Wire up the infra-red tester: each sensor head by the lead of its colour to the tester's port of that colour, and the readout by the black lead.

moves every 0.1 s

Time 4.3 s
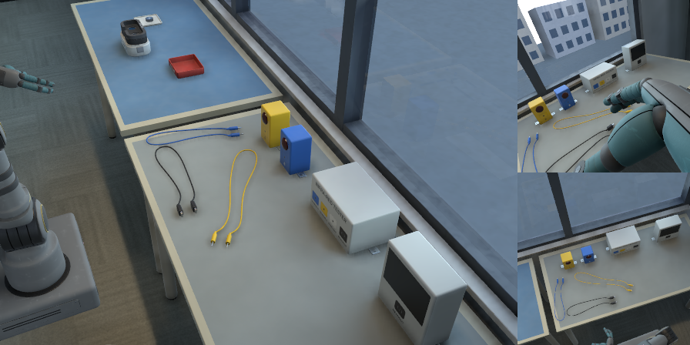C538 R364663545545554571583503445081t513490603i518589604m503590605e367645463

R501500500
B504498500
B514494498
R504499499 B528489496
B541484495
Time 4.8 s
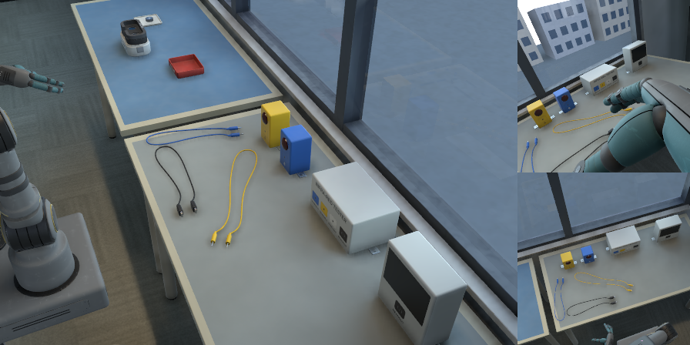C538 R372663546546554571583503444081t513490603i518589604m503590605e373645463

B551480494
B556478493
B556477493
B552479494
B544482495
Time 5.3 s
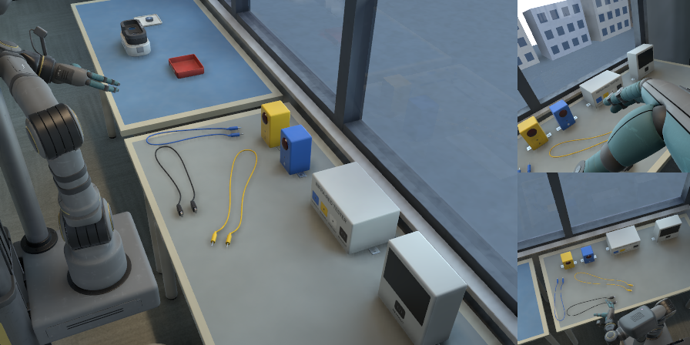C538 R405663547547554570582503442081t513490603i518589604m503590605e403645464

B533487496
B519492497
hold
hold
hold
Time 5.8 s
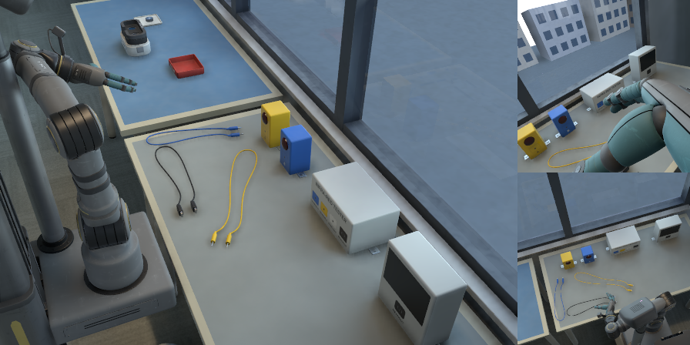C538 R413663547548554569581503442081t513490603i518589604m503590605e413645464

hold
hold
hold
R501501500498500500500
R502503500495499500500
R503506501491498500500
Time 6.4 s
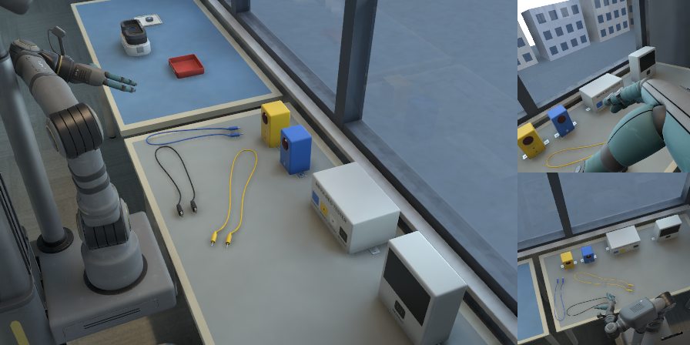C538 R413663547547555568581502442081t513490603i518589604m503590605e413645465

R503509502487496500500
R503512503483495501500
R504515503479494501500
R505518503474493501500
R505520503470491502500
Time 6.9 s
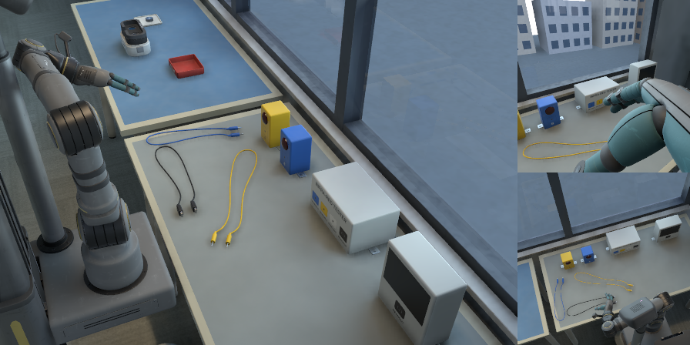C538 R414670548543572555585488450081t513490603i518589604m503590605e412645467

R505523502467489504500
R505525501464487505500
R505527500461486507500
R505528499458484508500
R505528497456482511500
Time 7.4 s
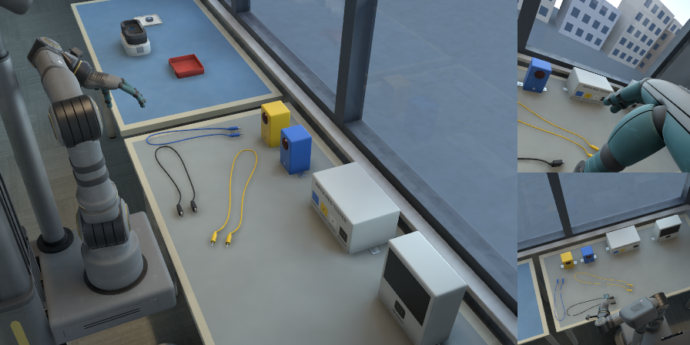C538 R415681547530594515594474478081t513490603i518589604m503590605e411644473

R506528495454480513500
R506527494453478516500
R506526493453476519500
R506525493453474523500
R506523492454473526500
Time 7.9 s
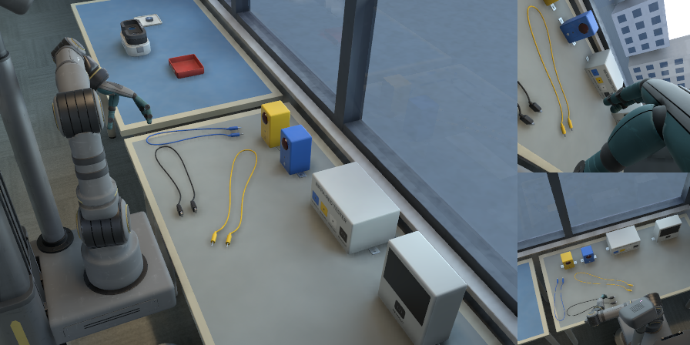C538 R416693543513588455597498523081t513490603i518589604m503590605e410645481

R507521492455471529500
R508519492457470533500
R509518492459469536500
R511516493462468538500
R512515495466468541500
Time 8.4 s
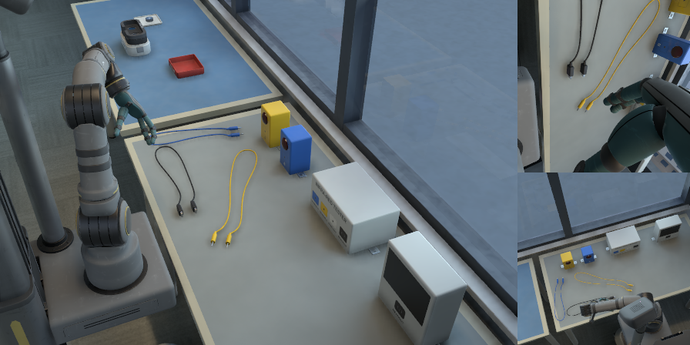C538 R419701538511548413566562543081t513490603i518589604m503590605e411647491

R514515496469468543500
R516515498473468545500
R517515499476468546500
R518516500481469546500
R518517501485470547500
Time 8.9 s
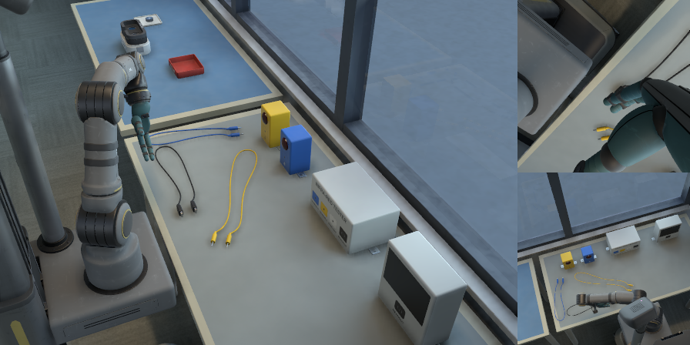C538 R426706538532524408493597523081t513490603i518589604m503590605e416651499

R518518502488471547500
R518519502492472546500
R517519503495474544500e512510514
R516520503498476542500e510509512
R514520503501477541500e510509512
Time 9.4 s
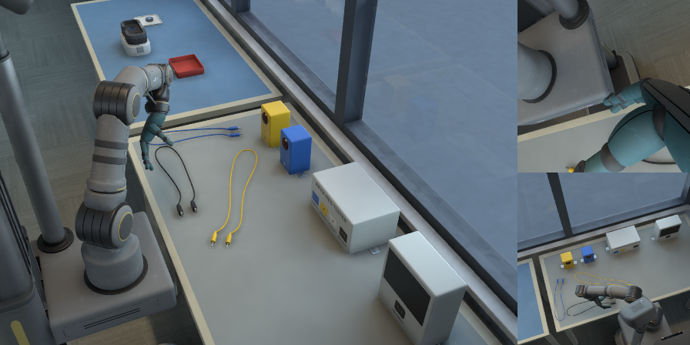C538 R433715539546540421430571495081t513490603i518589604m503590605e422655506

R513519503503479538500e512509510
R512519503505481536500e512509508
R510518503506483533500e511508508
R509516503507485530500e510507507
R508514503507487526500e509507506
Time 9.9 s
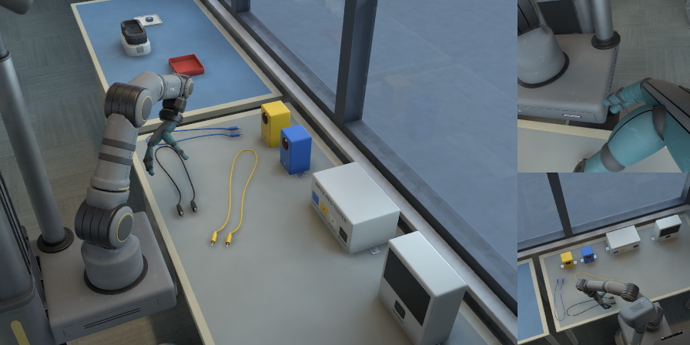C538 R438724542538568437407527474081t513490603i518589604m503590605e427659510

R507513503507489523500e508507505
R505511502507491519500
R504509502506493516500
R503507501505494512500
R503505501504496509500
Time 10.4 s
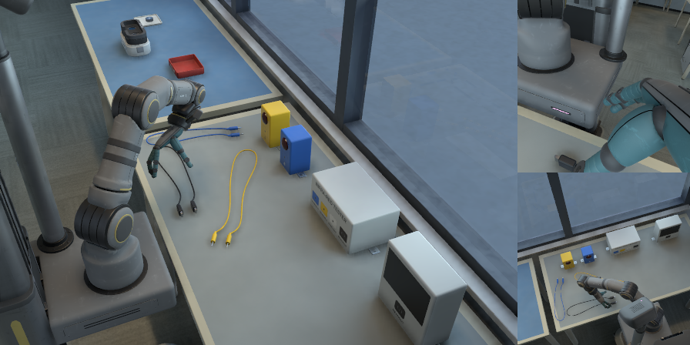C538 R439730543524582447407503463081t513490603i518589604m503590605e431661512

hold
hold
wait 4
R501499498
hold
hold
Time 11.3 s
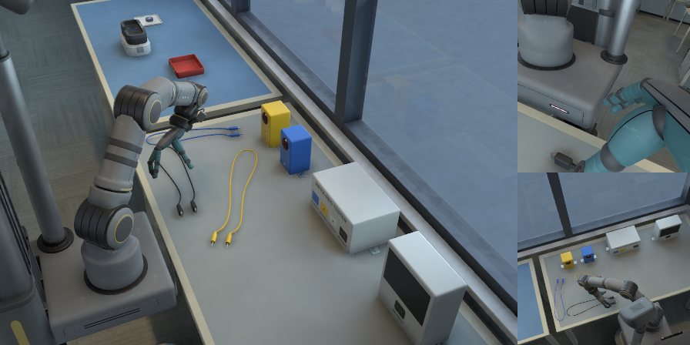C538 R440731543521584450408500462081t513490603i518589604m503590605e431661511

hold
hold
R500503500t500506501i500494501m500494500
R500506500t500511501i500489501m500488500
R500509500500499501500t500511501i500488501m500488500
R500511500t500512500i500489500m500488500
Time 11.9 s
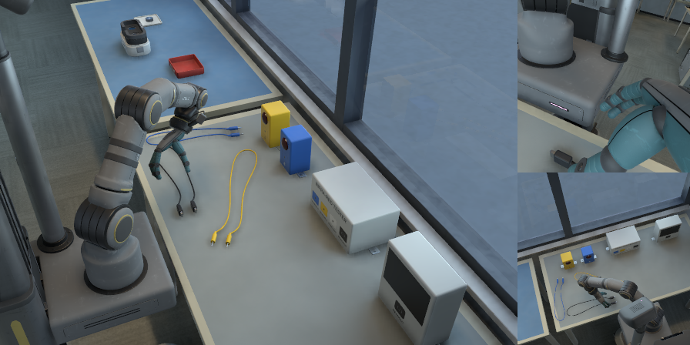C538 R439733544521584450408500461065t513500605i518577606m503578605e432662512

R500513500t500511500i500489500m500488500
R500514500t500512500i500489500m500488500
R500516500t500513500i500489500m500488500
R500516500t500511500i500490500m500489500
R501516500t500505499i500496499m500498499e499505506
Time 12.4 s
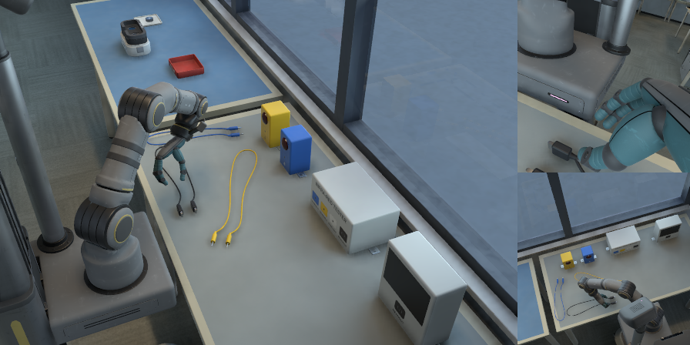C538 R439739544521584450408500461032t513517605i518561606m503561605e433664514

R501515500t501519495i500487497m500493498
R501514499t500502500i500498500m500498500
R501513499t501508499i500494499m500496500
R501512499t502519493i499486496m500491498
R501510499t500496501i500503500m500500501
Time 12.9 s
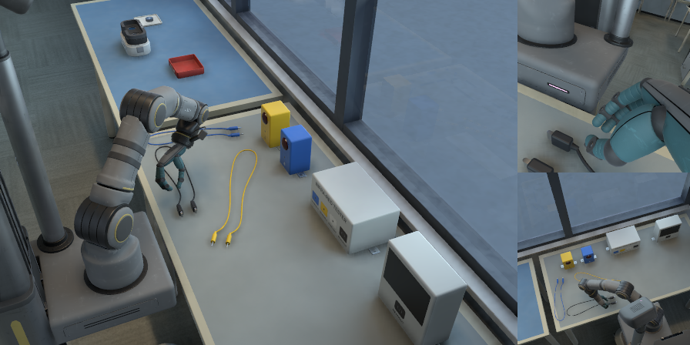C538 R439746544521584449408500461005t514534601i517549603m503554604e433667517

R501509498501500500500i500506502
R501507497
hold
R501502499m500501500
hold
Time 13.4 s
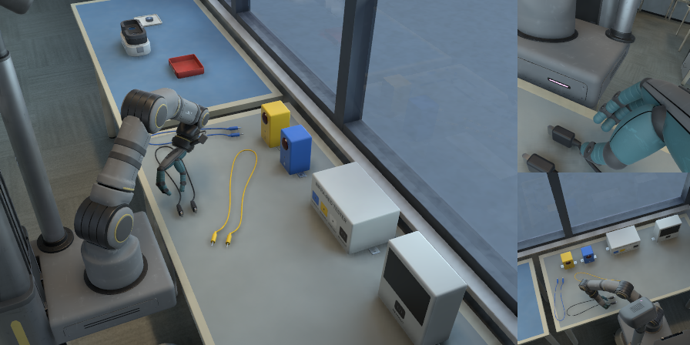C538 R440748544521584450408500461025t513521604i517558606m503558606e433667517

hold
hold
R502502492
R504505485
R506507480
R506508480500501500500
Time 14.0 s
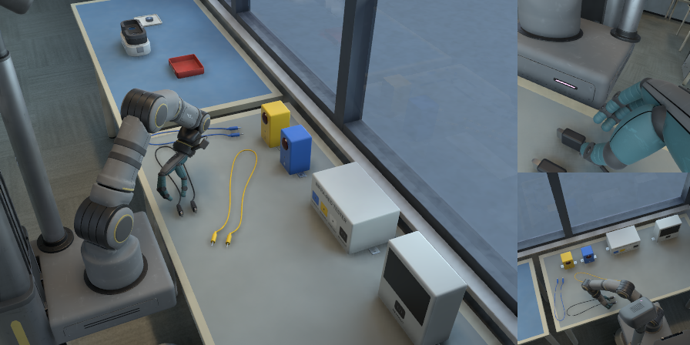C538 R441750539521584450408500461025t513520604i517558606m503558606e434666516

R505511484
R504515488
R503515492
R502513495
R501509497
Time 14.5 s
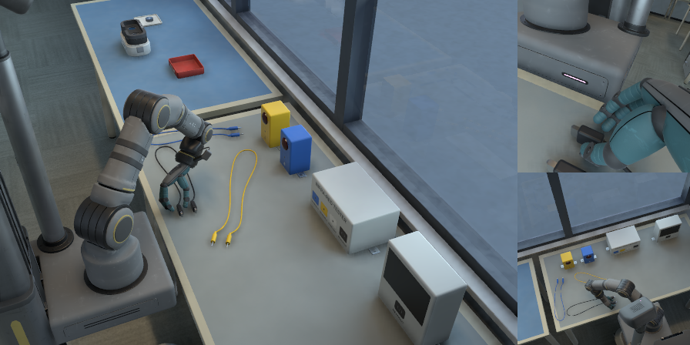C538 R442756535521584450408500462025t513520604i517558606m503558606e435667516

R501506498
R501503499
hold
hold
Rt500503500i500496500m500497500
Rt500505500i500494500m500495500
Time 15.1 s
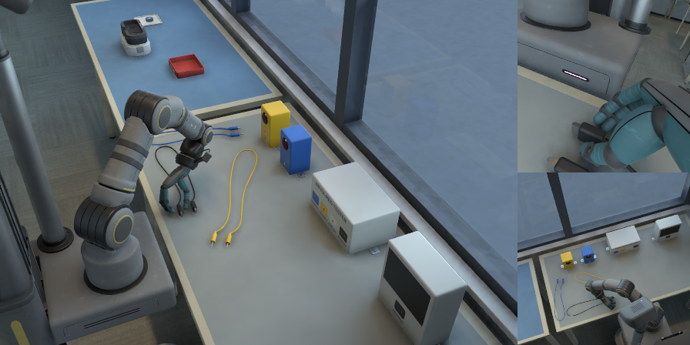C538 R442757535521584450408500462023t513521604i517556606m504558605e436667516

Ri500494500
Rt500504500i500493500m500495500
Rt500504500i500494500m500495500
Rt500504500i500493500m500495500
Rt500504500i500493499m500495500
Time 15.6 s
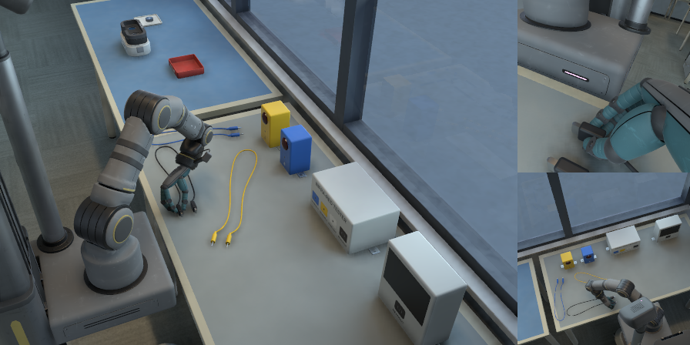C538 R442757535521584450408500462011t513527605i518548606m504551605e436667516

Rt500499500i500498499m500495500
Rm499495500
Rm499495500
Rt500510498i500493498m500498499
Rt503528489i499482492m500493496
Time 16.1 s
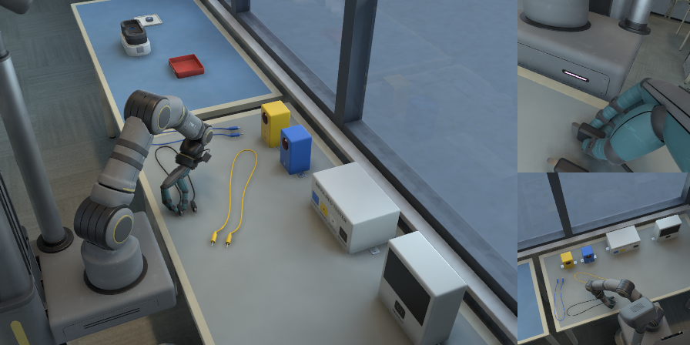C538 R442757535521584450408500462008t513526605i518547605m503547605e436667516

Rt505541477i498473485m501488493
Rt507543471i498470481m501486491
Rt507542472i499469481m501485492
R501496499t506538477i498472483m501487493
R500491500t506541473i498469480m502486492
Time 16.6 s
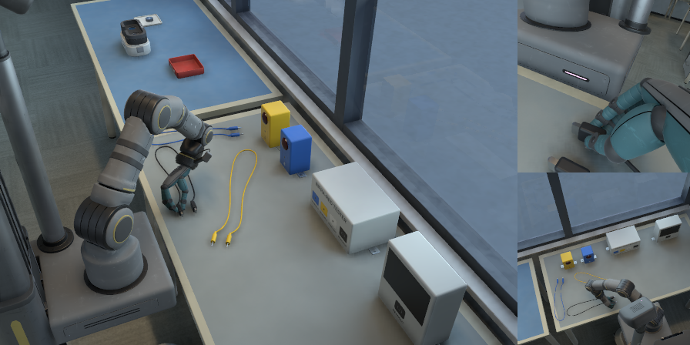C538 R442756535521584450408500462005t513529604i518546606m505548605e436667516

R500482499t506539475i498470482
R500476499t504533482i498475486m498488494
R501481499t504531484i498476487m500489494
R501489499
hold
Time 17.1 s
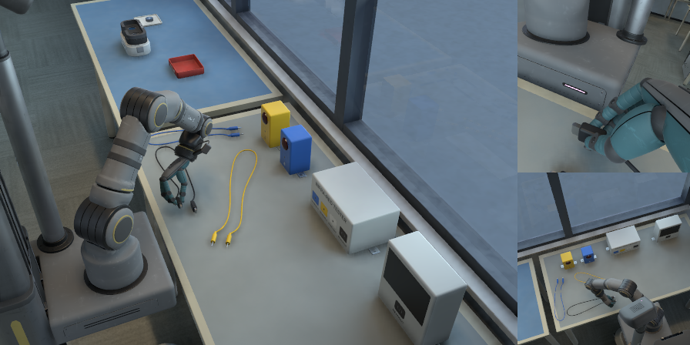C538 R442750535521584450408500462006t512529604i518546606m502547605e434664513

hold
hold
Rt506531484
hold
hold
hold
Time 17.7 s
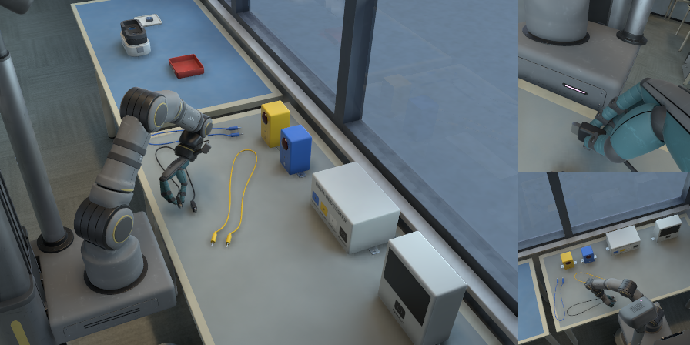C538 R442750535521584450408500462006t513529604i518547606m503547605e434664513

Rt504531484
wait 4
R505494498501507498500
R509490496501514496500
R513488494502523493500
R515491493502528491500
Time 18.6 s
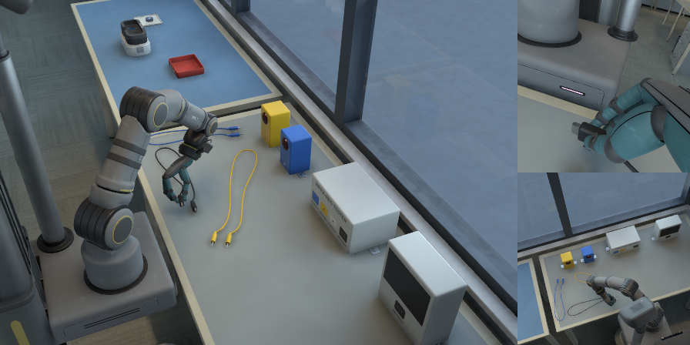C538 R444747534517584448403504474006t513529604i518547606m503547605e435662510

R517493492501531490500e501490485
R519495492500532490500
R520496491499532490500
R520496491499532490500
R520496491497532490500
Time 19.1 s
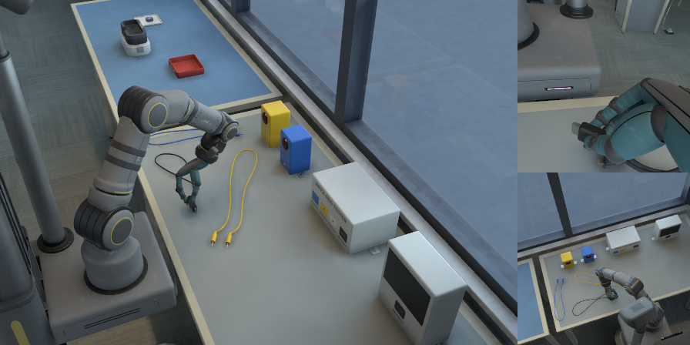C538 R452745531504582443404519521006t513529604i518547606m503547605e436658504

R521497491496532490500
R522498491495532491500
R522498490495532491500
R522499490494532492500
R522499490493532492500
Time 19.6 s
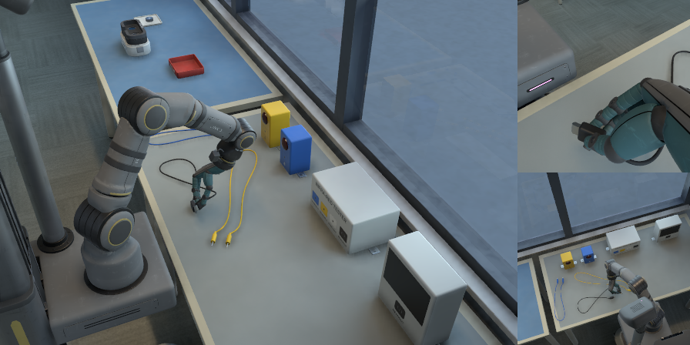C538 R460744527487579440428534561006t513529604i518547606m503547605e438656499

R523499490492532493500
R523499489492532493500
R523499489491531494500
R523499489491531495500
R524500489490532497500e505503502
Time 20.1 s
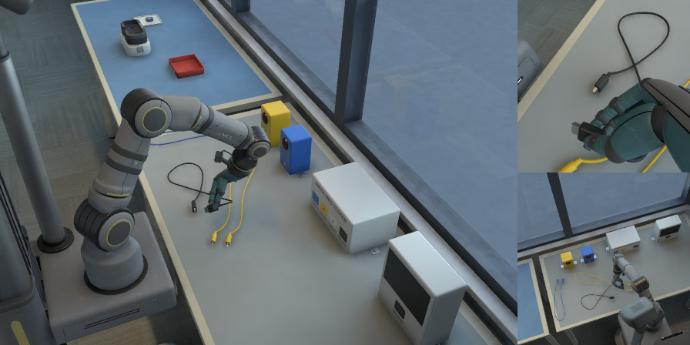C538 R469743522465573441467549581006t513529604i518547606m503547605e439656497

R524500489490532498500
R524500489490532498500
R524500489490532499500
R524501488490532500500
R524501487490532501500
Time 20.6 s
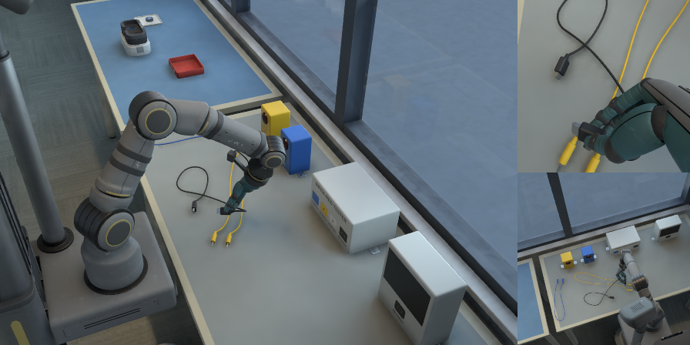C538 R479743518441566454508562578006t513529604i518547606m503547605e443658498

R524501487490531502500
R524501487490532503500
R524502487490532505500
R524502487491532505500
R524502487492532506500
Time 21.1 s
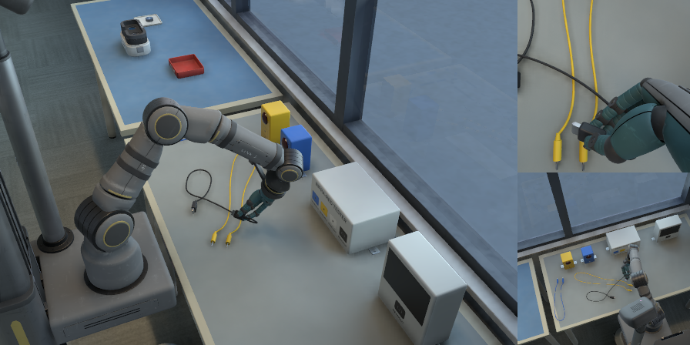C538 R488744514421557478537574557006t513529604i518547606m503547605e449662498

R524501487492532507500
R524502487493532508500
R524502486494532508500e517515498
R523502486495532508500
R523502486495532509500
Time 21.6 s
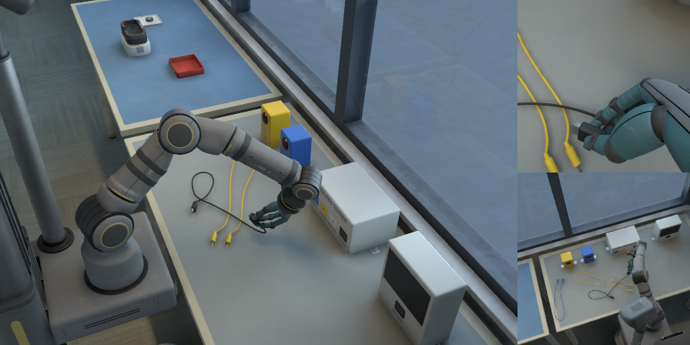C538 R498744510413547514549583527006t513529604i518547606m503547605e456667496

R523502486496532510500
R523503486497532510500
R523503487498532510500
R522503487499532510500
R522503487500532510500
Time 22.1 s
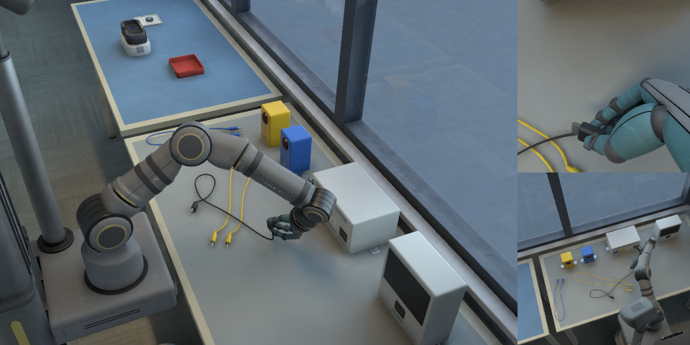C538 R509745505423535552542591500006t513529604i518547606m503547605e463673492

R522503487501532510500
R521503487503532510500
R521503488504532510500
R521503488504532510500
R522504489505532509500e505504492
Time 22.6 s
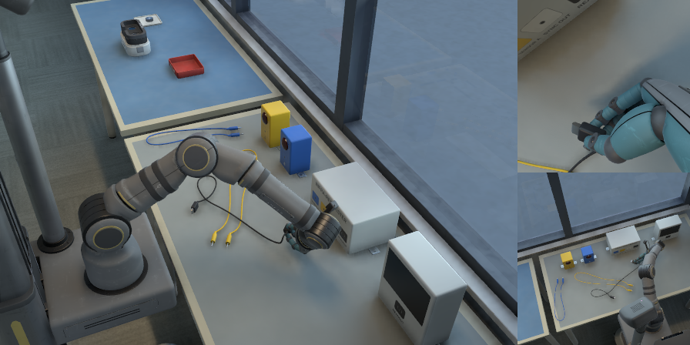C538 R519746501452523585524596488006t513529604i518547606m503547605e467675486

R522504489506532508500
R522504490507532508500
R522505491507532507500
R522505492508532507500
R524506493508530505500
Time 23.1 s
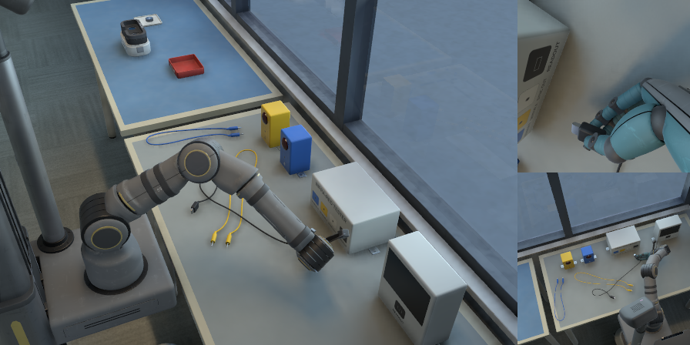C538 R530748498495510599507599490006t513529604i518547606m503547605e468676483

R525506494507527504500
R526507497505518503500
R524507499
R517505500
hold
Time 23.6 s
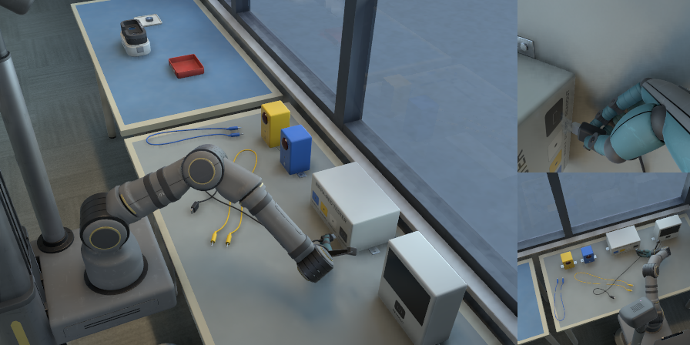C538 R541751496519503598500600496006t513529604i518547606m503547605e471679480

hold
hold
R503499501
R506499502500501499500
R508499502
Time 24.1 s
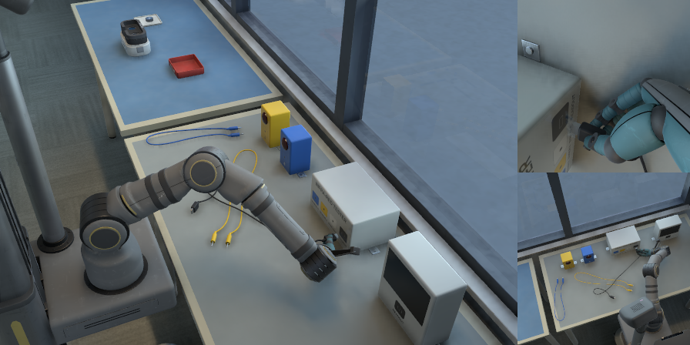C538 R543751497519503598501600496006t513529604i518547606m503547605e471680480

R509499502
R508499502500501500500
R507499502501501500500
R506499502
R505499502502500501500e503507502
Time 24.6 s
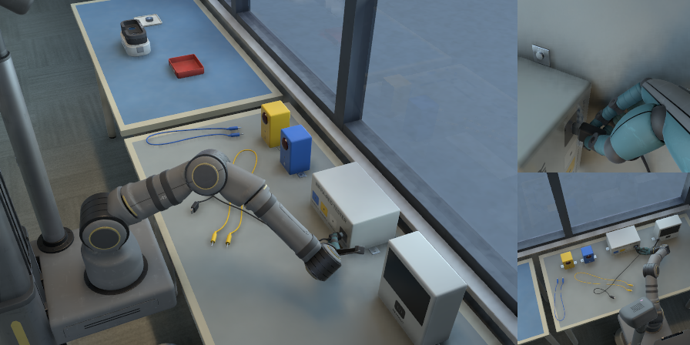C538 R546750498521503598501600497006t513529604i518546606m503547605e472682480

R505499503501500501500e503506502
R506499503500500500500
R505499503
hold
hold
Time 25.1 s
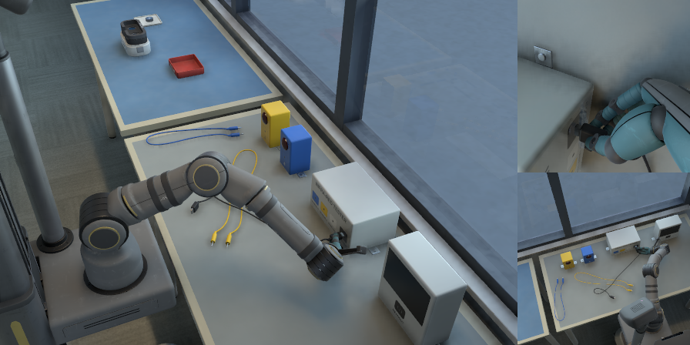C538 R547750498520502598501600497006t512529604i518546606m503548605e473683480

hold
R505498504
R506498504501500500500
R508498505
R508498506
R509498506501500500500
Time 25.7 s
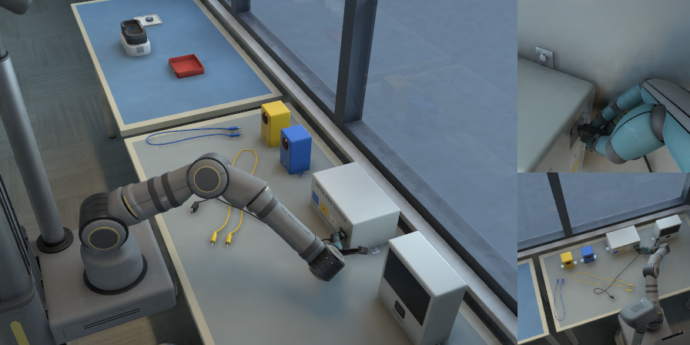C538 R547750498520502598500600498006t511529604i517547606m502548605e473684480

hold
R506498505
R503499504
R501499503
R500499502
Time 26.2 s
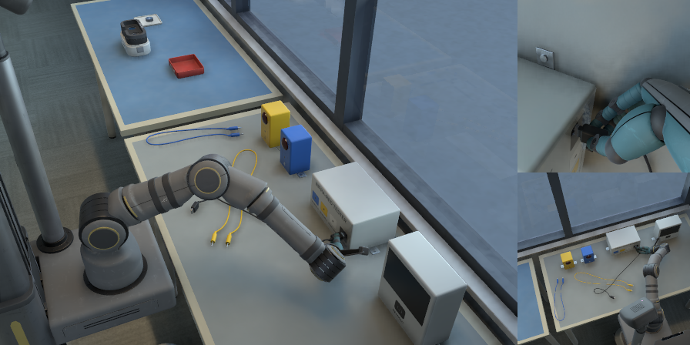C538 R548750498520501598500600499006t511529604i517547606m502548605e473684480

hold
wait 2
R503498503
R504498504501500500500
R505498505
R507498505
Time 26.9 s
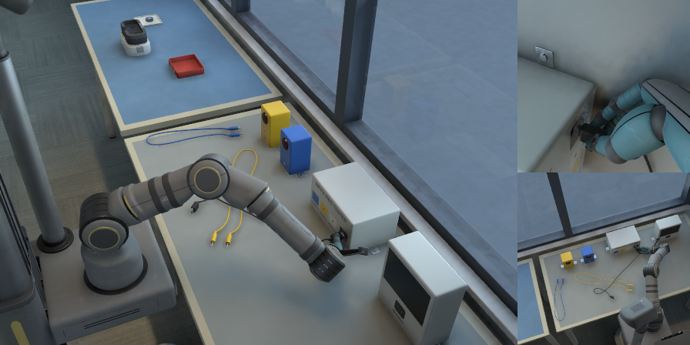C538 R547750498520501598500600499006t511529604i518547606m502548605e473684479

R508497506501500500500
R509497507
R509497507
R509497507
R506498505
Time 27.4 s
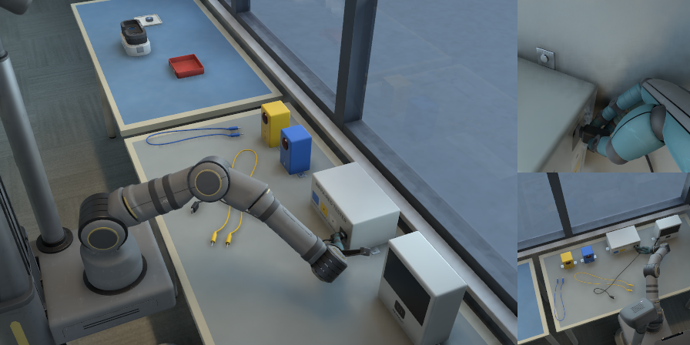C538 R548750498520501598499600500005t509530604i517547606m502549605e474685479

R502498504
R499498503
R499498502
hold
R500499502
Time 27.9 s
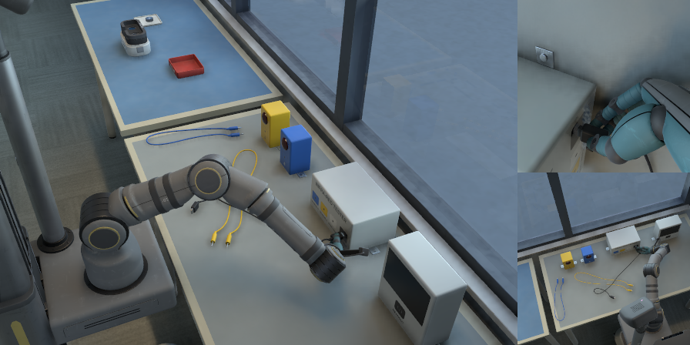C538 R548750498520500598499600500006t511529604i518547606m502548605e473684479

hold
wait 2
R500499501t504516494i499487494m501494497
Rt499500500i500499500m500499500
R499499500t500499500i500501500m500501500
Rt500499500i500502500m500502500
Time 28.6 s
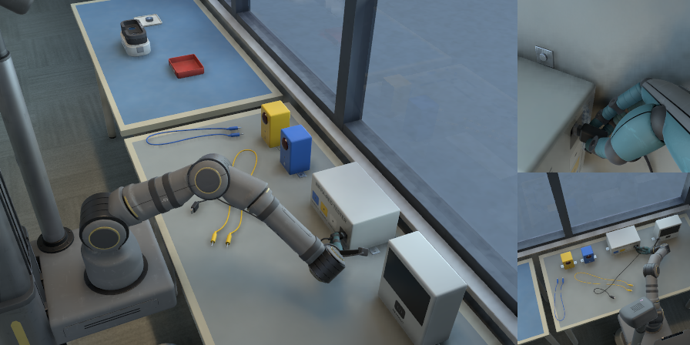C538 R547750498520500598500600500009t511527604i518548606m503549605e473684479

R499500500t500499500i500502500m500503500
R498500500t500498500i500502500m500503500
R495500498t501494500i500508499m500506500
R492500497t501496500i500507499
Rt502498500i500505499m501506500
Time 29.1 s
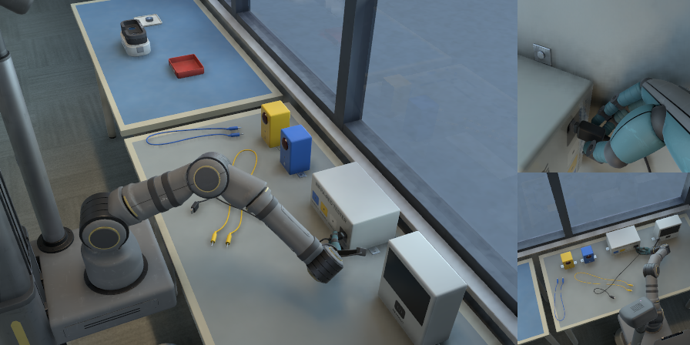C538 R546750498520500598500600500018t511523604i518555605m503552605e473683479

R496501498i500501500m501507501
hold
Rm500507501
Rm500507501
Rt500503500i500497500m500501501
Rt500505500i500495500m499497501
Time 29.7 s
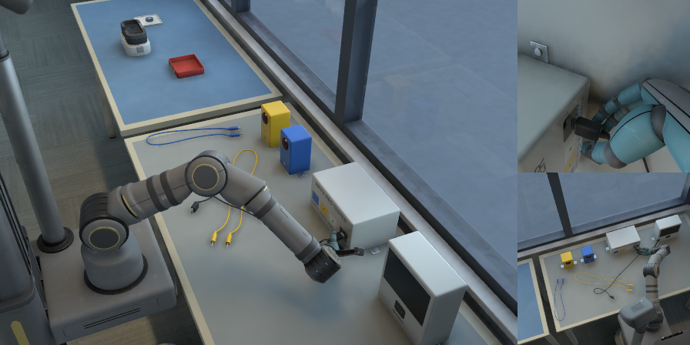C538 R545750498520500598500600500019t513523604i518555605m504554605e472682479

Ri500495500m499496500
Rt500504500i500495500m500495500
Rt500504500i500495500m500495500
Rt500504500i500494500m500495500
Rt500500499i500498500m500499500
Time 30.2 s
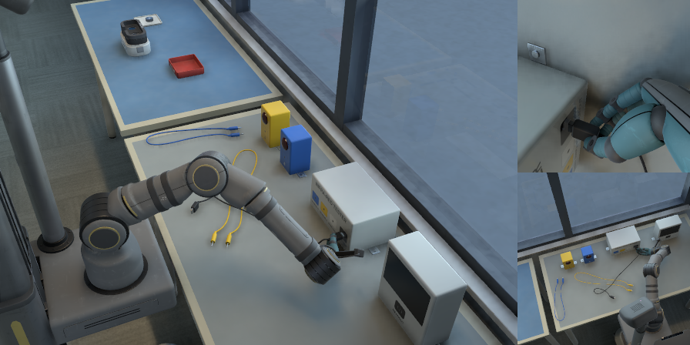C538 R545750497520500598500600500008t513528605i518549606m503548606e472682479

Rt502517494i499488495m500495497
Rt504533483i498478488m501490494
Rt507542472i498471482m501486491
Rt507540473
Rt507540473m501485491
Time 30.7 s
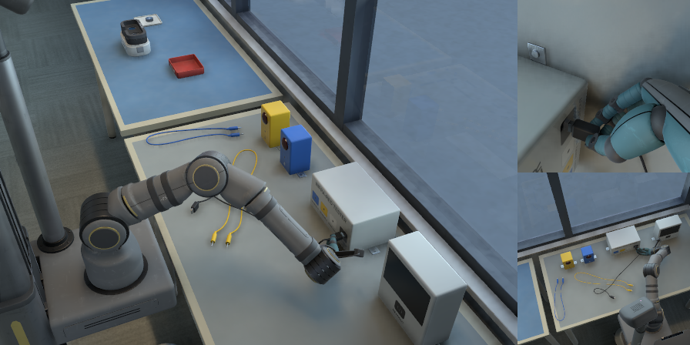C538 R545750497520500598500600500004t513530604i518548605m503547605e472682479

Rt506535479i498474485m501487493
Rt504530485i498478489m502489495
hold
Rt505531483i498476488m503489495
Rt505535480i497474486m501487493
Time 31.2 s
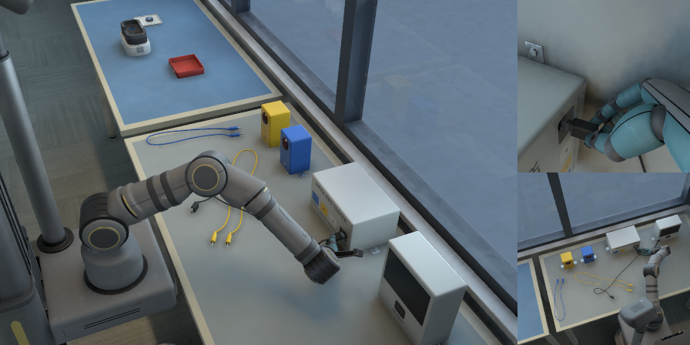C538 R544751497519500598499600500004t514531604i519548606m504547605e472682479

Rt505540474i496470482m500484491
R504498500t506541472i497468481
R506497500501501500500
R507497501
R508497502
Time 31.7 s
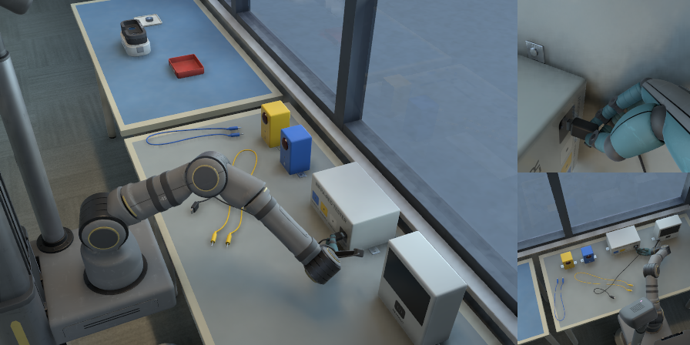C538 R544750497519500598499600500004t514531604i518549606m504547605e472683479

R509497503
R510497504
R511497504
hold
R508497501
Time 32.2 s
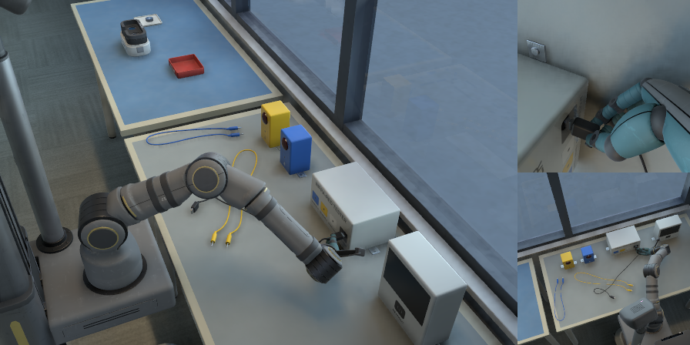C538 R545750498519500598499600500004t513531604i518549606m503547605e473683479

R504499499
R502499498
R501499497
hold
hold
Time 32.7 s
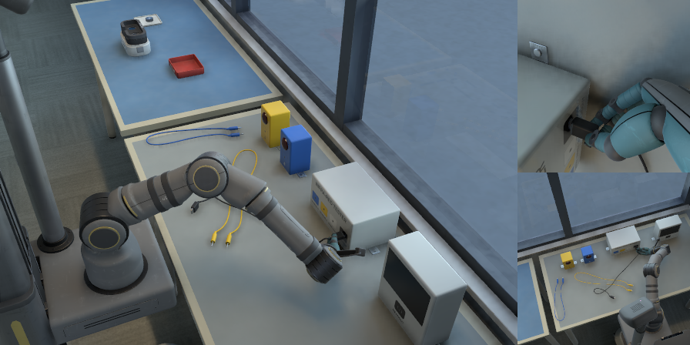C538 R545750498519500598499600500004t514531604i518549606m504547605e473683479

hold
R501500498t505538476i497471483m501485492
R500500499t502521490i499485493m500496497
Rt499498499i499503498m500508499
R499500498t499489500i500510499m500513500
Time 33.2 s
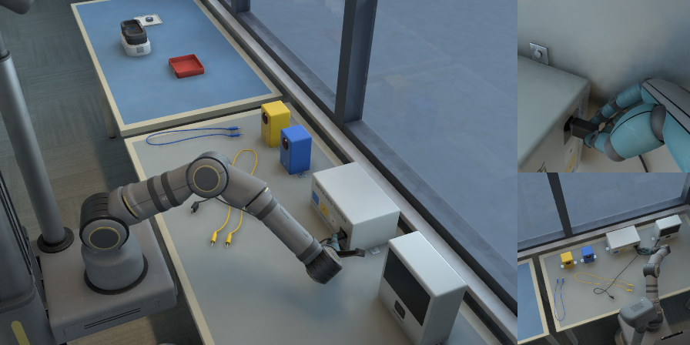C538 R545750498520500598499600501005t514530604i519550606m503548604e472682479

R498500495t499488500i499511499m500513500
R497500491t499488501i499509500m501509501
R496502485t499495500i499503500m501508501
R495502480499499500500t500499501m501508502e502503495
R492498483497492499500m500509501
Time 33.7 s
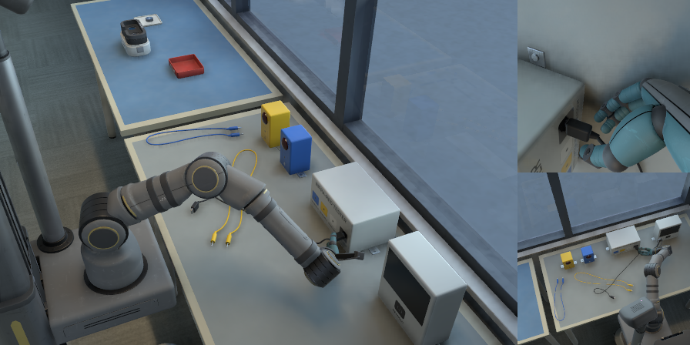C538 R544749494520500598499600501026t512519604i518560605m504555604e472682478

R489493491494483497500t500501500m500509501
R486490500491473495500t500501500m500508501
R484489507490467492500
R482490511489463491500m500497500
R481492514490463490500m500495500
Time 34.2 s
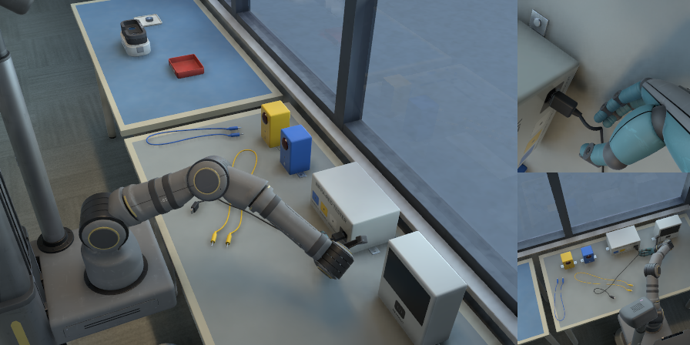C538 R537746494483512598510599490029t513520605i518559605m504564606e473684478

R480493515491463488500
R478493517492463487500e498499518
R477493519494462487500i500499501
R477493520495462486500
R476494520497463486500i500499500
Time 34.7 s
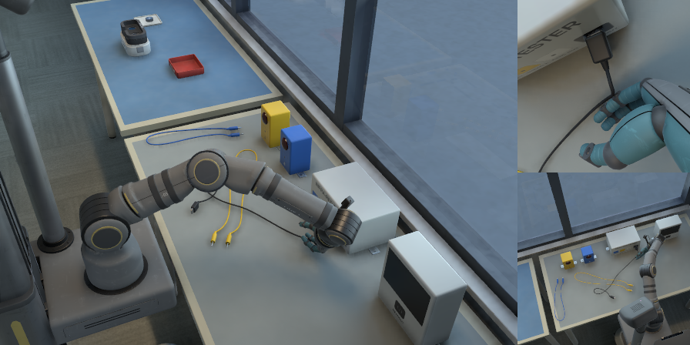C538 R526744500438530573534593491027t513520605i518559606m504559606e472683485

R475494520499463485500
R474495521501463486500
R474495521502463486500
R474496521503463486500
R473496522505463486500e479482519
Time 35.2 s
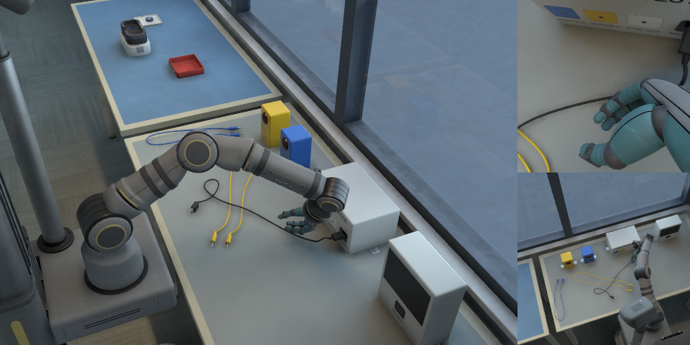C538 R514743508417546532553583517026t513520605i518558605m504559606e465676493

R472496522507463487500
R471496522508463487500
R471496522509463488500
R471496521510463489500
R470497521512463491500
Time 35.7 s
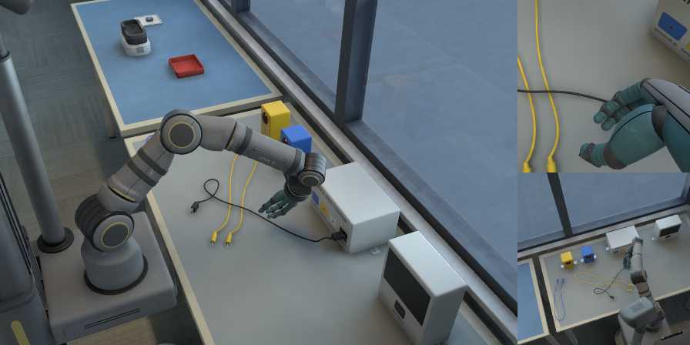C538 R502742516421561492547569555026t513520605i518558605m504559606e455668499

R470498521513463493500
R470498521513463494500
R470498521514463495500
R469498521515463497500e487492504
R469499520515463499500
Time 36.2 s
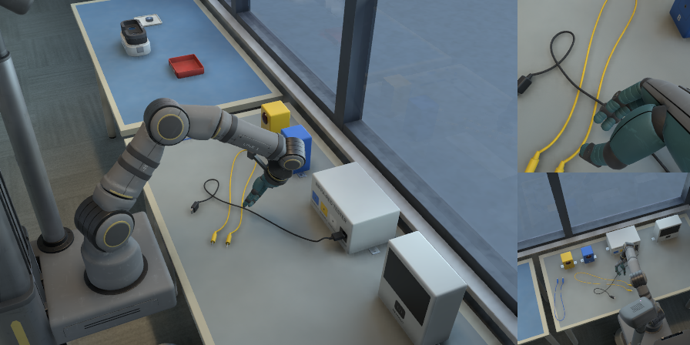C538 R489741524439572466513551585026t513520605i518558605m504559606e448662499

R469499520515463500500
R469500519515463502500
R469500519515463503500
R470501519514463505500
R470501519513463507500
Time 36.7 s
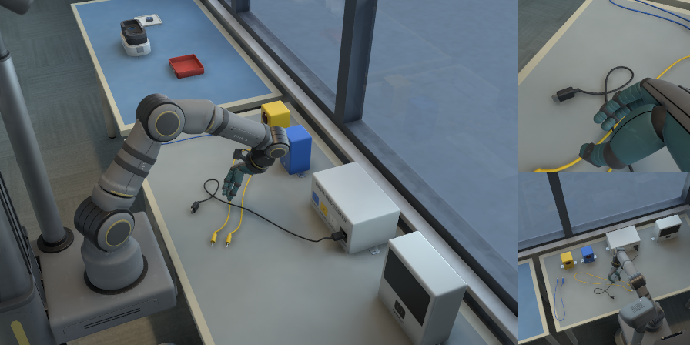C538 R476742532460580455462531587026t513520605i518558605m504559606e445661501

R470502518513463508500
R470503518512463509500
R470504517511464510500
R470506516509464512500e500515520
R471508515508465512500
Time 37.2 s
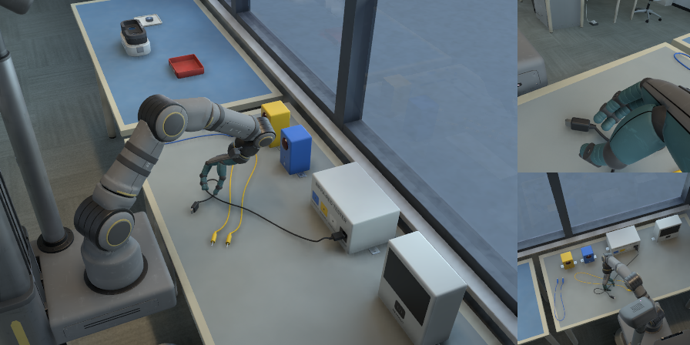C538 R463743540475584451418509557026t513520605i518558605m504559606e446665507

R474512511505474509500
R478515507503485506500
R486512502
R493506500
R498501499500500500500
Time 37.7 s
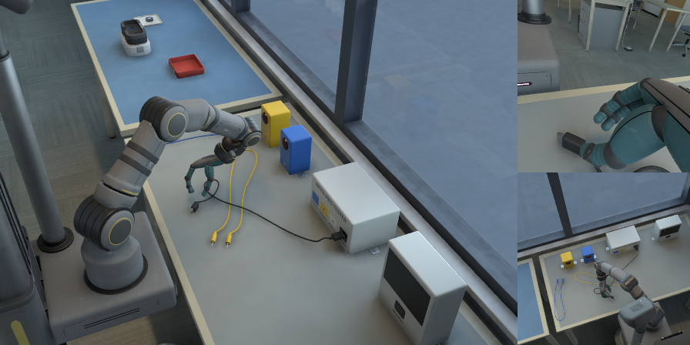C538 R455748543480584449407499536026t513520605i518558605m504559606e445669512

hold
hold
R498511491
R496521485
R496523484
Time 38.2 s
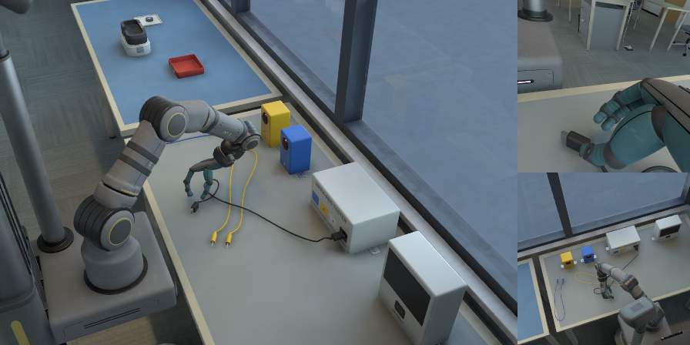C538 R454752541480584449407500536026t513520605i518558605m504559606e445669512

R497517490
R499511495
R499506498
R500503499
hold
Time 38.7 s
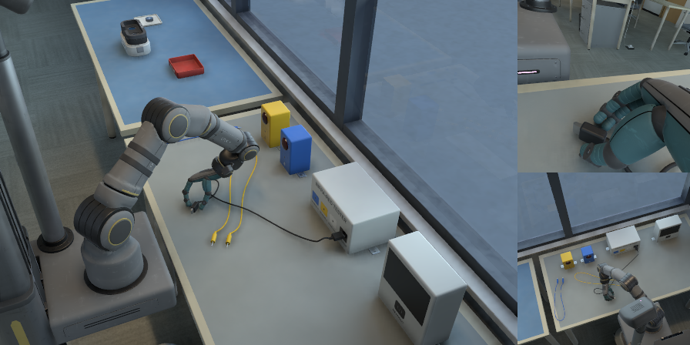C538 R453757538480584449407500536026t513520605i518558605m504559605e446670512

Rm499500500
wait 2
R501500500t500505500i500496500m500495500
hold
Rt500505500i500495500m500494500
Rt500505500i500495500m500494500
Rt500505500i500495500m500494500
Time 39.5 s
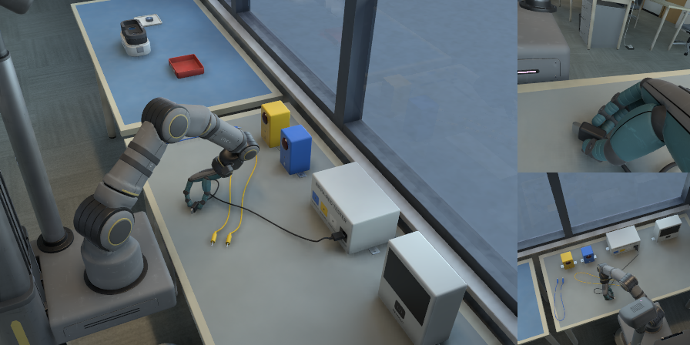C538 R453757539480584449407499536015t513525605i518553605m504553606e446670512

Rt500505500i500495500m500494500
Rt500505500i500495500m500494500
Rt500500499i500499500m500496500
Rt502518493i499489496m500494497
Rt504534482i499479489m500489493
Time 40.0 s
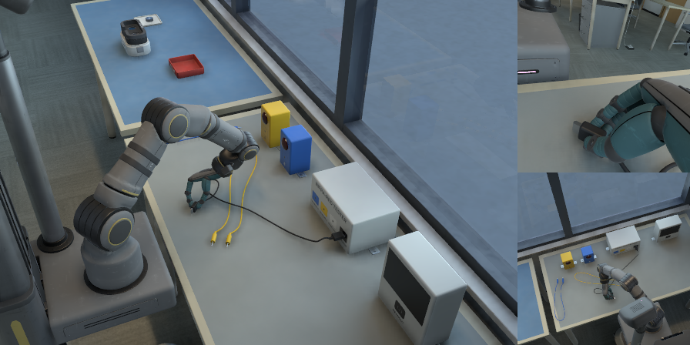C538 R453757539480584449407500536007t513529604i517549605m504548606e446670512

Rt507543472i499472483m500485491
Rt505536478i499476486m500488493
R500498499t503530484i500480490m499490495
R500494499t503530484
R500487500
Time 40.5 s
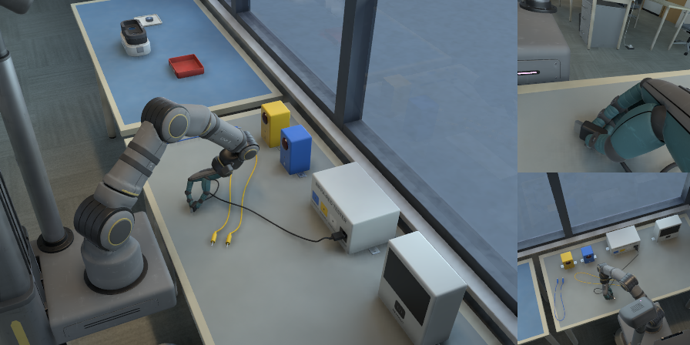C538 R453756538480584449407500536005t513530604i516549605m502548605e446670512

R501478500
R501471499
R501467499
R500466499
R500466499
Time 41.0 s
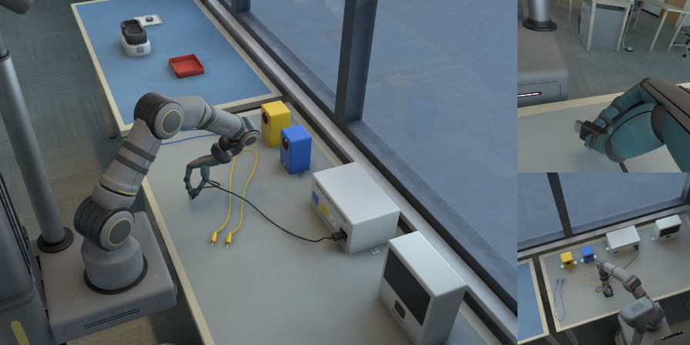C538 R453743539480584449407500536005t513530604i515549605m502548605e443664508

R500472499
R501483499
Rt502529484i501479489
hold
hold
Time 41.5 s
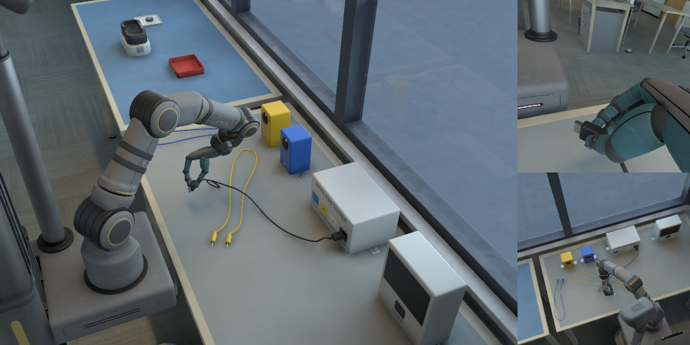C538 R454738538480584449407500536006t512530604i517549605m502548605e442662506

Rt505529485
hold
Ri499480490
hold
hold
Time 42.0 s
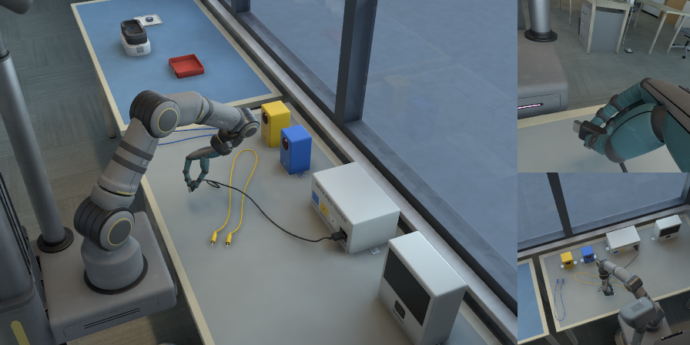C538 R454738538480584449407500536006t514530604i519548605m502548605e442662506

hold
hold
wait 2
B500497500
B499486500
B498471500
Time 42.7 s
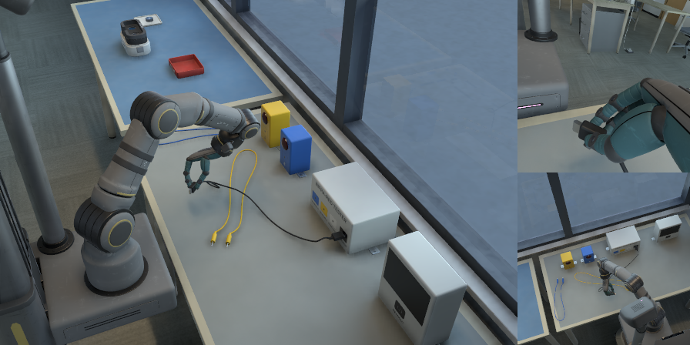C538 R455738536480584449407500536006t514530604i519548605m502548605e442662504

B498457500
B498447499
B497441499
B497440500
B497444500
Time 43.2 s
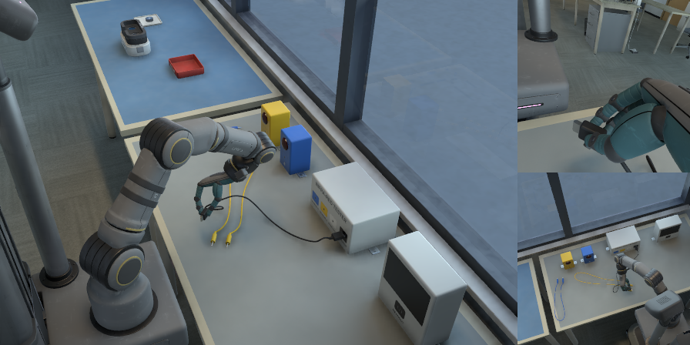C538 R465738508480584449407500536006t514530604i519548605m502548605e452662478

B497452500
B498464500
B499478500
hold
hold
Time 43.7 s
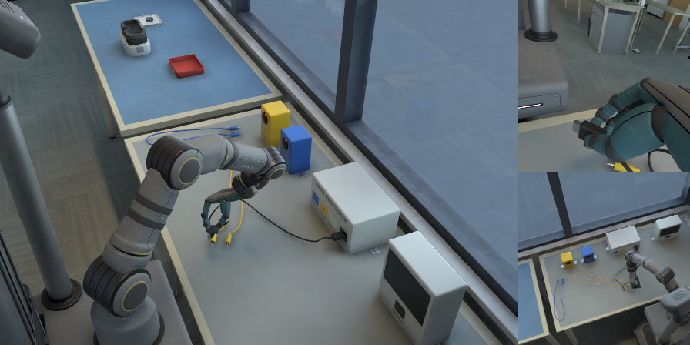C538 R470738495480584449407499536006t514530604i519548605m502548605e458662463

hold
hold
hold
hold
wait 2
R506500495499509497500
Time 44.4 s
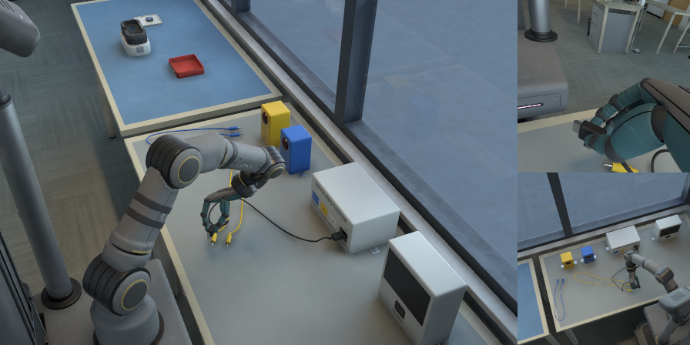C538 R469738496480584449407500536006t514530604i519548605m502548605e457662463

R512500491497518494500
R517501488495526492500
R519501487493529491500
R521501486492531491500
R522501484491531491500
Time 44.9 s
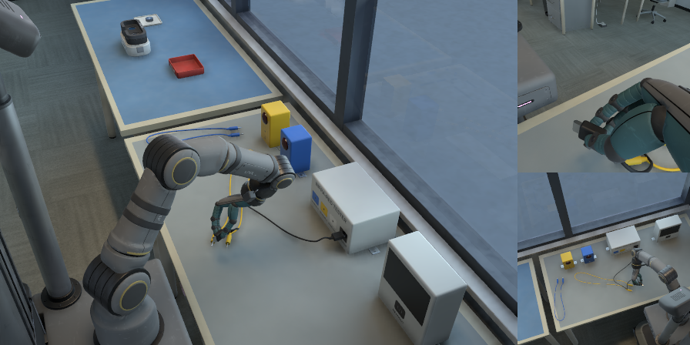C538 R476738491472583451425513565006t514530604i519548605m502548605e457658458

R523501483491531492500
R523501483490531493500
R524501484490531494500
R524502483489531495500
R525502483488532496500
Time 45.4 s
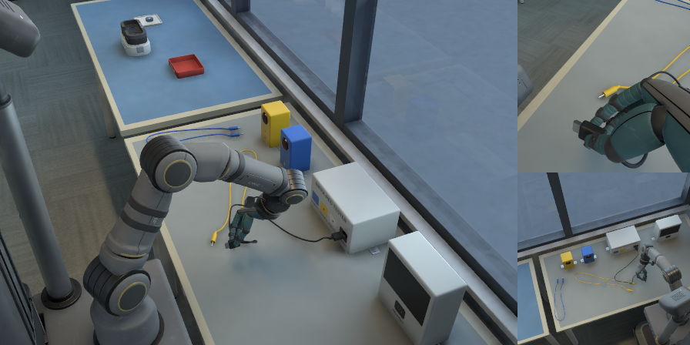C538 R485739485458579455464531588006t514530604i519548605m502548605e457656453

R525502482488532498500
R526502482488531499500
R526503482488531500500e505503500
R526503482488531501500e506504502
R526503482488531502500
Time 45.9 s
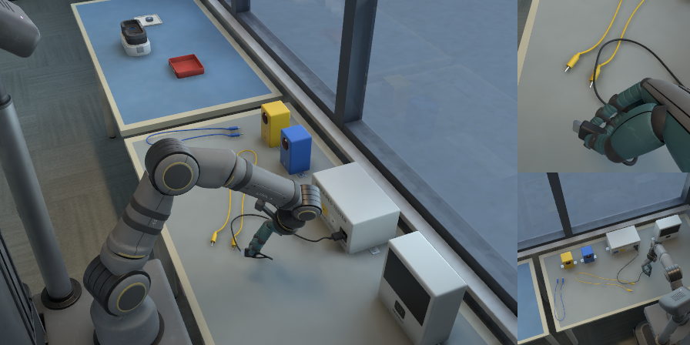C538 R496740478440572466508548588006t514530604i519548605m502548605e459656452

R527503481488531503500
R527502480488531504500
R527503480489531505500
R527503480490531506500
R527503480490531507500
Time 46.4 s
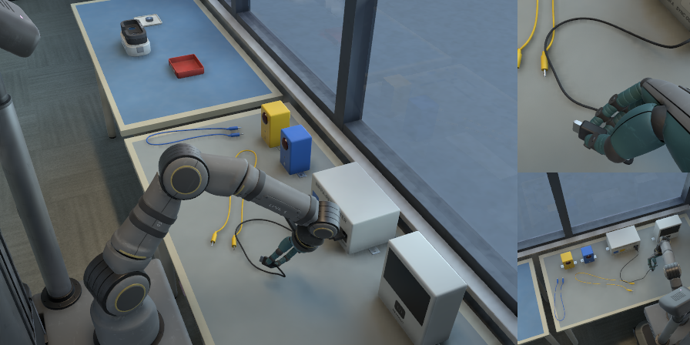C538 R507741470424564486541563566006t514530604i519548605m502548605e464660452

R527503480491532508500
R527503480492532509500
R527504479493531509500
R526504479494531510500
R526504479495531511500
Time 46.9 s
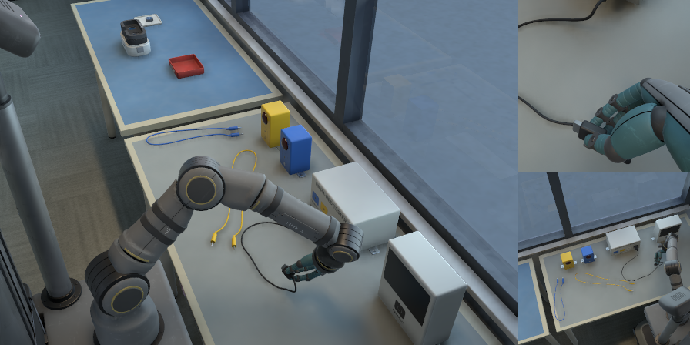C538 R518742463417553517555576534006t514530604i519548605m502548605e472665450

R526503479496531511500e519518493
R526503479497531512500
R526504479498531512500
R526504480499532512500
R526504480500532512500
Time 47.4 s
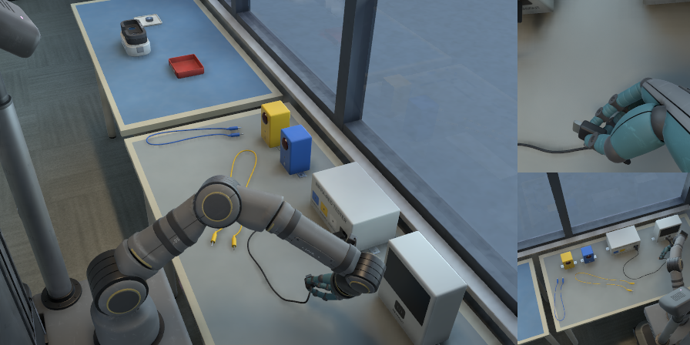C538 R530743455425540553550587505006t514530604i519548605m502548605e481673446

R525504480501532512500
R525505480503531512500
R525505480504531511500
R525505481505531511500
R525505481505532510500
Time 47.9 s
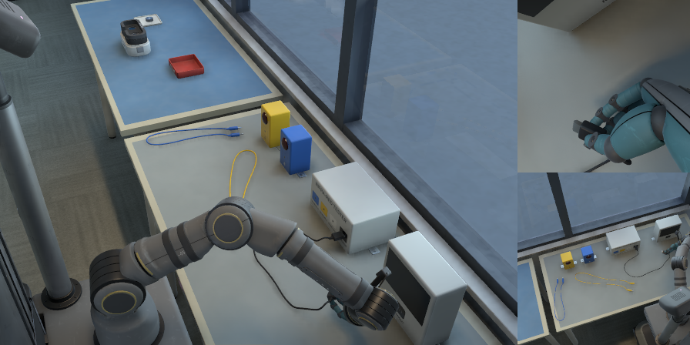C538 R542745448452526584531594489006t514530604i519548605m502548605e486679437

R526505482507532510500
R526505483508532509500
R526505483509531508500e505508488
R527506484509531508500
R528507486509530507500
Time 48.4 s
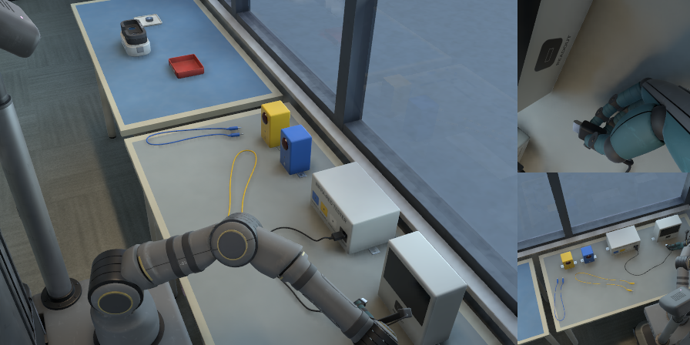C538 R555747441493511599512599490006t514530604i519548605m502548605e489683431

R529507488508527505500
R528508492506518503500
R525507496
R517505499
R508502500
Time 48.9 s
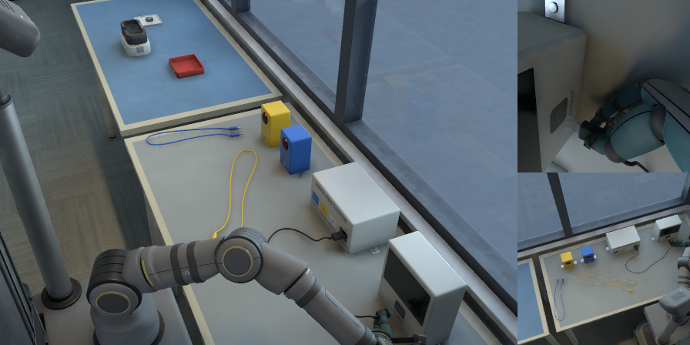C538 R567750438518503598505600496006t514530604i519548605m502548605e491689427

hold
hold
R500500500
R501500500
R505500502
R509500503
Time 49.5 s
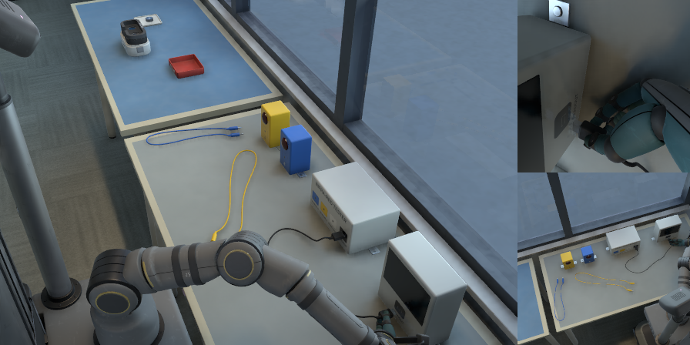C538 R568750438518503598506600496006t514530604i519548605m502548605e492690426

R510500504501501500500
R509500503
R507500503502500500500
R506499503
R505499503
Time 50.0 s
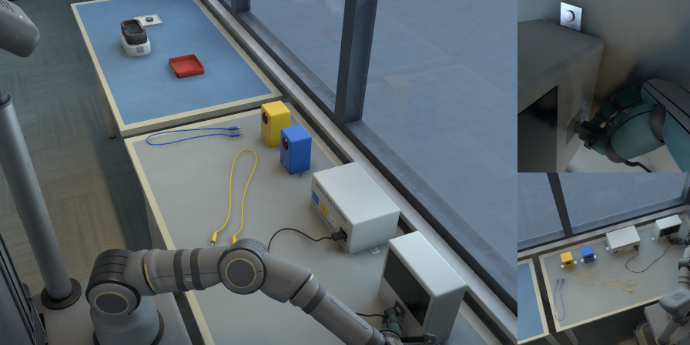C538 R571750439518502598505600497006t513530604i519548605m502548605e493694425

R506499503
R505499503
hold
hold
R505498504500501500500
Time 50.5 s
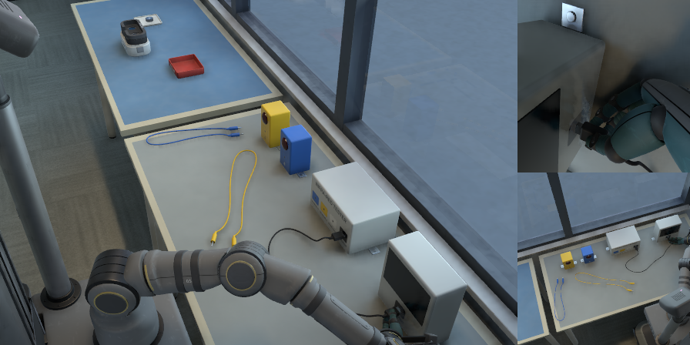C538 R572750439518502598505600498006t512530604i519548605m502549605e493695424

R506498505
R507497505
R507497505
R508497506
R508498507
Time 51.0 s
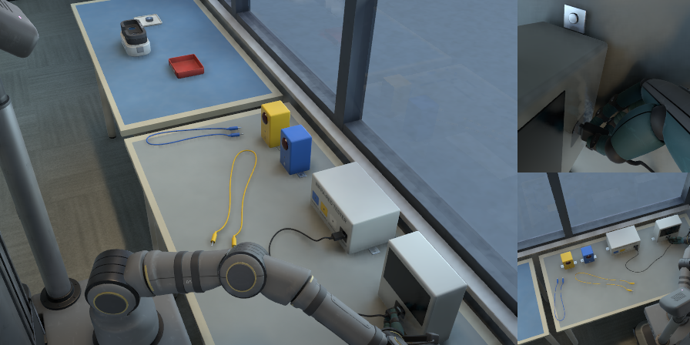C538 R572750439518502598504600497006t511530604i519548605m502549605e493695424

R509498507
R509498507
R505499505
R500499502
R499499501
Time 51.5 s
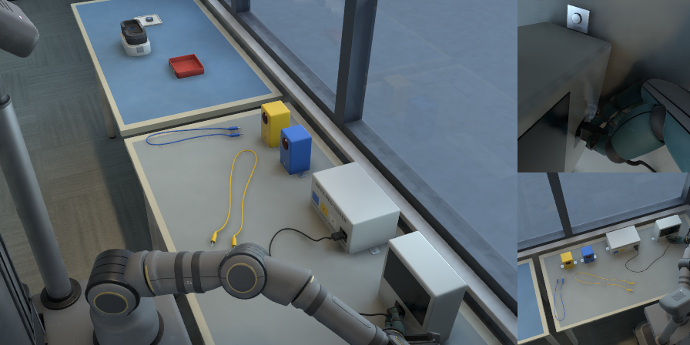C538 R573750440518502598505600497006t512530604i519548605m502549605e493696424

R498499501
hold
R499499501
hold
hold
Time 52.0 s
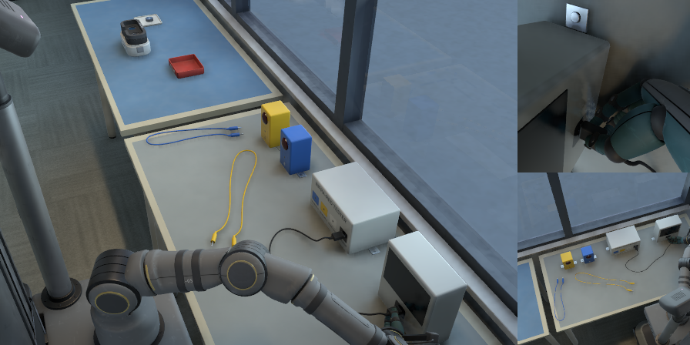C538 R573750440518502598505600497006t513530604i519548605m502549605e493695424

R500500500t504523490i498485493m501492496
R501500499t501508498i499495498m500497499
Rt500499500i500501500m500501500
R500500498t500499500i499501500m500502500
R499500495t500499500i500502500m500502500
R498500492t500498500i500502500m500502500
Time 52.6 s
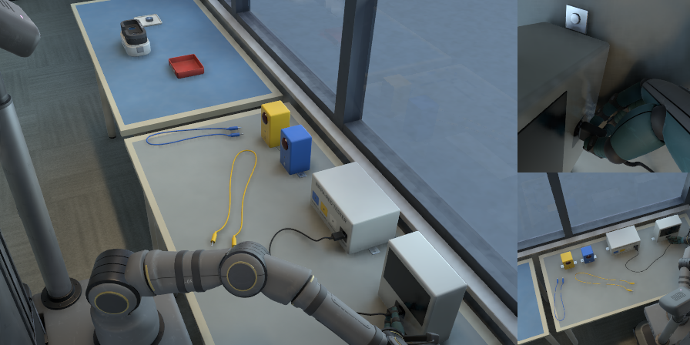C538 R573750439518501598505600498011t513527604i519550605m502551605e493695424

R497499486t500495500i500506500m500505500
R496498483t500491500i500508500m501508500
R491493491t500494500i499506500
R486488504501499501500
R479486526m501504500e492469527
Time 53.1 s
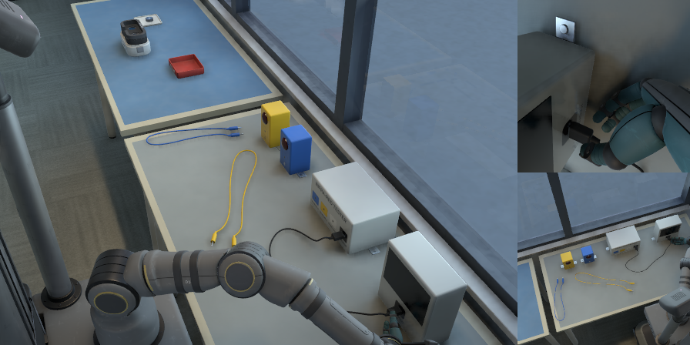C538 R570748435518501598505600498025t513520604i518558605m503558605e492692423

R473489542501499502500m501501500
R470493555
R470496559501500502500m500499500
R471499561
R472501561500499502500
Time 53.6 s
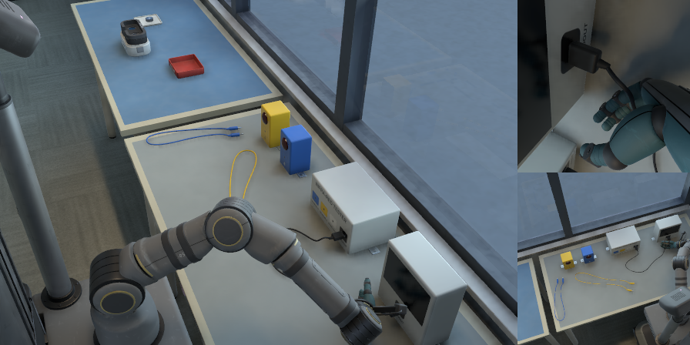C538 R558745457518500598503600499026t513520604i518558605m503559605e485677438

R472503562500499502500e480480530
R474505561e481485528
R477506557e484489524
R481507551501500501500e487493519
R486508542
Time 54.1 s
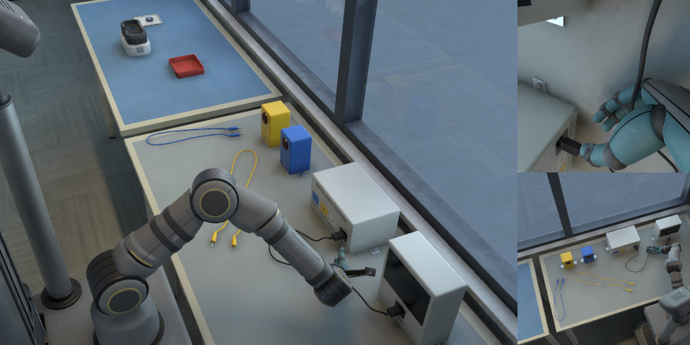C538 R547747482518500598501600500026t513520604i518558605m503559605e477670449

R491509533
R495506520
R498504509
hold
Rm500503500
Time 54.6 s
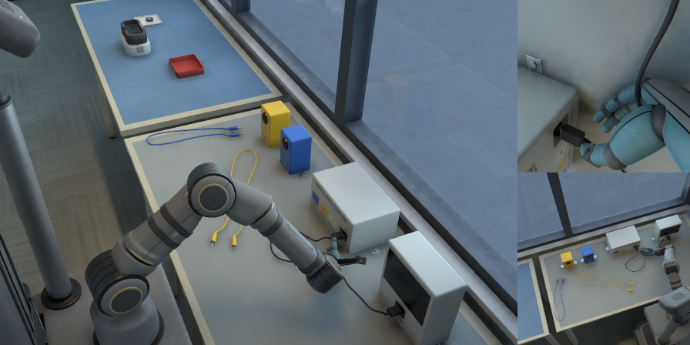C538 R544749491518500598500600500025t513520604i518558605m504556605e476670452

Rm500504501
R501502502m500505501
R502503508
R503504516m500506501
R503504519
R503504519
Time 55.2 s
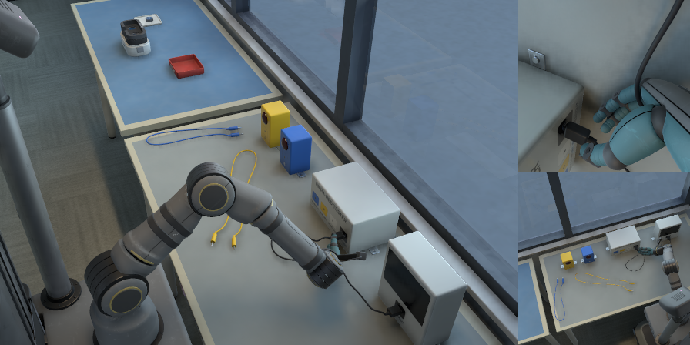C538 R545750494518501598500600499025t513520604i518558605m504556605e476671453

R503504514m499507500
R502504510m499508500
Rm499509500
R501504504
Rm500510501
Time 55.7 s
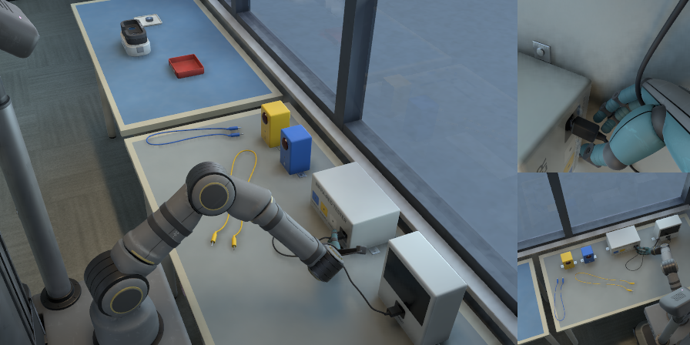C538 R545749498518501598500600499025t513520604i518558605m503556604e475671454

Rm500511501
hold
Rt500503500i500498500m500503501
Rt500505500i500495500m500497501
R501505502502500500500t500505500m500496500
Rt500505500i500495500m500496500
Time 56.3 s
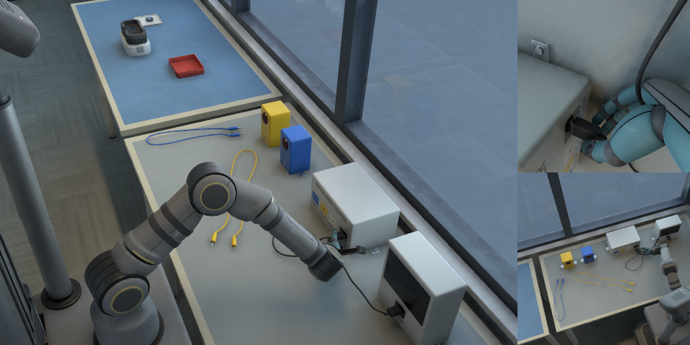C538 R545750498517501598500600499016t513524604i518554605m503551605e476672454

Rt500504500i500495500m500496500
R500501500t500504500i500495500m500496501
Rt499500500i500495500m500496500
Rt500499500i500495500m500495500
Ri500495500m500495500
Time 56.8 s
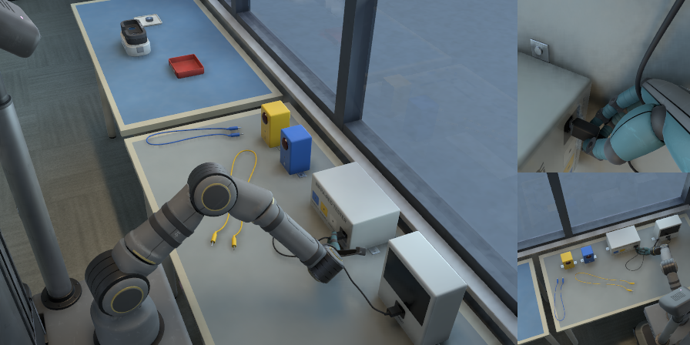C538 R545751498518500598500600500009t513525605i518548606m503546605e476672454

Ri499498500m500495500
Ri499500500m500494500
Rm500494499
Rt501511497i500492497m500496497
Rt503529488i499480491m501491493
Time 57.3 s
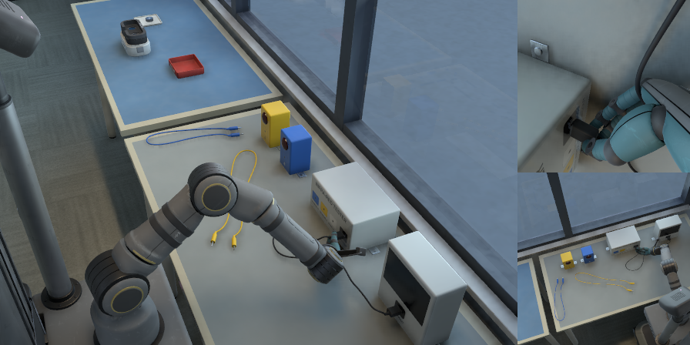C538 R545751498518500598500600500006t513525605i518545605m503543606e476672454

Rt506542476i498472484m502486490
Rt505537481i498476487m502487492
Rt504533483i498478488m502488493
Rt504533483m502487493
Rt504534483i498477488
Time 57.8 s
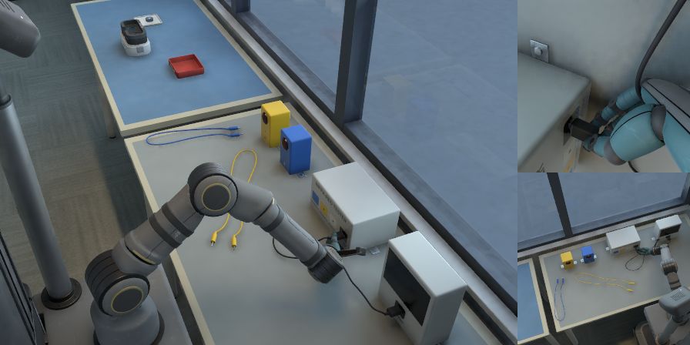C538 R545751498518500598500600500003t513527604i518545606m502541605e476672454

hold
Rt504535482i497474487m502488493
Rt505539478i497471484m502486492
Rt506543472i496467480m502483490
R503499501i496466479m502483489
R504499502m502482489
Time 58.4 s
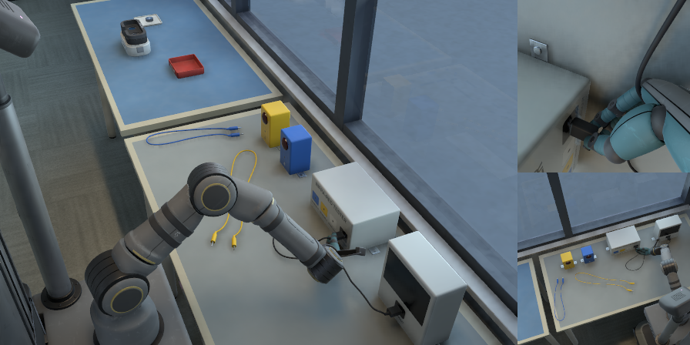C538 R545751498517500598500600500002t514528604i518545606m503541606e476672454

R506498502500500500500t506544471
R507498503
R508498504
R510498505
R511498506
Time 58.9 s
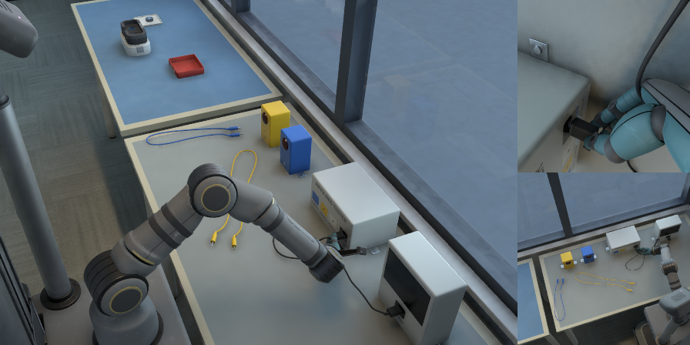C538 R545751498516501599499600499002t513528604i518545606m503541606e476673454

hold
R508498503
R504499501
R502499500
R501499500
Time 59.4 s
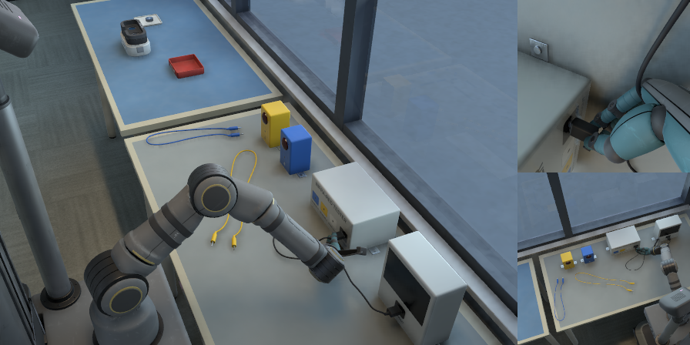C538 R545751498516501599499600499002t513528604i518545606m503541606e476672454

R502499500
Ri495466478m502482488
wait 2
R504499500
R505498501
R506498501
R508498502
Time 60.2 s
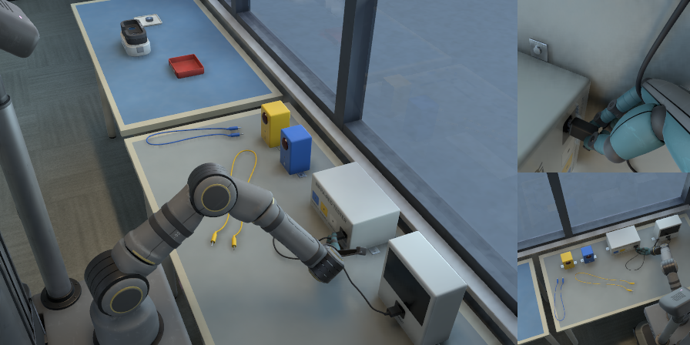C538 R545751498517501599499600499002t514528604i519545606m503541606e476672454

R509498503
R510497504
R511497504
R512497505
R513497505
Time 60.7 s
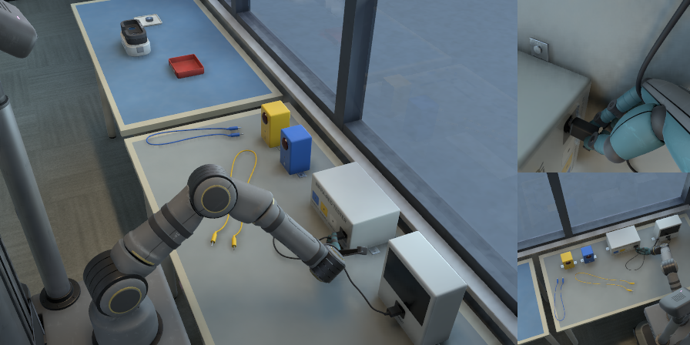C538 R545751498516501599499600499002t513528604i519545606m503541606e477673454

hold
R509498503
R504499500
R502499499
R501499498
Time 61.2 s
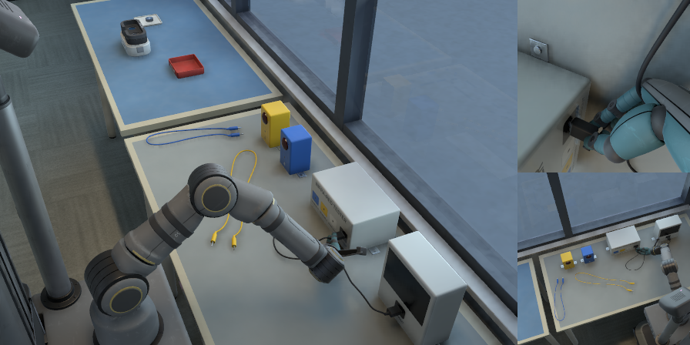C538 R545751498516501599499600499002t514528604i519545606m503541606e476672454

hold
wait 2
R504499499
R505498500500501499500
R506498501
R507497501
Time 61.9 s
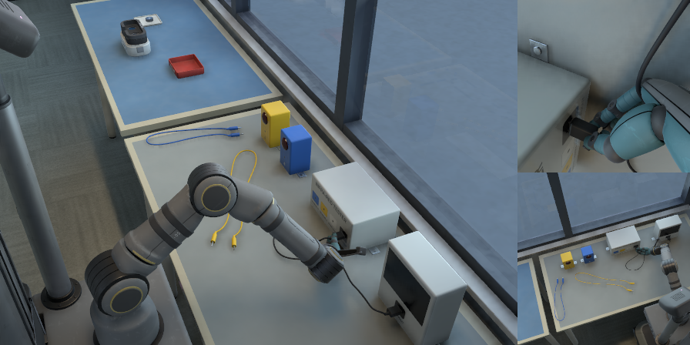C538 R545751498517501599500600499002t514528604i519545606m503541606e476672454

R509497502
R510497503e501504504
R511497503500501499500
R512497504
R513497505
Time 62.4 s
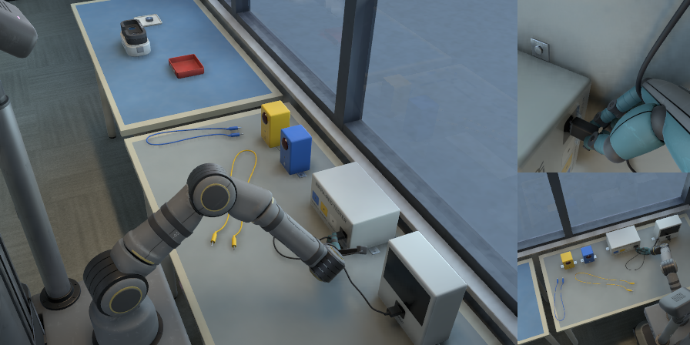C538 R545750498516502599500600498002t514528604i519545606m503540606e476673455

R514497505
R515497505
R515498505
R510498502
R504499499
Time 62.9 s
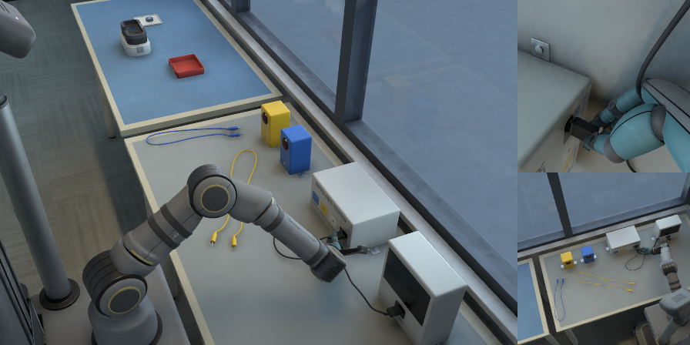C538 R545750498515501599500600499002t514528604i519545606m503540606e477673455

R502499498
R501499498
hold
R502499498
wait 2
R504498499
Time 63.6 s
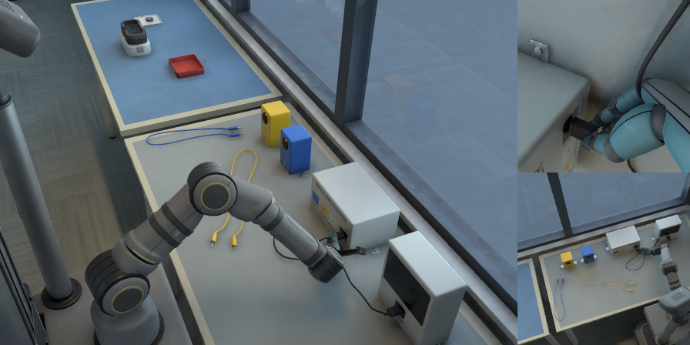C538 R545751498517501599500600499002t514528604i519546606m503540606e476672454

R506498501
R508498502
R509497503
R511497504
R513497505
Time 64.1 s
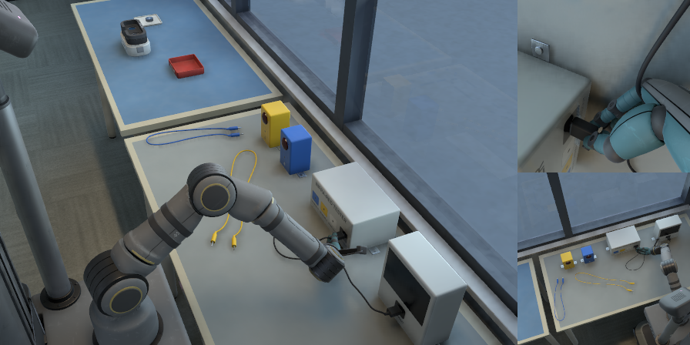C538 R545750498516501599500600498002t514528604i519545606m503540606e476672454

R515497505
R516497506
R516497506
hold
hold
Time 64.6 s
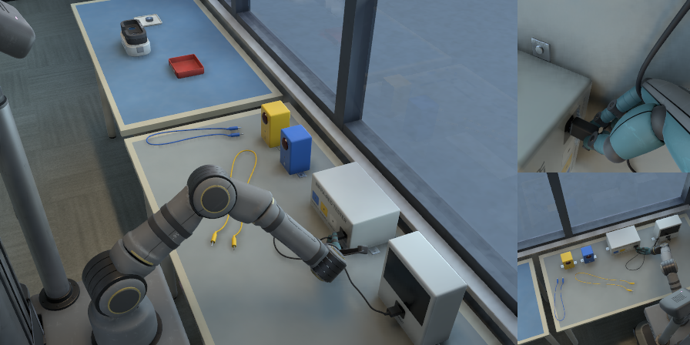C538 R546750498515502599500600498002t514528604i519545606m503540605e477673454

R512498504
R508498502
R505498501
R502499500
R501499499
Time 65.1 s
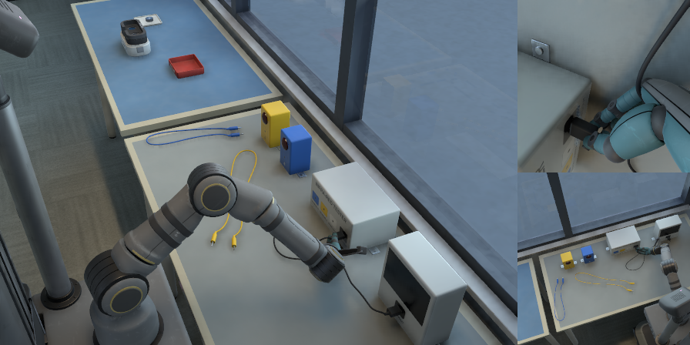C538 R545750498516501599500600499002t514528604i519545606m503540606e476672454

R501499499
hold
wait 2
R501500499t505541475i496469482m502486491
R501501499t501525489i498487494m500499496
Rt499501498i500505498m500512500
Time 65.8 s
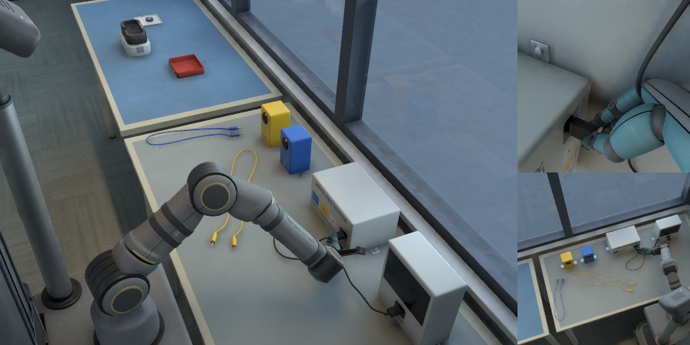C538 R545750498517501599501600499002t514528604i518546607m503540605e476672454

R500501498t498492500i500512499m499517500
R499501495t499490500i500513498m501517500
R498501491t499490500i499512499
R497502484t500496500i499504500m501511500
R496501479m501511501
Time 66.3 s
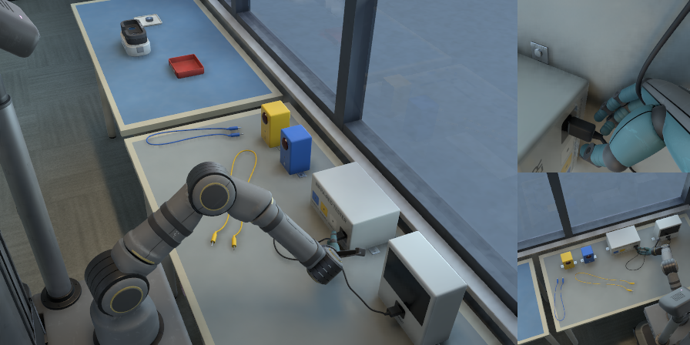C538 R545750496517501598501600499025t513519604i518560605m504552604e476671453

R494492478t500501500m500513501
R490480481m500513501
R485465487i500499500m500511501e478474494
R481457493m500500501
R484467497m500495500
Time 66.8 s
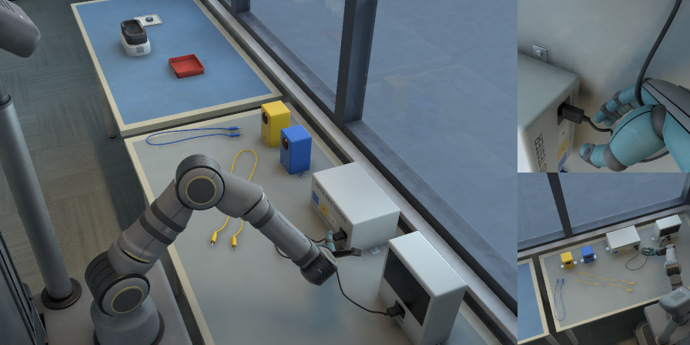C538 R540740489518501598501600499030t513519604i518559605m504566605e469663450

Rm500493500
R498495500
hold
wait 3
Rt500500501i500502501
R500499499t500493502i499509502m500493497
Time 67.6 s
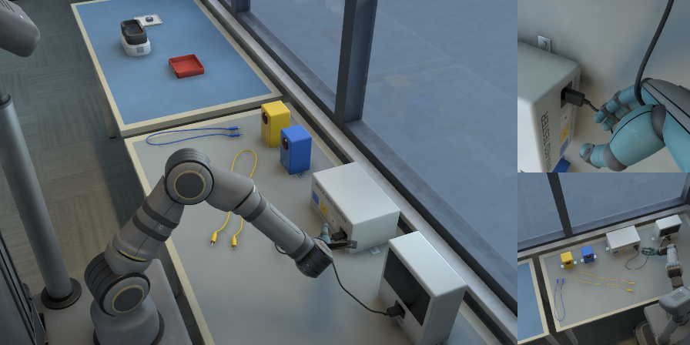C538 R538736489517501598501600499027t513519604i518559605m504559605e466660449

Rt500483502i498520501m500484482
Rt500475499i496525498m501478466
Rt500476498i496522497m501485464
Rm501495478
Rm500499491
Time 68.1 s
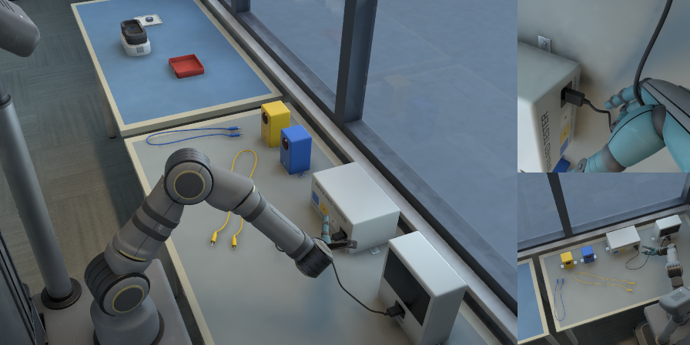C538 R538736489517501598501600499057t513492604i513588604m505537567e466660449

Rm500500495
hold
hold
hold
B500503500
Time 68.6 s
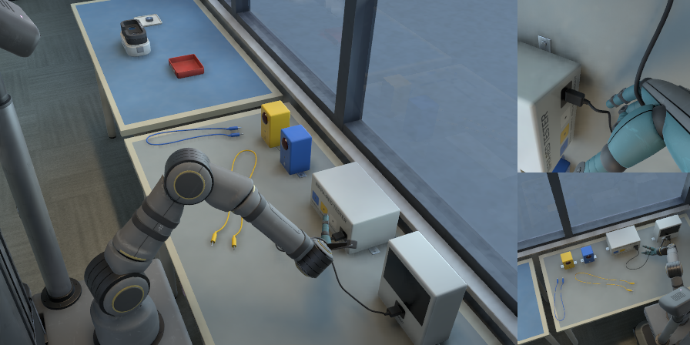C538 R538736489517501598501600499061t513490603i513589604m505537563e466660449

B500510500
B500519500
B500529500
B500538500
B499546500
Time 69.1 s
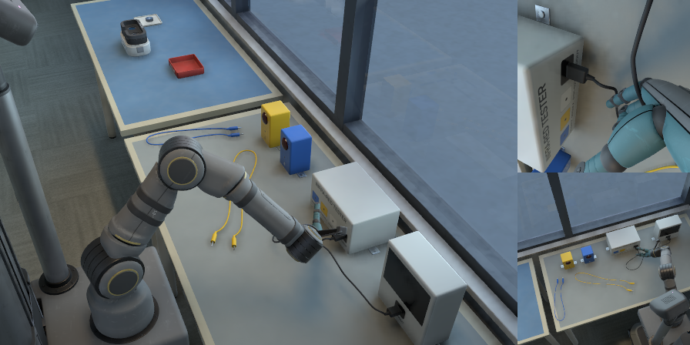C538 R532736502517501598501600499061t513490603i513589604m505537563e462660460

B499552500
B499558500
B500564500
B500568500
R500500501 B499570500
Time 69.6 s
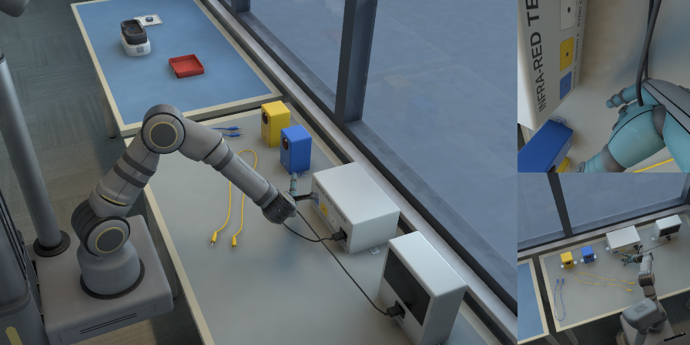C538 R519736532517501598501600499061t513490603i513589604m505537563e449660488

B499571500
B499572500
B500571500
B500569501
B499566501
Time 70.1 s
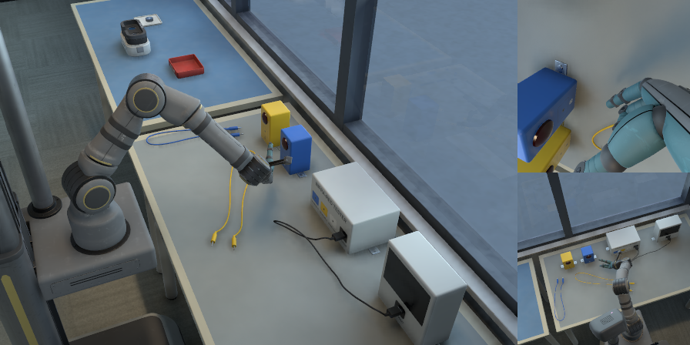C538 R504736566516501599501600499060t513490603i513589604m505536562e435660522

B499561500
B499554500
B500546500
B500539499
B500531499
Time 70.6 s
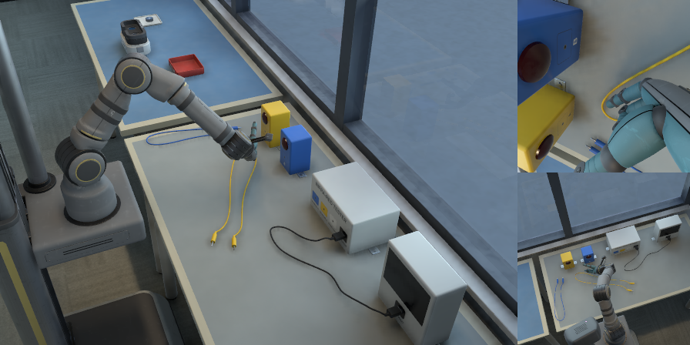C538 R494736589517501598501600499060t513490603i513589604m505537562e423660548

B500522500
B500513500
hold
hold
hold
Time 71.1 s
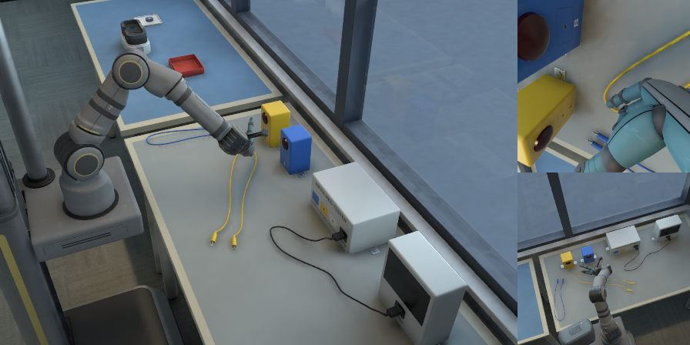C538 R492736593518501598501600499060t513490603i513589604m505537562e421660553

hold
hold
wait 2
R498499493491506501500t500508501i500491500
R496499486481512502500t500512497i500485492
R494498479473516503500t500515491i500484489
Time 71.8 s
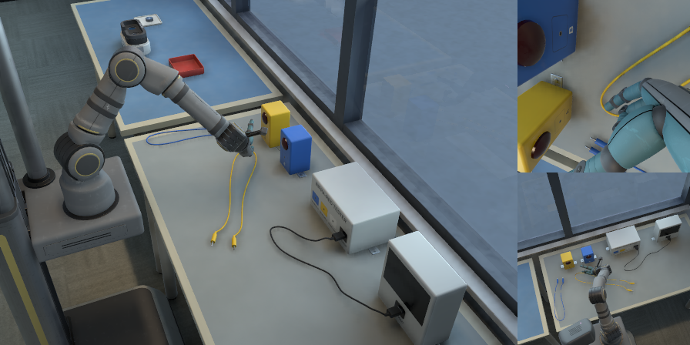C538 R492736591523510597499599490049t513496604i513580604m505537562e417657553

R494498476470518505500t500512488i500488488
R495498474469520508500t500510489i500490493
R495498472469520510500t501511493i501490497
R495498470470521513500t501511497i501491499
R495499467472521516500t501507499i501495500e492509528
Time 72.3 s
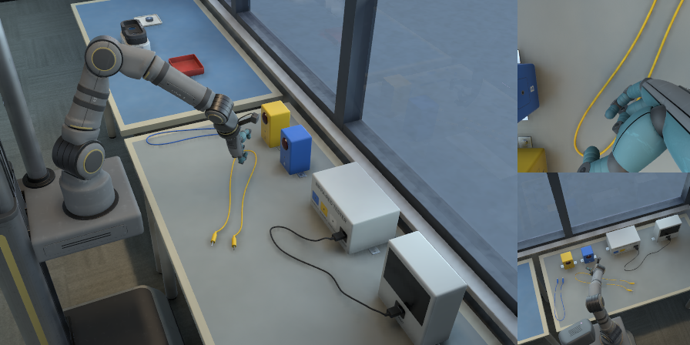C538 R490737579543553573480585451022t514515591i514562591m505537562e404652556

R495500463475523520500i500495500
R495501459478524522500i500497500
R494503453484526523500
R493505447490528522500t500502500i500499500
R492507442495530516500
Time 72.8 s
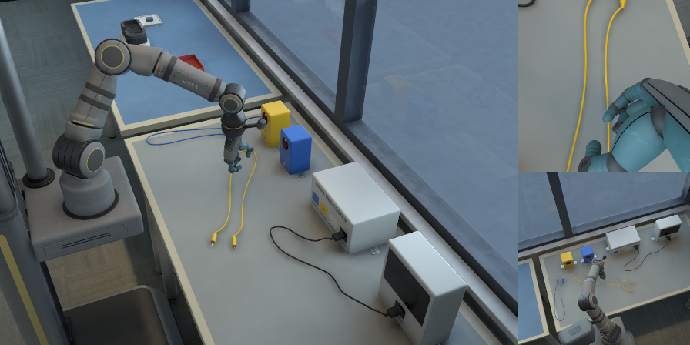C538 R487739560541583538438556445016t514519591i514557591m505537562e409659565

R491509439496531509500t500505498i501494498m500500499
R490510440491531502500t500502500i500499500m501500500
R490511443484530500500t500504499i500496499
R492510449477527504500t500500501i499502501m500500501
R494510454474524510500
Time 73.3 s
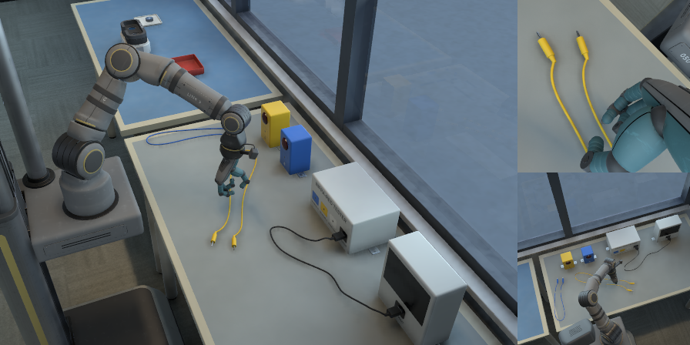C538 R484743534545589504415544471010t514523590i515554591m506536562e415663567

R496511459475522517500
R498512461477521521500i500501500
R499514462481520525500
R499516464484519525500
R499518468490513518500
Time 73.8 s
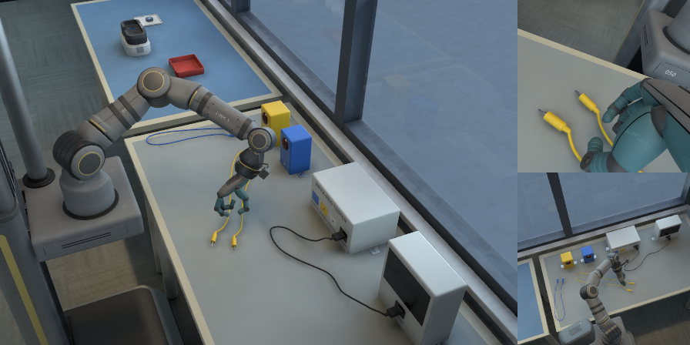C538 R482749515511592463401508491012t514522591i514556591m505536563e433683567

R498519475495507509500
R499513484
hold
hold
R500500500
hold
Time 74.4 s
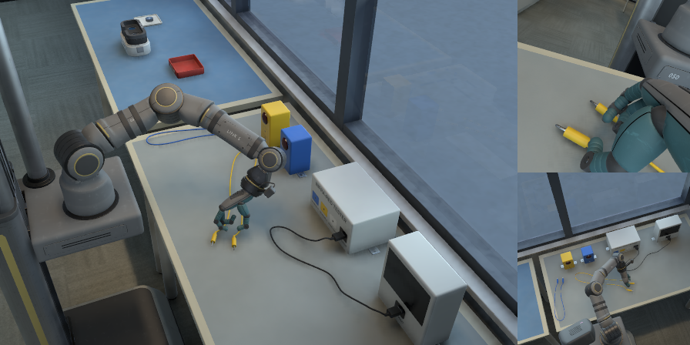C538 R481754509501591459400500497012t514522591i514556591m505536563e439690563

R500501499
R501509495
R501518490500499500500
R501521490
R501517493
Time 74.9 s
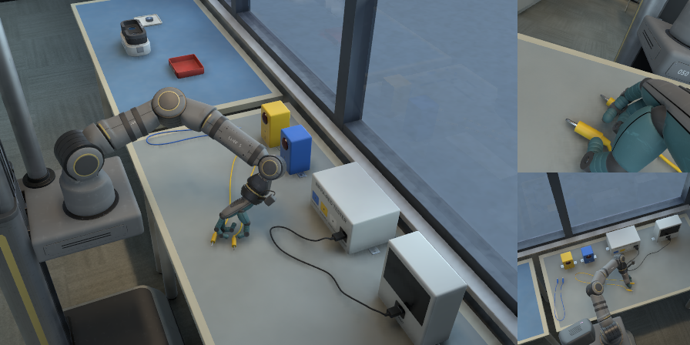C538 R481759506502591459400500496012t514522591i514556591m505536563e440692561

R501511497
R500506499
hold
R500501500
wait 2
Rt500503500i500497500
Rt500505500i500495500
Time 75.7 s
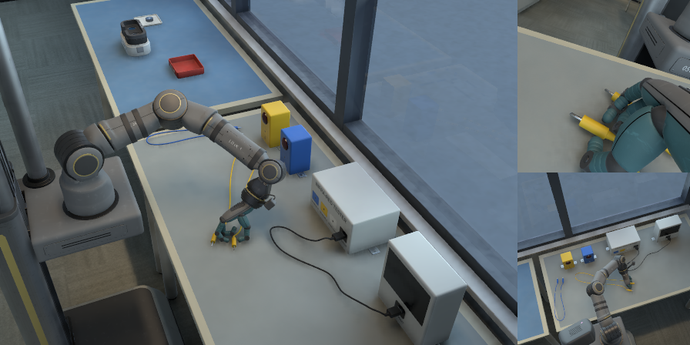C538 R481762506502591459400500496010t515523590i514555591m505536563e441694561

hold
Ri501495500
Ri501495500
Rt500502500i501495500
Ri500495500
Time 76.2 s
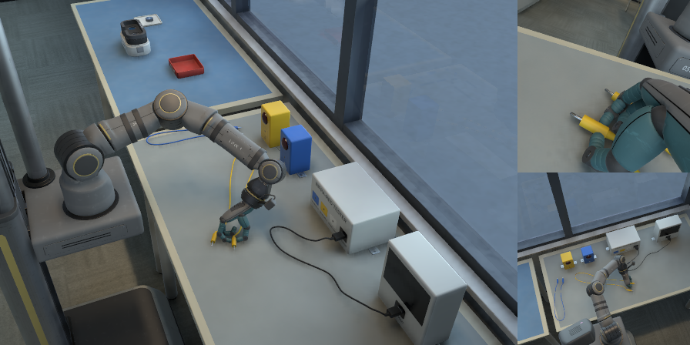C538 R481762506502591459400500496003t515527591i516549592m505536563e441694561

Rt500502498i500496498m500500499
Rt501513493i502488492m500500498
Rt503521486i505481484m500500497
R500499499t502518489i503484488m500500497
R500496499t502516492i502486491m500500497
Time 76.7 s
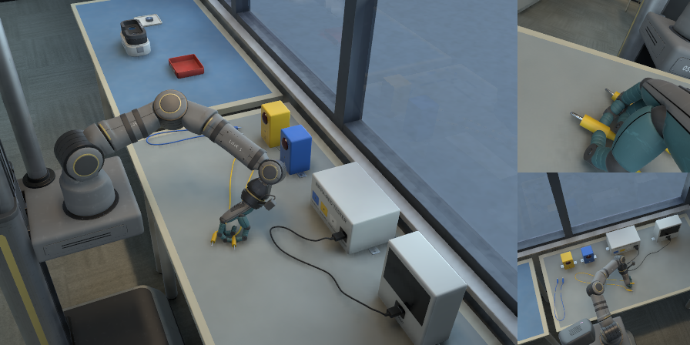C538 R481762506502591459400500496000t515529589i516547591m505536559e441694561

R500491499t501511496i502489495m500500497
R500482500t501511495i502489494
R500476500m500500497
R500480500
hold
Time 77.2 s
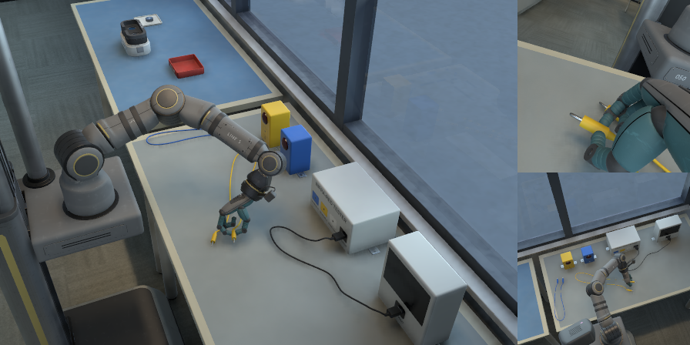C538 R481754506502591459400501496001t515528590i516547591m505537556e439691561

Rm500500498
hold
R500500500
Rm500501499
hold
hold
R500500501
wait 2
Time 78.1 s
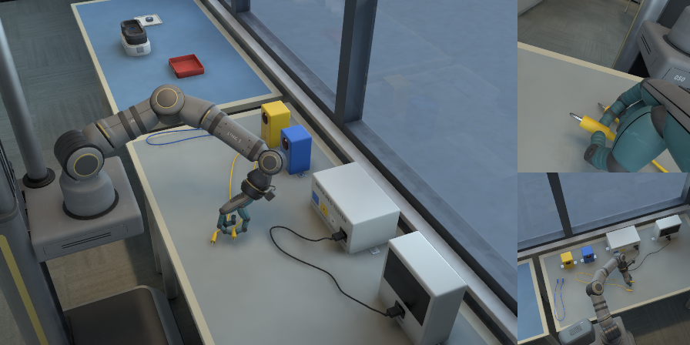C538 R481754506502591459400500496001t515528590i516547591m505537553e439690561

hold
hold
Rm499496500
hold
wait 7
R503492501500493500500
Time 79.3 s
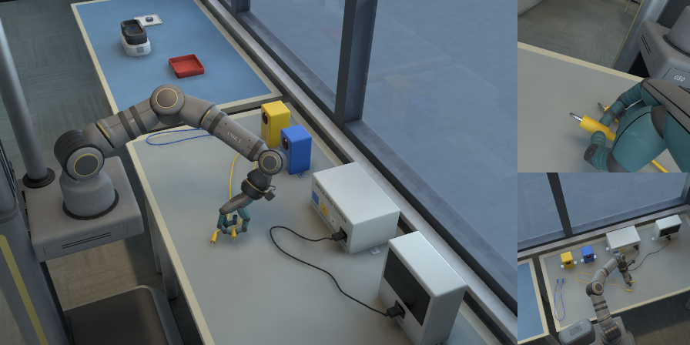C538 R481754506502591459400500496000t515528590i516547591m504534553e439690561

R507485502500485501500
R512483503500476500500
R516486504500471500500
R519489505500468500500
R520491505500467500500
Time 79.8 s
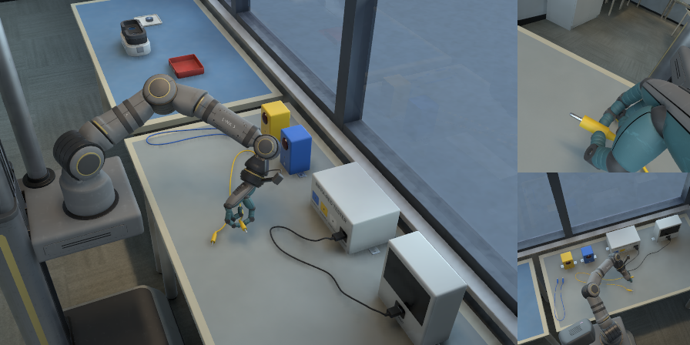C538 R488748508517591463409500459000t515528590i516547591m504534553e434685566

R521493506500467500500
R522496505500467500500
R523497506500466500500
R524498505500466501500
R525498506500467500500
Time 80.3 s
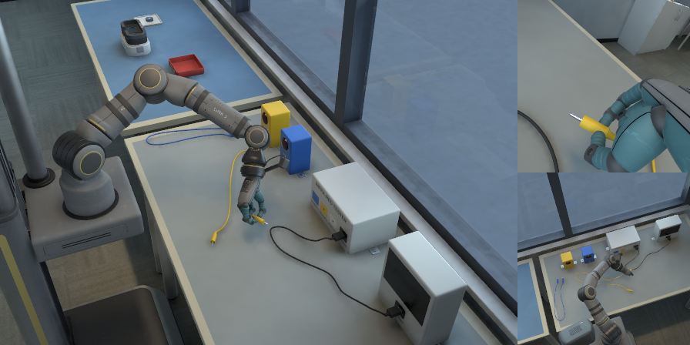C538 R498747511532592476440500420000t515528590i516547591m504534553e428680571

R526499506500467500500
R526500507500467500500
R527501507500467500500
R528502506500467500500
R530502506500467500500
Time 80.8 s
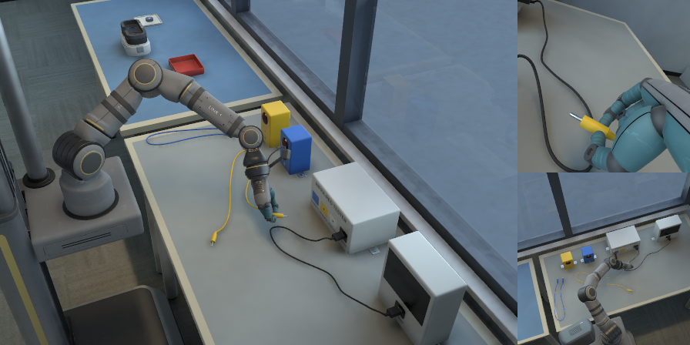C538 R510747514539592494485500401000t515528590i516547591m504534553e426675570

R530503507500467500500
R532504508500467500500
R535506509501468500500
R536507510501470500500
R533508509501480499500
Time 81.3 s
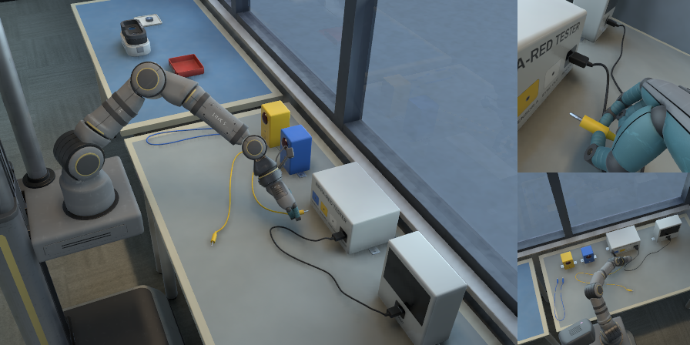C538 R524750519537592512532500405000t515528590i516547591m504534553e429672560

R527507508500489499500
R516506506
R508503503
hold
hold
hold
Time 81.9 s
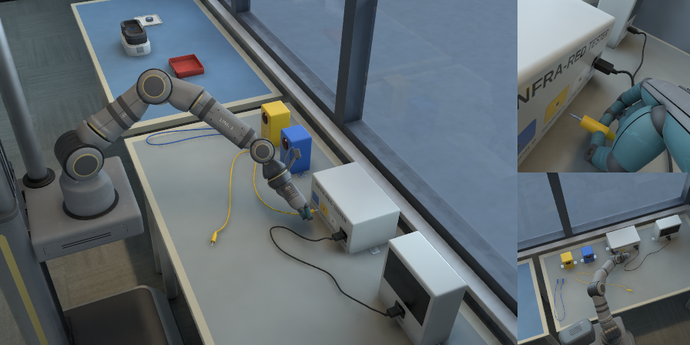C538 R530752521537592514537500407000t515528590i516547591m504534553e433675557

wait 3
R500499499
hold
hold
R503499501
R506499501501500500500
R509500502
R510500502501500499500
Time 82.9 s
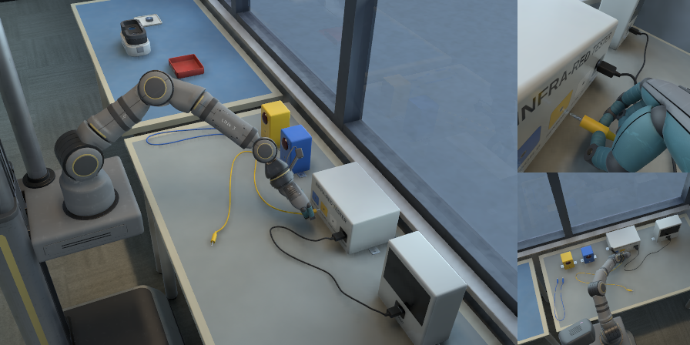C538 R532751521537592515537500407000t515528590i516547591m504534553e434675557

R509501502
R508500502
R507500502
R507499503
R506499503
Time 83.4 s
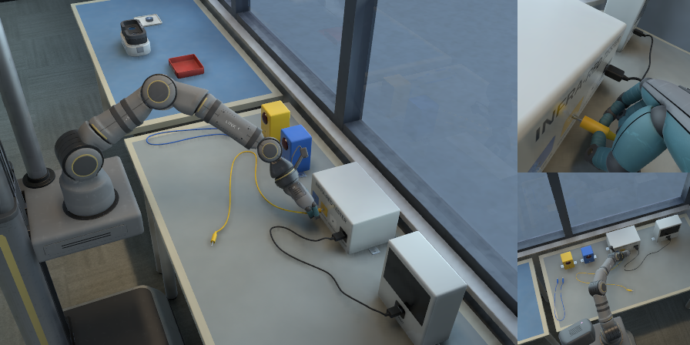C538 R535752522537591515537500407000t514528590i516547591m504534553e436678556

R506499503
hold
R504500502
hold
hold
R501500501t502509496i502492495
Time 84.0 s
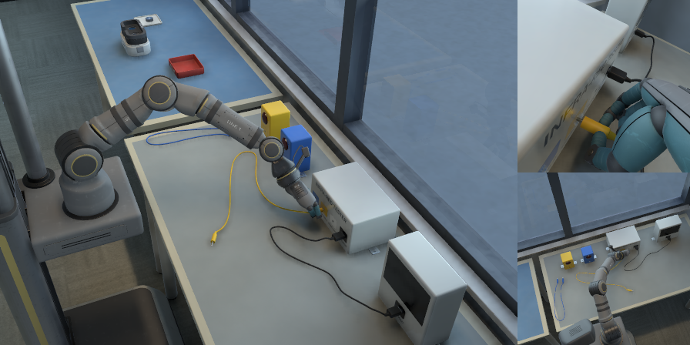C538 R536751523538591515537500407000t514528590i516547591m504534553e436679556

R500499500t501503499i501497499
R499499500t500499500i499500500
R499499500t500498500i499501500
R496499498500499500500t500498500i500502500
R493499497500499499500t500498499i500502499
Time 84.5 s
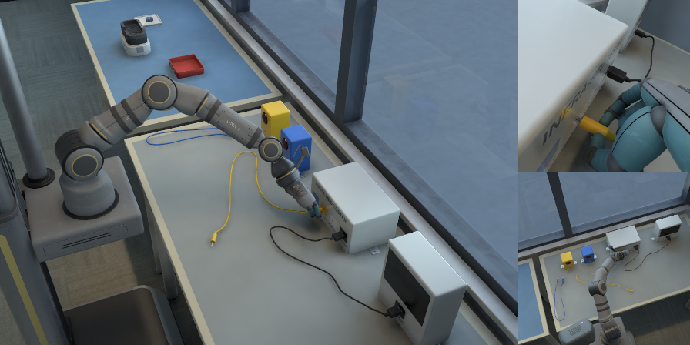C538 R536751523538591515537500407002t514526590i515549592m504534553e436678556

R490499495500498498500t499496500i499506499m500500502
R490499496t500497500m501501504
R492499497t500499501i499504500m501502506
Rm501502506
hold
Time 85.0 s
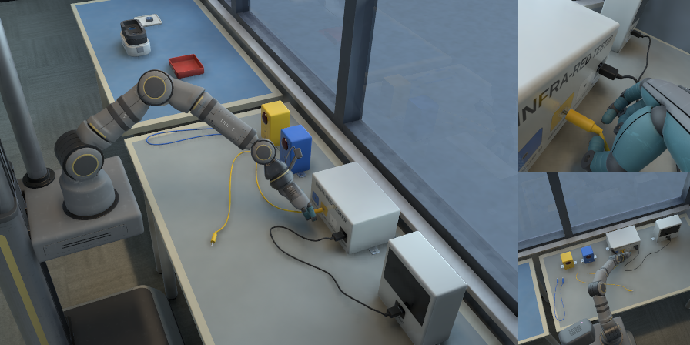C538 R532751521539591516539500408009t514523590i515554591m505535559e434675557

R500500499501500500500m500501503
Rm500501502
hold
Rt500503500i500498500
R501499500t501505500i501496500
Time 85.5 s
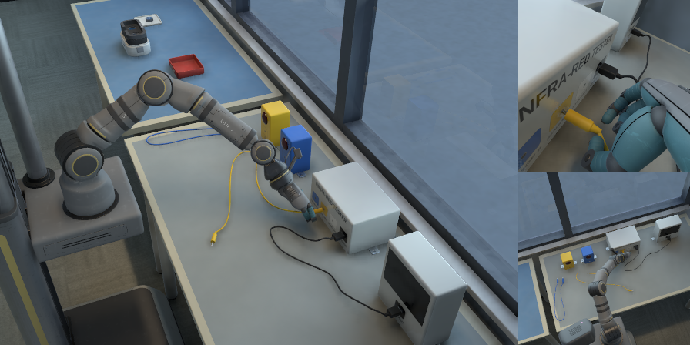C538 R532751521539590517539500408009t514524590i515554591m505536562e434675556

hold
R502499500i500496500
R502500500t500502500i500496501
R502500501i500496501
R502500501t500502500i501495500
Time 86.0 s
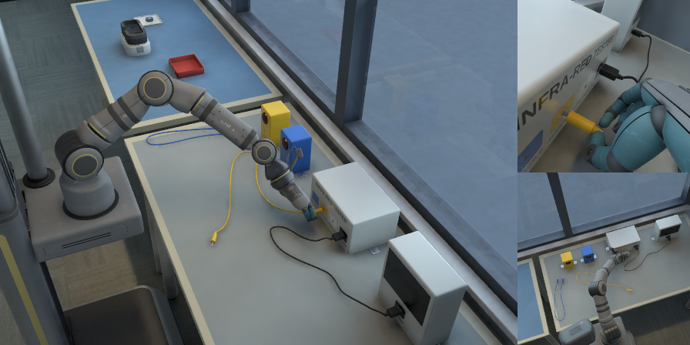C538 R533751521539591517539500408001t515529591i515549592m505536562e434675556

R503499502500501500500t500503500i501494499
R504499502500503500500t500504500i501495499
R505499503500504499500t500502498i500497498
R506500504500504499500t502509495i502491494m500500498
R507500505500504499500t503516490i503484489m500500497
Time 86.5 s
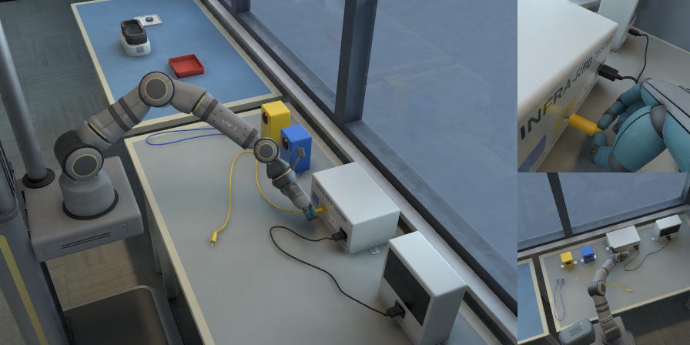C538 R533751521540590515535500406000t513530590i515546592m505536562e435677557

R507499505500503500500t504517490i504483488
R508499506500503500500m500500497
R509499507500503500500m500500497
R511500508
R511500508m500500497
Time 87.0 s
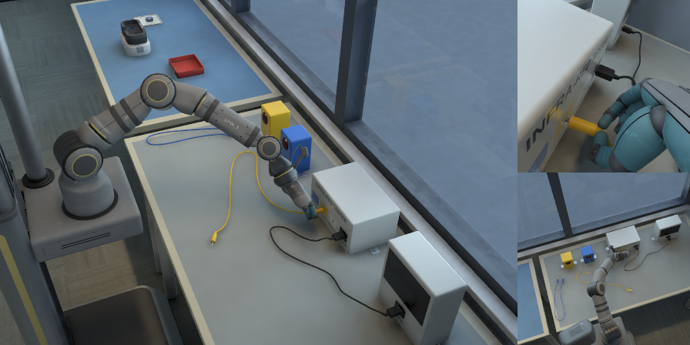C538 R534751521540591512529500404000t512531590i515547593m506536557e436679558

R508501506500496499500
R505501504500492499500
R503501503500490499500m500500498
R502501503500491500500
R502500503500494500500
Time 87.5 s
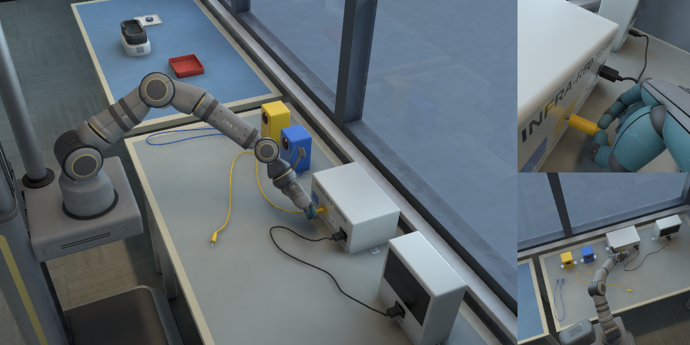C538 R534751521540590515537500407000t513531590i515546593m506536554e435677557

hold
Rm500501499
hold
hold
R503500503500501500500
R503499502500502499500
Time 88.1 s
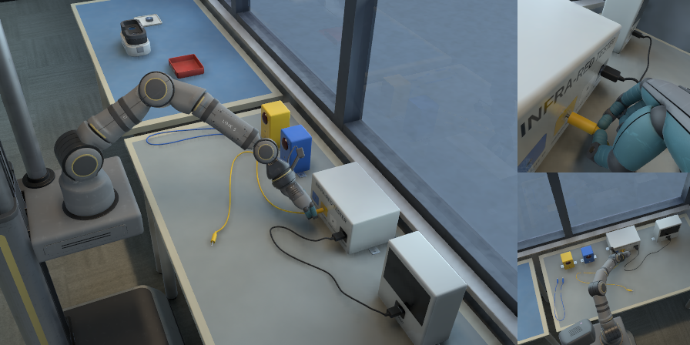C538 R533751521539591516538500407000t514531590i515546593m506537553e435676556

R505499503500504499500
R506500504500504500500
R508499505500504500500
R510499506500504500500
R511499507500504499500
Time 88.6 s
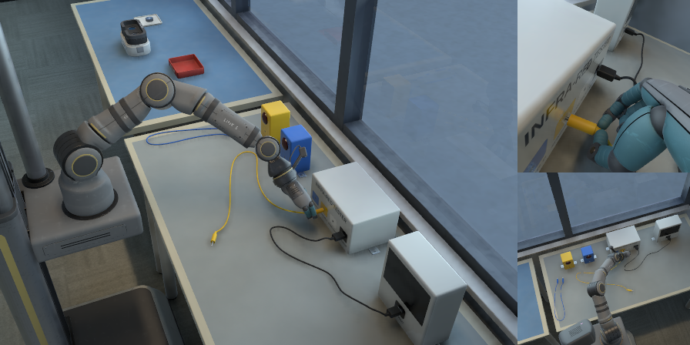C538 R534751521540591513531500405000t513531590i515546593m506537553e435678558

R512500508501504499500
R514500509501503499500
hold
R508500503500496499500
R504501501500490499500
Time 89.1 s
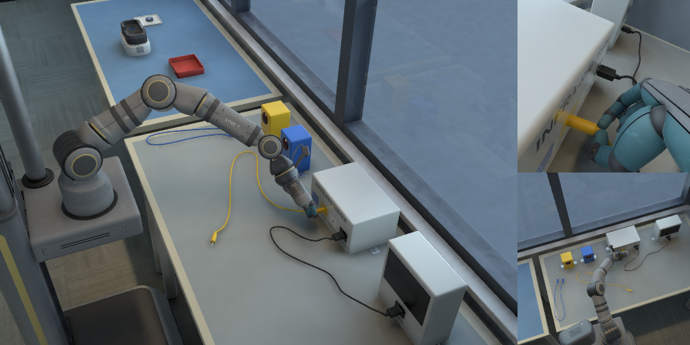C538 R534751522541591512529500404000t513531590i515546593m506537553e436680559

R502501499500489499500
R500501499500491500500
R500501500500494500500
hold
hold
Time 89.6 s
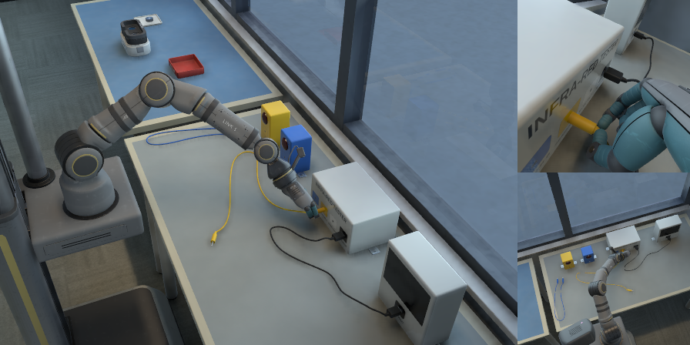C538 R534751522540590517539500408000t514531590i515546593m506537553e435676556

hold
R500500500
R499499499t502510494i503489492m500500502
R498496499t501500499i501501497m500499506
R496492498t500492501i499510499m500498507
R494485497t500490501i499512500m500500507
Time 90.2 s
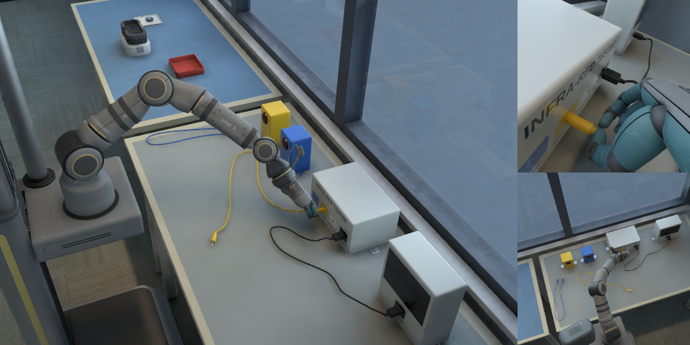C538 R533749522540590517539500408002t515528590i515550591m506536559e434675556

R491480496500502500500t499491501i498511501m500500505
R485480496498508497500i499504500
R478484497496515494500t500499500
R471489499493524491500
R467492499491530489500
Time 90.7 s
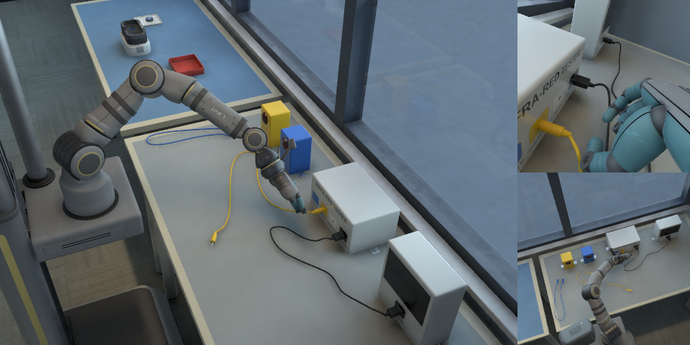C538 R525743520548588504521493402012t514522591i514557592m506536562e428673564

R466494500489534489500
R465495501488536490500
R465497502488537492500
R465499502489537494500
R465502501490538497500
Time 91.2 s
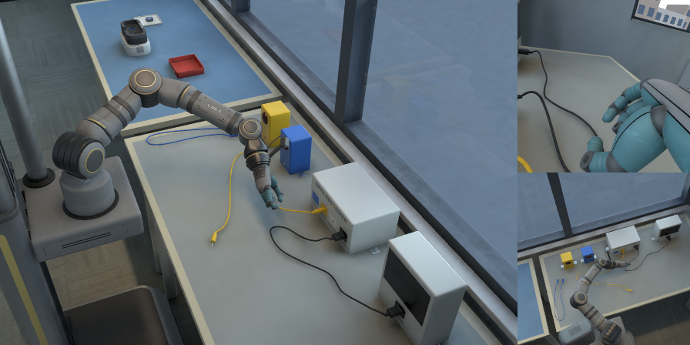C538 R510741519550579464468478408012t515522591i514557592m506536562e421690583

R464503500493539499500
R464504499496539500500
R464505499500539501500
R465506498504539501500
R465506497507539500500
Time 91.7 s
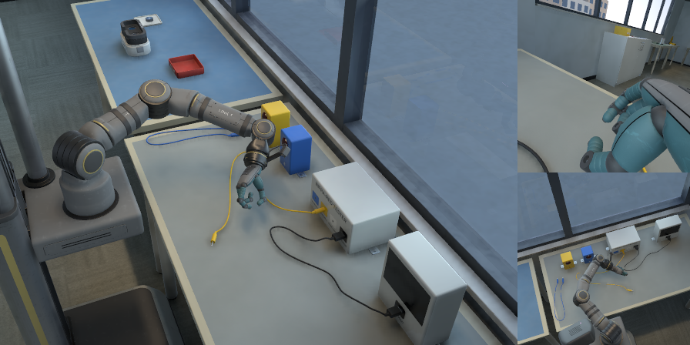C538 R494742518522577441423476441012t515522591i514557592m506536562e427698581

R465506496509538498500
R465507495511538496500
R466509494513537494500
R467511493514536492500
R467513492513535490500
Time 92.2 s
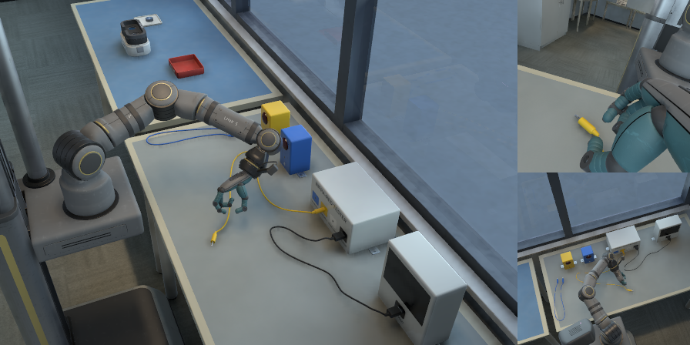C538 R478746516498587450401490487012t515522591i514557592m506536562e433694573

R468515492512533489500
R473518491508525491500
R480519491505514495500
R489515493502506498500
hold
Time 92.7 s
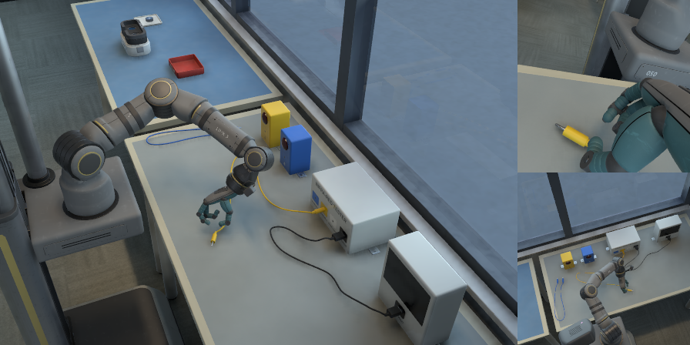C538 R469754513494591460401500515012t515522591i514557592m506536562e434690570

hold
hold
hold
R500509494
R499518490
R499521489
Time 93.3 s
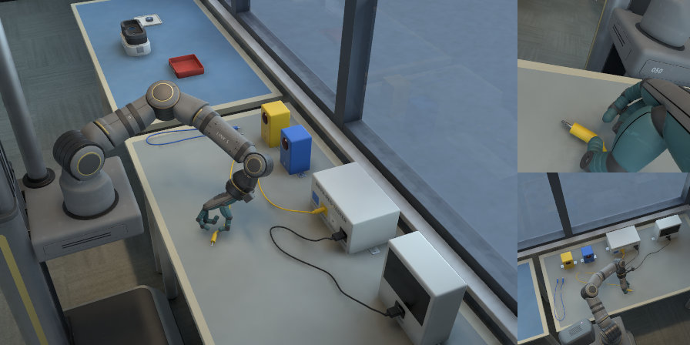C538 R468758510494591460401500515012t515522591i514557592m506536562e435692569

R499517493
R500511496
R500507499
hold
hold
hold
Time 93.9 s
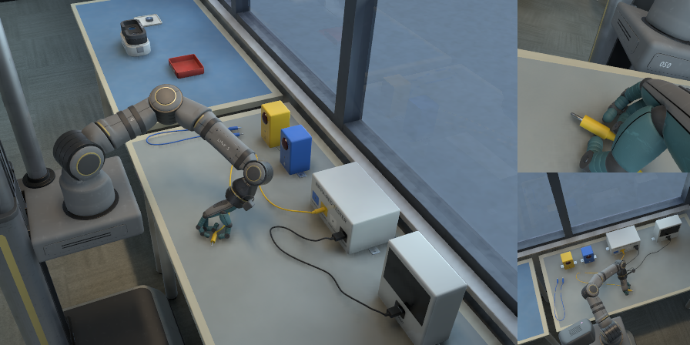C538 R468761509494591460401500515012t515522591i514557591m506536562e437694568

Rt500505500i501495500
hold
hold
Ri500495500
Ri500495500
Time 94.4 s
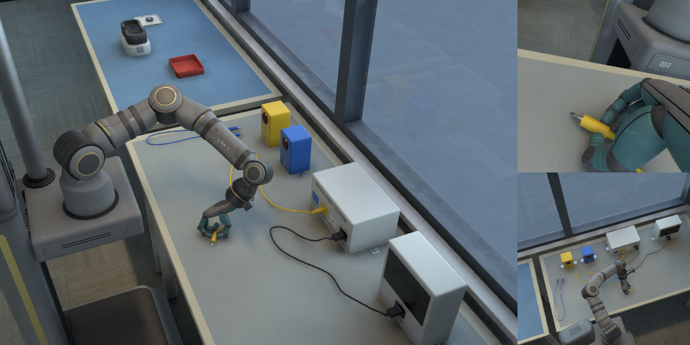C538 R468762509494591460401500515004t515527591i515551592m506536562e437694568

Rt499501500i500495500
Ri500499500
Rt501508496i502492495m500500499
Rt502517489i504484488m500500497
Rt503523484i505479482
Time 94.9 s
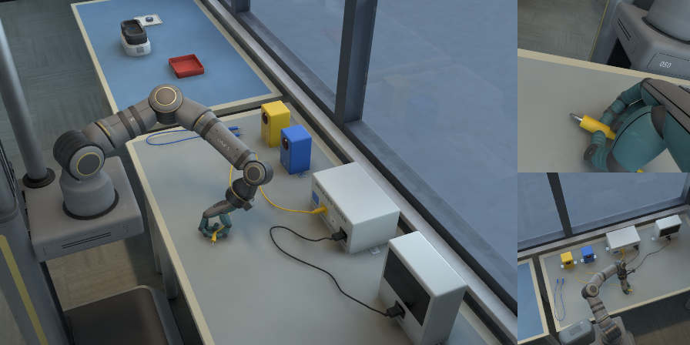C538 R468762509494591460401500515000t515529589i516547590m506536561e437694568

R500498499t503519488i504483487m500500497
R500494499t502516492i503484491m500500497
R500487500t501511495i502488494
R500478500t501510495i502489495m500500497
R500478500
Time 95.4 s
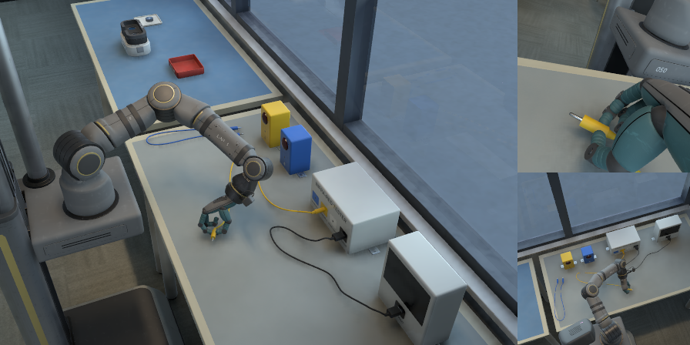C538 R468757509494591460401500515000t515529590i516547591m506536557e436692568

R500485499
Rm500500497
R500498500
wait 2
Rm499497500
hold
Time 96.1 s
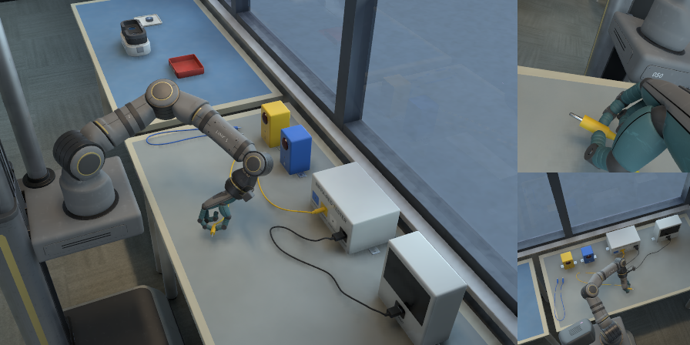C538 R468754509494591460401500515000t515529590i516547591m505535554e435690568

hold
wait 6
R501493509500493500500
R502486519501486500500
R503483532501477500500e471488529
R504486540501471500500
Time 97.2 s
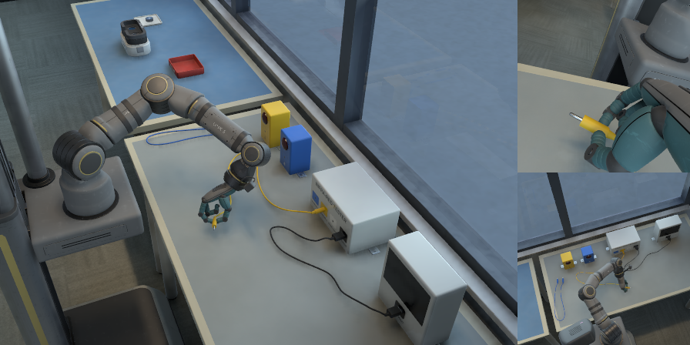C538 R469751515500592460400500501000t515529590i516547591m505533554e430688573

R505489546500468500500
R505492550501467500500
R506494552501467501500
R506495553501466501500
R507497555501466501500
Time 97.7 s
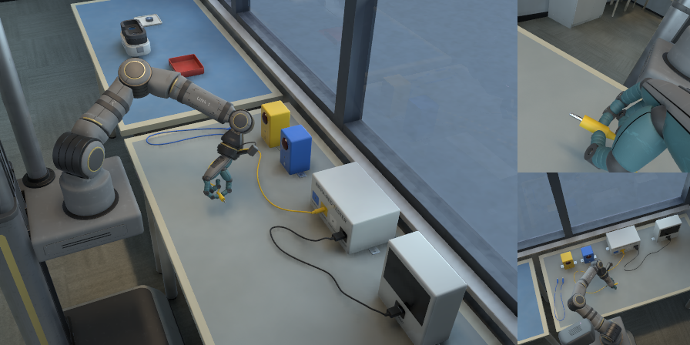C538 R472747536518592465411500454000t515529590i516547591m505533554e413683585

R507498555501467501500
R508498556501467501500
R509499556501467501500
R510500557501467500500
R511500557501467500500
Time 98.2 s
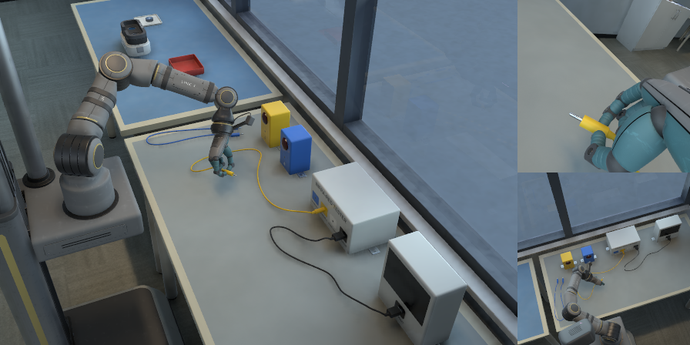C538 R475747561531593479445500417000t515529590i516547591m505533554e399681590

R511501558501466501500
R512501558500466501500
R512503558500466501500
R514503558500467501500
R515504558501467501500
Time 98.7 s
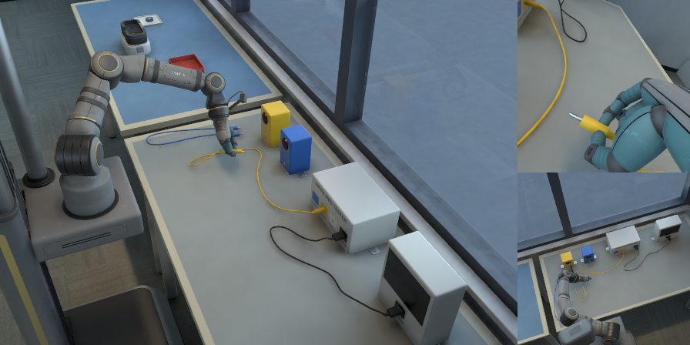C538 R480748587536593496492499400000t515529590i516547591m505533554e392682592

R517505557501468501500
R518506553501472501500
R519507545500477500500
R519507534501485500500
R517507524
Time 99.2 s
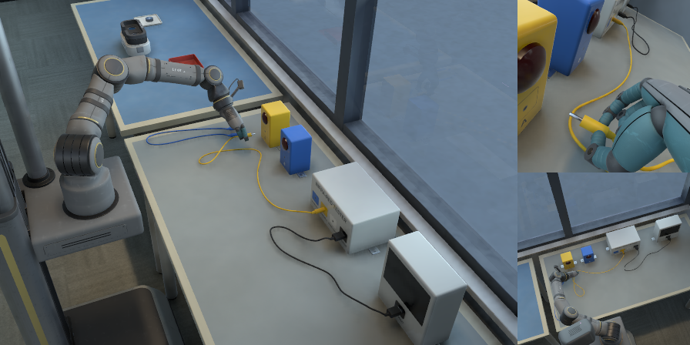C538 R487750610534594510531499405000t515529590i516547591m505533554e395686593

R512505513
hold
hold
hold
hold
R501499499
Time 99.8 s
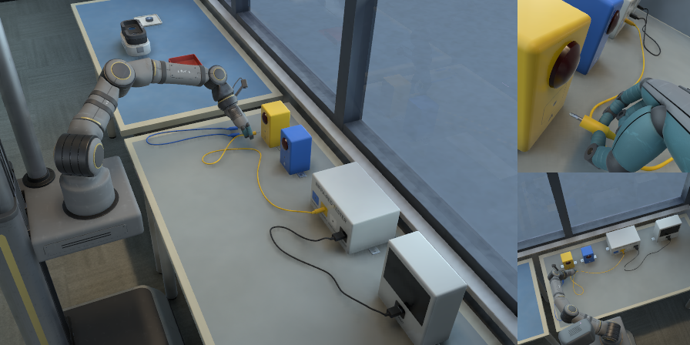C538 R490752613533594512533500405000t515529590i516547591m505533554e399688593

R503499499
R506500500500499498500
R509500501500498498500
R510500501501498497500
R510500501501498498500
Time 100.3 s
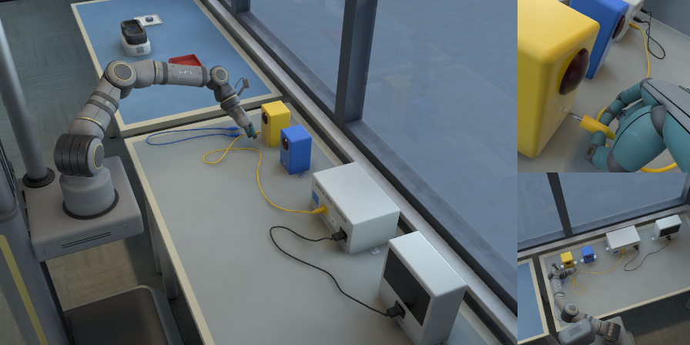C538 R493752614535593513534500406000t515529590i516547591m505533554e400689593

R509500501
R508500502
R507500502
R507500502
R507499502
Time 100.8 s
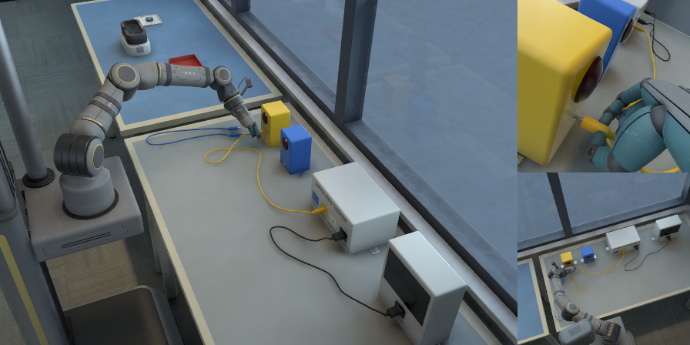C538 R496752615536592513535500406000t514529590i516547591m505533554e402691593

R506499502
hold
R503500500
hold
hold
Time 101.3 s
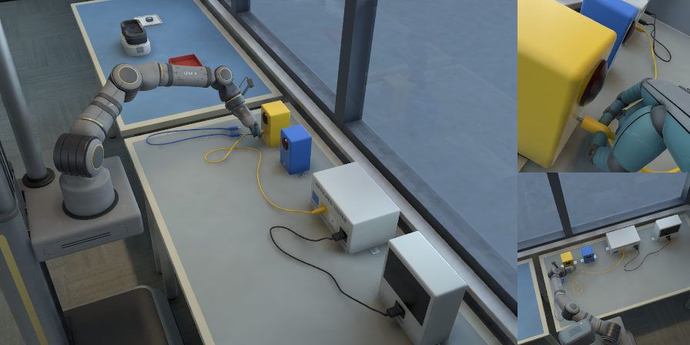C538 R497752615536592513535500406000t514529590i516547591m505533554e404692593

Rt501505497i501494497
R501499500t501500500i500499500
R500499500t500499500i500501500
R499499499t500499500i500502500
R497499498500499500500t500498500i500502500
R494499496500498500500t500497500i500502500
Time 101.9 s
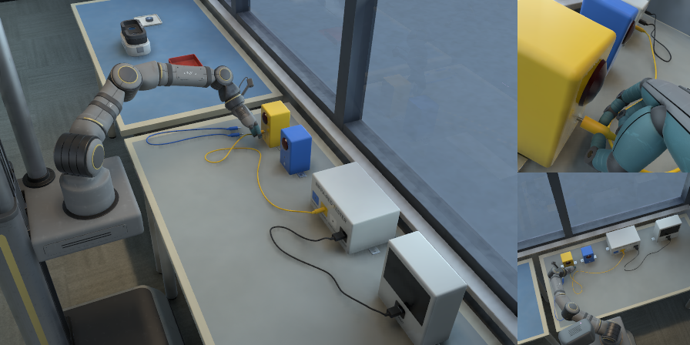C538 R497752615536592514535500406002t514527590i516550592m505533554e403691593

R491498495500497500500t500495500i499506500m500501503
R490498494500497499500t501498500m500501504
R492498496i499503500m500502507
R496499497500499500500i499501500
hold
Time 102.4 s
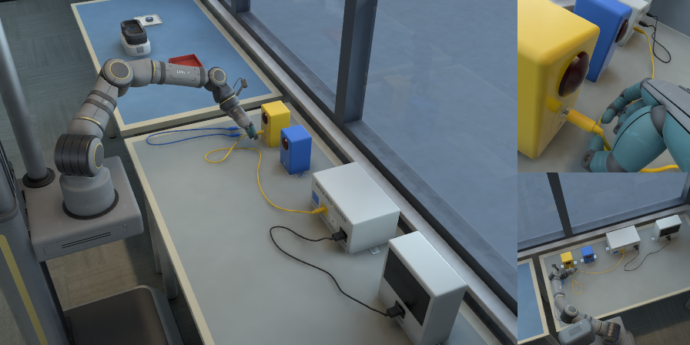C538 R493751614536592515539499408009t515523590i515555592m505535560e398688593

Rm500501502
hold
Rt500502501i500497500m500501502
R501500500t500505501i501495500
Ri501495500
R502500500i501495500
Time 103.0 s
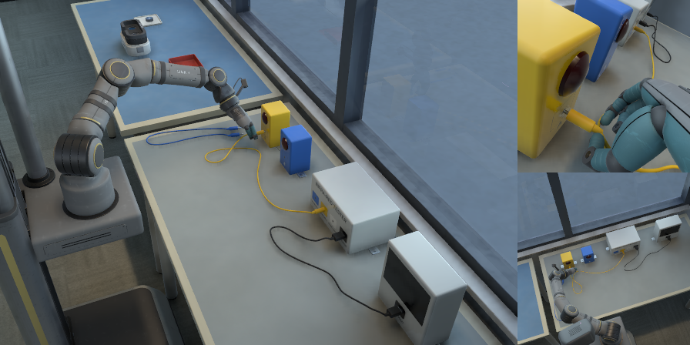C538 R493751614536592515539500408004t515527591i515551592m505536562e398688593

R502499500i500495500
R502499500i500495500
R502499500t500502500i500495500
R503499500500501500500t500504499i501495499
R504499501500502500500t500502499i500498499
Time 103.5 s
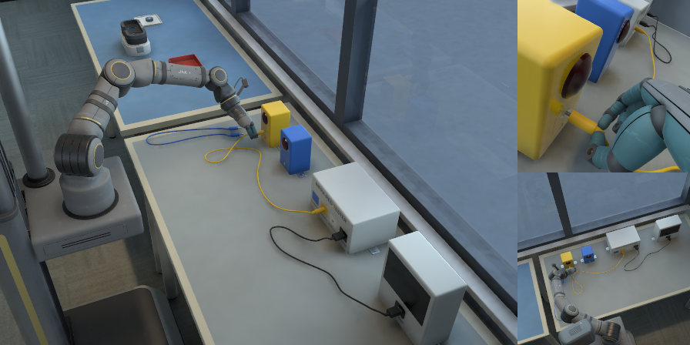C538 R494751614536592515538500408000t514529591i515546593m505536562e399688593

R505499502500503500500t501506497i501493496m500500499
R506500503501504500500t503512493i503488491m500500497
R507500503501504500500t504517489i504483487
R508499503500504500500m500500497
R508499503500504500500i504483488m500500497
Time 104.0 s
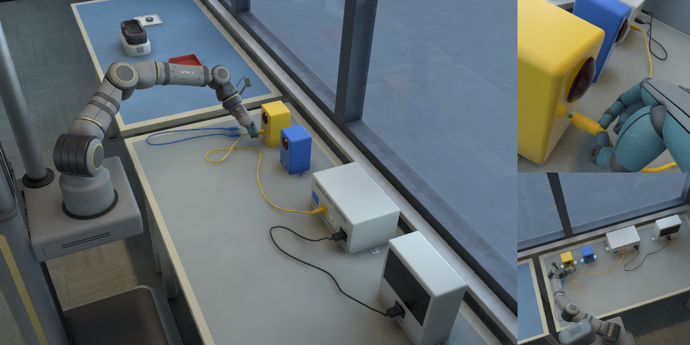C538 R495751615536592513533500406000t511531589i515546593m505536560e402691593

R509499503500504499500t505515492
R509499504500504499500m500500497
R510499504500503500500
R510498504501502500500
R509498503501500500500t506515492i504482487m500500498
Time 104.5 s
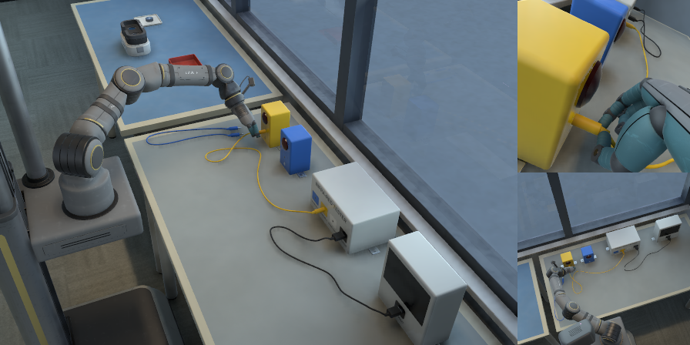C538 R496751615537592510528500404000t510532589i515547593m505536556e406694592

R506499501501495499500
R501499498500490499500
R498500497500489499500m500501498
R497500497500491500500
R498500497
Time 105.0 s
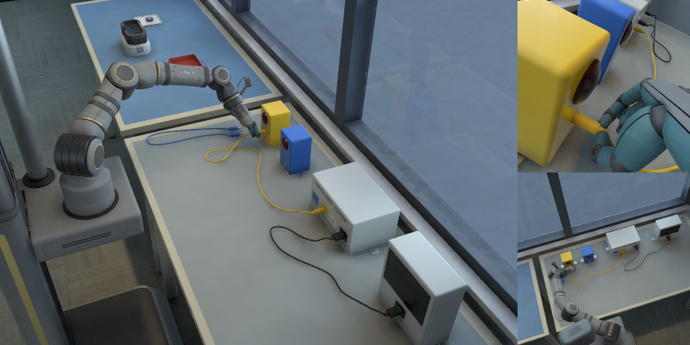C538 R496751615537592515537500407000t512531590i515546593m505537553e401690593

Rt505514492i504483488
Rt504512494i503485490
Rt504514492i504484488
Rt503510495i503488492m500501499
Rt503508496i502490493
Rt502504498i501495495m500500502
R500499499t502497500i500504498m500498506
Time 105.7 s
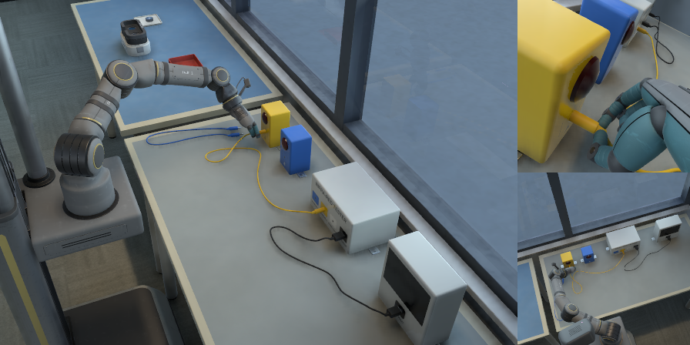C538 R495751615536592515539500408000t513531590i516546593m505538552e400689593

Rt501492500i499510498m500499506
Rt501491501i499511499m500499508
Rt500492501
Rt500497500m500500504
Rt500499500i500501500
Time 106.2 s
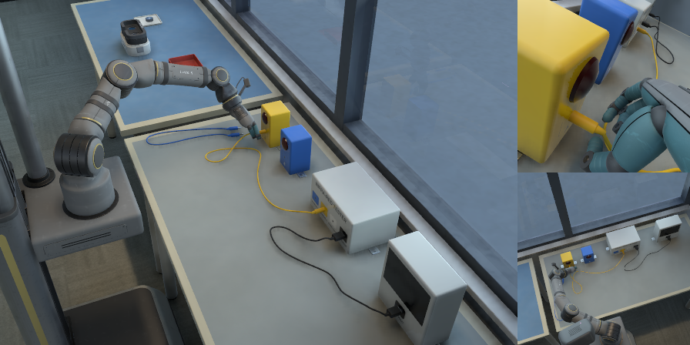C538 R495751615536592515539500408012t514522590i514557591m505536562e400689593

hold
R500497498
R498493498
R495485497
R492480497
R485478499500501500500
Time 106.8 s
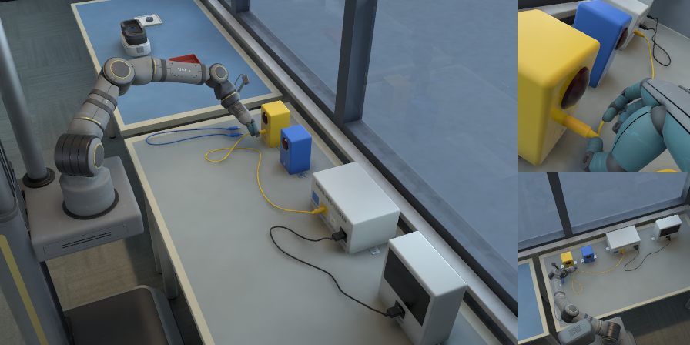C538 R494747614536592515539500408012t515522590i515557591m505537562e398686592

R478480504500503500500
R469486515500506500500e479499503
R462492526500508500500
R459502536500510499500
R460510540500510499500
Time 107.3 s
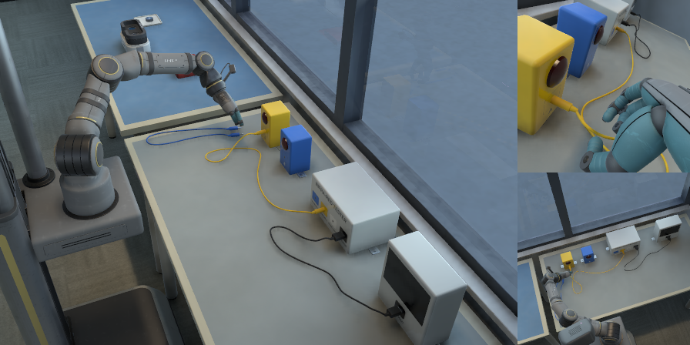C538 R481742621538592512531500405012t515522590i515557591m505537562e390686594

R468519538500510499500
R477524533500508500500
R489526524
R497525515500503501500
R501517507
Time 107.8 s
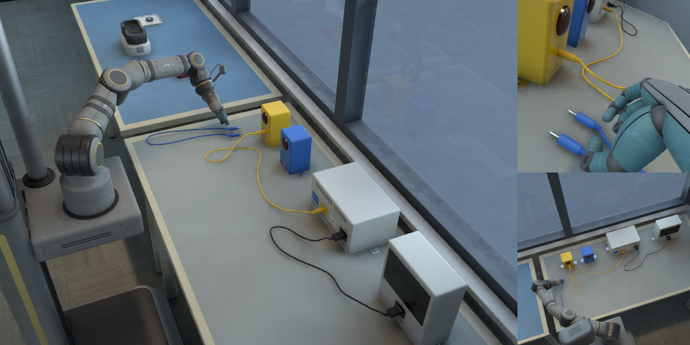C538 R471752634540591508521499402012t515522590i515557591m505537562e395698596

R502509502
R501502500501500500500
hold
hold
R506509502
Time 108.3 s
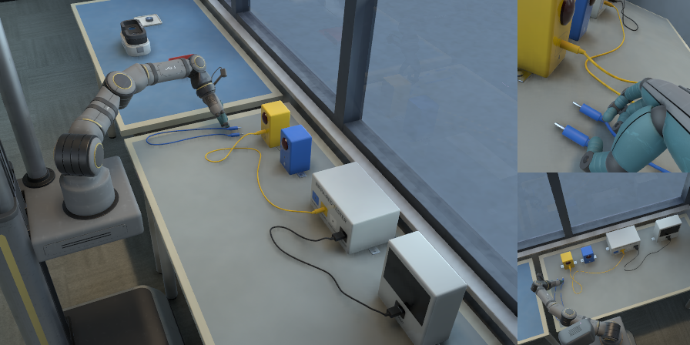C538 R471754635540591508520500402012t515522590i515557591m505537562e397700596

R511519504500501500500
R512523503
R508518501
R503511500
R501506500
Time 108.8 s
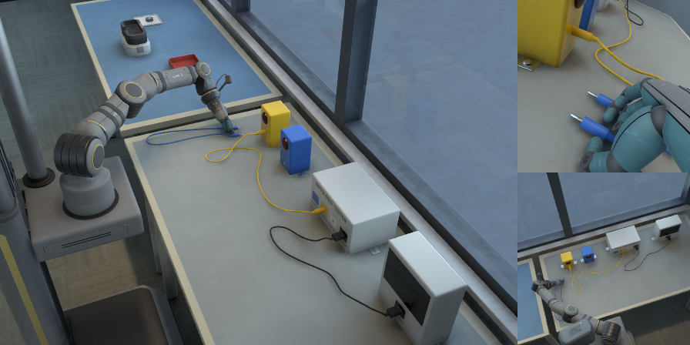C538 R475761636540591507519500402012t515522590i515557591m505537562e404707595

hold
hold
hold
Rt500505500i500495500
hold
hold
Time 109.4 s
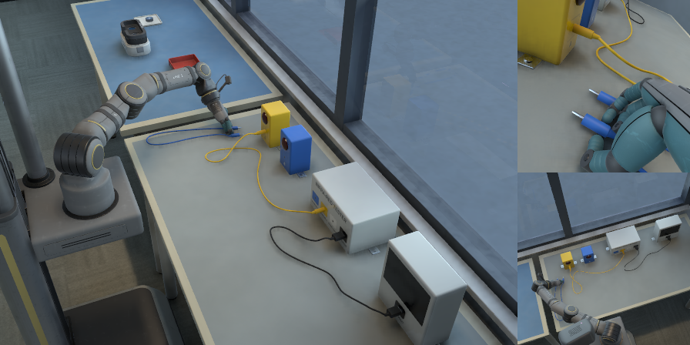C538 R475762637540591508519500402008t515525590i515554591m505537562e404707595

Ri501496500
Ri500496500
Ri500496500
Rt499502500i500496500
Rt499503500
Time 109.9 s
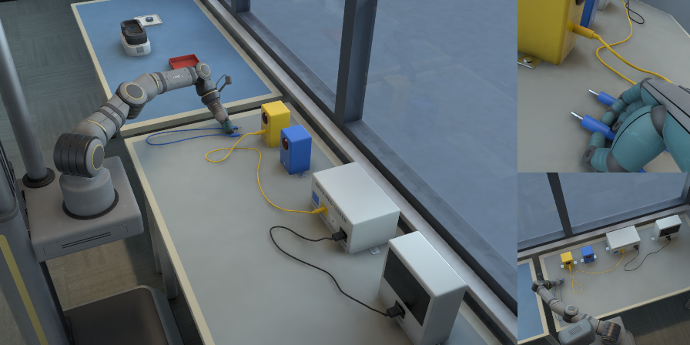C538 R475762636540591508519500402003t515527590i515549591m505537562e404707595

Rt500503499i501496499
Rt501513493i502488492m500500498
Rt503521487i505481485m500500497
Rt503523485i504479483
R501498498t504524484i503479483m500500497
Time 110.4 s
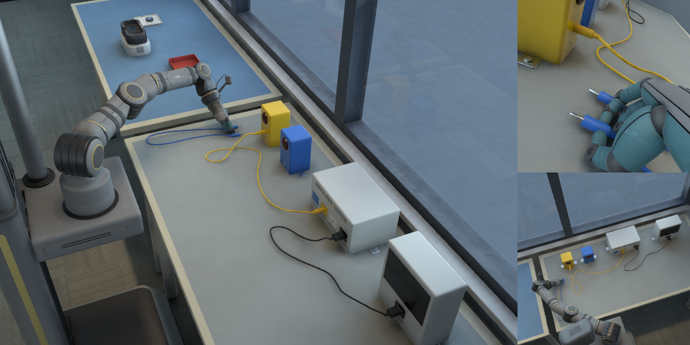C538 R475762637540591508519500402000t515529589i517547590m505537560e404708595

R501494499t504523485i504479484m500500497
R500487499t504522486i504480486
R500478499t504518489i504483489m500500497
R500477499t503514492i503486492
Rt502510495i502490495m500500498
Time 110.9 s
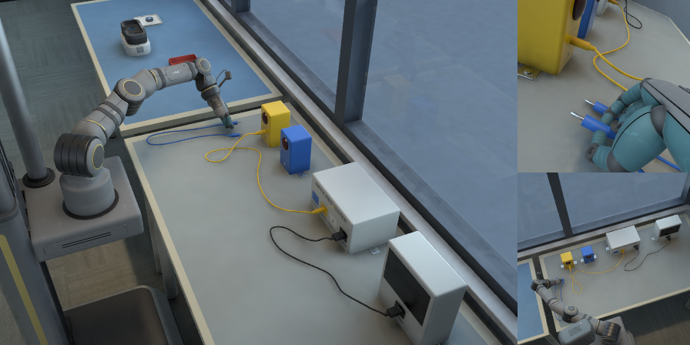C538 R475756636540591508519500402000t515529590i516547591m505537556e403704595

R500493499m500500498
Ri502489494m500500498
hold
hold
Ri501489493m500501499
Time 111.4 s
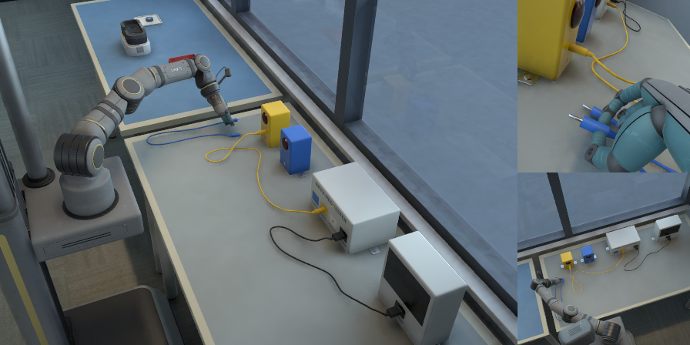C538 R475754636540591507519500402000t514529590i517547592m505537554e403703595

Rm500499500
Rm499497500
hold
hold
hold
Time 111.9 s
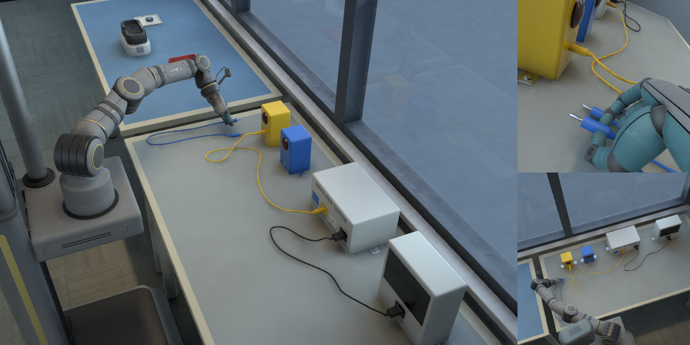C538 R475754636540591507519500402000t514529590i516547591m504534553e403703595

Rt502512494
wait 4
R503491493
R506484484500499500500
R511480469500498500500
R515483456500497501500
R518487446500496501500
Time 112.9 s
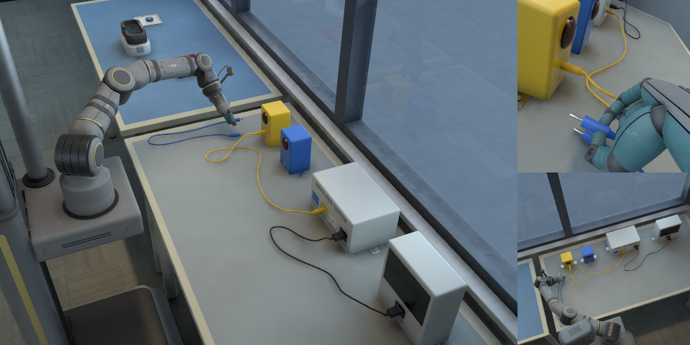C538 R478749628540591508521500402000t514529590i516547591m504534553e396694595

R520491441500496501500
R522495439499496501500e488476493
R523498439499496501500
R525500440
R526501442500497500500
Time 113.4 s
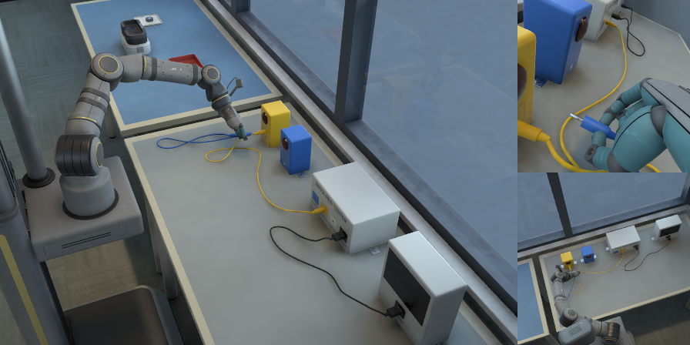C538 R487747605538592510527500404000t514529590i516547591m504534553e392683592

R528503443500497500500
R529505446500496501500
R530507454499497501500
R529508464499497500500
R527509476
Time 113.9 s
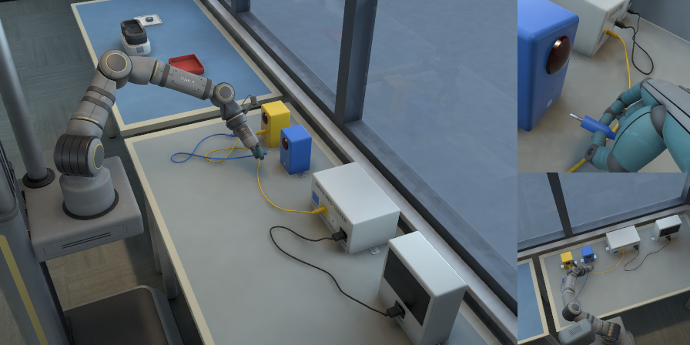C538 R500749582536593512531500405000t514529590i516547591m504534553e400679588

R523508487500499500500
R515506495
hold
hold
hold
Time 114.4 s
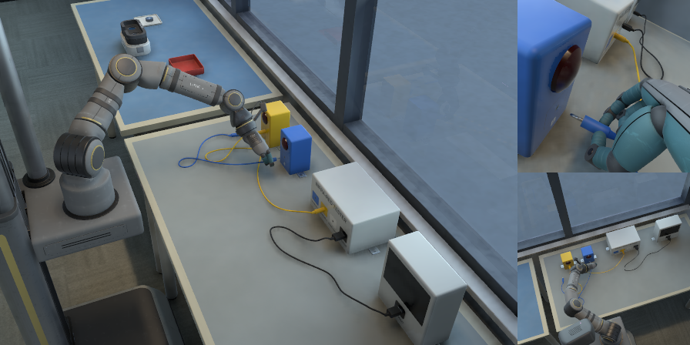C538 R506752579536593512532500405000t514529590i516547591m504534553e406681588

R505500501501500499500
R510500503501499499500
R512500504
R510499504
R508499503
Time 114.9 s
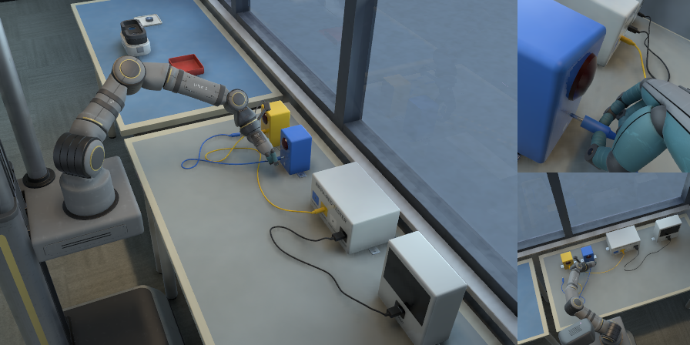C538 R510752580537592513533500406000t514529590i516547591m504534553e408683587

R507499502
R507499502
R507499502
hold
R504500502
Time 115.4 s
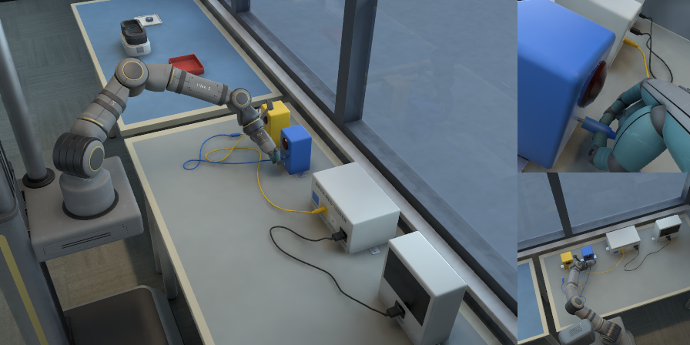C538 R512752581537592513533500406000t514529590i516547591m504534553e410684587

hold
hold
Rt501506497i501494497
R501500500t500499500i500499500
R500500500i500501500
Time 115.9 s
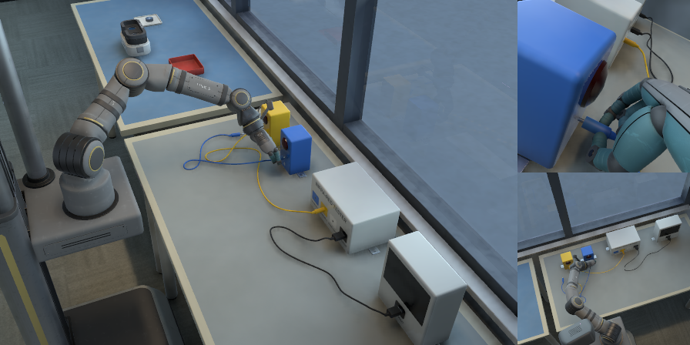C538 R512752581537592513533500406001t513528590i515548592m504534553e410684587

R499500499t500498500i500501500
R496499498500498499500t500498500i500502500
R493498496500497498500t500497500i500502500
R490497495501495498500t500496501i499506500m500501504
R489498494501495498500t501498500m501501506
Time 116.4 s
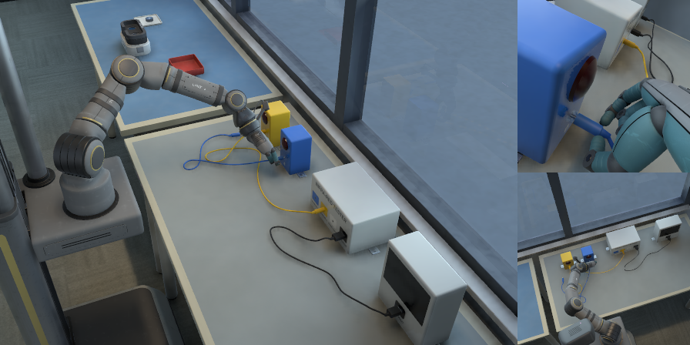C538 R509751580538591515537500407007t513524590i515553592m504534555e407682587

R492499496m501501506
R496500497t501501500i500501500m501501504
Rm500502503
Rm500502503
Rm500501502
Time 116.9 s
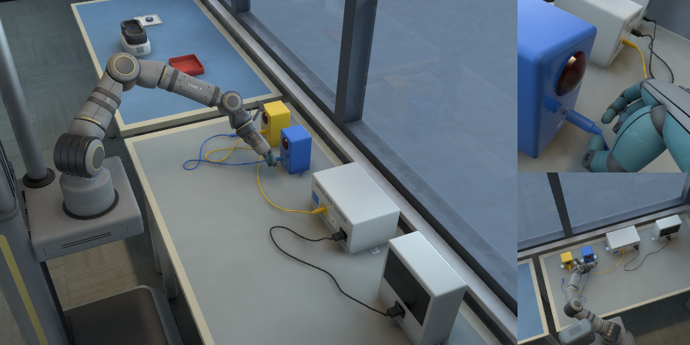C538 R508751579538591516539500408009t514524590i515555592m505536562e405680587

Rt500502500i500497500
Rt500504500i500495500
R501500500i501495500
R502499500i501495500
Rt501502500i501495500
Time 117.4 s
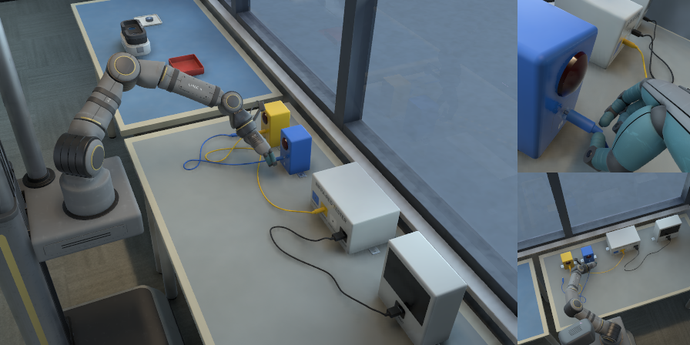C538 R508751579538591516539500408002t514528590i516549592m505536562e405680587

R502499500i500495500
R502500501t500502500i500495500
R503500501500501500500t500503500i501495499
R504500501500502500500t500499500i500499500
R505499502500503500500t501505497i501494496m500500499
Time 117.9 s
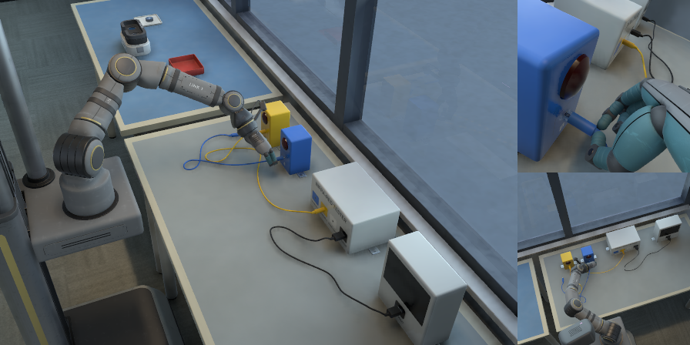C538 R509751580539591515537500407000t513529591i516546593m505536562e406681587

R506500503500504500500t502512493i502488491m500500497
R507500504500504500500t504517491i504484488
R507500504500504499500m500500497
R508499505500504499500i504483487m500500497
R509500505500504499500
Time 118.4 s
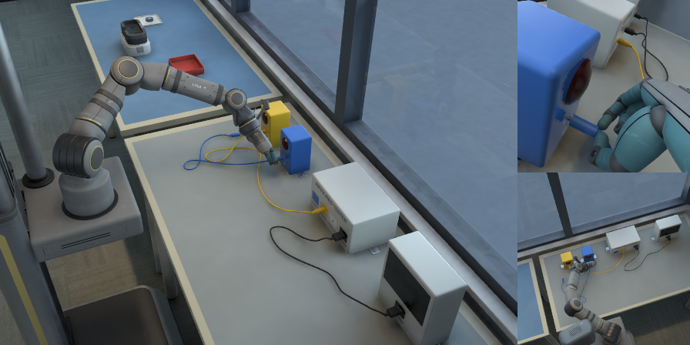C538 R510751580540591512531499405000t511530590i515546593m505537558e407683588

R510500506501503500500t505516491m500500497
R511500506501503500500
R509500506
R509500506500500500500i504483487m500500498
R505501503500495500500
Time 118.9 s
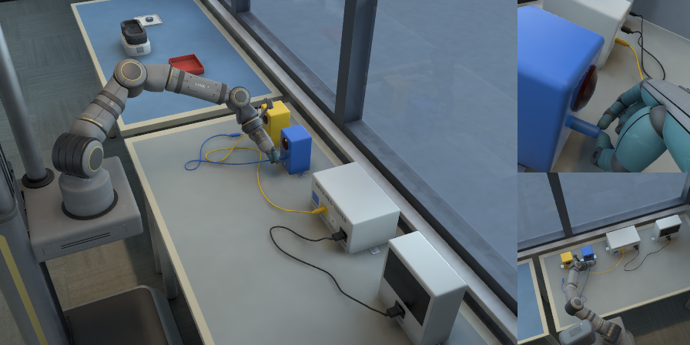C538 R511750580540591511527500404000t509530590i515546593m505537555e410685588

R500502501500490499500
R498502499500489499500m500501498
R496503499500491500500
R497502499
hold
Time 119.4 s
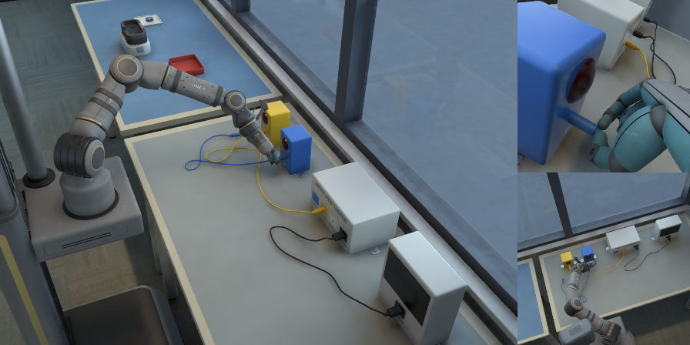C538 R510751580539591516538500408000t514530590i516545592m505538553e407682587

hold
R501500500500499500500
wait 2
R500500500t503516491
R499499499t502511494i502489492m500500502
R498497499t501500498i500502497m500500505
R497493498t500492500i498510499m500499509
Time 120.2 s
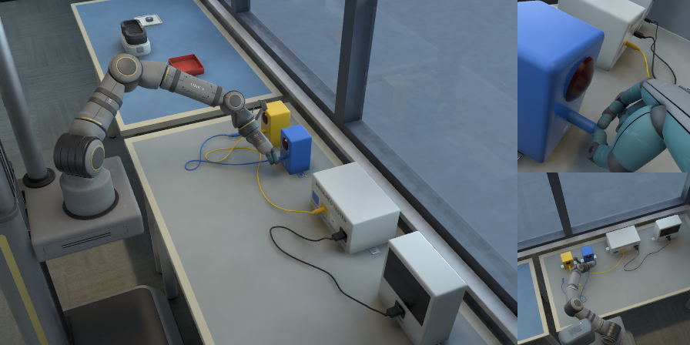C538 R509751580539591516539500408000t515531589i516546591m505537556e406681587

R495486497t500491501i499512500
R492480497i498511501m500500505
R485479501500501500500t500496501i499504501
R479481509500502500500i500501500
R470486522500503500500
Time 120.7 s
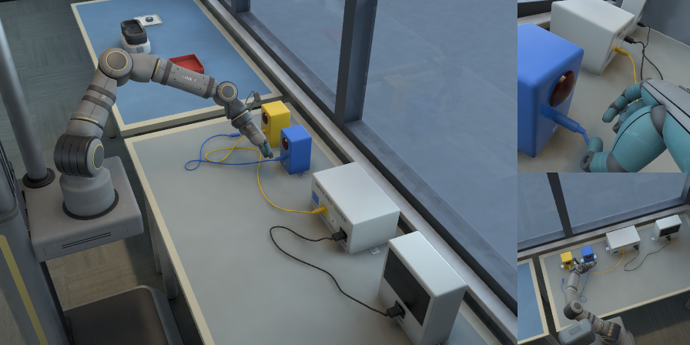C538 R503743581539591516538500407012t514522591i514557592m506537562e401676586

R464490534500504501500
R461495543500505501500
R461500549500505501500
R462504551500505501500
R463507552500505501500
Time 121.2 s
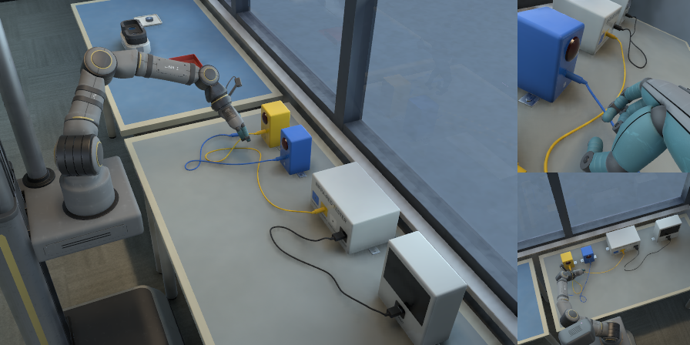C538 R487742600539591513531500405012t514522591i515557592m506537562e389678590

R465510553500505501500
R468513552500505500500
R473517548500505500500
R479521542500504501500
R489523531
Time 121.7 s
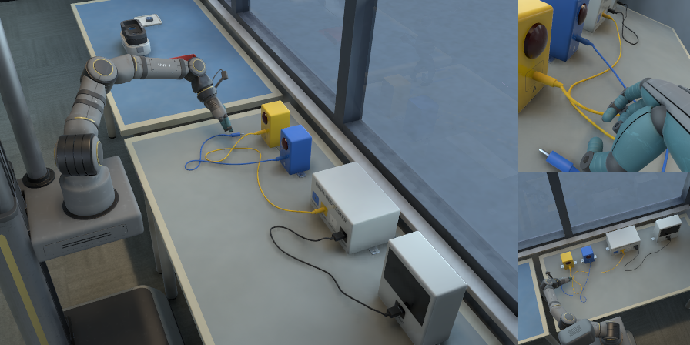C538 R474749621540591510525500403012t514522591i515557592m506537562e386687594

R496523521500501501500
R501516511
hold
hold
hold
R506509501500501500500
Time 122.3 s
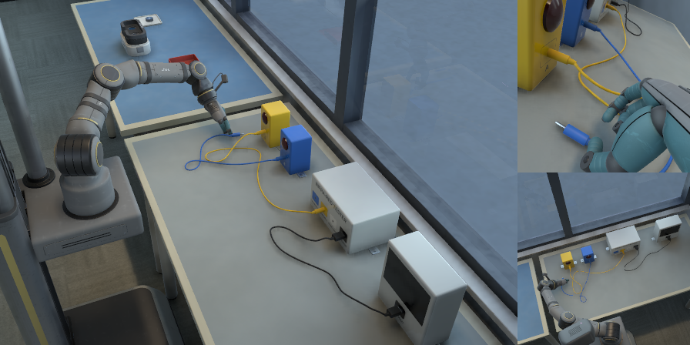C538 R474754626539591509524500403012t514522591i515557592m506537562e389693596

R511518502500502500500
R511522502
R508518501
R503511500
R502506499
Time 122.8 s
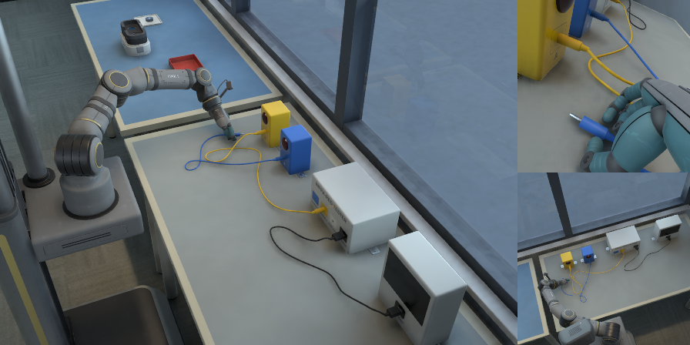C538 R477761627539591508522499402012t514522591i515557592m505537562e394699597

R501502499
hold
hold
Rt500505500i500495500
hold
Ri500495500
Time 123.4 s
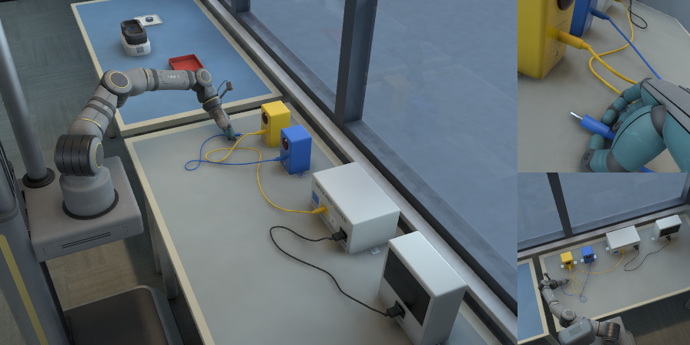C538 R477762627540591509522500403007t515525590i515553592m506537562e394699597

Ri501495500
Ri501495500
Rt500502500i501495500
Ri500495500
Rt500503499i500496498
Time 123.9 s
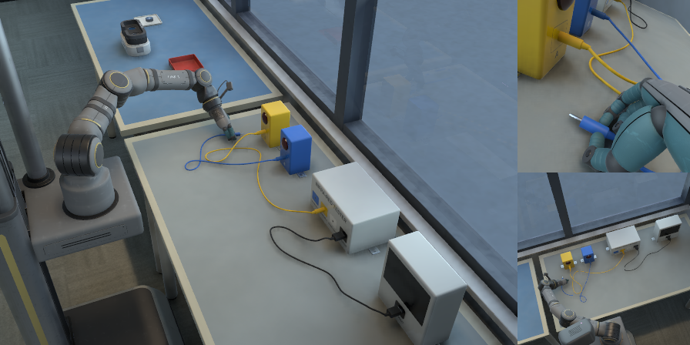C538 R477762626540591509522500403003t515527590i515548592m506537562e394699597

Rt501513493i502488491m500500498
Rt503522486i505481484m500500497
R501498499t503523484i505480483
R501494499t503522487i504480486m500500497
R500487499t502518490i503483489
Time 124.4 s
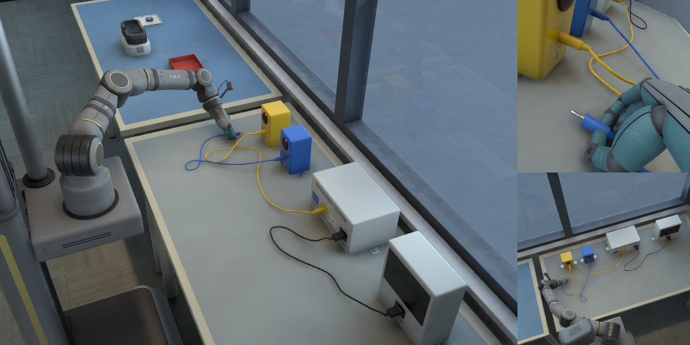C538 R477761626540591509522499402000t515529589i516546591m506537558e394699597

R500478499t502514493i503486492m500500497
R500477499t501511495i502489494
Rm500500497
Rt501511494
R500498500
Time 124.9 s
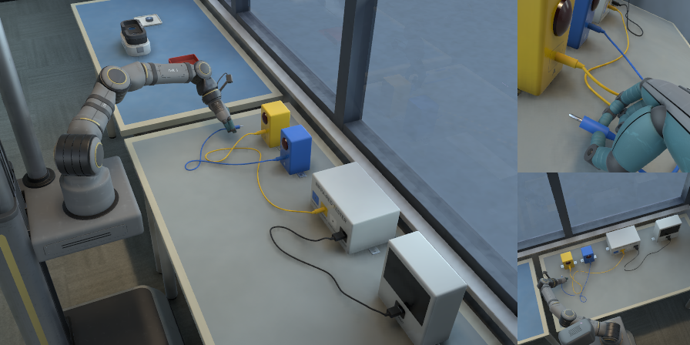C538 R477755626540591509522499403001t515528590i516546591m506537555e394695596

Rm500500498
hold
Rm499497499
hold
hold
hold
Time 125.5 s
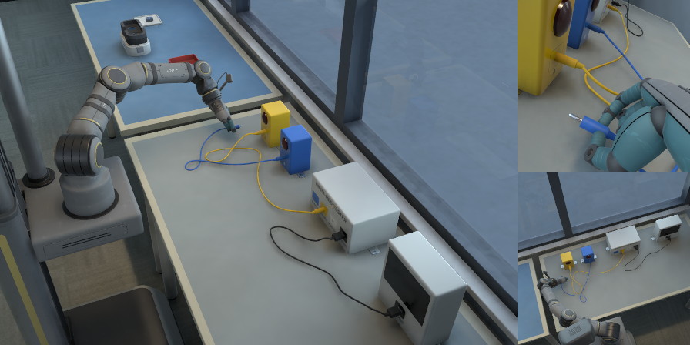C538 R477754627540591509522499403000t515528590i516546591m505534553e394695596

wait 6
R504492490
R508486480
R514483464500499500500
R518484452500498501500
R522488443500498501500
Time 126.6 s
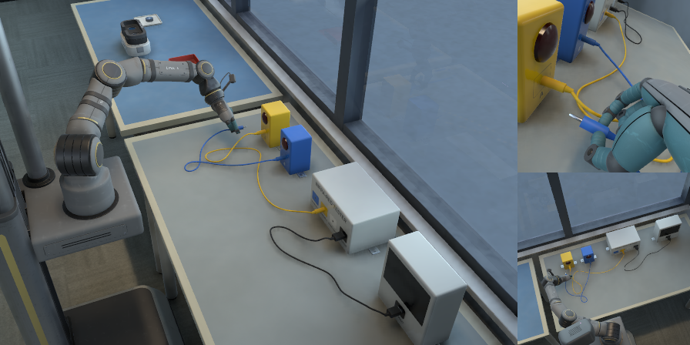C538 R481750617539592509523500403000t515528590i516546591m505534553e391689594

R523491439500498501500e498478492
R524494438
R524495437500498501500
R525496437
R526497437499498501500
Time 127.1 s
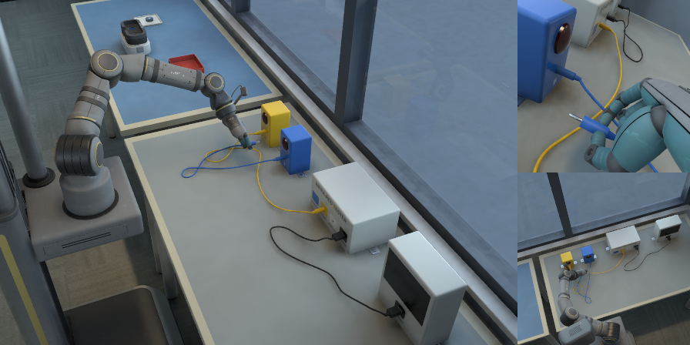C538 R490747593538592510526500403000t515528590i516546591m505534553e393679590

R527499438
R527500438499498501500
R527500438
R528501439500498500500
R529501440500498500500
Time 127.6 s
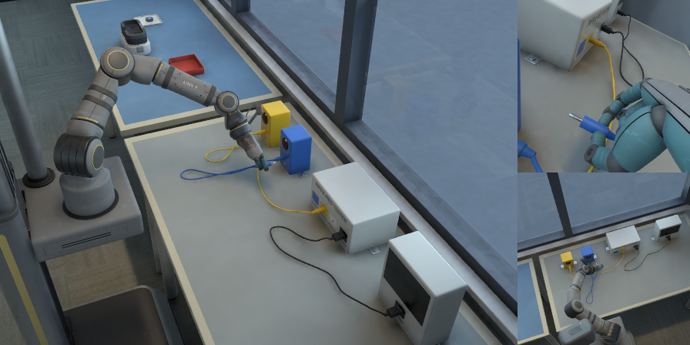C538 R503747564536593511529500404000t515528590i516546591m505534553e404675584

R529503440
R530503441500499501500
R531505443500499501500
R532506450500498500500
R531507458500498500500
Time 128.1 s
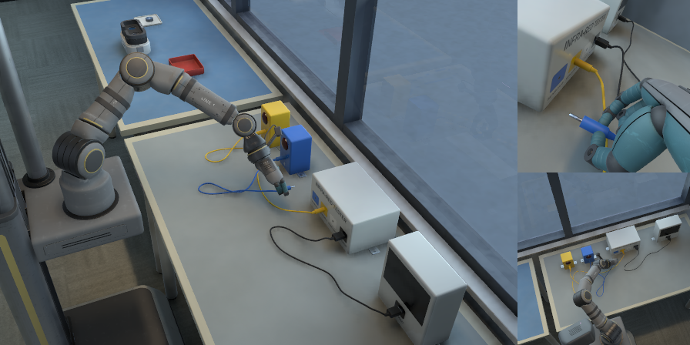C538 R517749540535593511531500405000t515528590i516546591m505534553e420674574

R528507472
R523507483
R515505493
hold
hold
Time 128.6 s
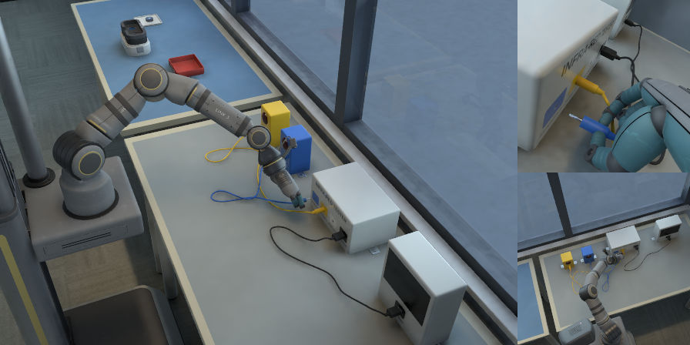C538 R526751532534593512532500405000t515528590i516546591m505534553e429678568

hold
R505501501500499499500
R510502502500498498500
R512502503500498498500
R511500504
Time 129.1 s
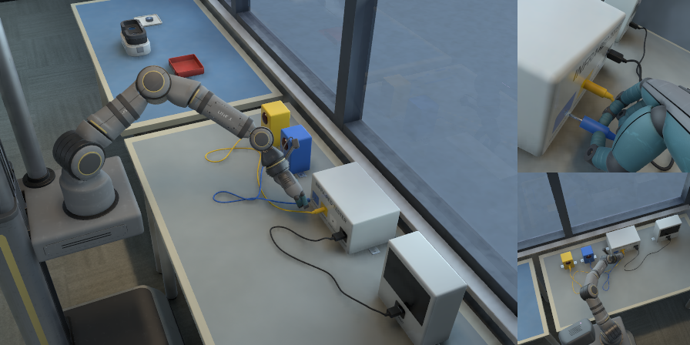C538 R529752533536593512533499406000t515528590i516546591m505534553e430679568

R508499503501499499500
R507499502
R506500502
R506500503
R505500503
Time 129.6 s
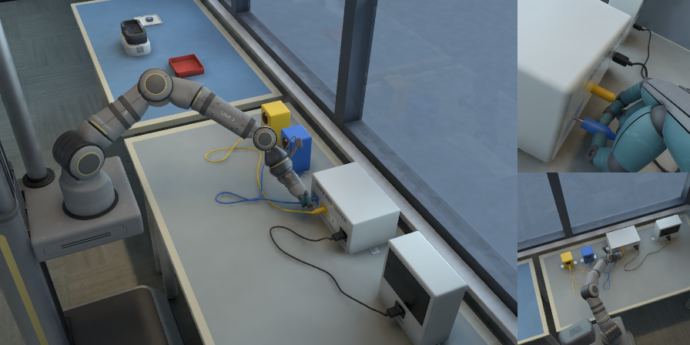C538 R531752534536592513534500406000t513528590i516547591m505534553e431681567

hold
hold
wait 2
R501500501t501506497i501494497
R500500500t500499500i500499500
Ri500501500
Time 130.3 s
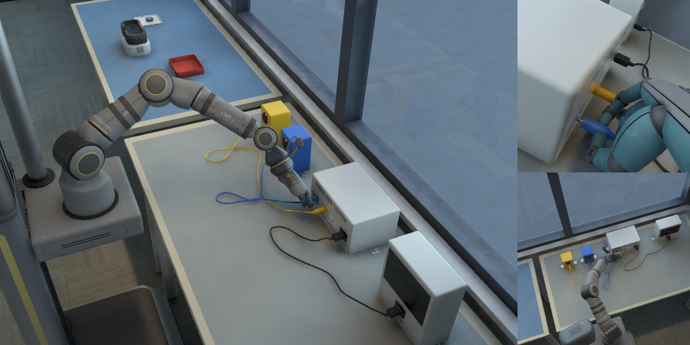C538 R531752534536592513534500406000t514528590i517547592m505534553e432681567

R499499500t500499500i500502500
R496499499500499500500t500498500i500502500
R493498497499497501500t500497500i500502500
R490498495499496501500t500495500i499507499m500501504
R490498495500495501500t500497500i498506500m500501506
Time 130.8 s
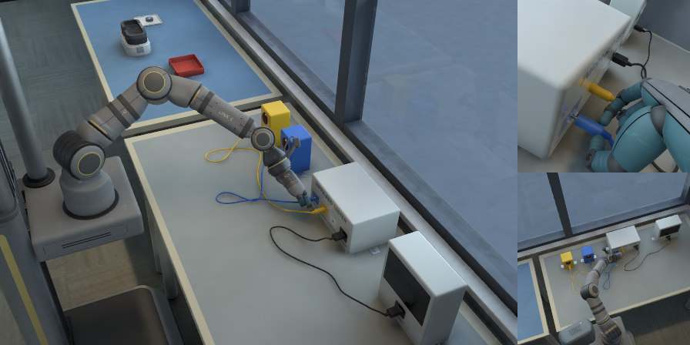C538 R529752533536592514536500407006t514524590i516551592m505534554e430679567

R492498496t501500500m501501506
R496499498i499501500m501501505
Rm500501504
hold
hold
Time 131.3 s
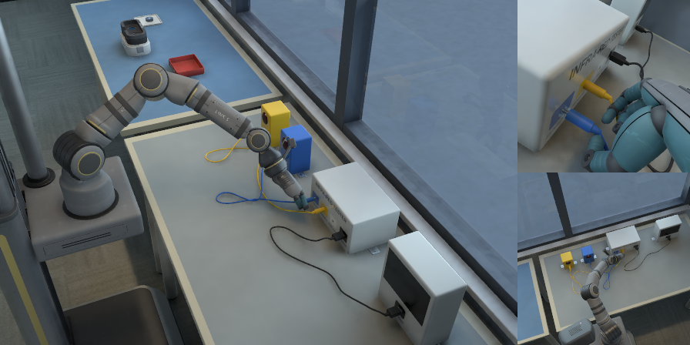C538 R527751532535593515539500408009t514524590i515555591m505536562e429676566

Rt500502500i500497500m500501501
R501500500t500504500i500495500
R502500500
R502500500t500503500i500495500
R502500500t500502500i500495500
Rt500502500i501495500
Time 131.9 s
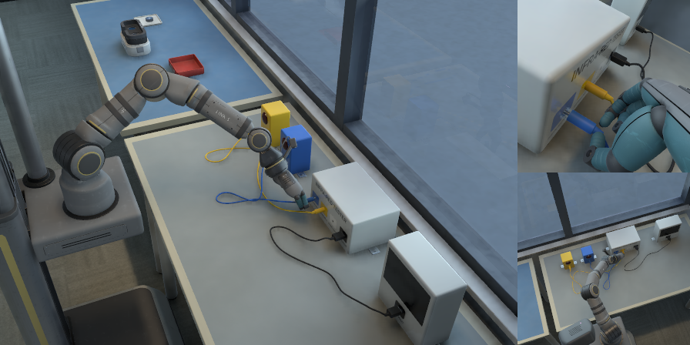C538 R528751533535593515539500408002t515528590i515549592m505536563e429677566

R503499501500502500500t500502500i501495500
R504499502500503500500t500503500i501495499
R505499503500504500500t500500499i500499499
R506499504500504500500t502506496i501493495m500500498
R506499504500504500500t504513493i503488491m500500497
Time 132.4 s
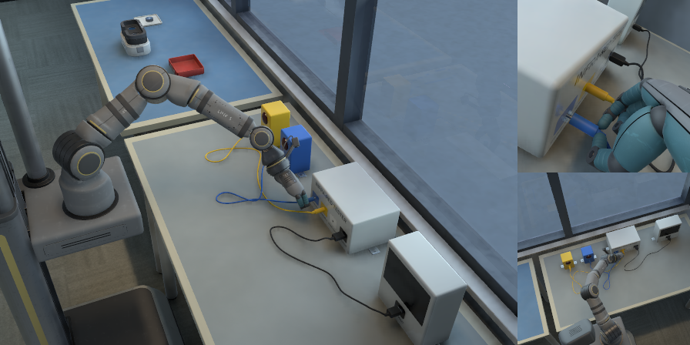C538 R529751533535593513535500406001t513528590i515546592m505537562e430679567

R506500504500504500500t504517491i503485489
R507500504500504499500m500500497
R508500505500504499500t504518491i503484489m500500497
R507501503500504500500i502489493
R505501502500503500500t503512494m500500497
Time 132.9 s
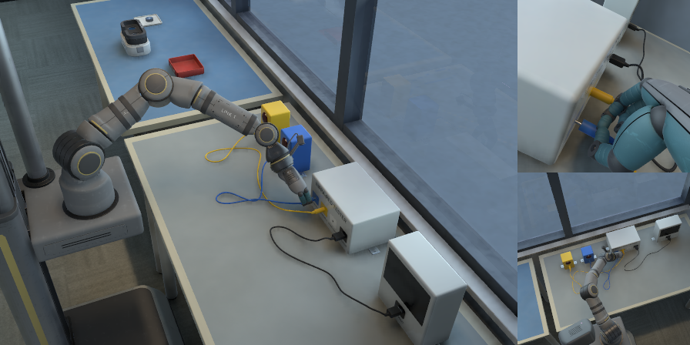C538 R531750534536592511529500404000t514533588i517542589m505537558e431682568

R506501502500502500500t501499503i499501503m500500505
R505502502t501502502i499501502
R500503499500496501500
R495504496500492501500t501503501
R494504495t501504501
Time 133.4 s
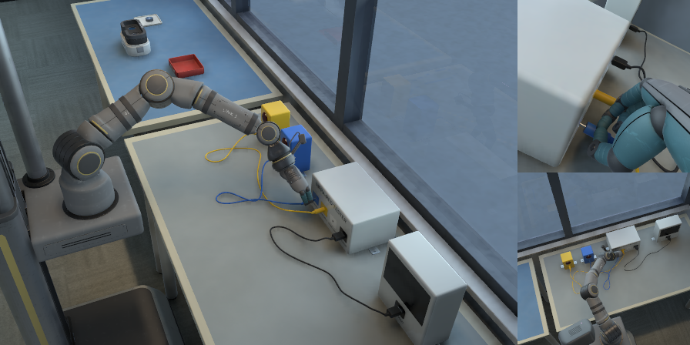C538 R532750535536593512532500405000t515533590i516543591m505537562e432682568

R496504496500496500500t501504498i501496498m500500499
Rt501510494i502490493m500500497
Rt502515490i503485489
Ri503485489m500500497
R501500499m500500497
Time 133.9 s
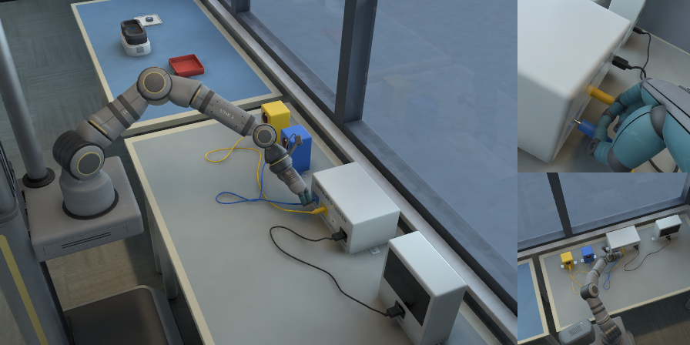C538 R531750534536592513535499406000t515534590i516543591m505537559e431680567

hold
Rm500500497
R500501500
Rm500500497
hold
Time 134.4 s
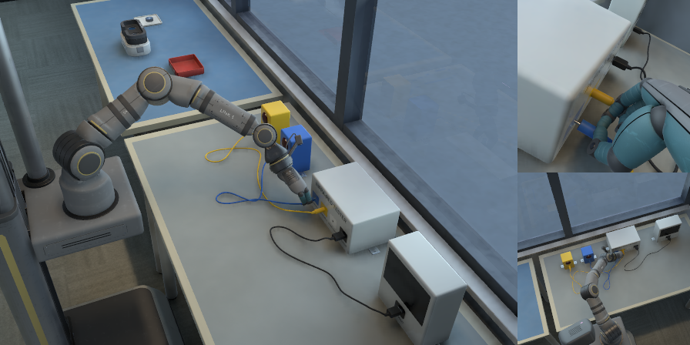C538 R531750534536593513535499406000t515534590i516543591m505537555e431680567

Rt501509494i502491493m500500501
R500500499t500498499i500503498m500501503
R498500499500499500500t499490501i498512500m500500504
R497499498500498500500t499488502i498513501
R494499497m500498504
R493500496500498500500t500495500m500499503
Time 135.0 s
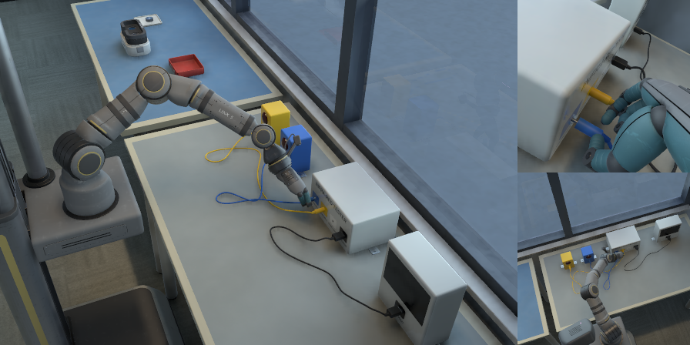C538 R530750534536593513536499407009t514524591i515555592m505536559e430679567

R492503496500498501500m500500503
R493505496500498501500m500501502
R495506497500498500500
R498505498
hold
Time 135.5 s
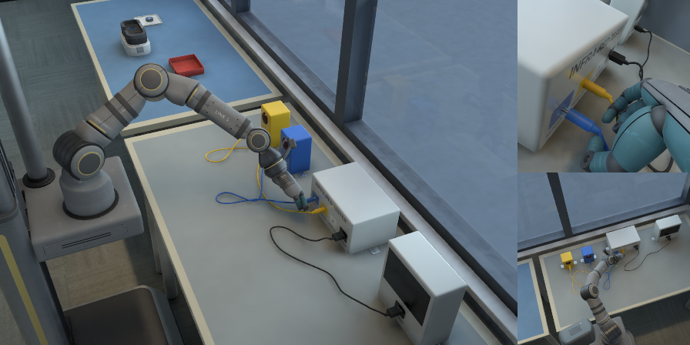C538 R527752532535593514539499408011t514523590i514556592m505536562e429677567

hold
R500500500
R500500500
hold
Rt500503500i500497500
Rt500505500i500495500
R501500500
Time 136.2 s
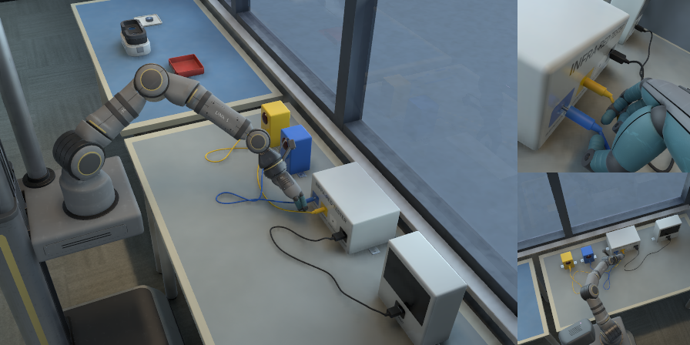C538 R527752532535593514539499408007t514525590i515553592m505537562e429677567

R502500500i501495500
Ri501495500
R502500500t500501500i501495500
Rt500502500i500495500
Rt500503500i500495499
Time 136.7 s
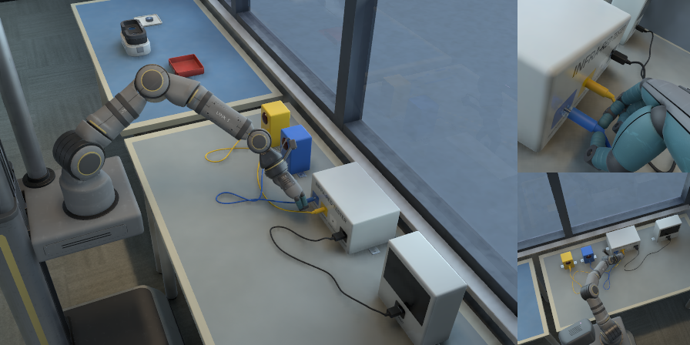C538 R528752533535593514539499408001t514528591i515546592m505537562e430678567

R501499500t500504500i500495499
R502499501501501500500t500504500i500500499
R504498502501503500500t501503498i501496498
R505498503500504500500t502509495i502490494m500500498
R506498504500504500500t503515491i504484490m500500497
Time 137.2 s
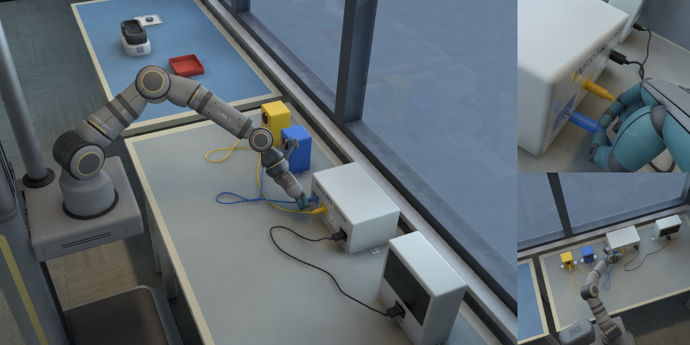C538 R528752533535593513536500407000t514530590i516545592m505537561e430678567

R506498505500504500500t503516490i503483488
R507498506500504500500m500500497
R508498506500504500500i504484488m500500497
R509499507500503500500
R510499507500503499500t504516491m500500497
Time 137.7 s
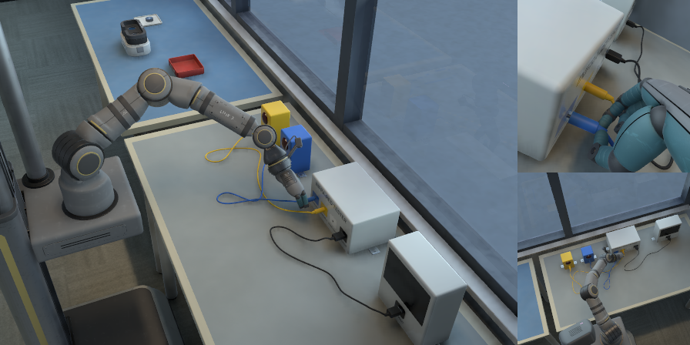C538 R529752533535593511530500404000t513531590i516545592m506537557e431681568

R511499507500502499500
R510499506500502499500
R510498506501500499500i504483488m500500498
R507498503501495499500
R501499500500490499500
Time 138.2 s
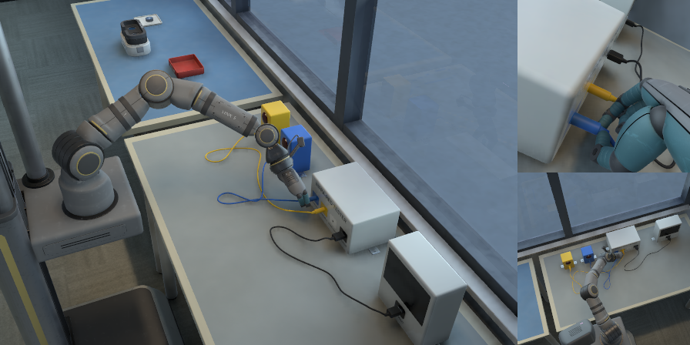C538 R530752534536593511529500404000t511532589i516545593m506537554e432683568

R498500499500488499500m500501498
R497500499500490500500
R498500499
hold
hold
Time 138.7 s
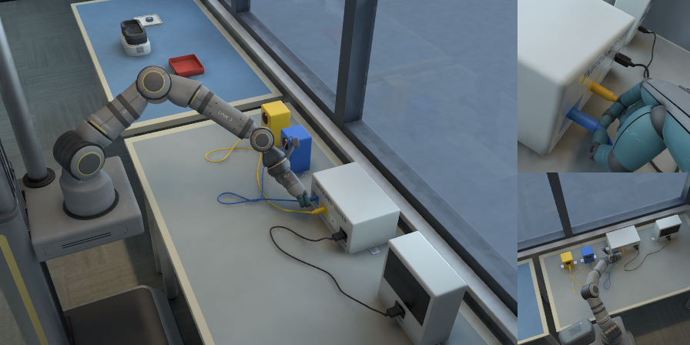C538 R529752534534593515539500408000t514532590i516545592m506538552e430678566

hold
R499500500t502513492i503486489m500500501
R498500499t501505497i501496495m500499504
R497498499t500495501i499508499m500500505
R496493498t500491501i498512500m500498507
R493486496t499490501i498512500m500500504
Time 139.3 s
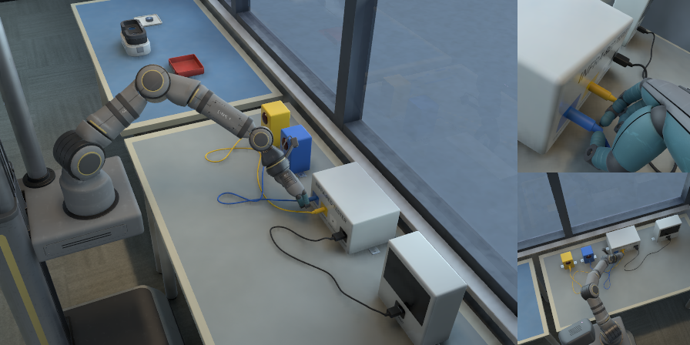C538 R528751533534593515539500408006t515526590i515553592m506536559e430678566

R492480496t499492500m500500505
R489478495t500497500i500502500
R486479494
R481478492t500501500
R479477491
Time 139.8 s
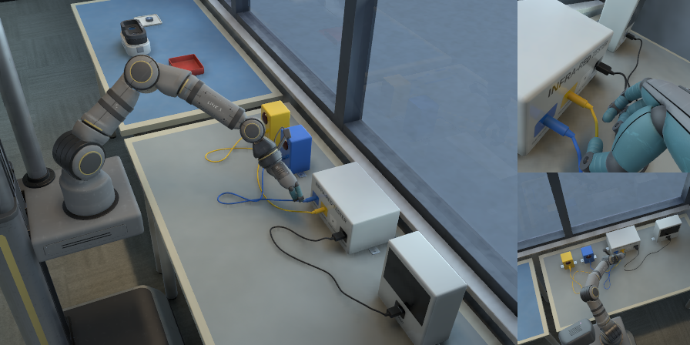C538 R522742531535593515539500408013t514522591i514557592m506537562e424670566

R483483493
R491491496
hold
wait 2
Rt500499501i500501502m500500501
Rt501495507i499508509m499500510
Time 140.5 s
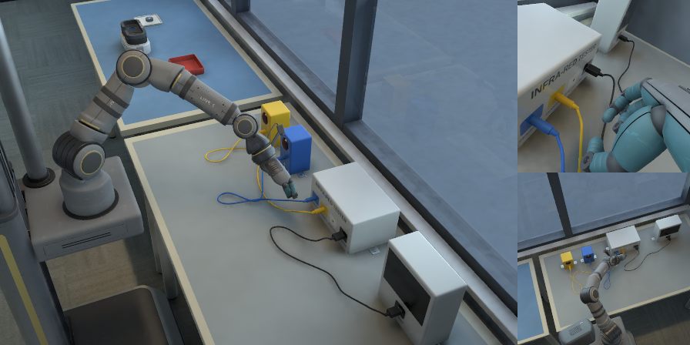C538 R519738529535593515539500408012t514522591i514557592m506537562e420666565

Rt500483513i500520513m498512529
Rt500474512i502526510m498531539
Rt500473506i504522504m499549532
Rt498482501m500539516
Ri502506499m500524503
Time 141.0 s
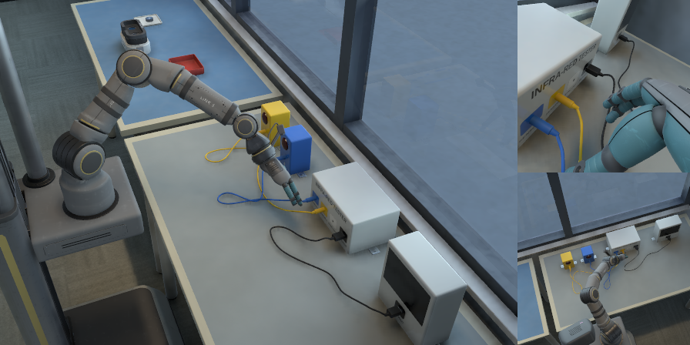C538 R519738529535593515539500408077t514493604i517587605m504578606e421666565

Rm500512499
Rt500499500m500507500
Rm500504500
B500498500
B500492500
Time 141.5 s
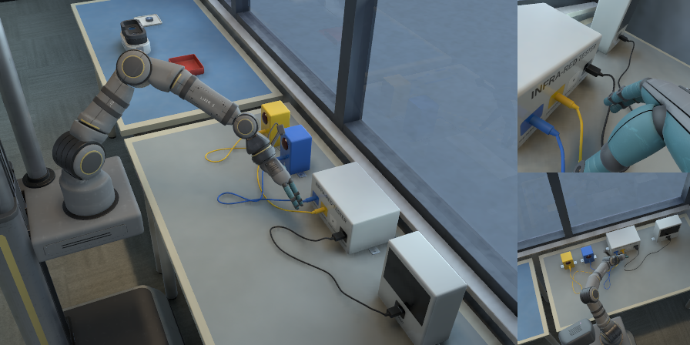C538 R519738529535593515539500408081t513490603i517589604m504590605e421666565

B500484500
B501475500
B501466500
B501458499
B500451499
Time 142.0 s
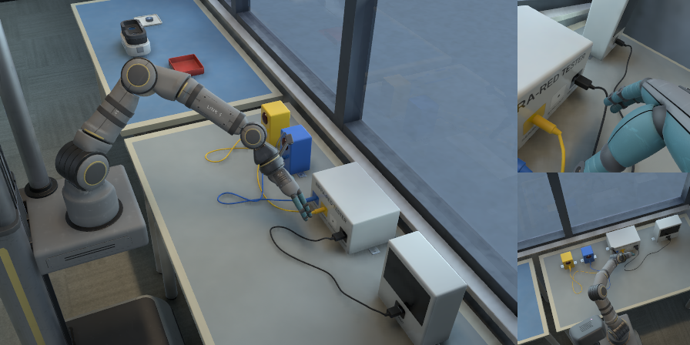C538 R525738516535593515539500408081t513490603i517589604m504590605e427666552

B500445499
B501440500
B501435500
B501431500
B501429499
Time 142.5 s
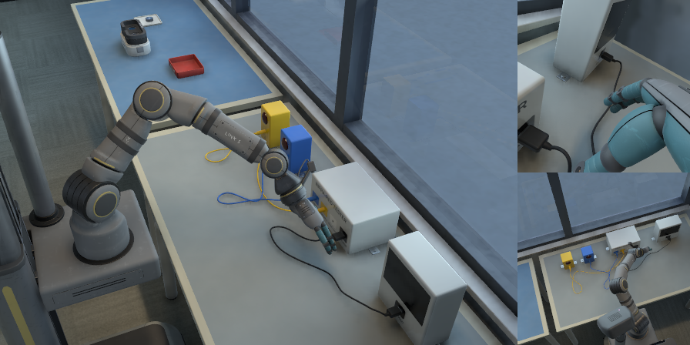C538 R538738486535593515539500408081t513490603i517589604m504590605e439666522

B501428499
B501428499
B501428499
B501430499
B501433500
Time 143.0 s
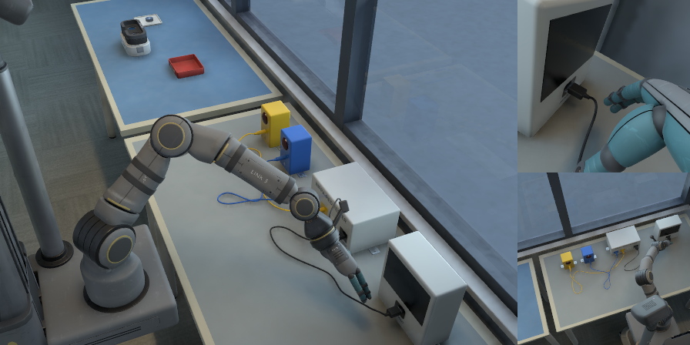C538 R553738451535593515539500408081t513490603i517589604m504590605e455666487

B501438500
B501443499
B501449499
B501456500
B501463500
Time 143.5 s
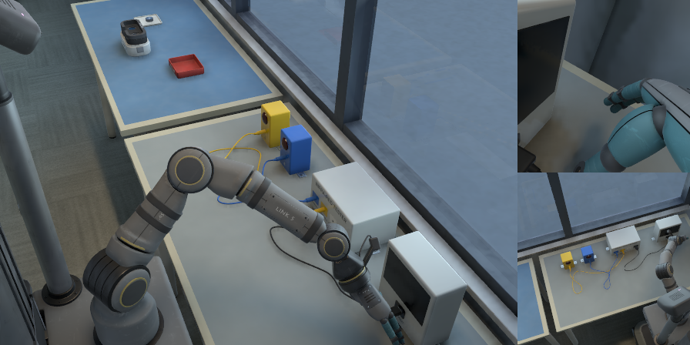C538 R565738424535593515539500408081t513490603i517589604m504590605e467666461

B500471500
B500480500
B500489500
hold
hold
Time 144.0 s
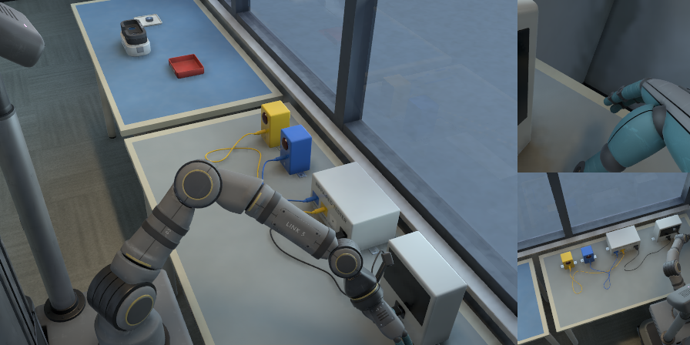C538 R569738415535593515539500408081t513490603i517589604m504590605e470666452

hold
hold
hold
R501503501512502505500t500504501i500491501m500495500
R501505503524503510500t500510501i500485501m500489500
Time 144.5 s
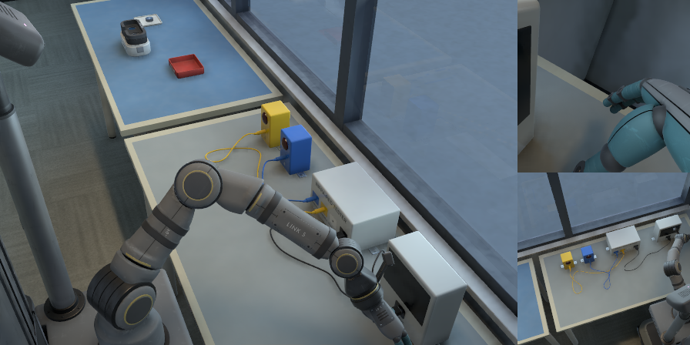C538 R569739416532593520537507407081t513491604i517584605m504587605e471666451

R502506504534504513500t500514501i500485501m500488500
R501506506537504513500t500513500i500487500m500488500
R501507508538504513500t499511500i500488500m500488500
R501508509539504512500t499512500i500488500m500488500
R501510509539504512500t500513500i500490500m500488500
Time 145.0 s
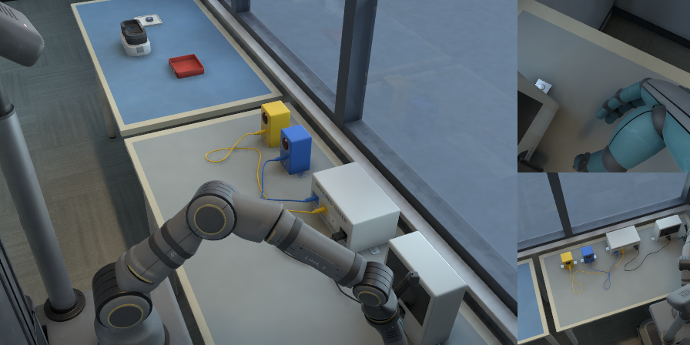C538 R569742421518574565525560424043t512510605i517563605m504568605e479664431

R501510510539505511500t500512500i500495500m500489500
R501511510539505511500t500503500i500497500m500495500
R501512511540505511500t500503500m500496500
R500514513540504510500t500503499i500497499
R500516514539504509500t501516496i500489497m500494498
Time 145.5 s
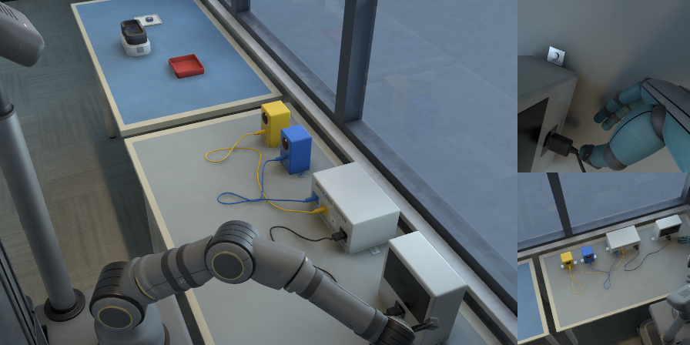C538 R569746427515529594508595469027t513519604i517558605m504559605e488674415

R500517516534504508500t500502500i500499500m500499500
R501516517528503506500t501511498i500494499m500496499
R501511513518502504500t500494502i500506502m500502501
hold
hold
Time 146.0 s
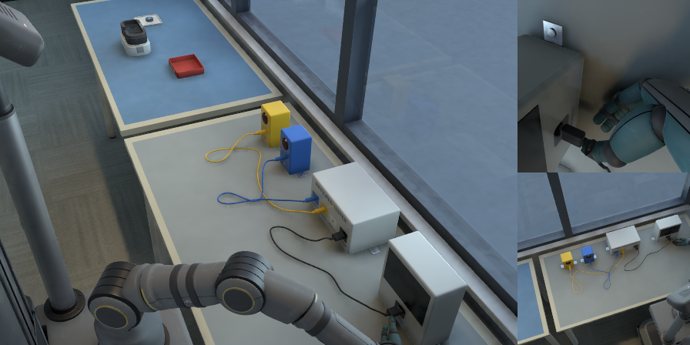C538 R569749432517500599500600500022t513523604i517558605m504557605e493686408

hold
R500503507m500503500
R501505514
R502505519
R503504519m499505501
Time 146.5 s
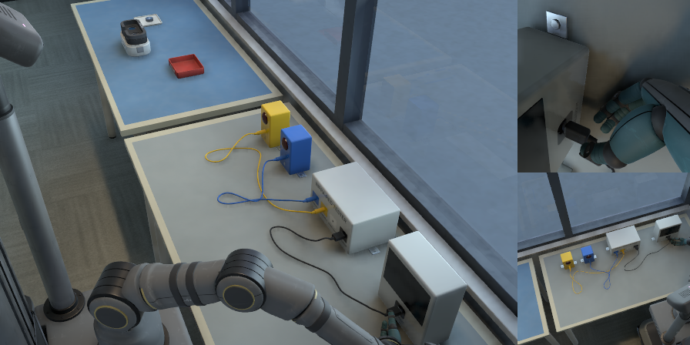C538 R570750436517500599500600500024t513521605i517559606m504555604e493685409

R502504515
R502504511m499507501
Rm500507501
Rm500508501
Rm500508501
Rm500508501
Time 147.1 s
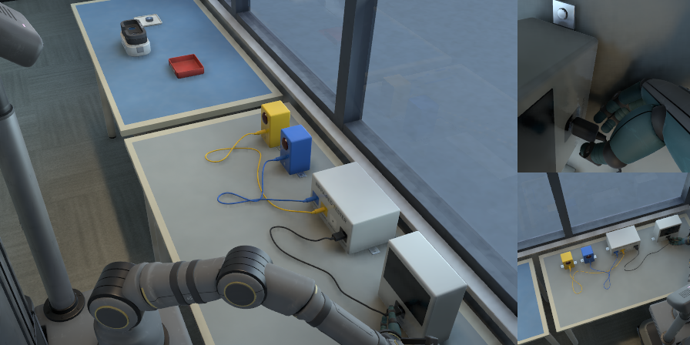C538 R570749439517501598500600499025t513521605i517559606m503557605e493685411

Rm500508501
Rt500504500i500496500m500500501
Rt500506500i500494500m500496500
Ri500494500m500494500
Rt500506500i500494500m500494500
Rt500505500i500494500m500495500
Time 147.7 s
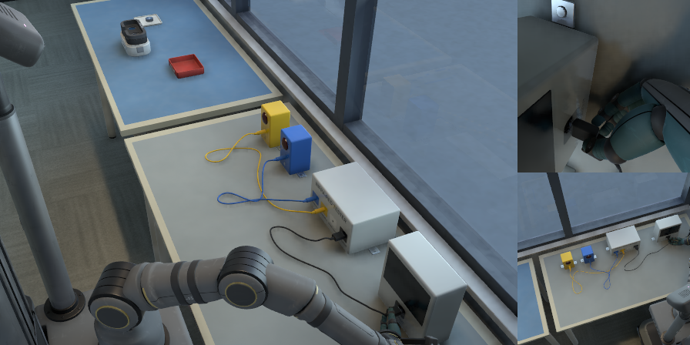C538 R570750439517500599500600500013t513526605i517552606m503551606e493685411

Rt500500499i500493500m500494500
Rt500499499i500493499m500494499
Ri500498499m500494499
Rt501512497i500493497m500498498
Rt503530488i499483492m501494496
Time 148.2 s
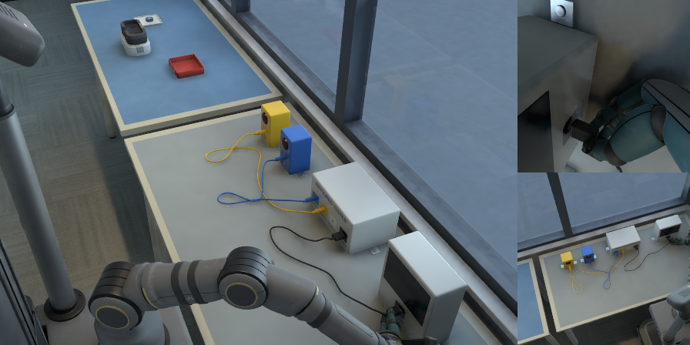C538 R570751439517500599500600500007t513525604i517547605m503544605e493686411

Rt506542475i498474485m501489493
Rt507543472i498471482m501486491
Rm501485491
Rm500484490
Rt507541473
hold
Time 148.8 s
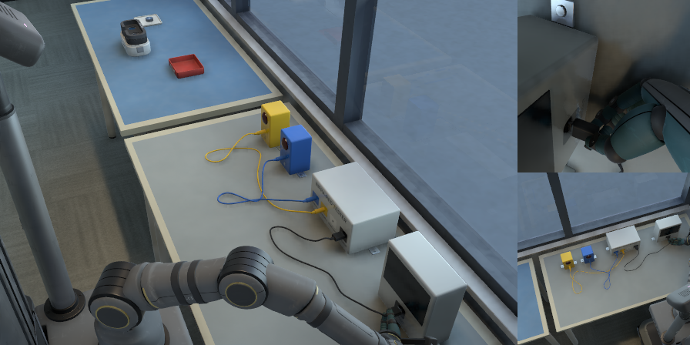C538 R570751439517500599500600500004t513529604i518547605m504546605e493685411

hold
R502499501
R503498501
R505497502
R506497503
R508497504
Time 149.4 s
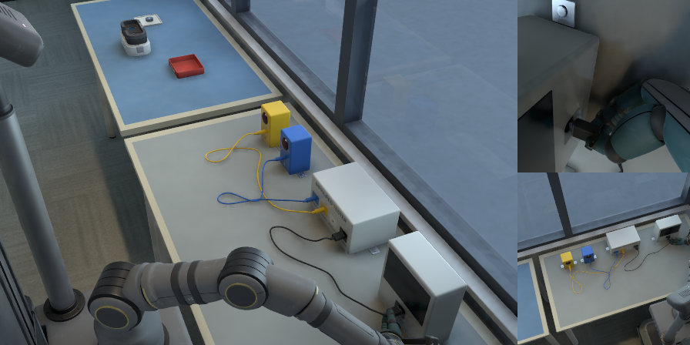C538 R571750439517500599499600500004t512530604i518547605m504546605e493686411

R509497505
R510497505500501499500
R509497505
R505498503
R500499501
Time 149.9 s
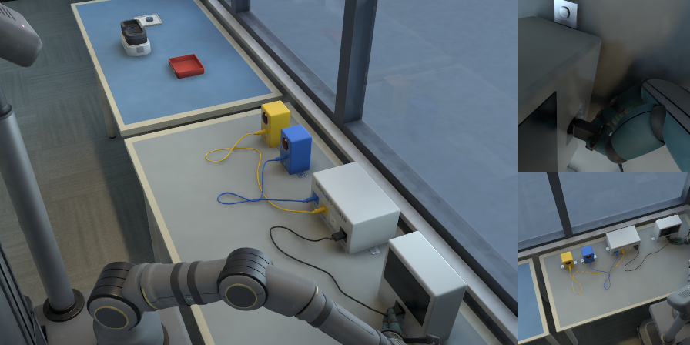C538 R571750440517501599499600499004t511530604i517547605m504547605e494687411

R498499500
R498499499
hold
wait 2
R500501500t503524490i499484493m500492496
R500502500t499500500i500499500m500499500
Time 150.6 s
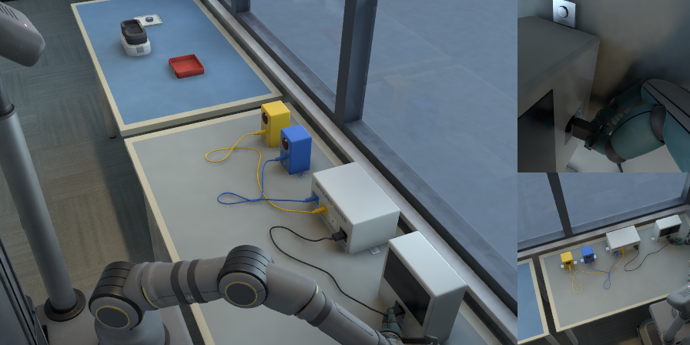C538 R571750439518501598500600499005t513529604i518547606m505546605e493685411

R500502499t500499500i500501500m500501500
R500502498t500499500i500502500m500502500
R499501496t500500499i500502499m500504500
R498500492t500499499i500503500m500504500
R497500486t500494499i500508500m500509500
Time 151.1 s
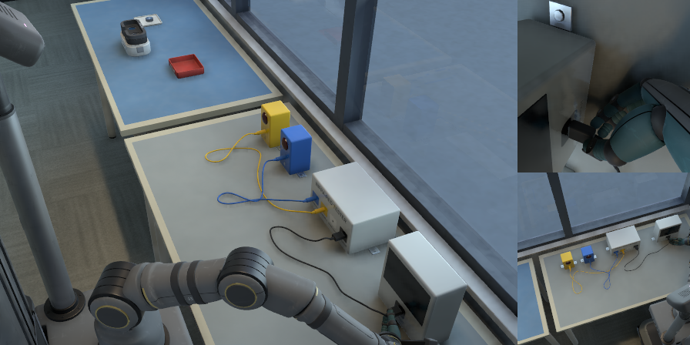C538 R570751438517500598500600500012t513525604i518550605m505549605e493685410

R497499481499500500500t500488499i500513500m499516500
R501491482492499498500t500484500i500517500m499525500
R506484486484499496500t500487501i500515500m498526500
R511478493475498493500m498526498
R513474499469498490500m499518497
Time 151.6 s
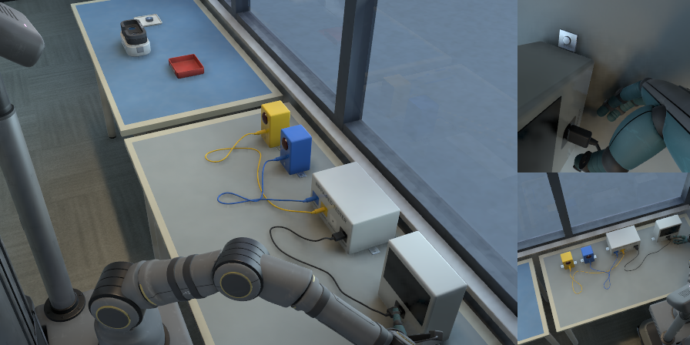C538 R572746432516519597506598480053t512508605i518570605m503578604e491681411

R511473503465497488500m500500501
R507475504464497488500m501492502e481468540
R500476503465498488500m501490502e476468541
R493477502465498488500m501494501
R484478499465498487500m500497500
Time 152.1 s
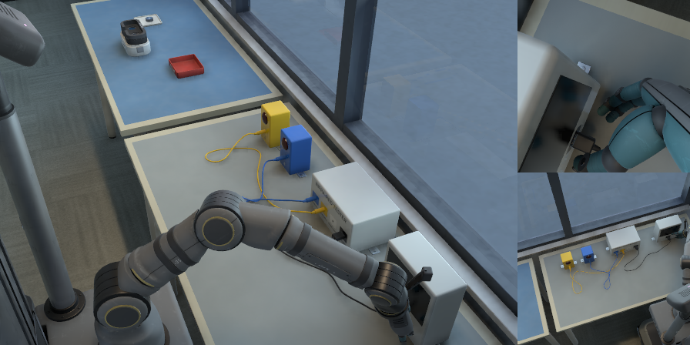C538 R573737433521562576524572435051t512508605i518570605m504572605e483667427

R476479496465497487500
R467481493464498487500
R459482490464498488500
R452483488465498488500
R448485487468497488500e439480522
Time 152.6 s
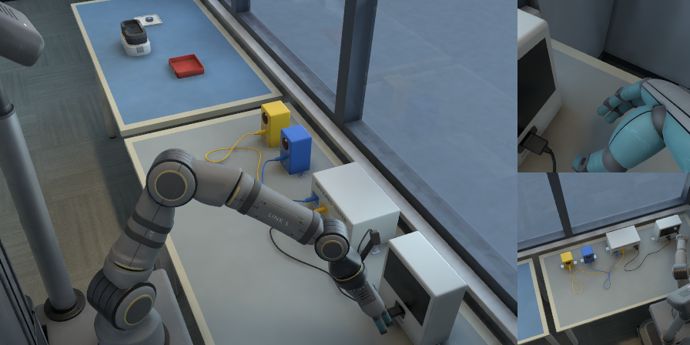C538 R557730427534587536536524410050t512508605i518570605m503571605e461654441

R450488487474498490500e443486517
R457491489481498492500e453493515
R472495492489499496500
R487497496494500498500
hold
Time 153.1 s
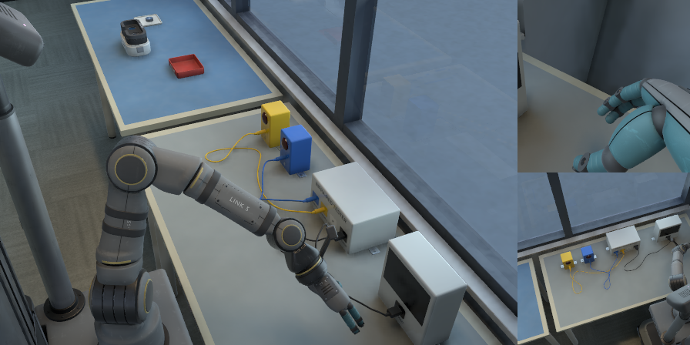C538 R544726423542589518539500408050t512508605i518570605m503571605e443650446

R500500499
hold
hold
hold
hold
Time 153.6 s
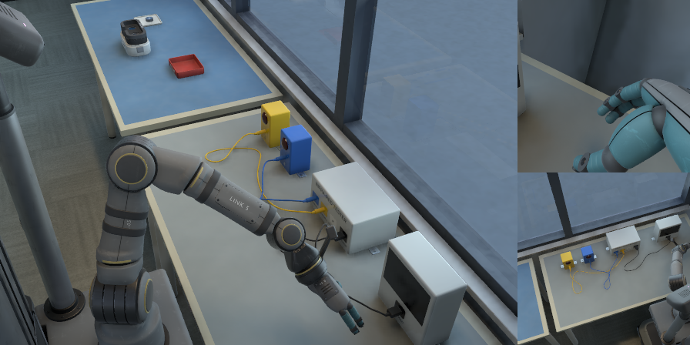C538 R544727423542589517539500408050t512508605i518570605m503571605e443650447

hold
hold
hold
hold
hold
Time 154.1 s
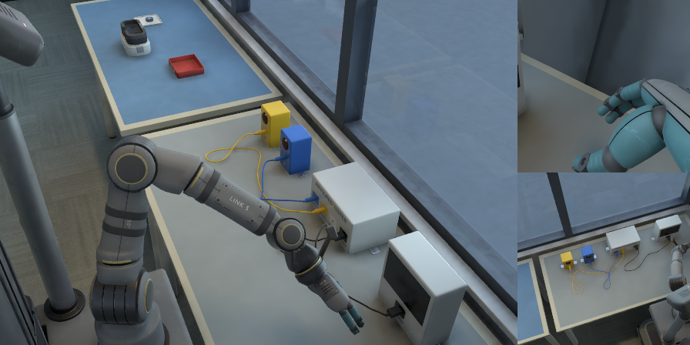C538 R544727423542589517539500408050t512508605i518570605m503571605e443650447

done
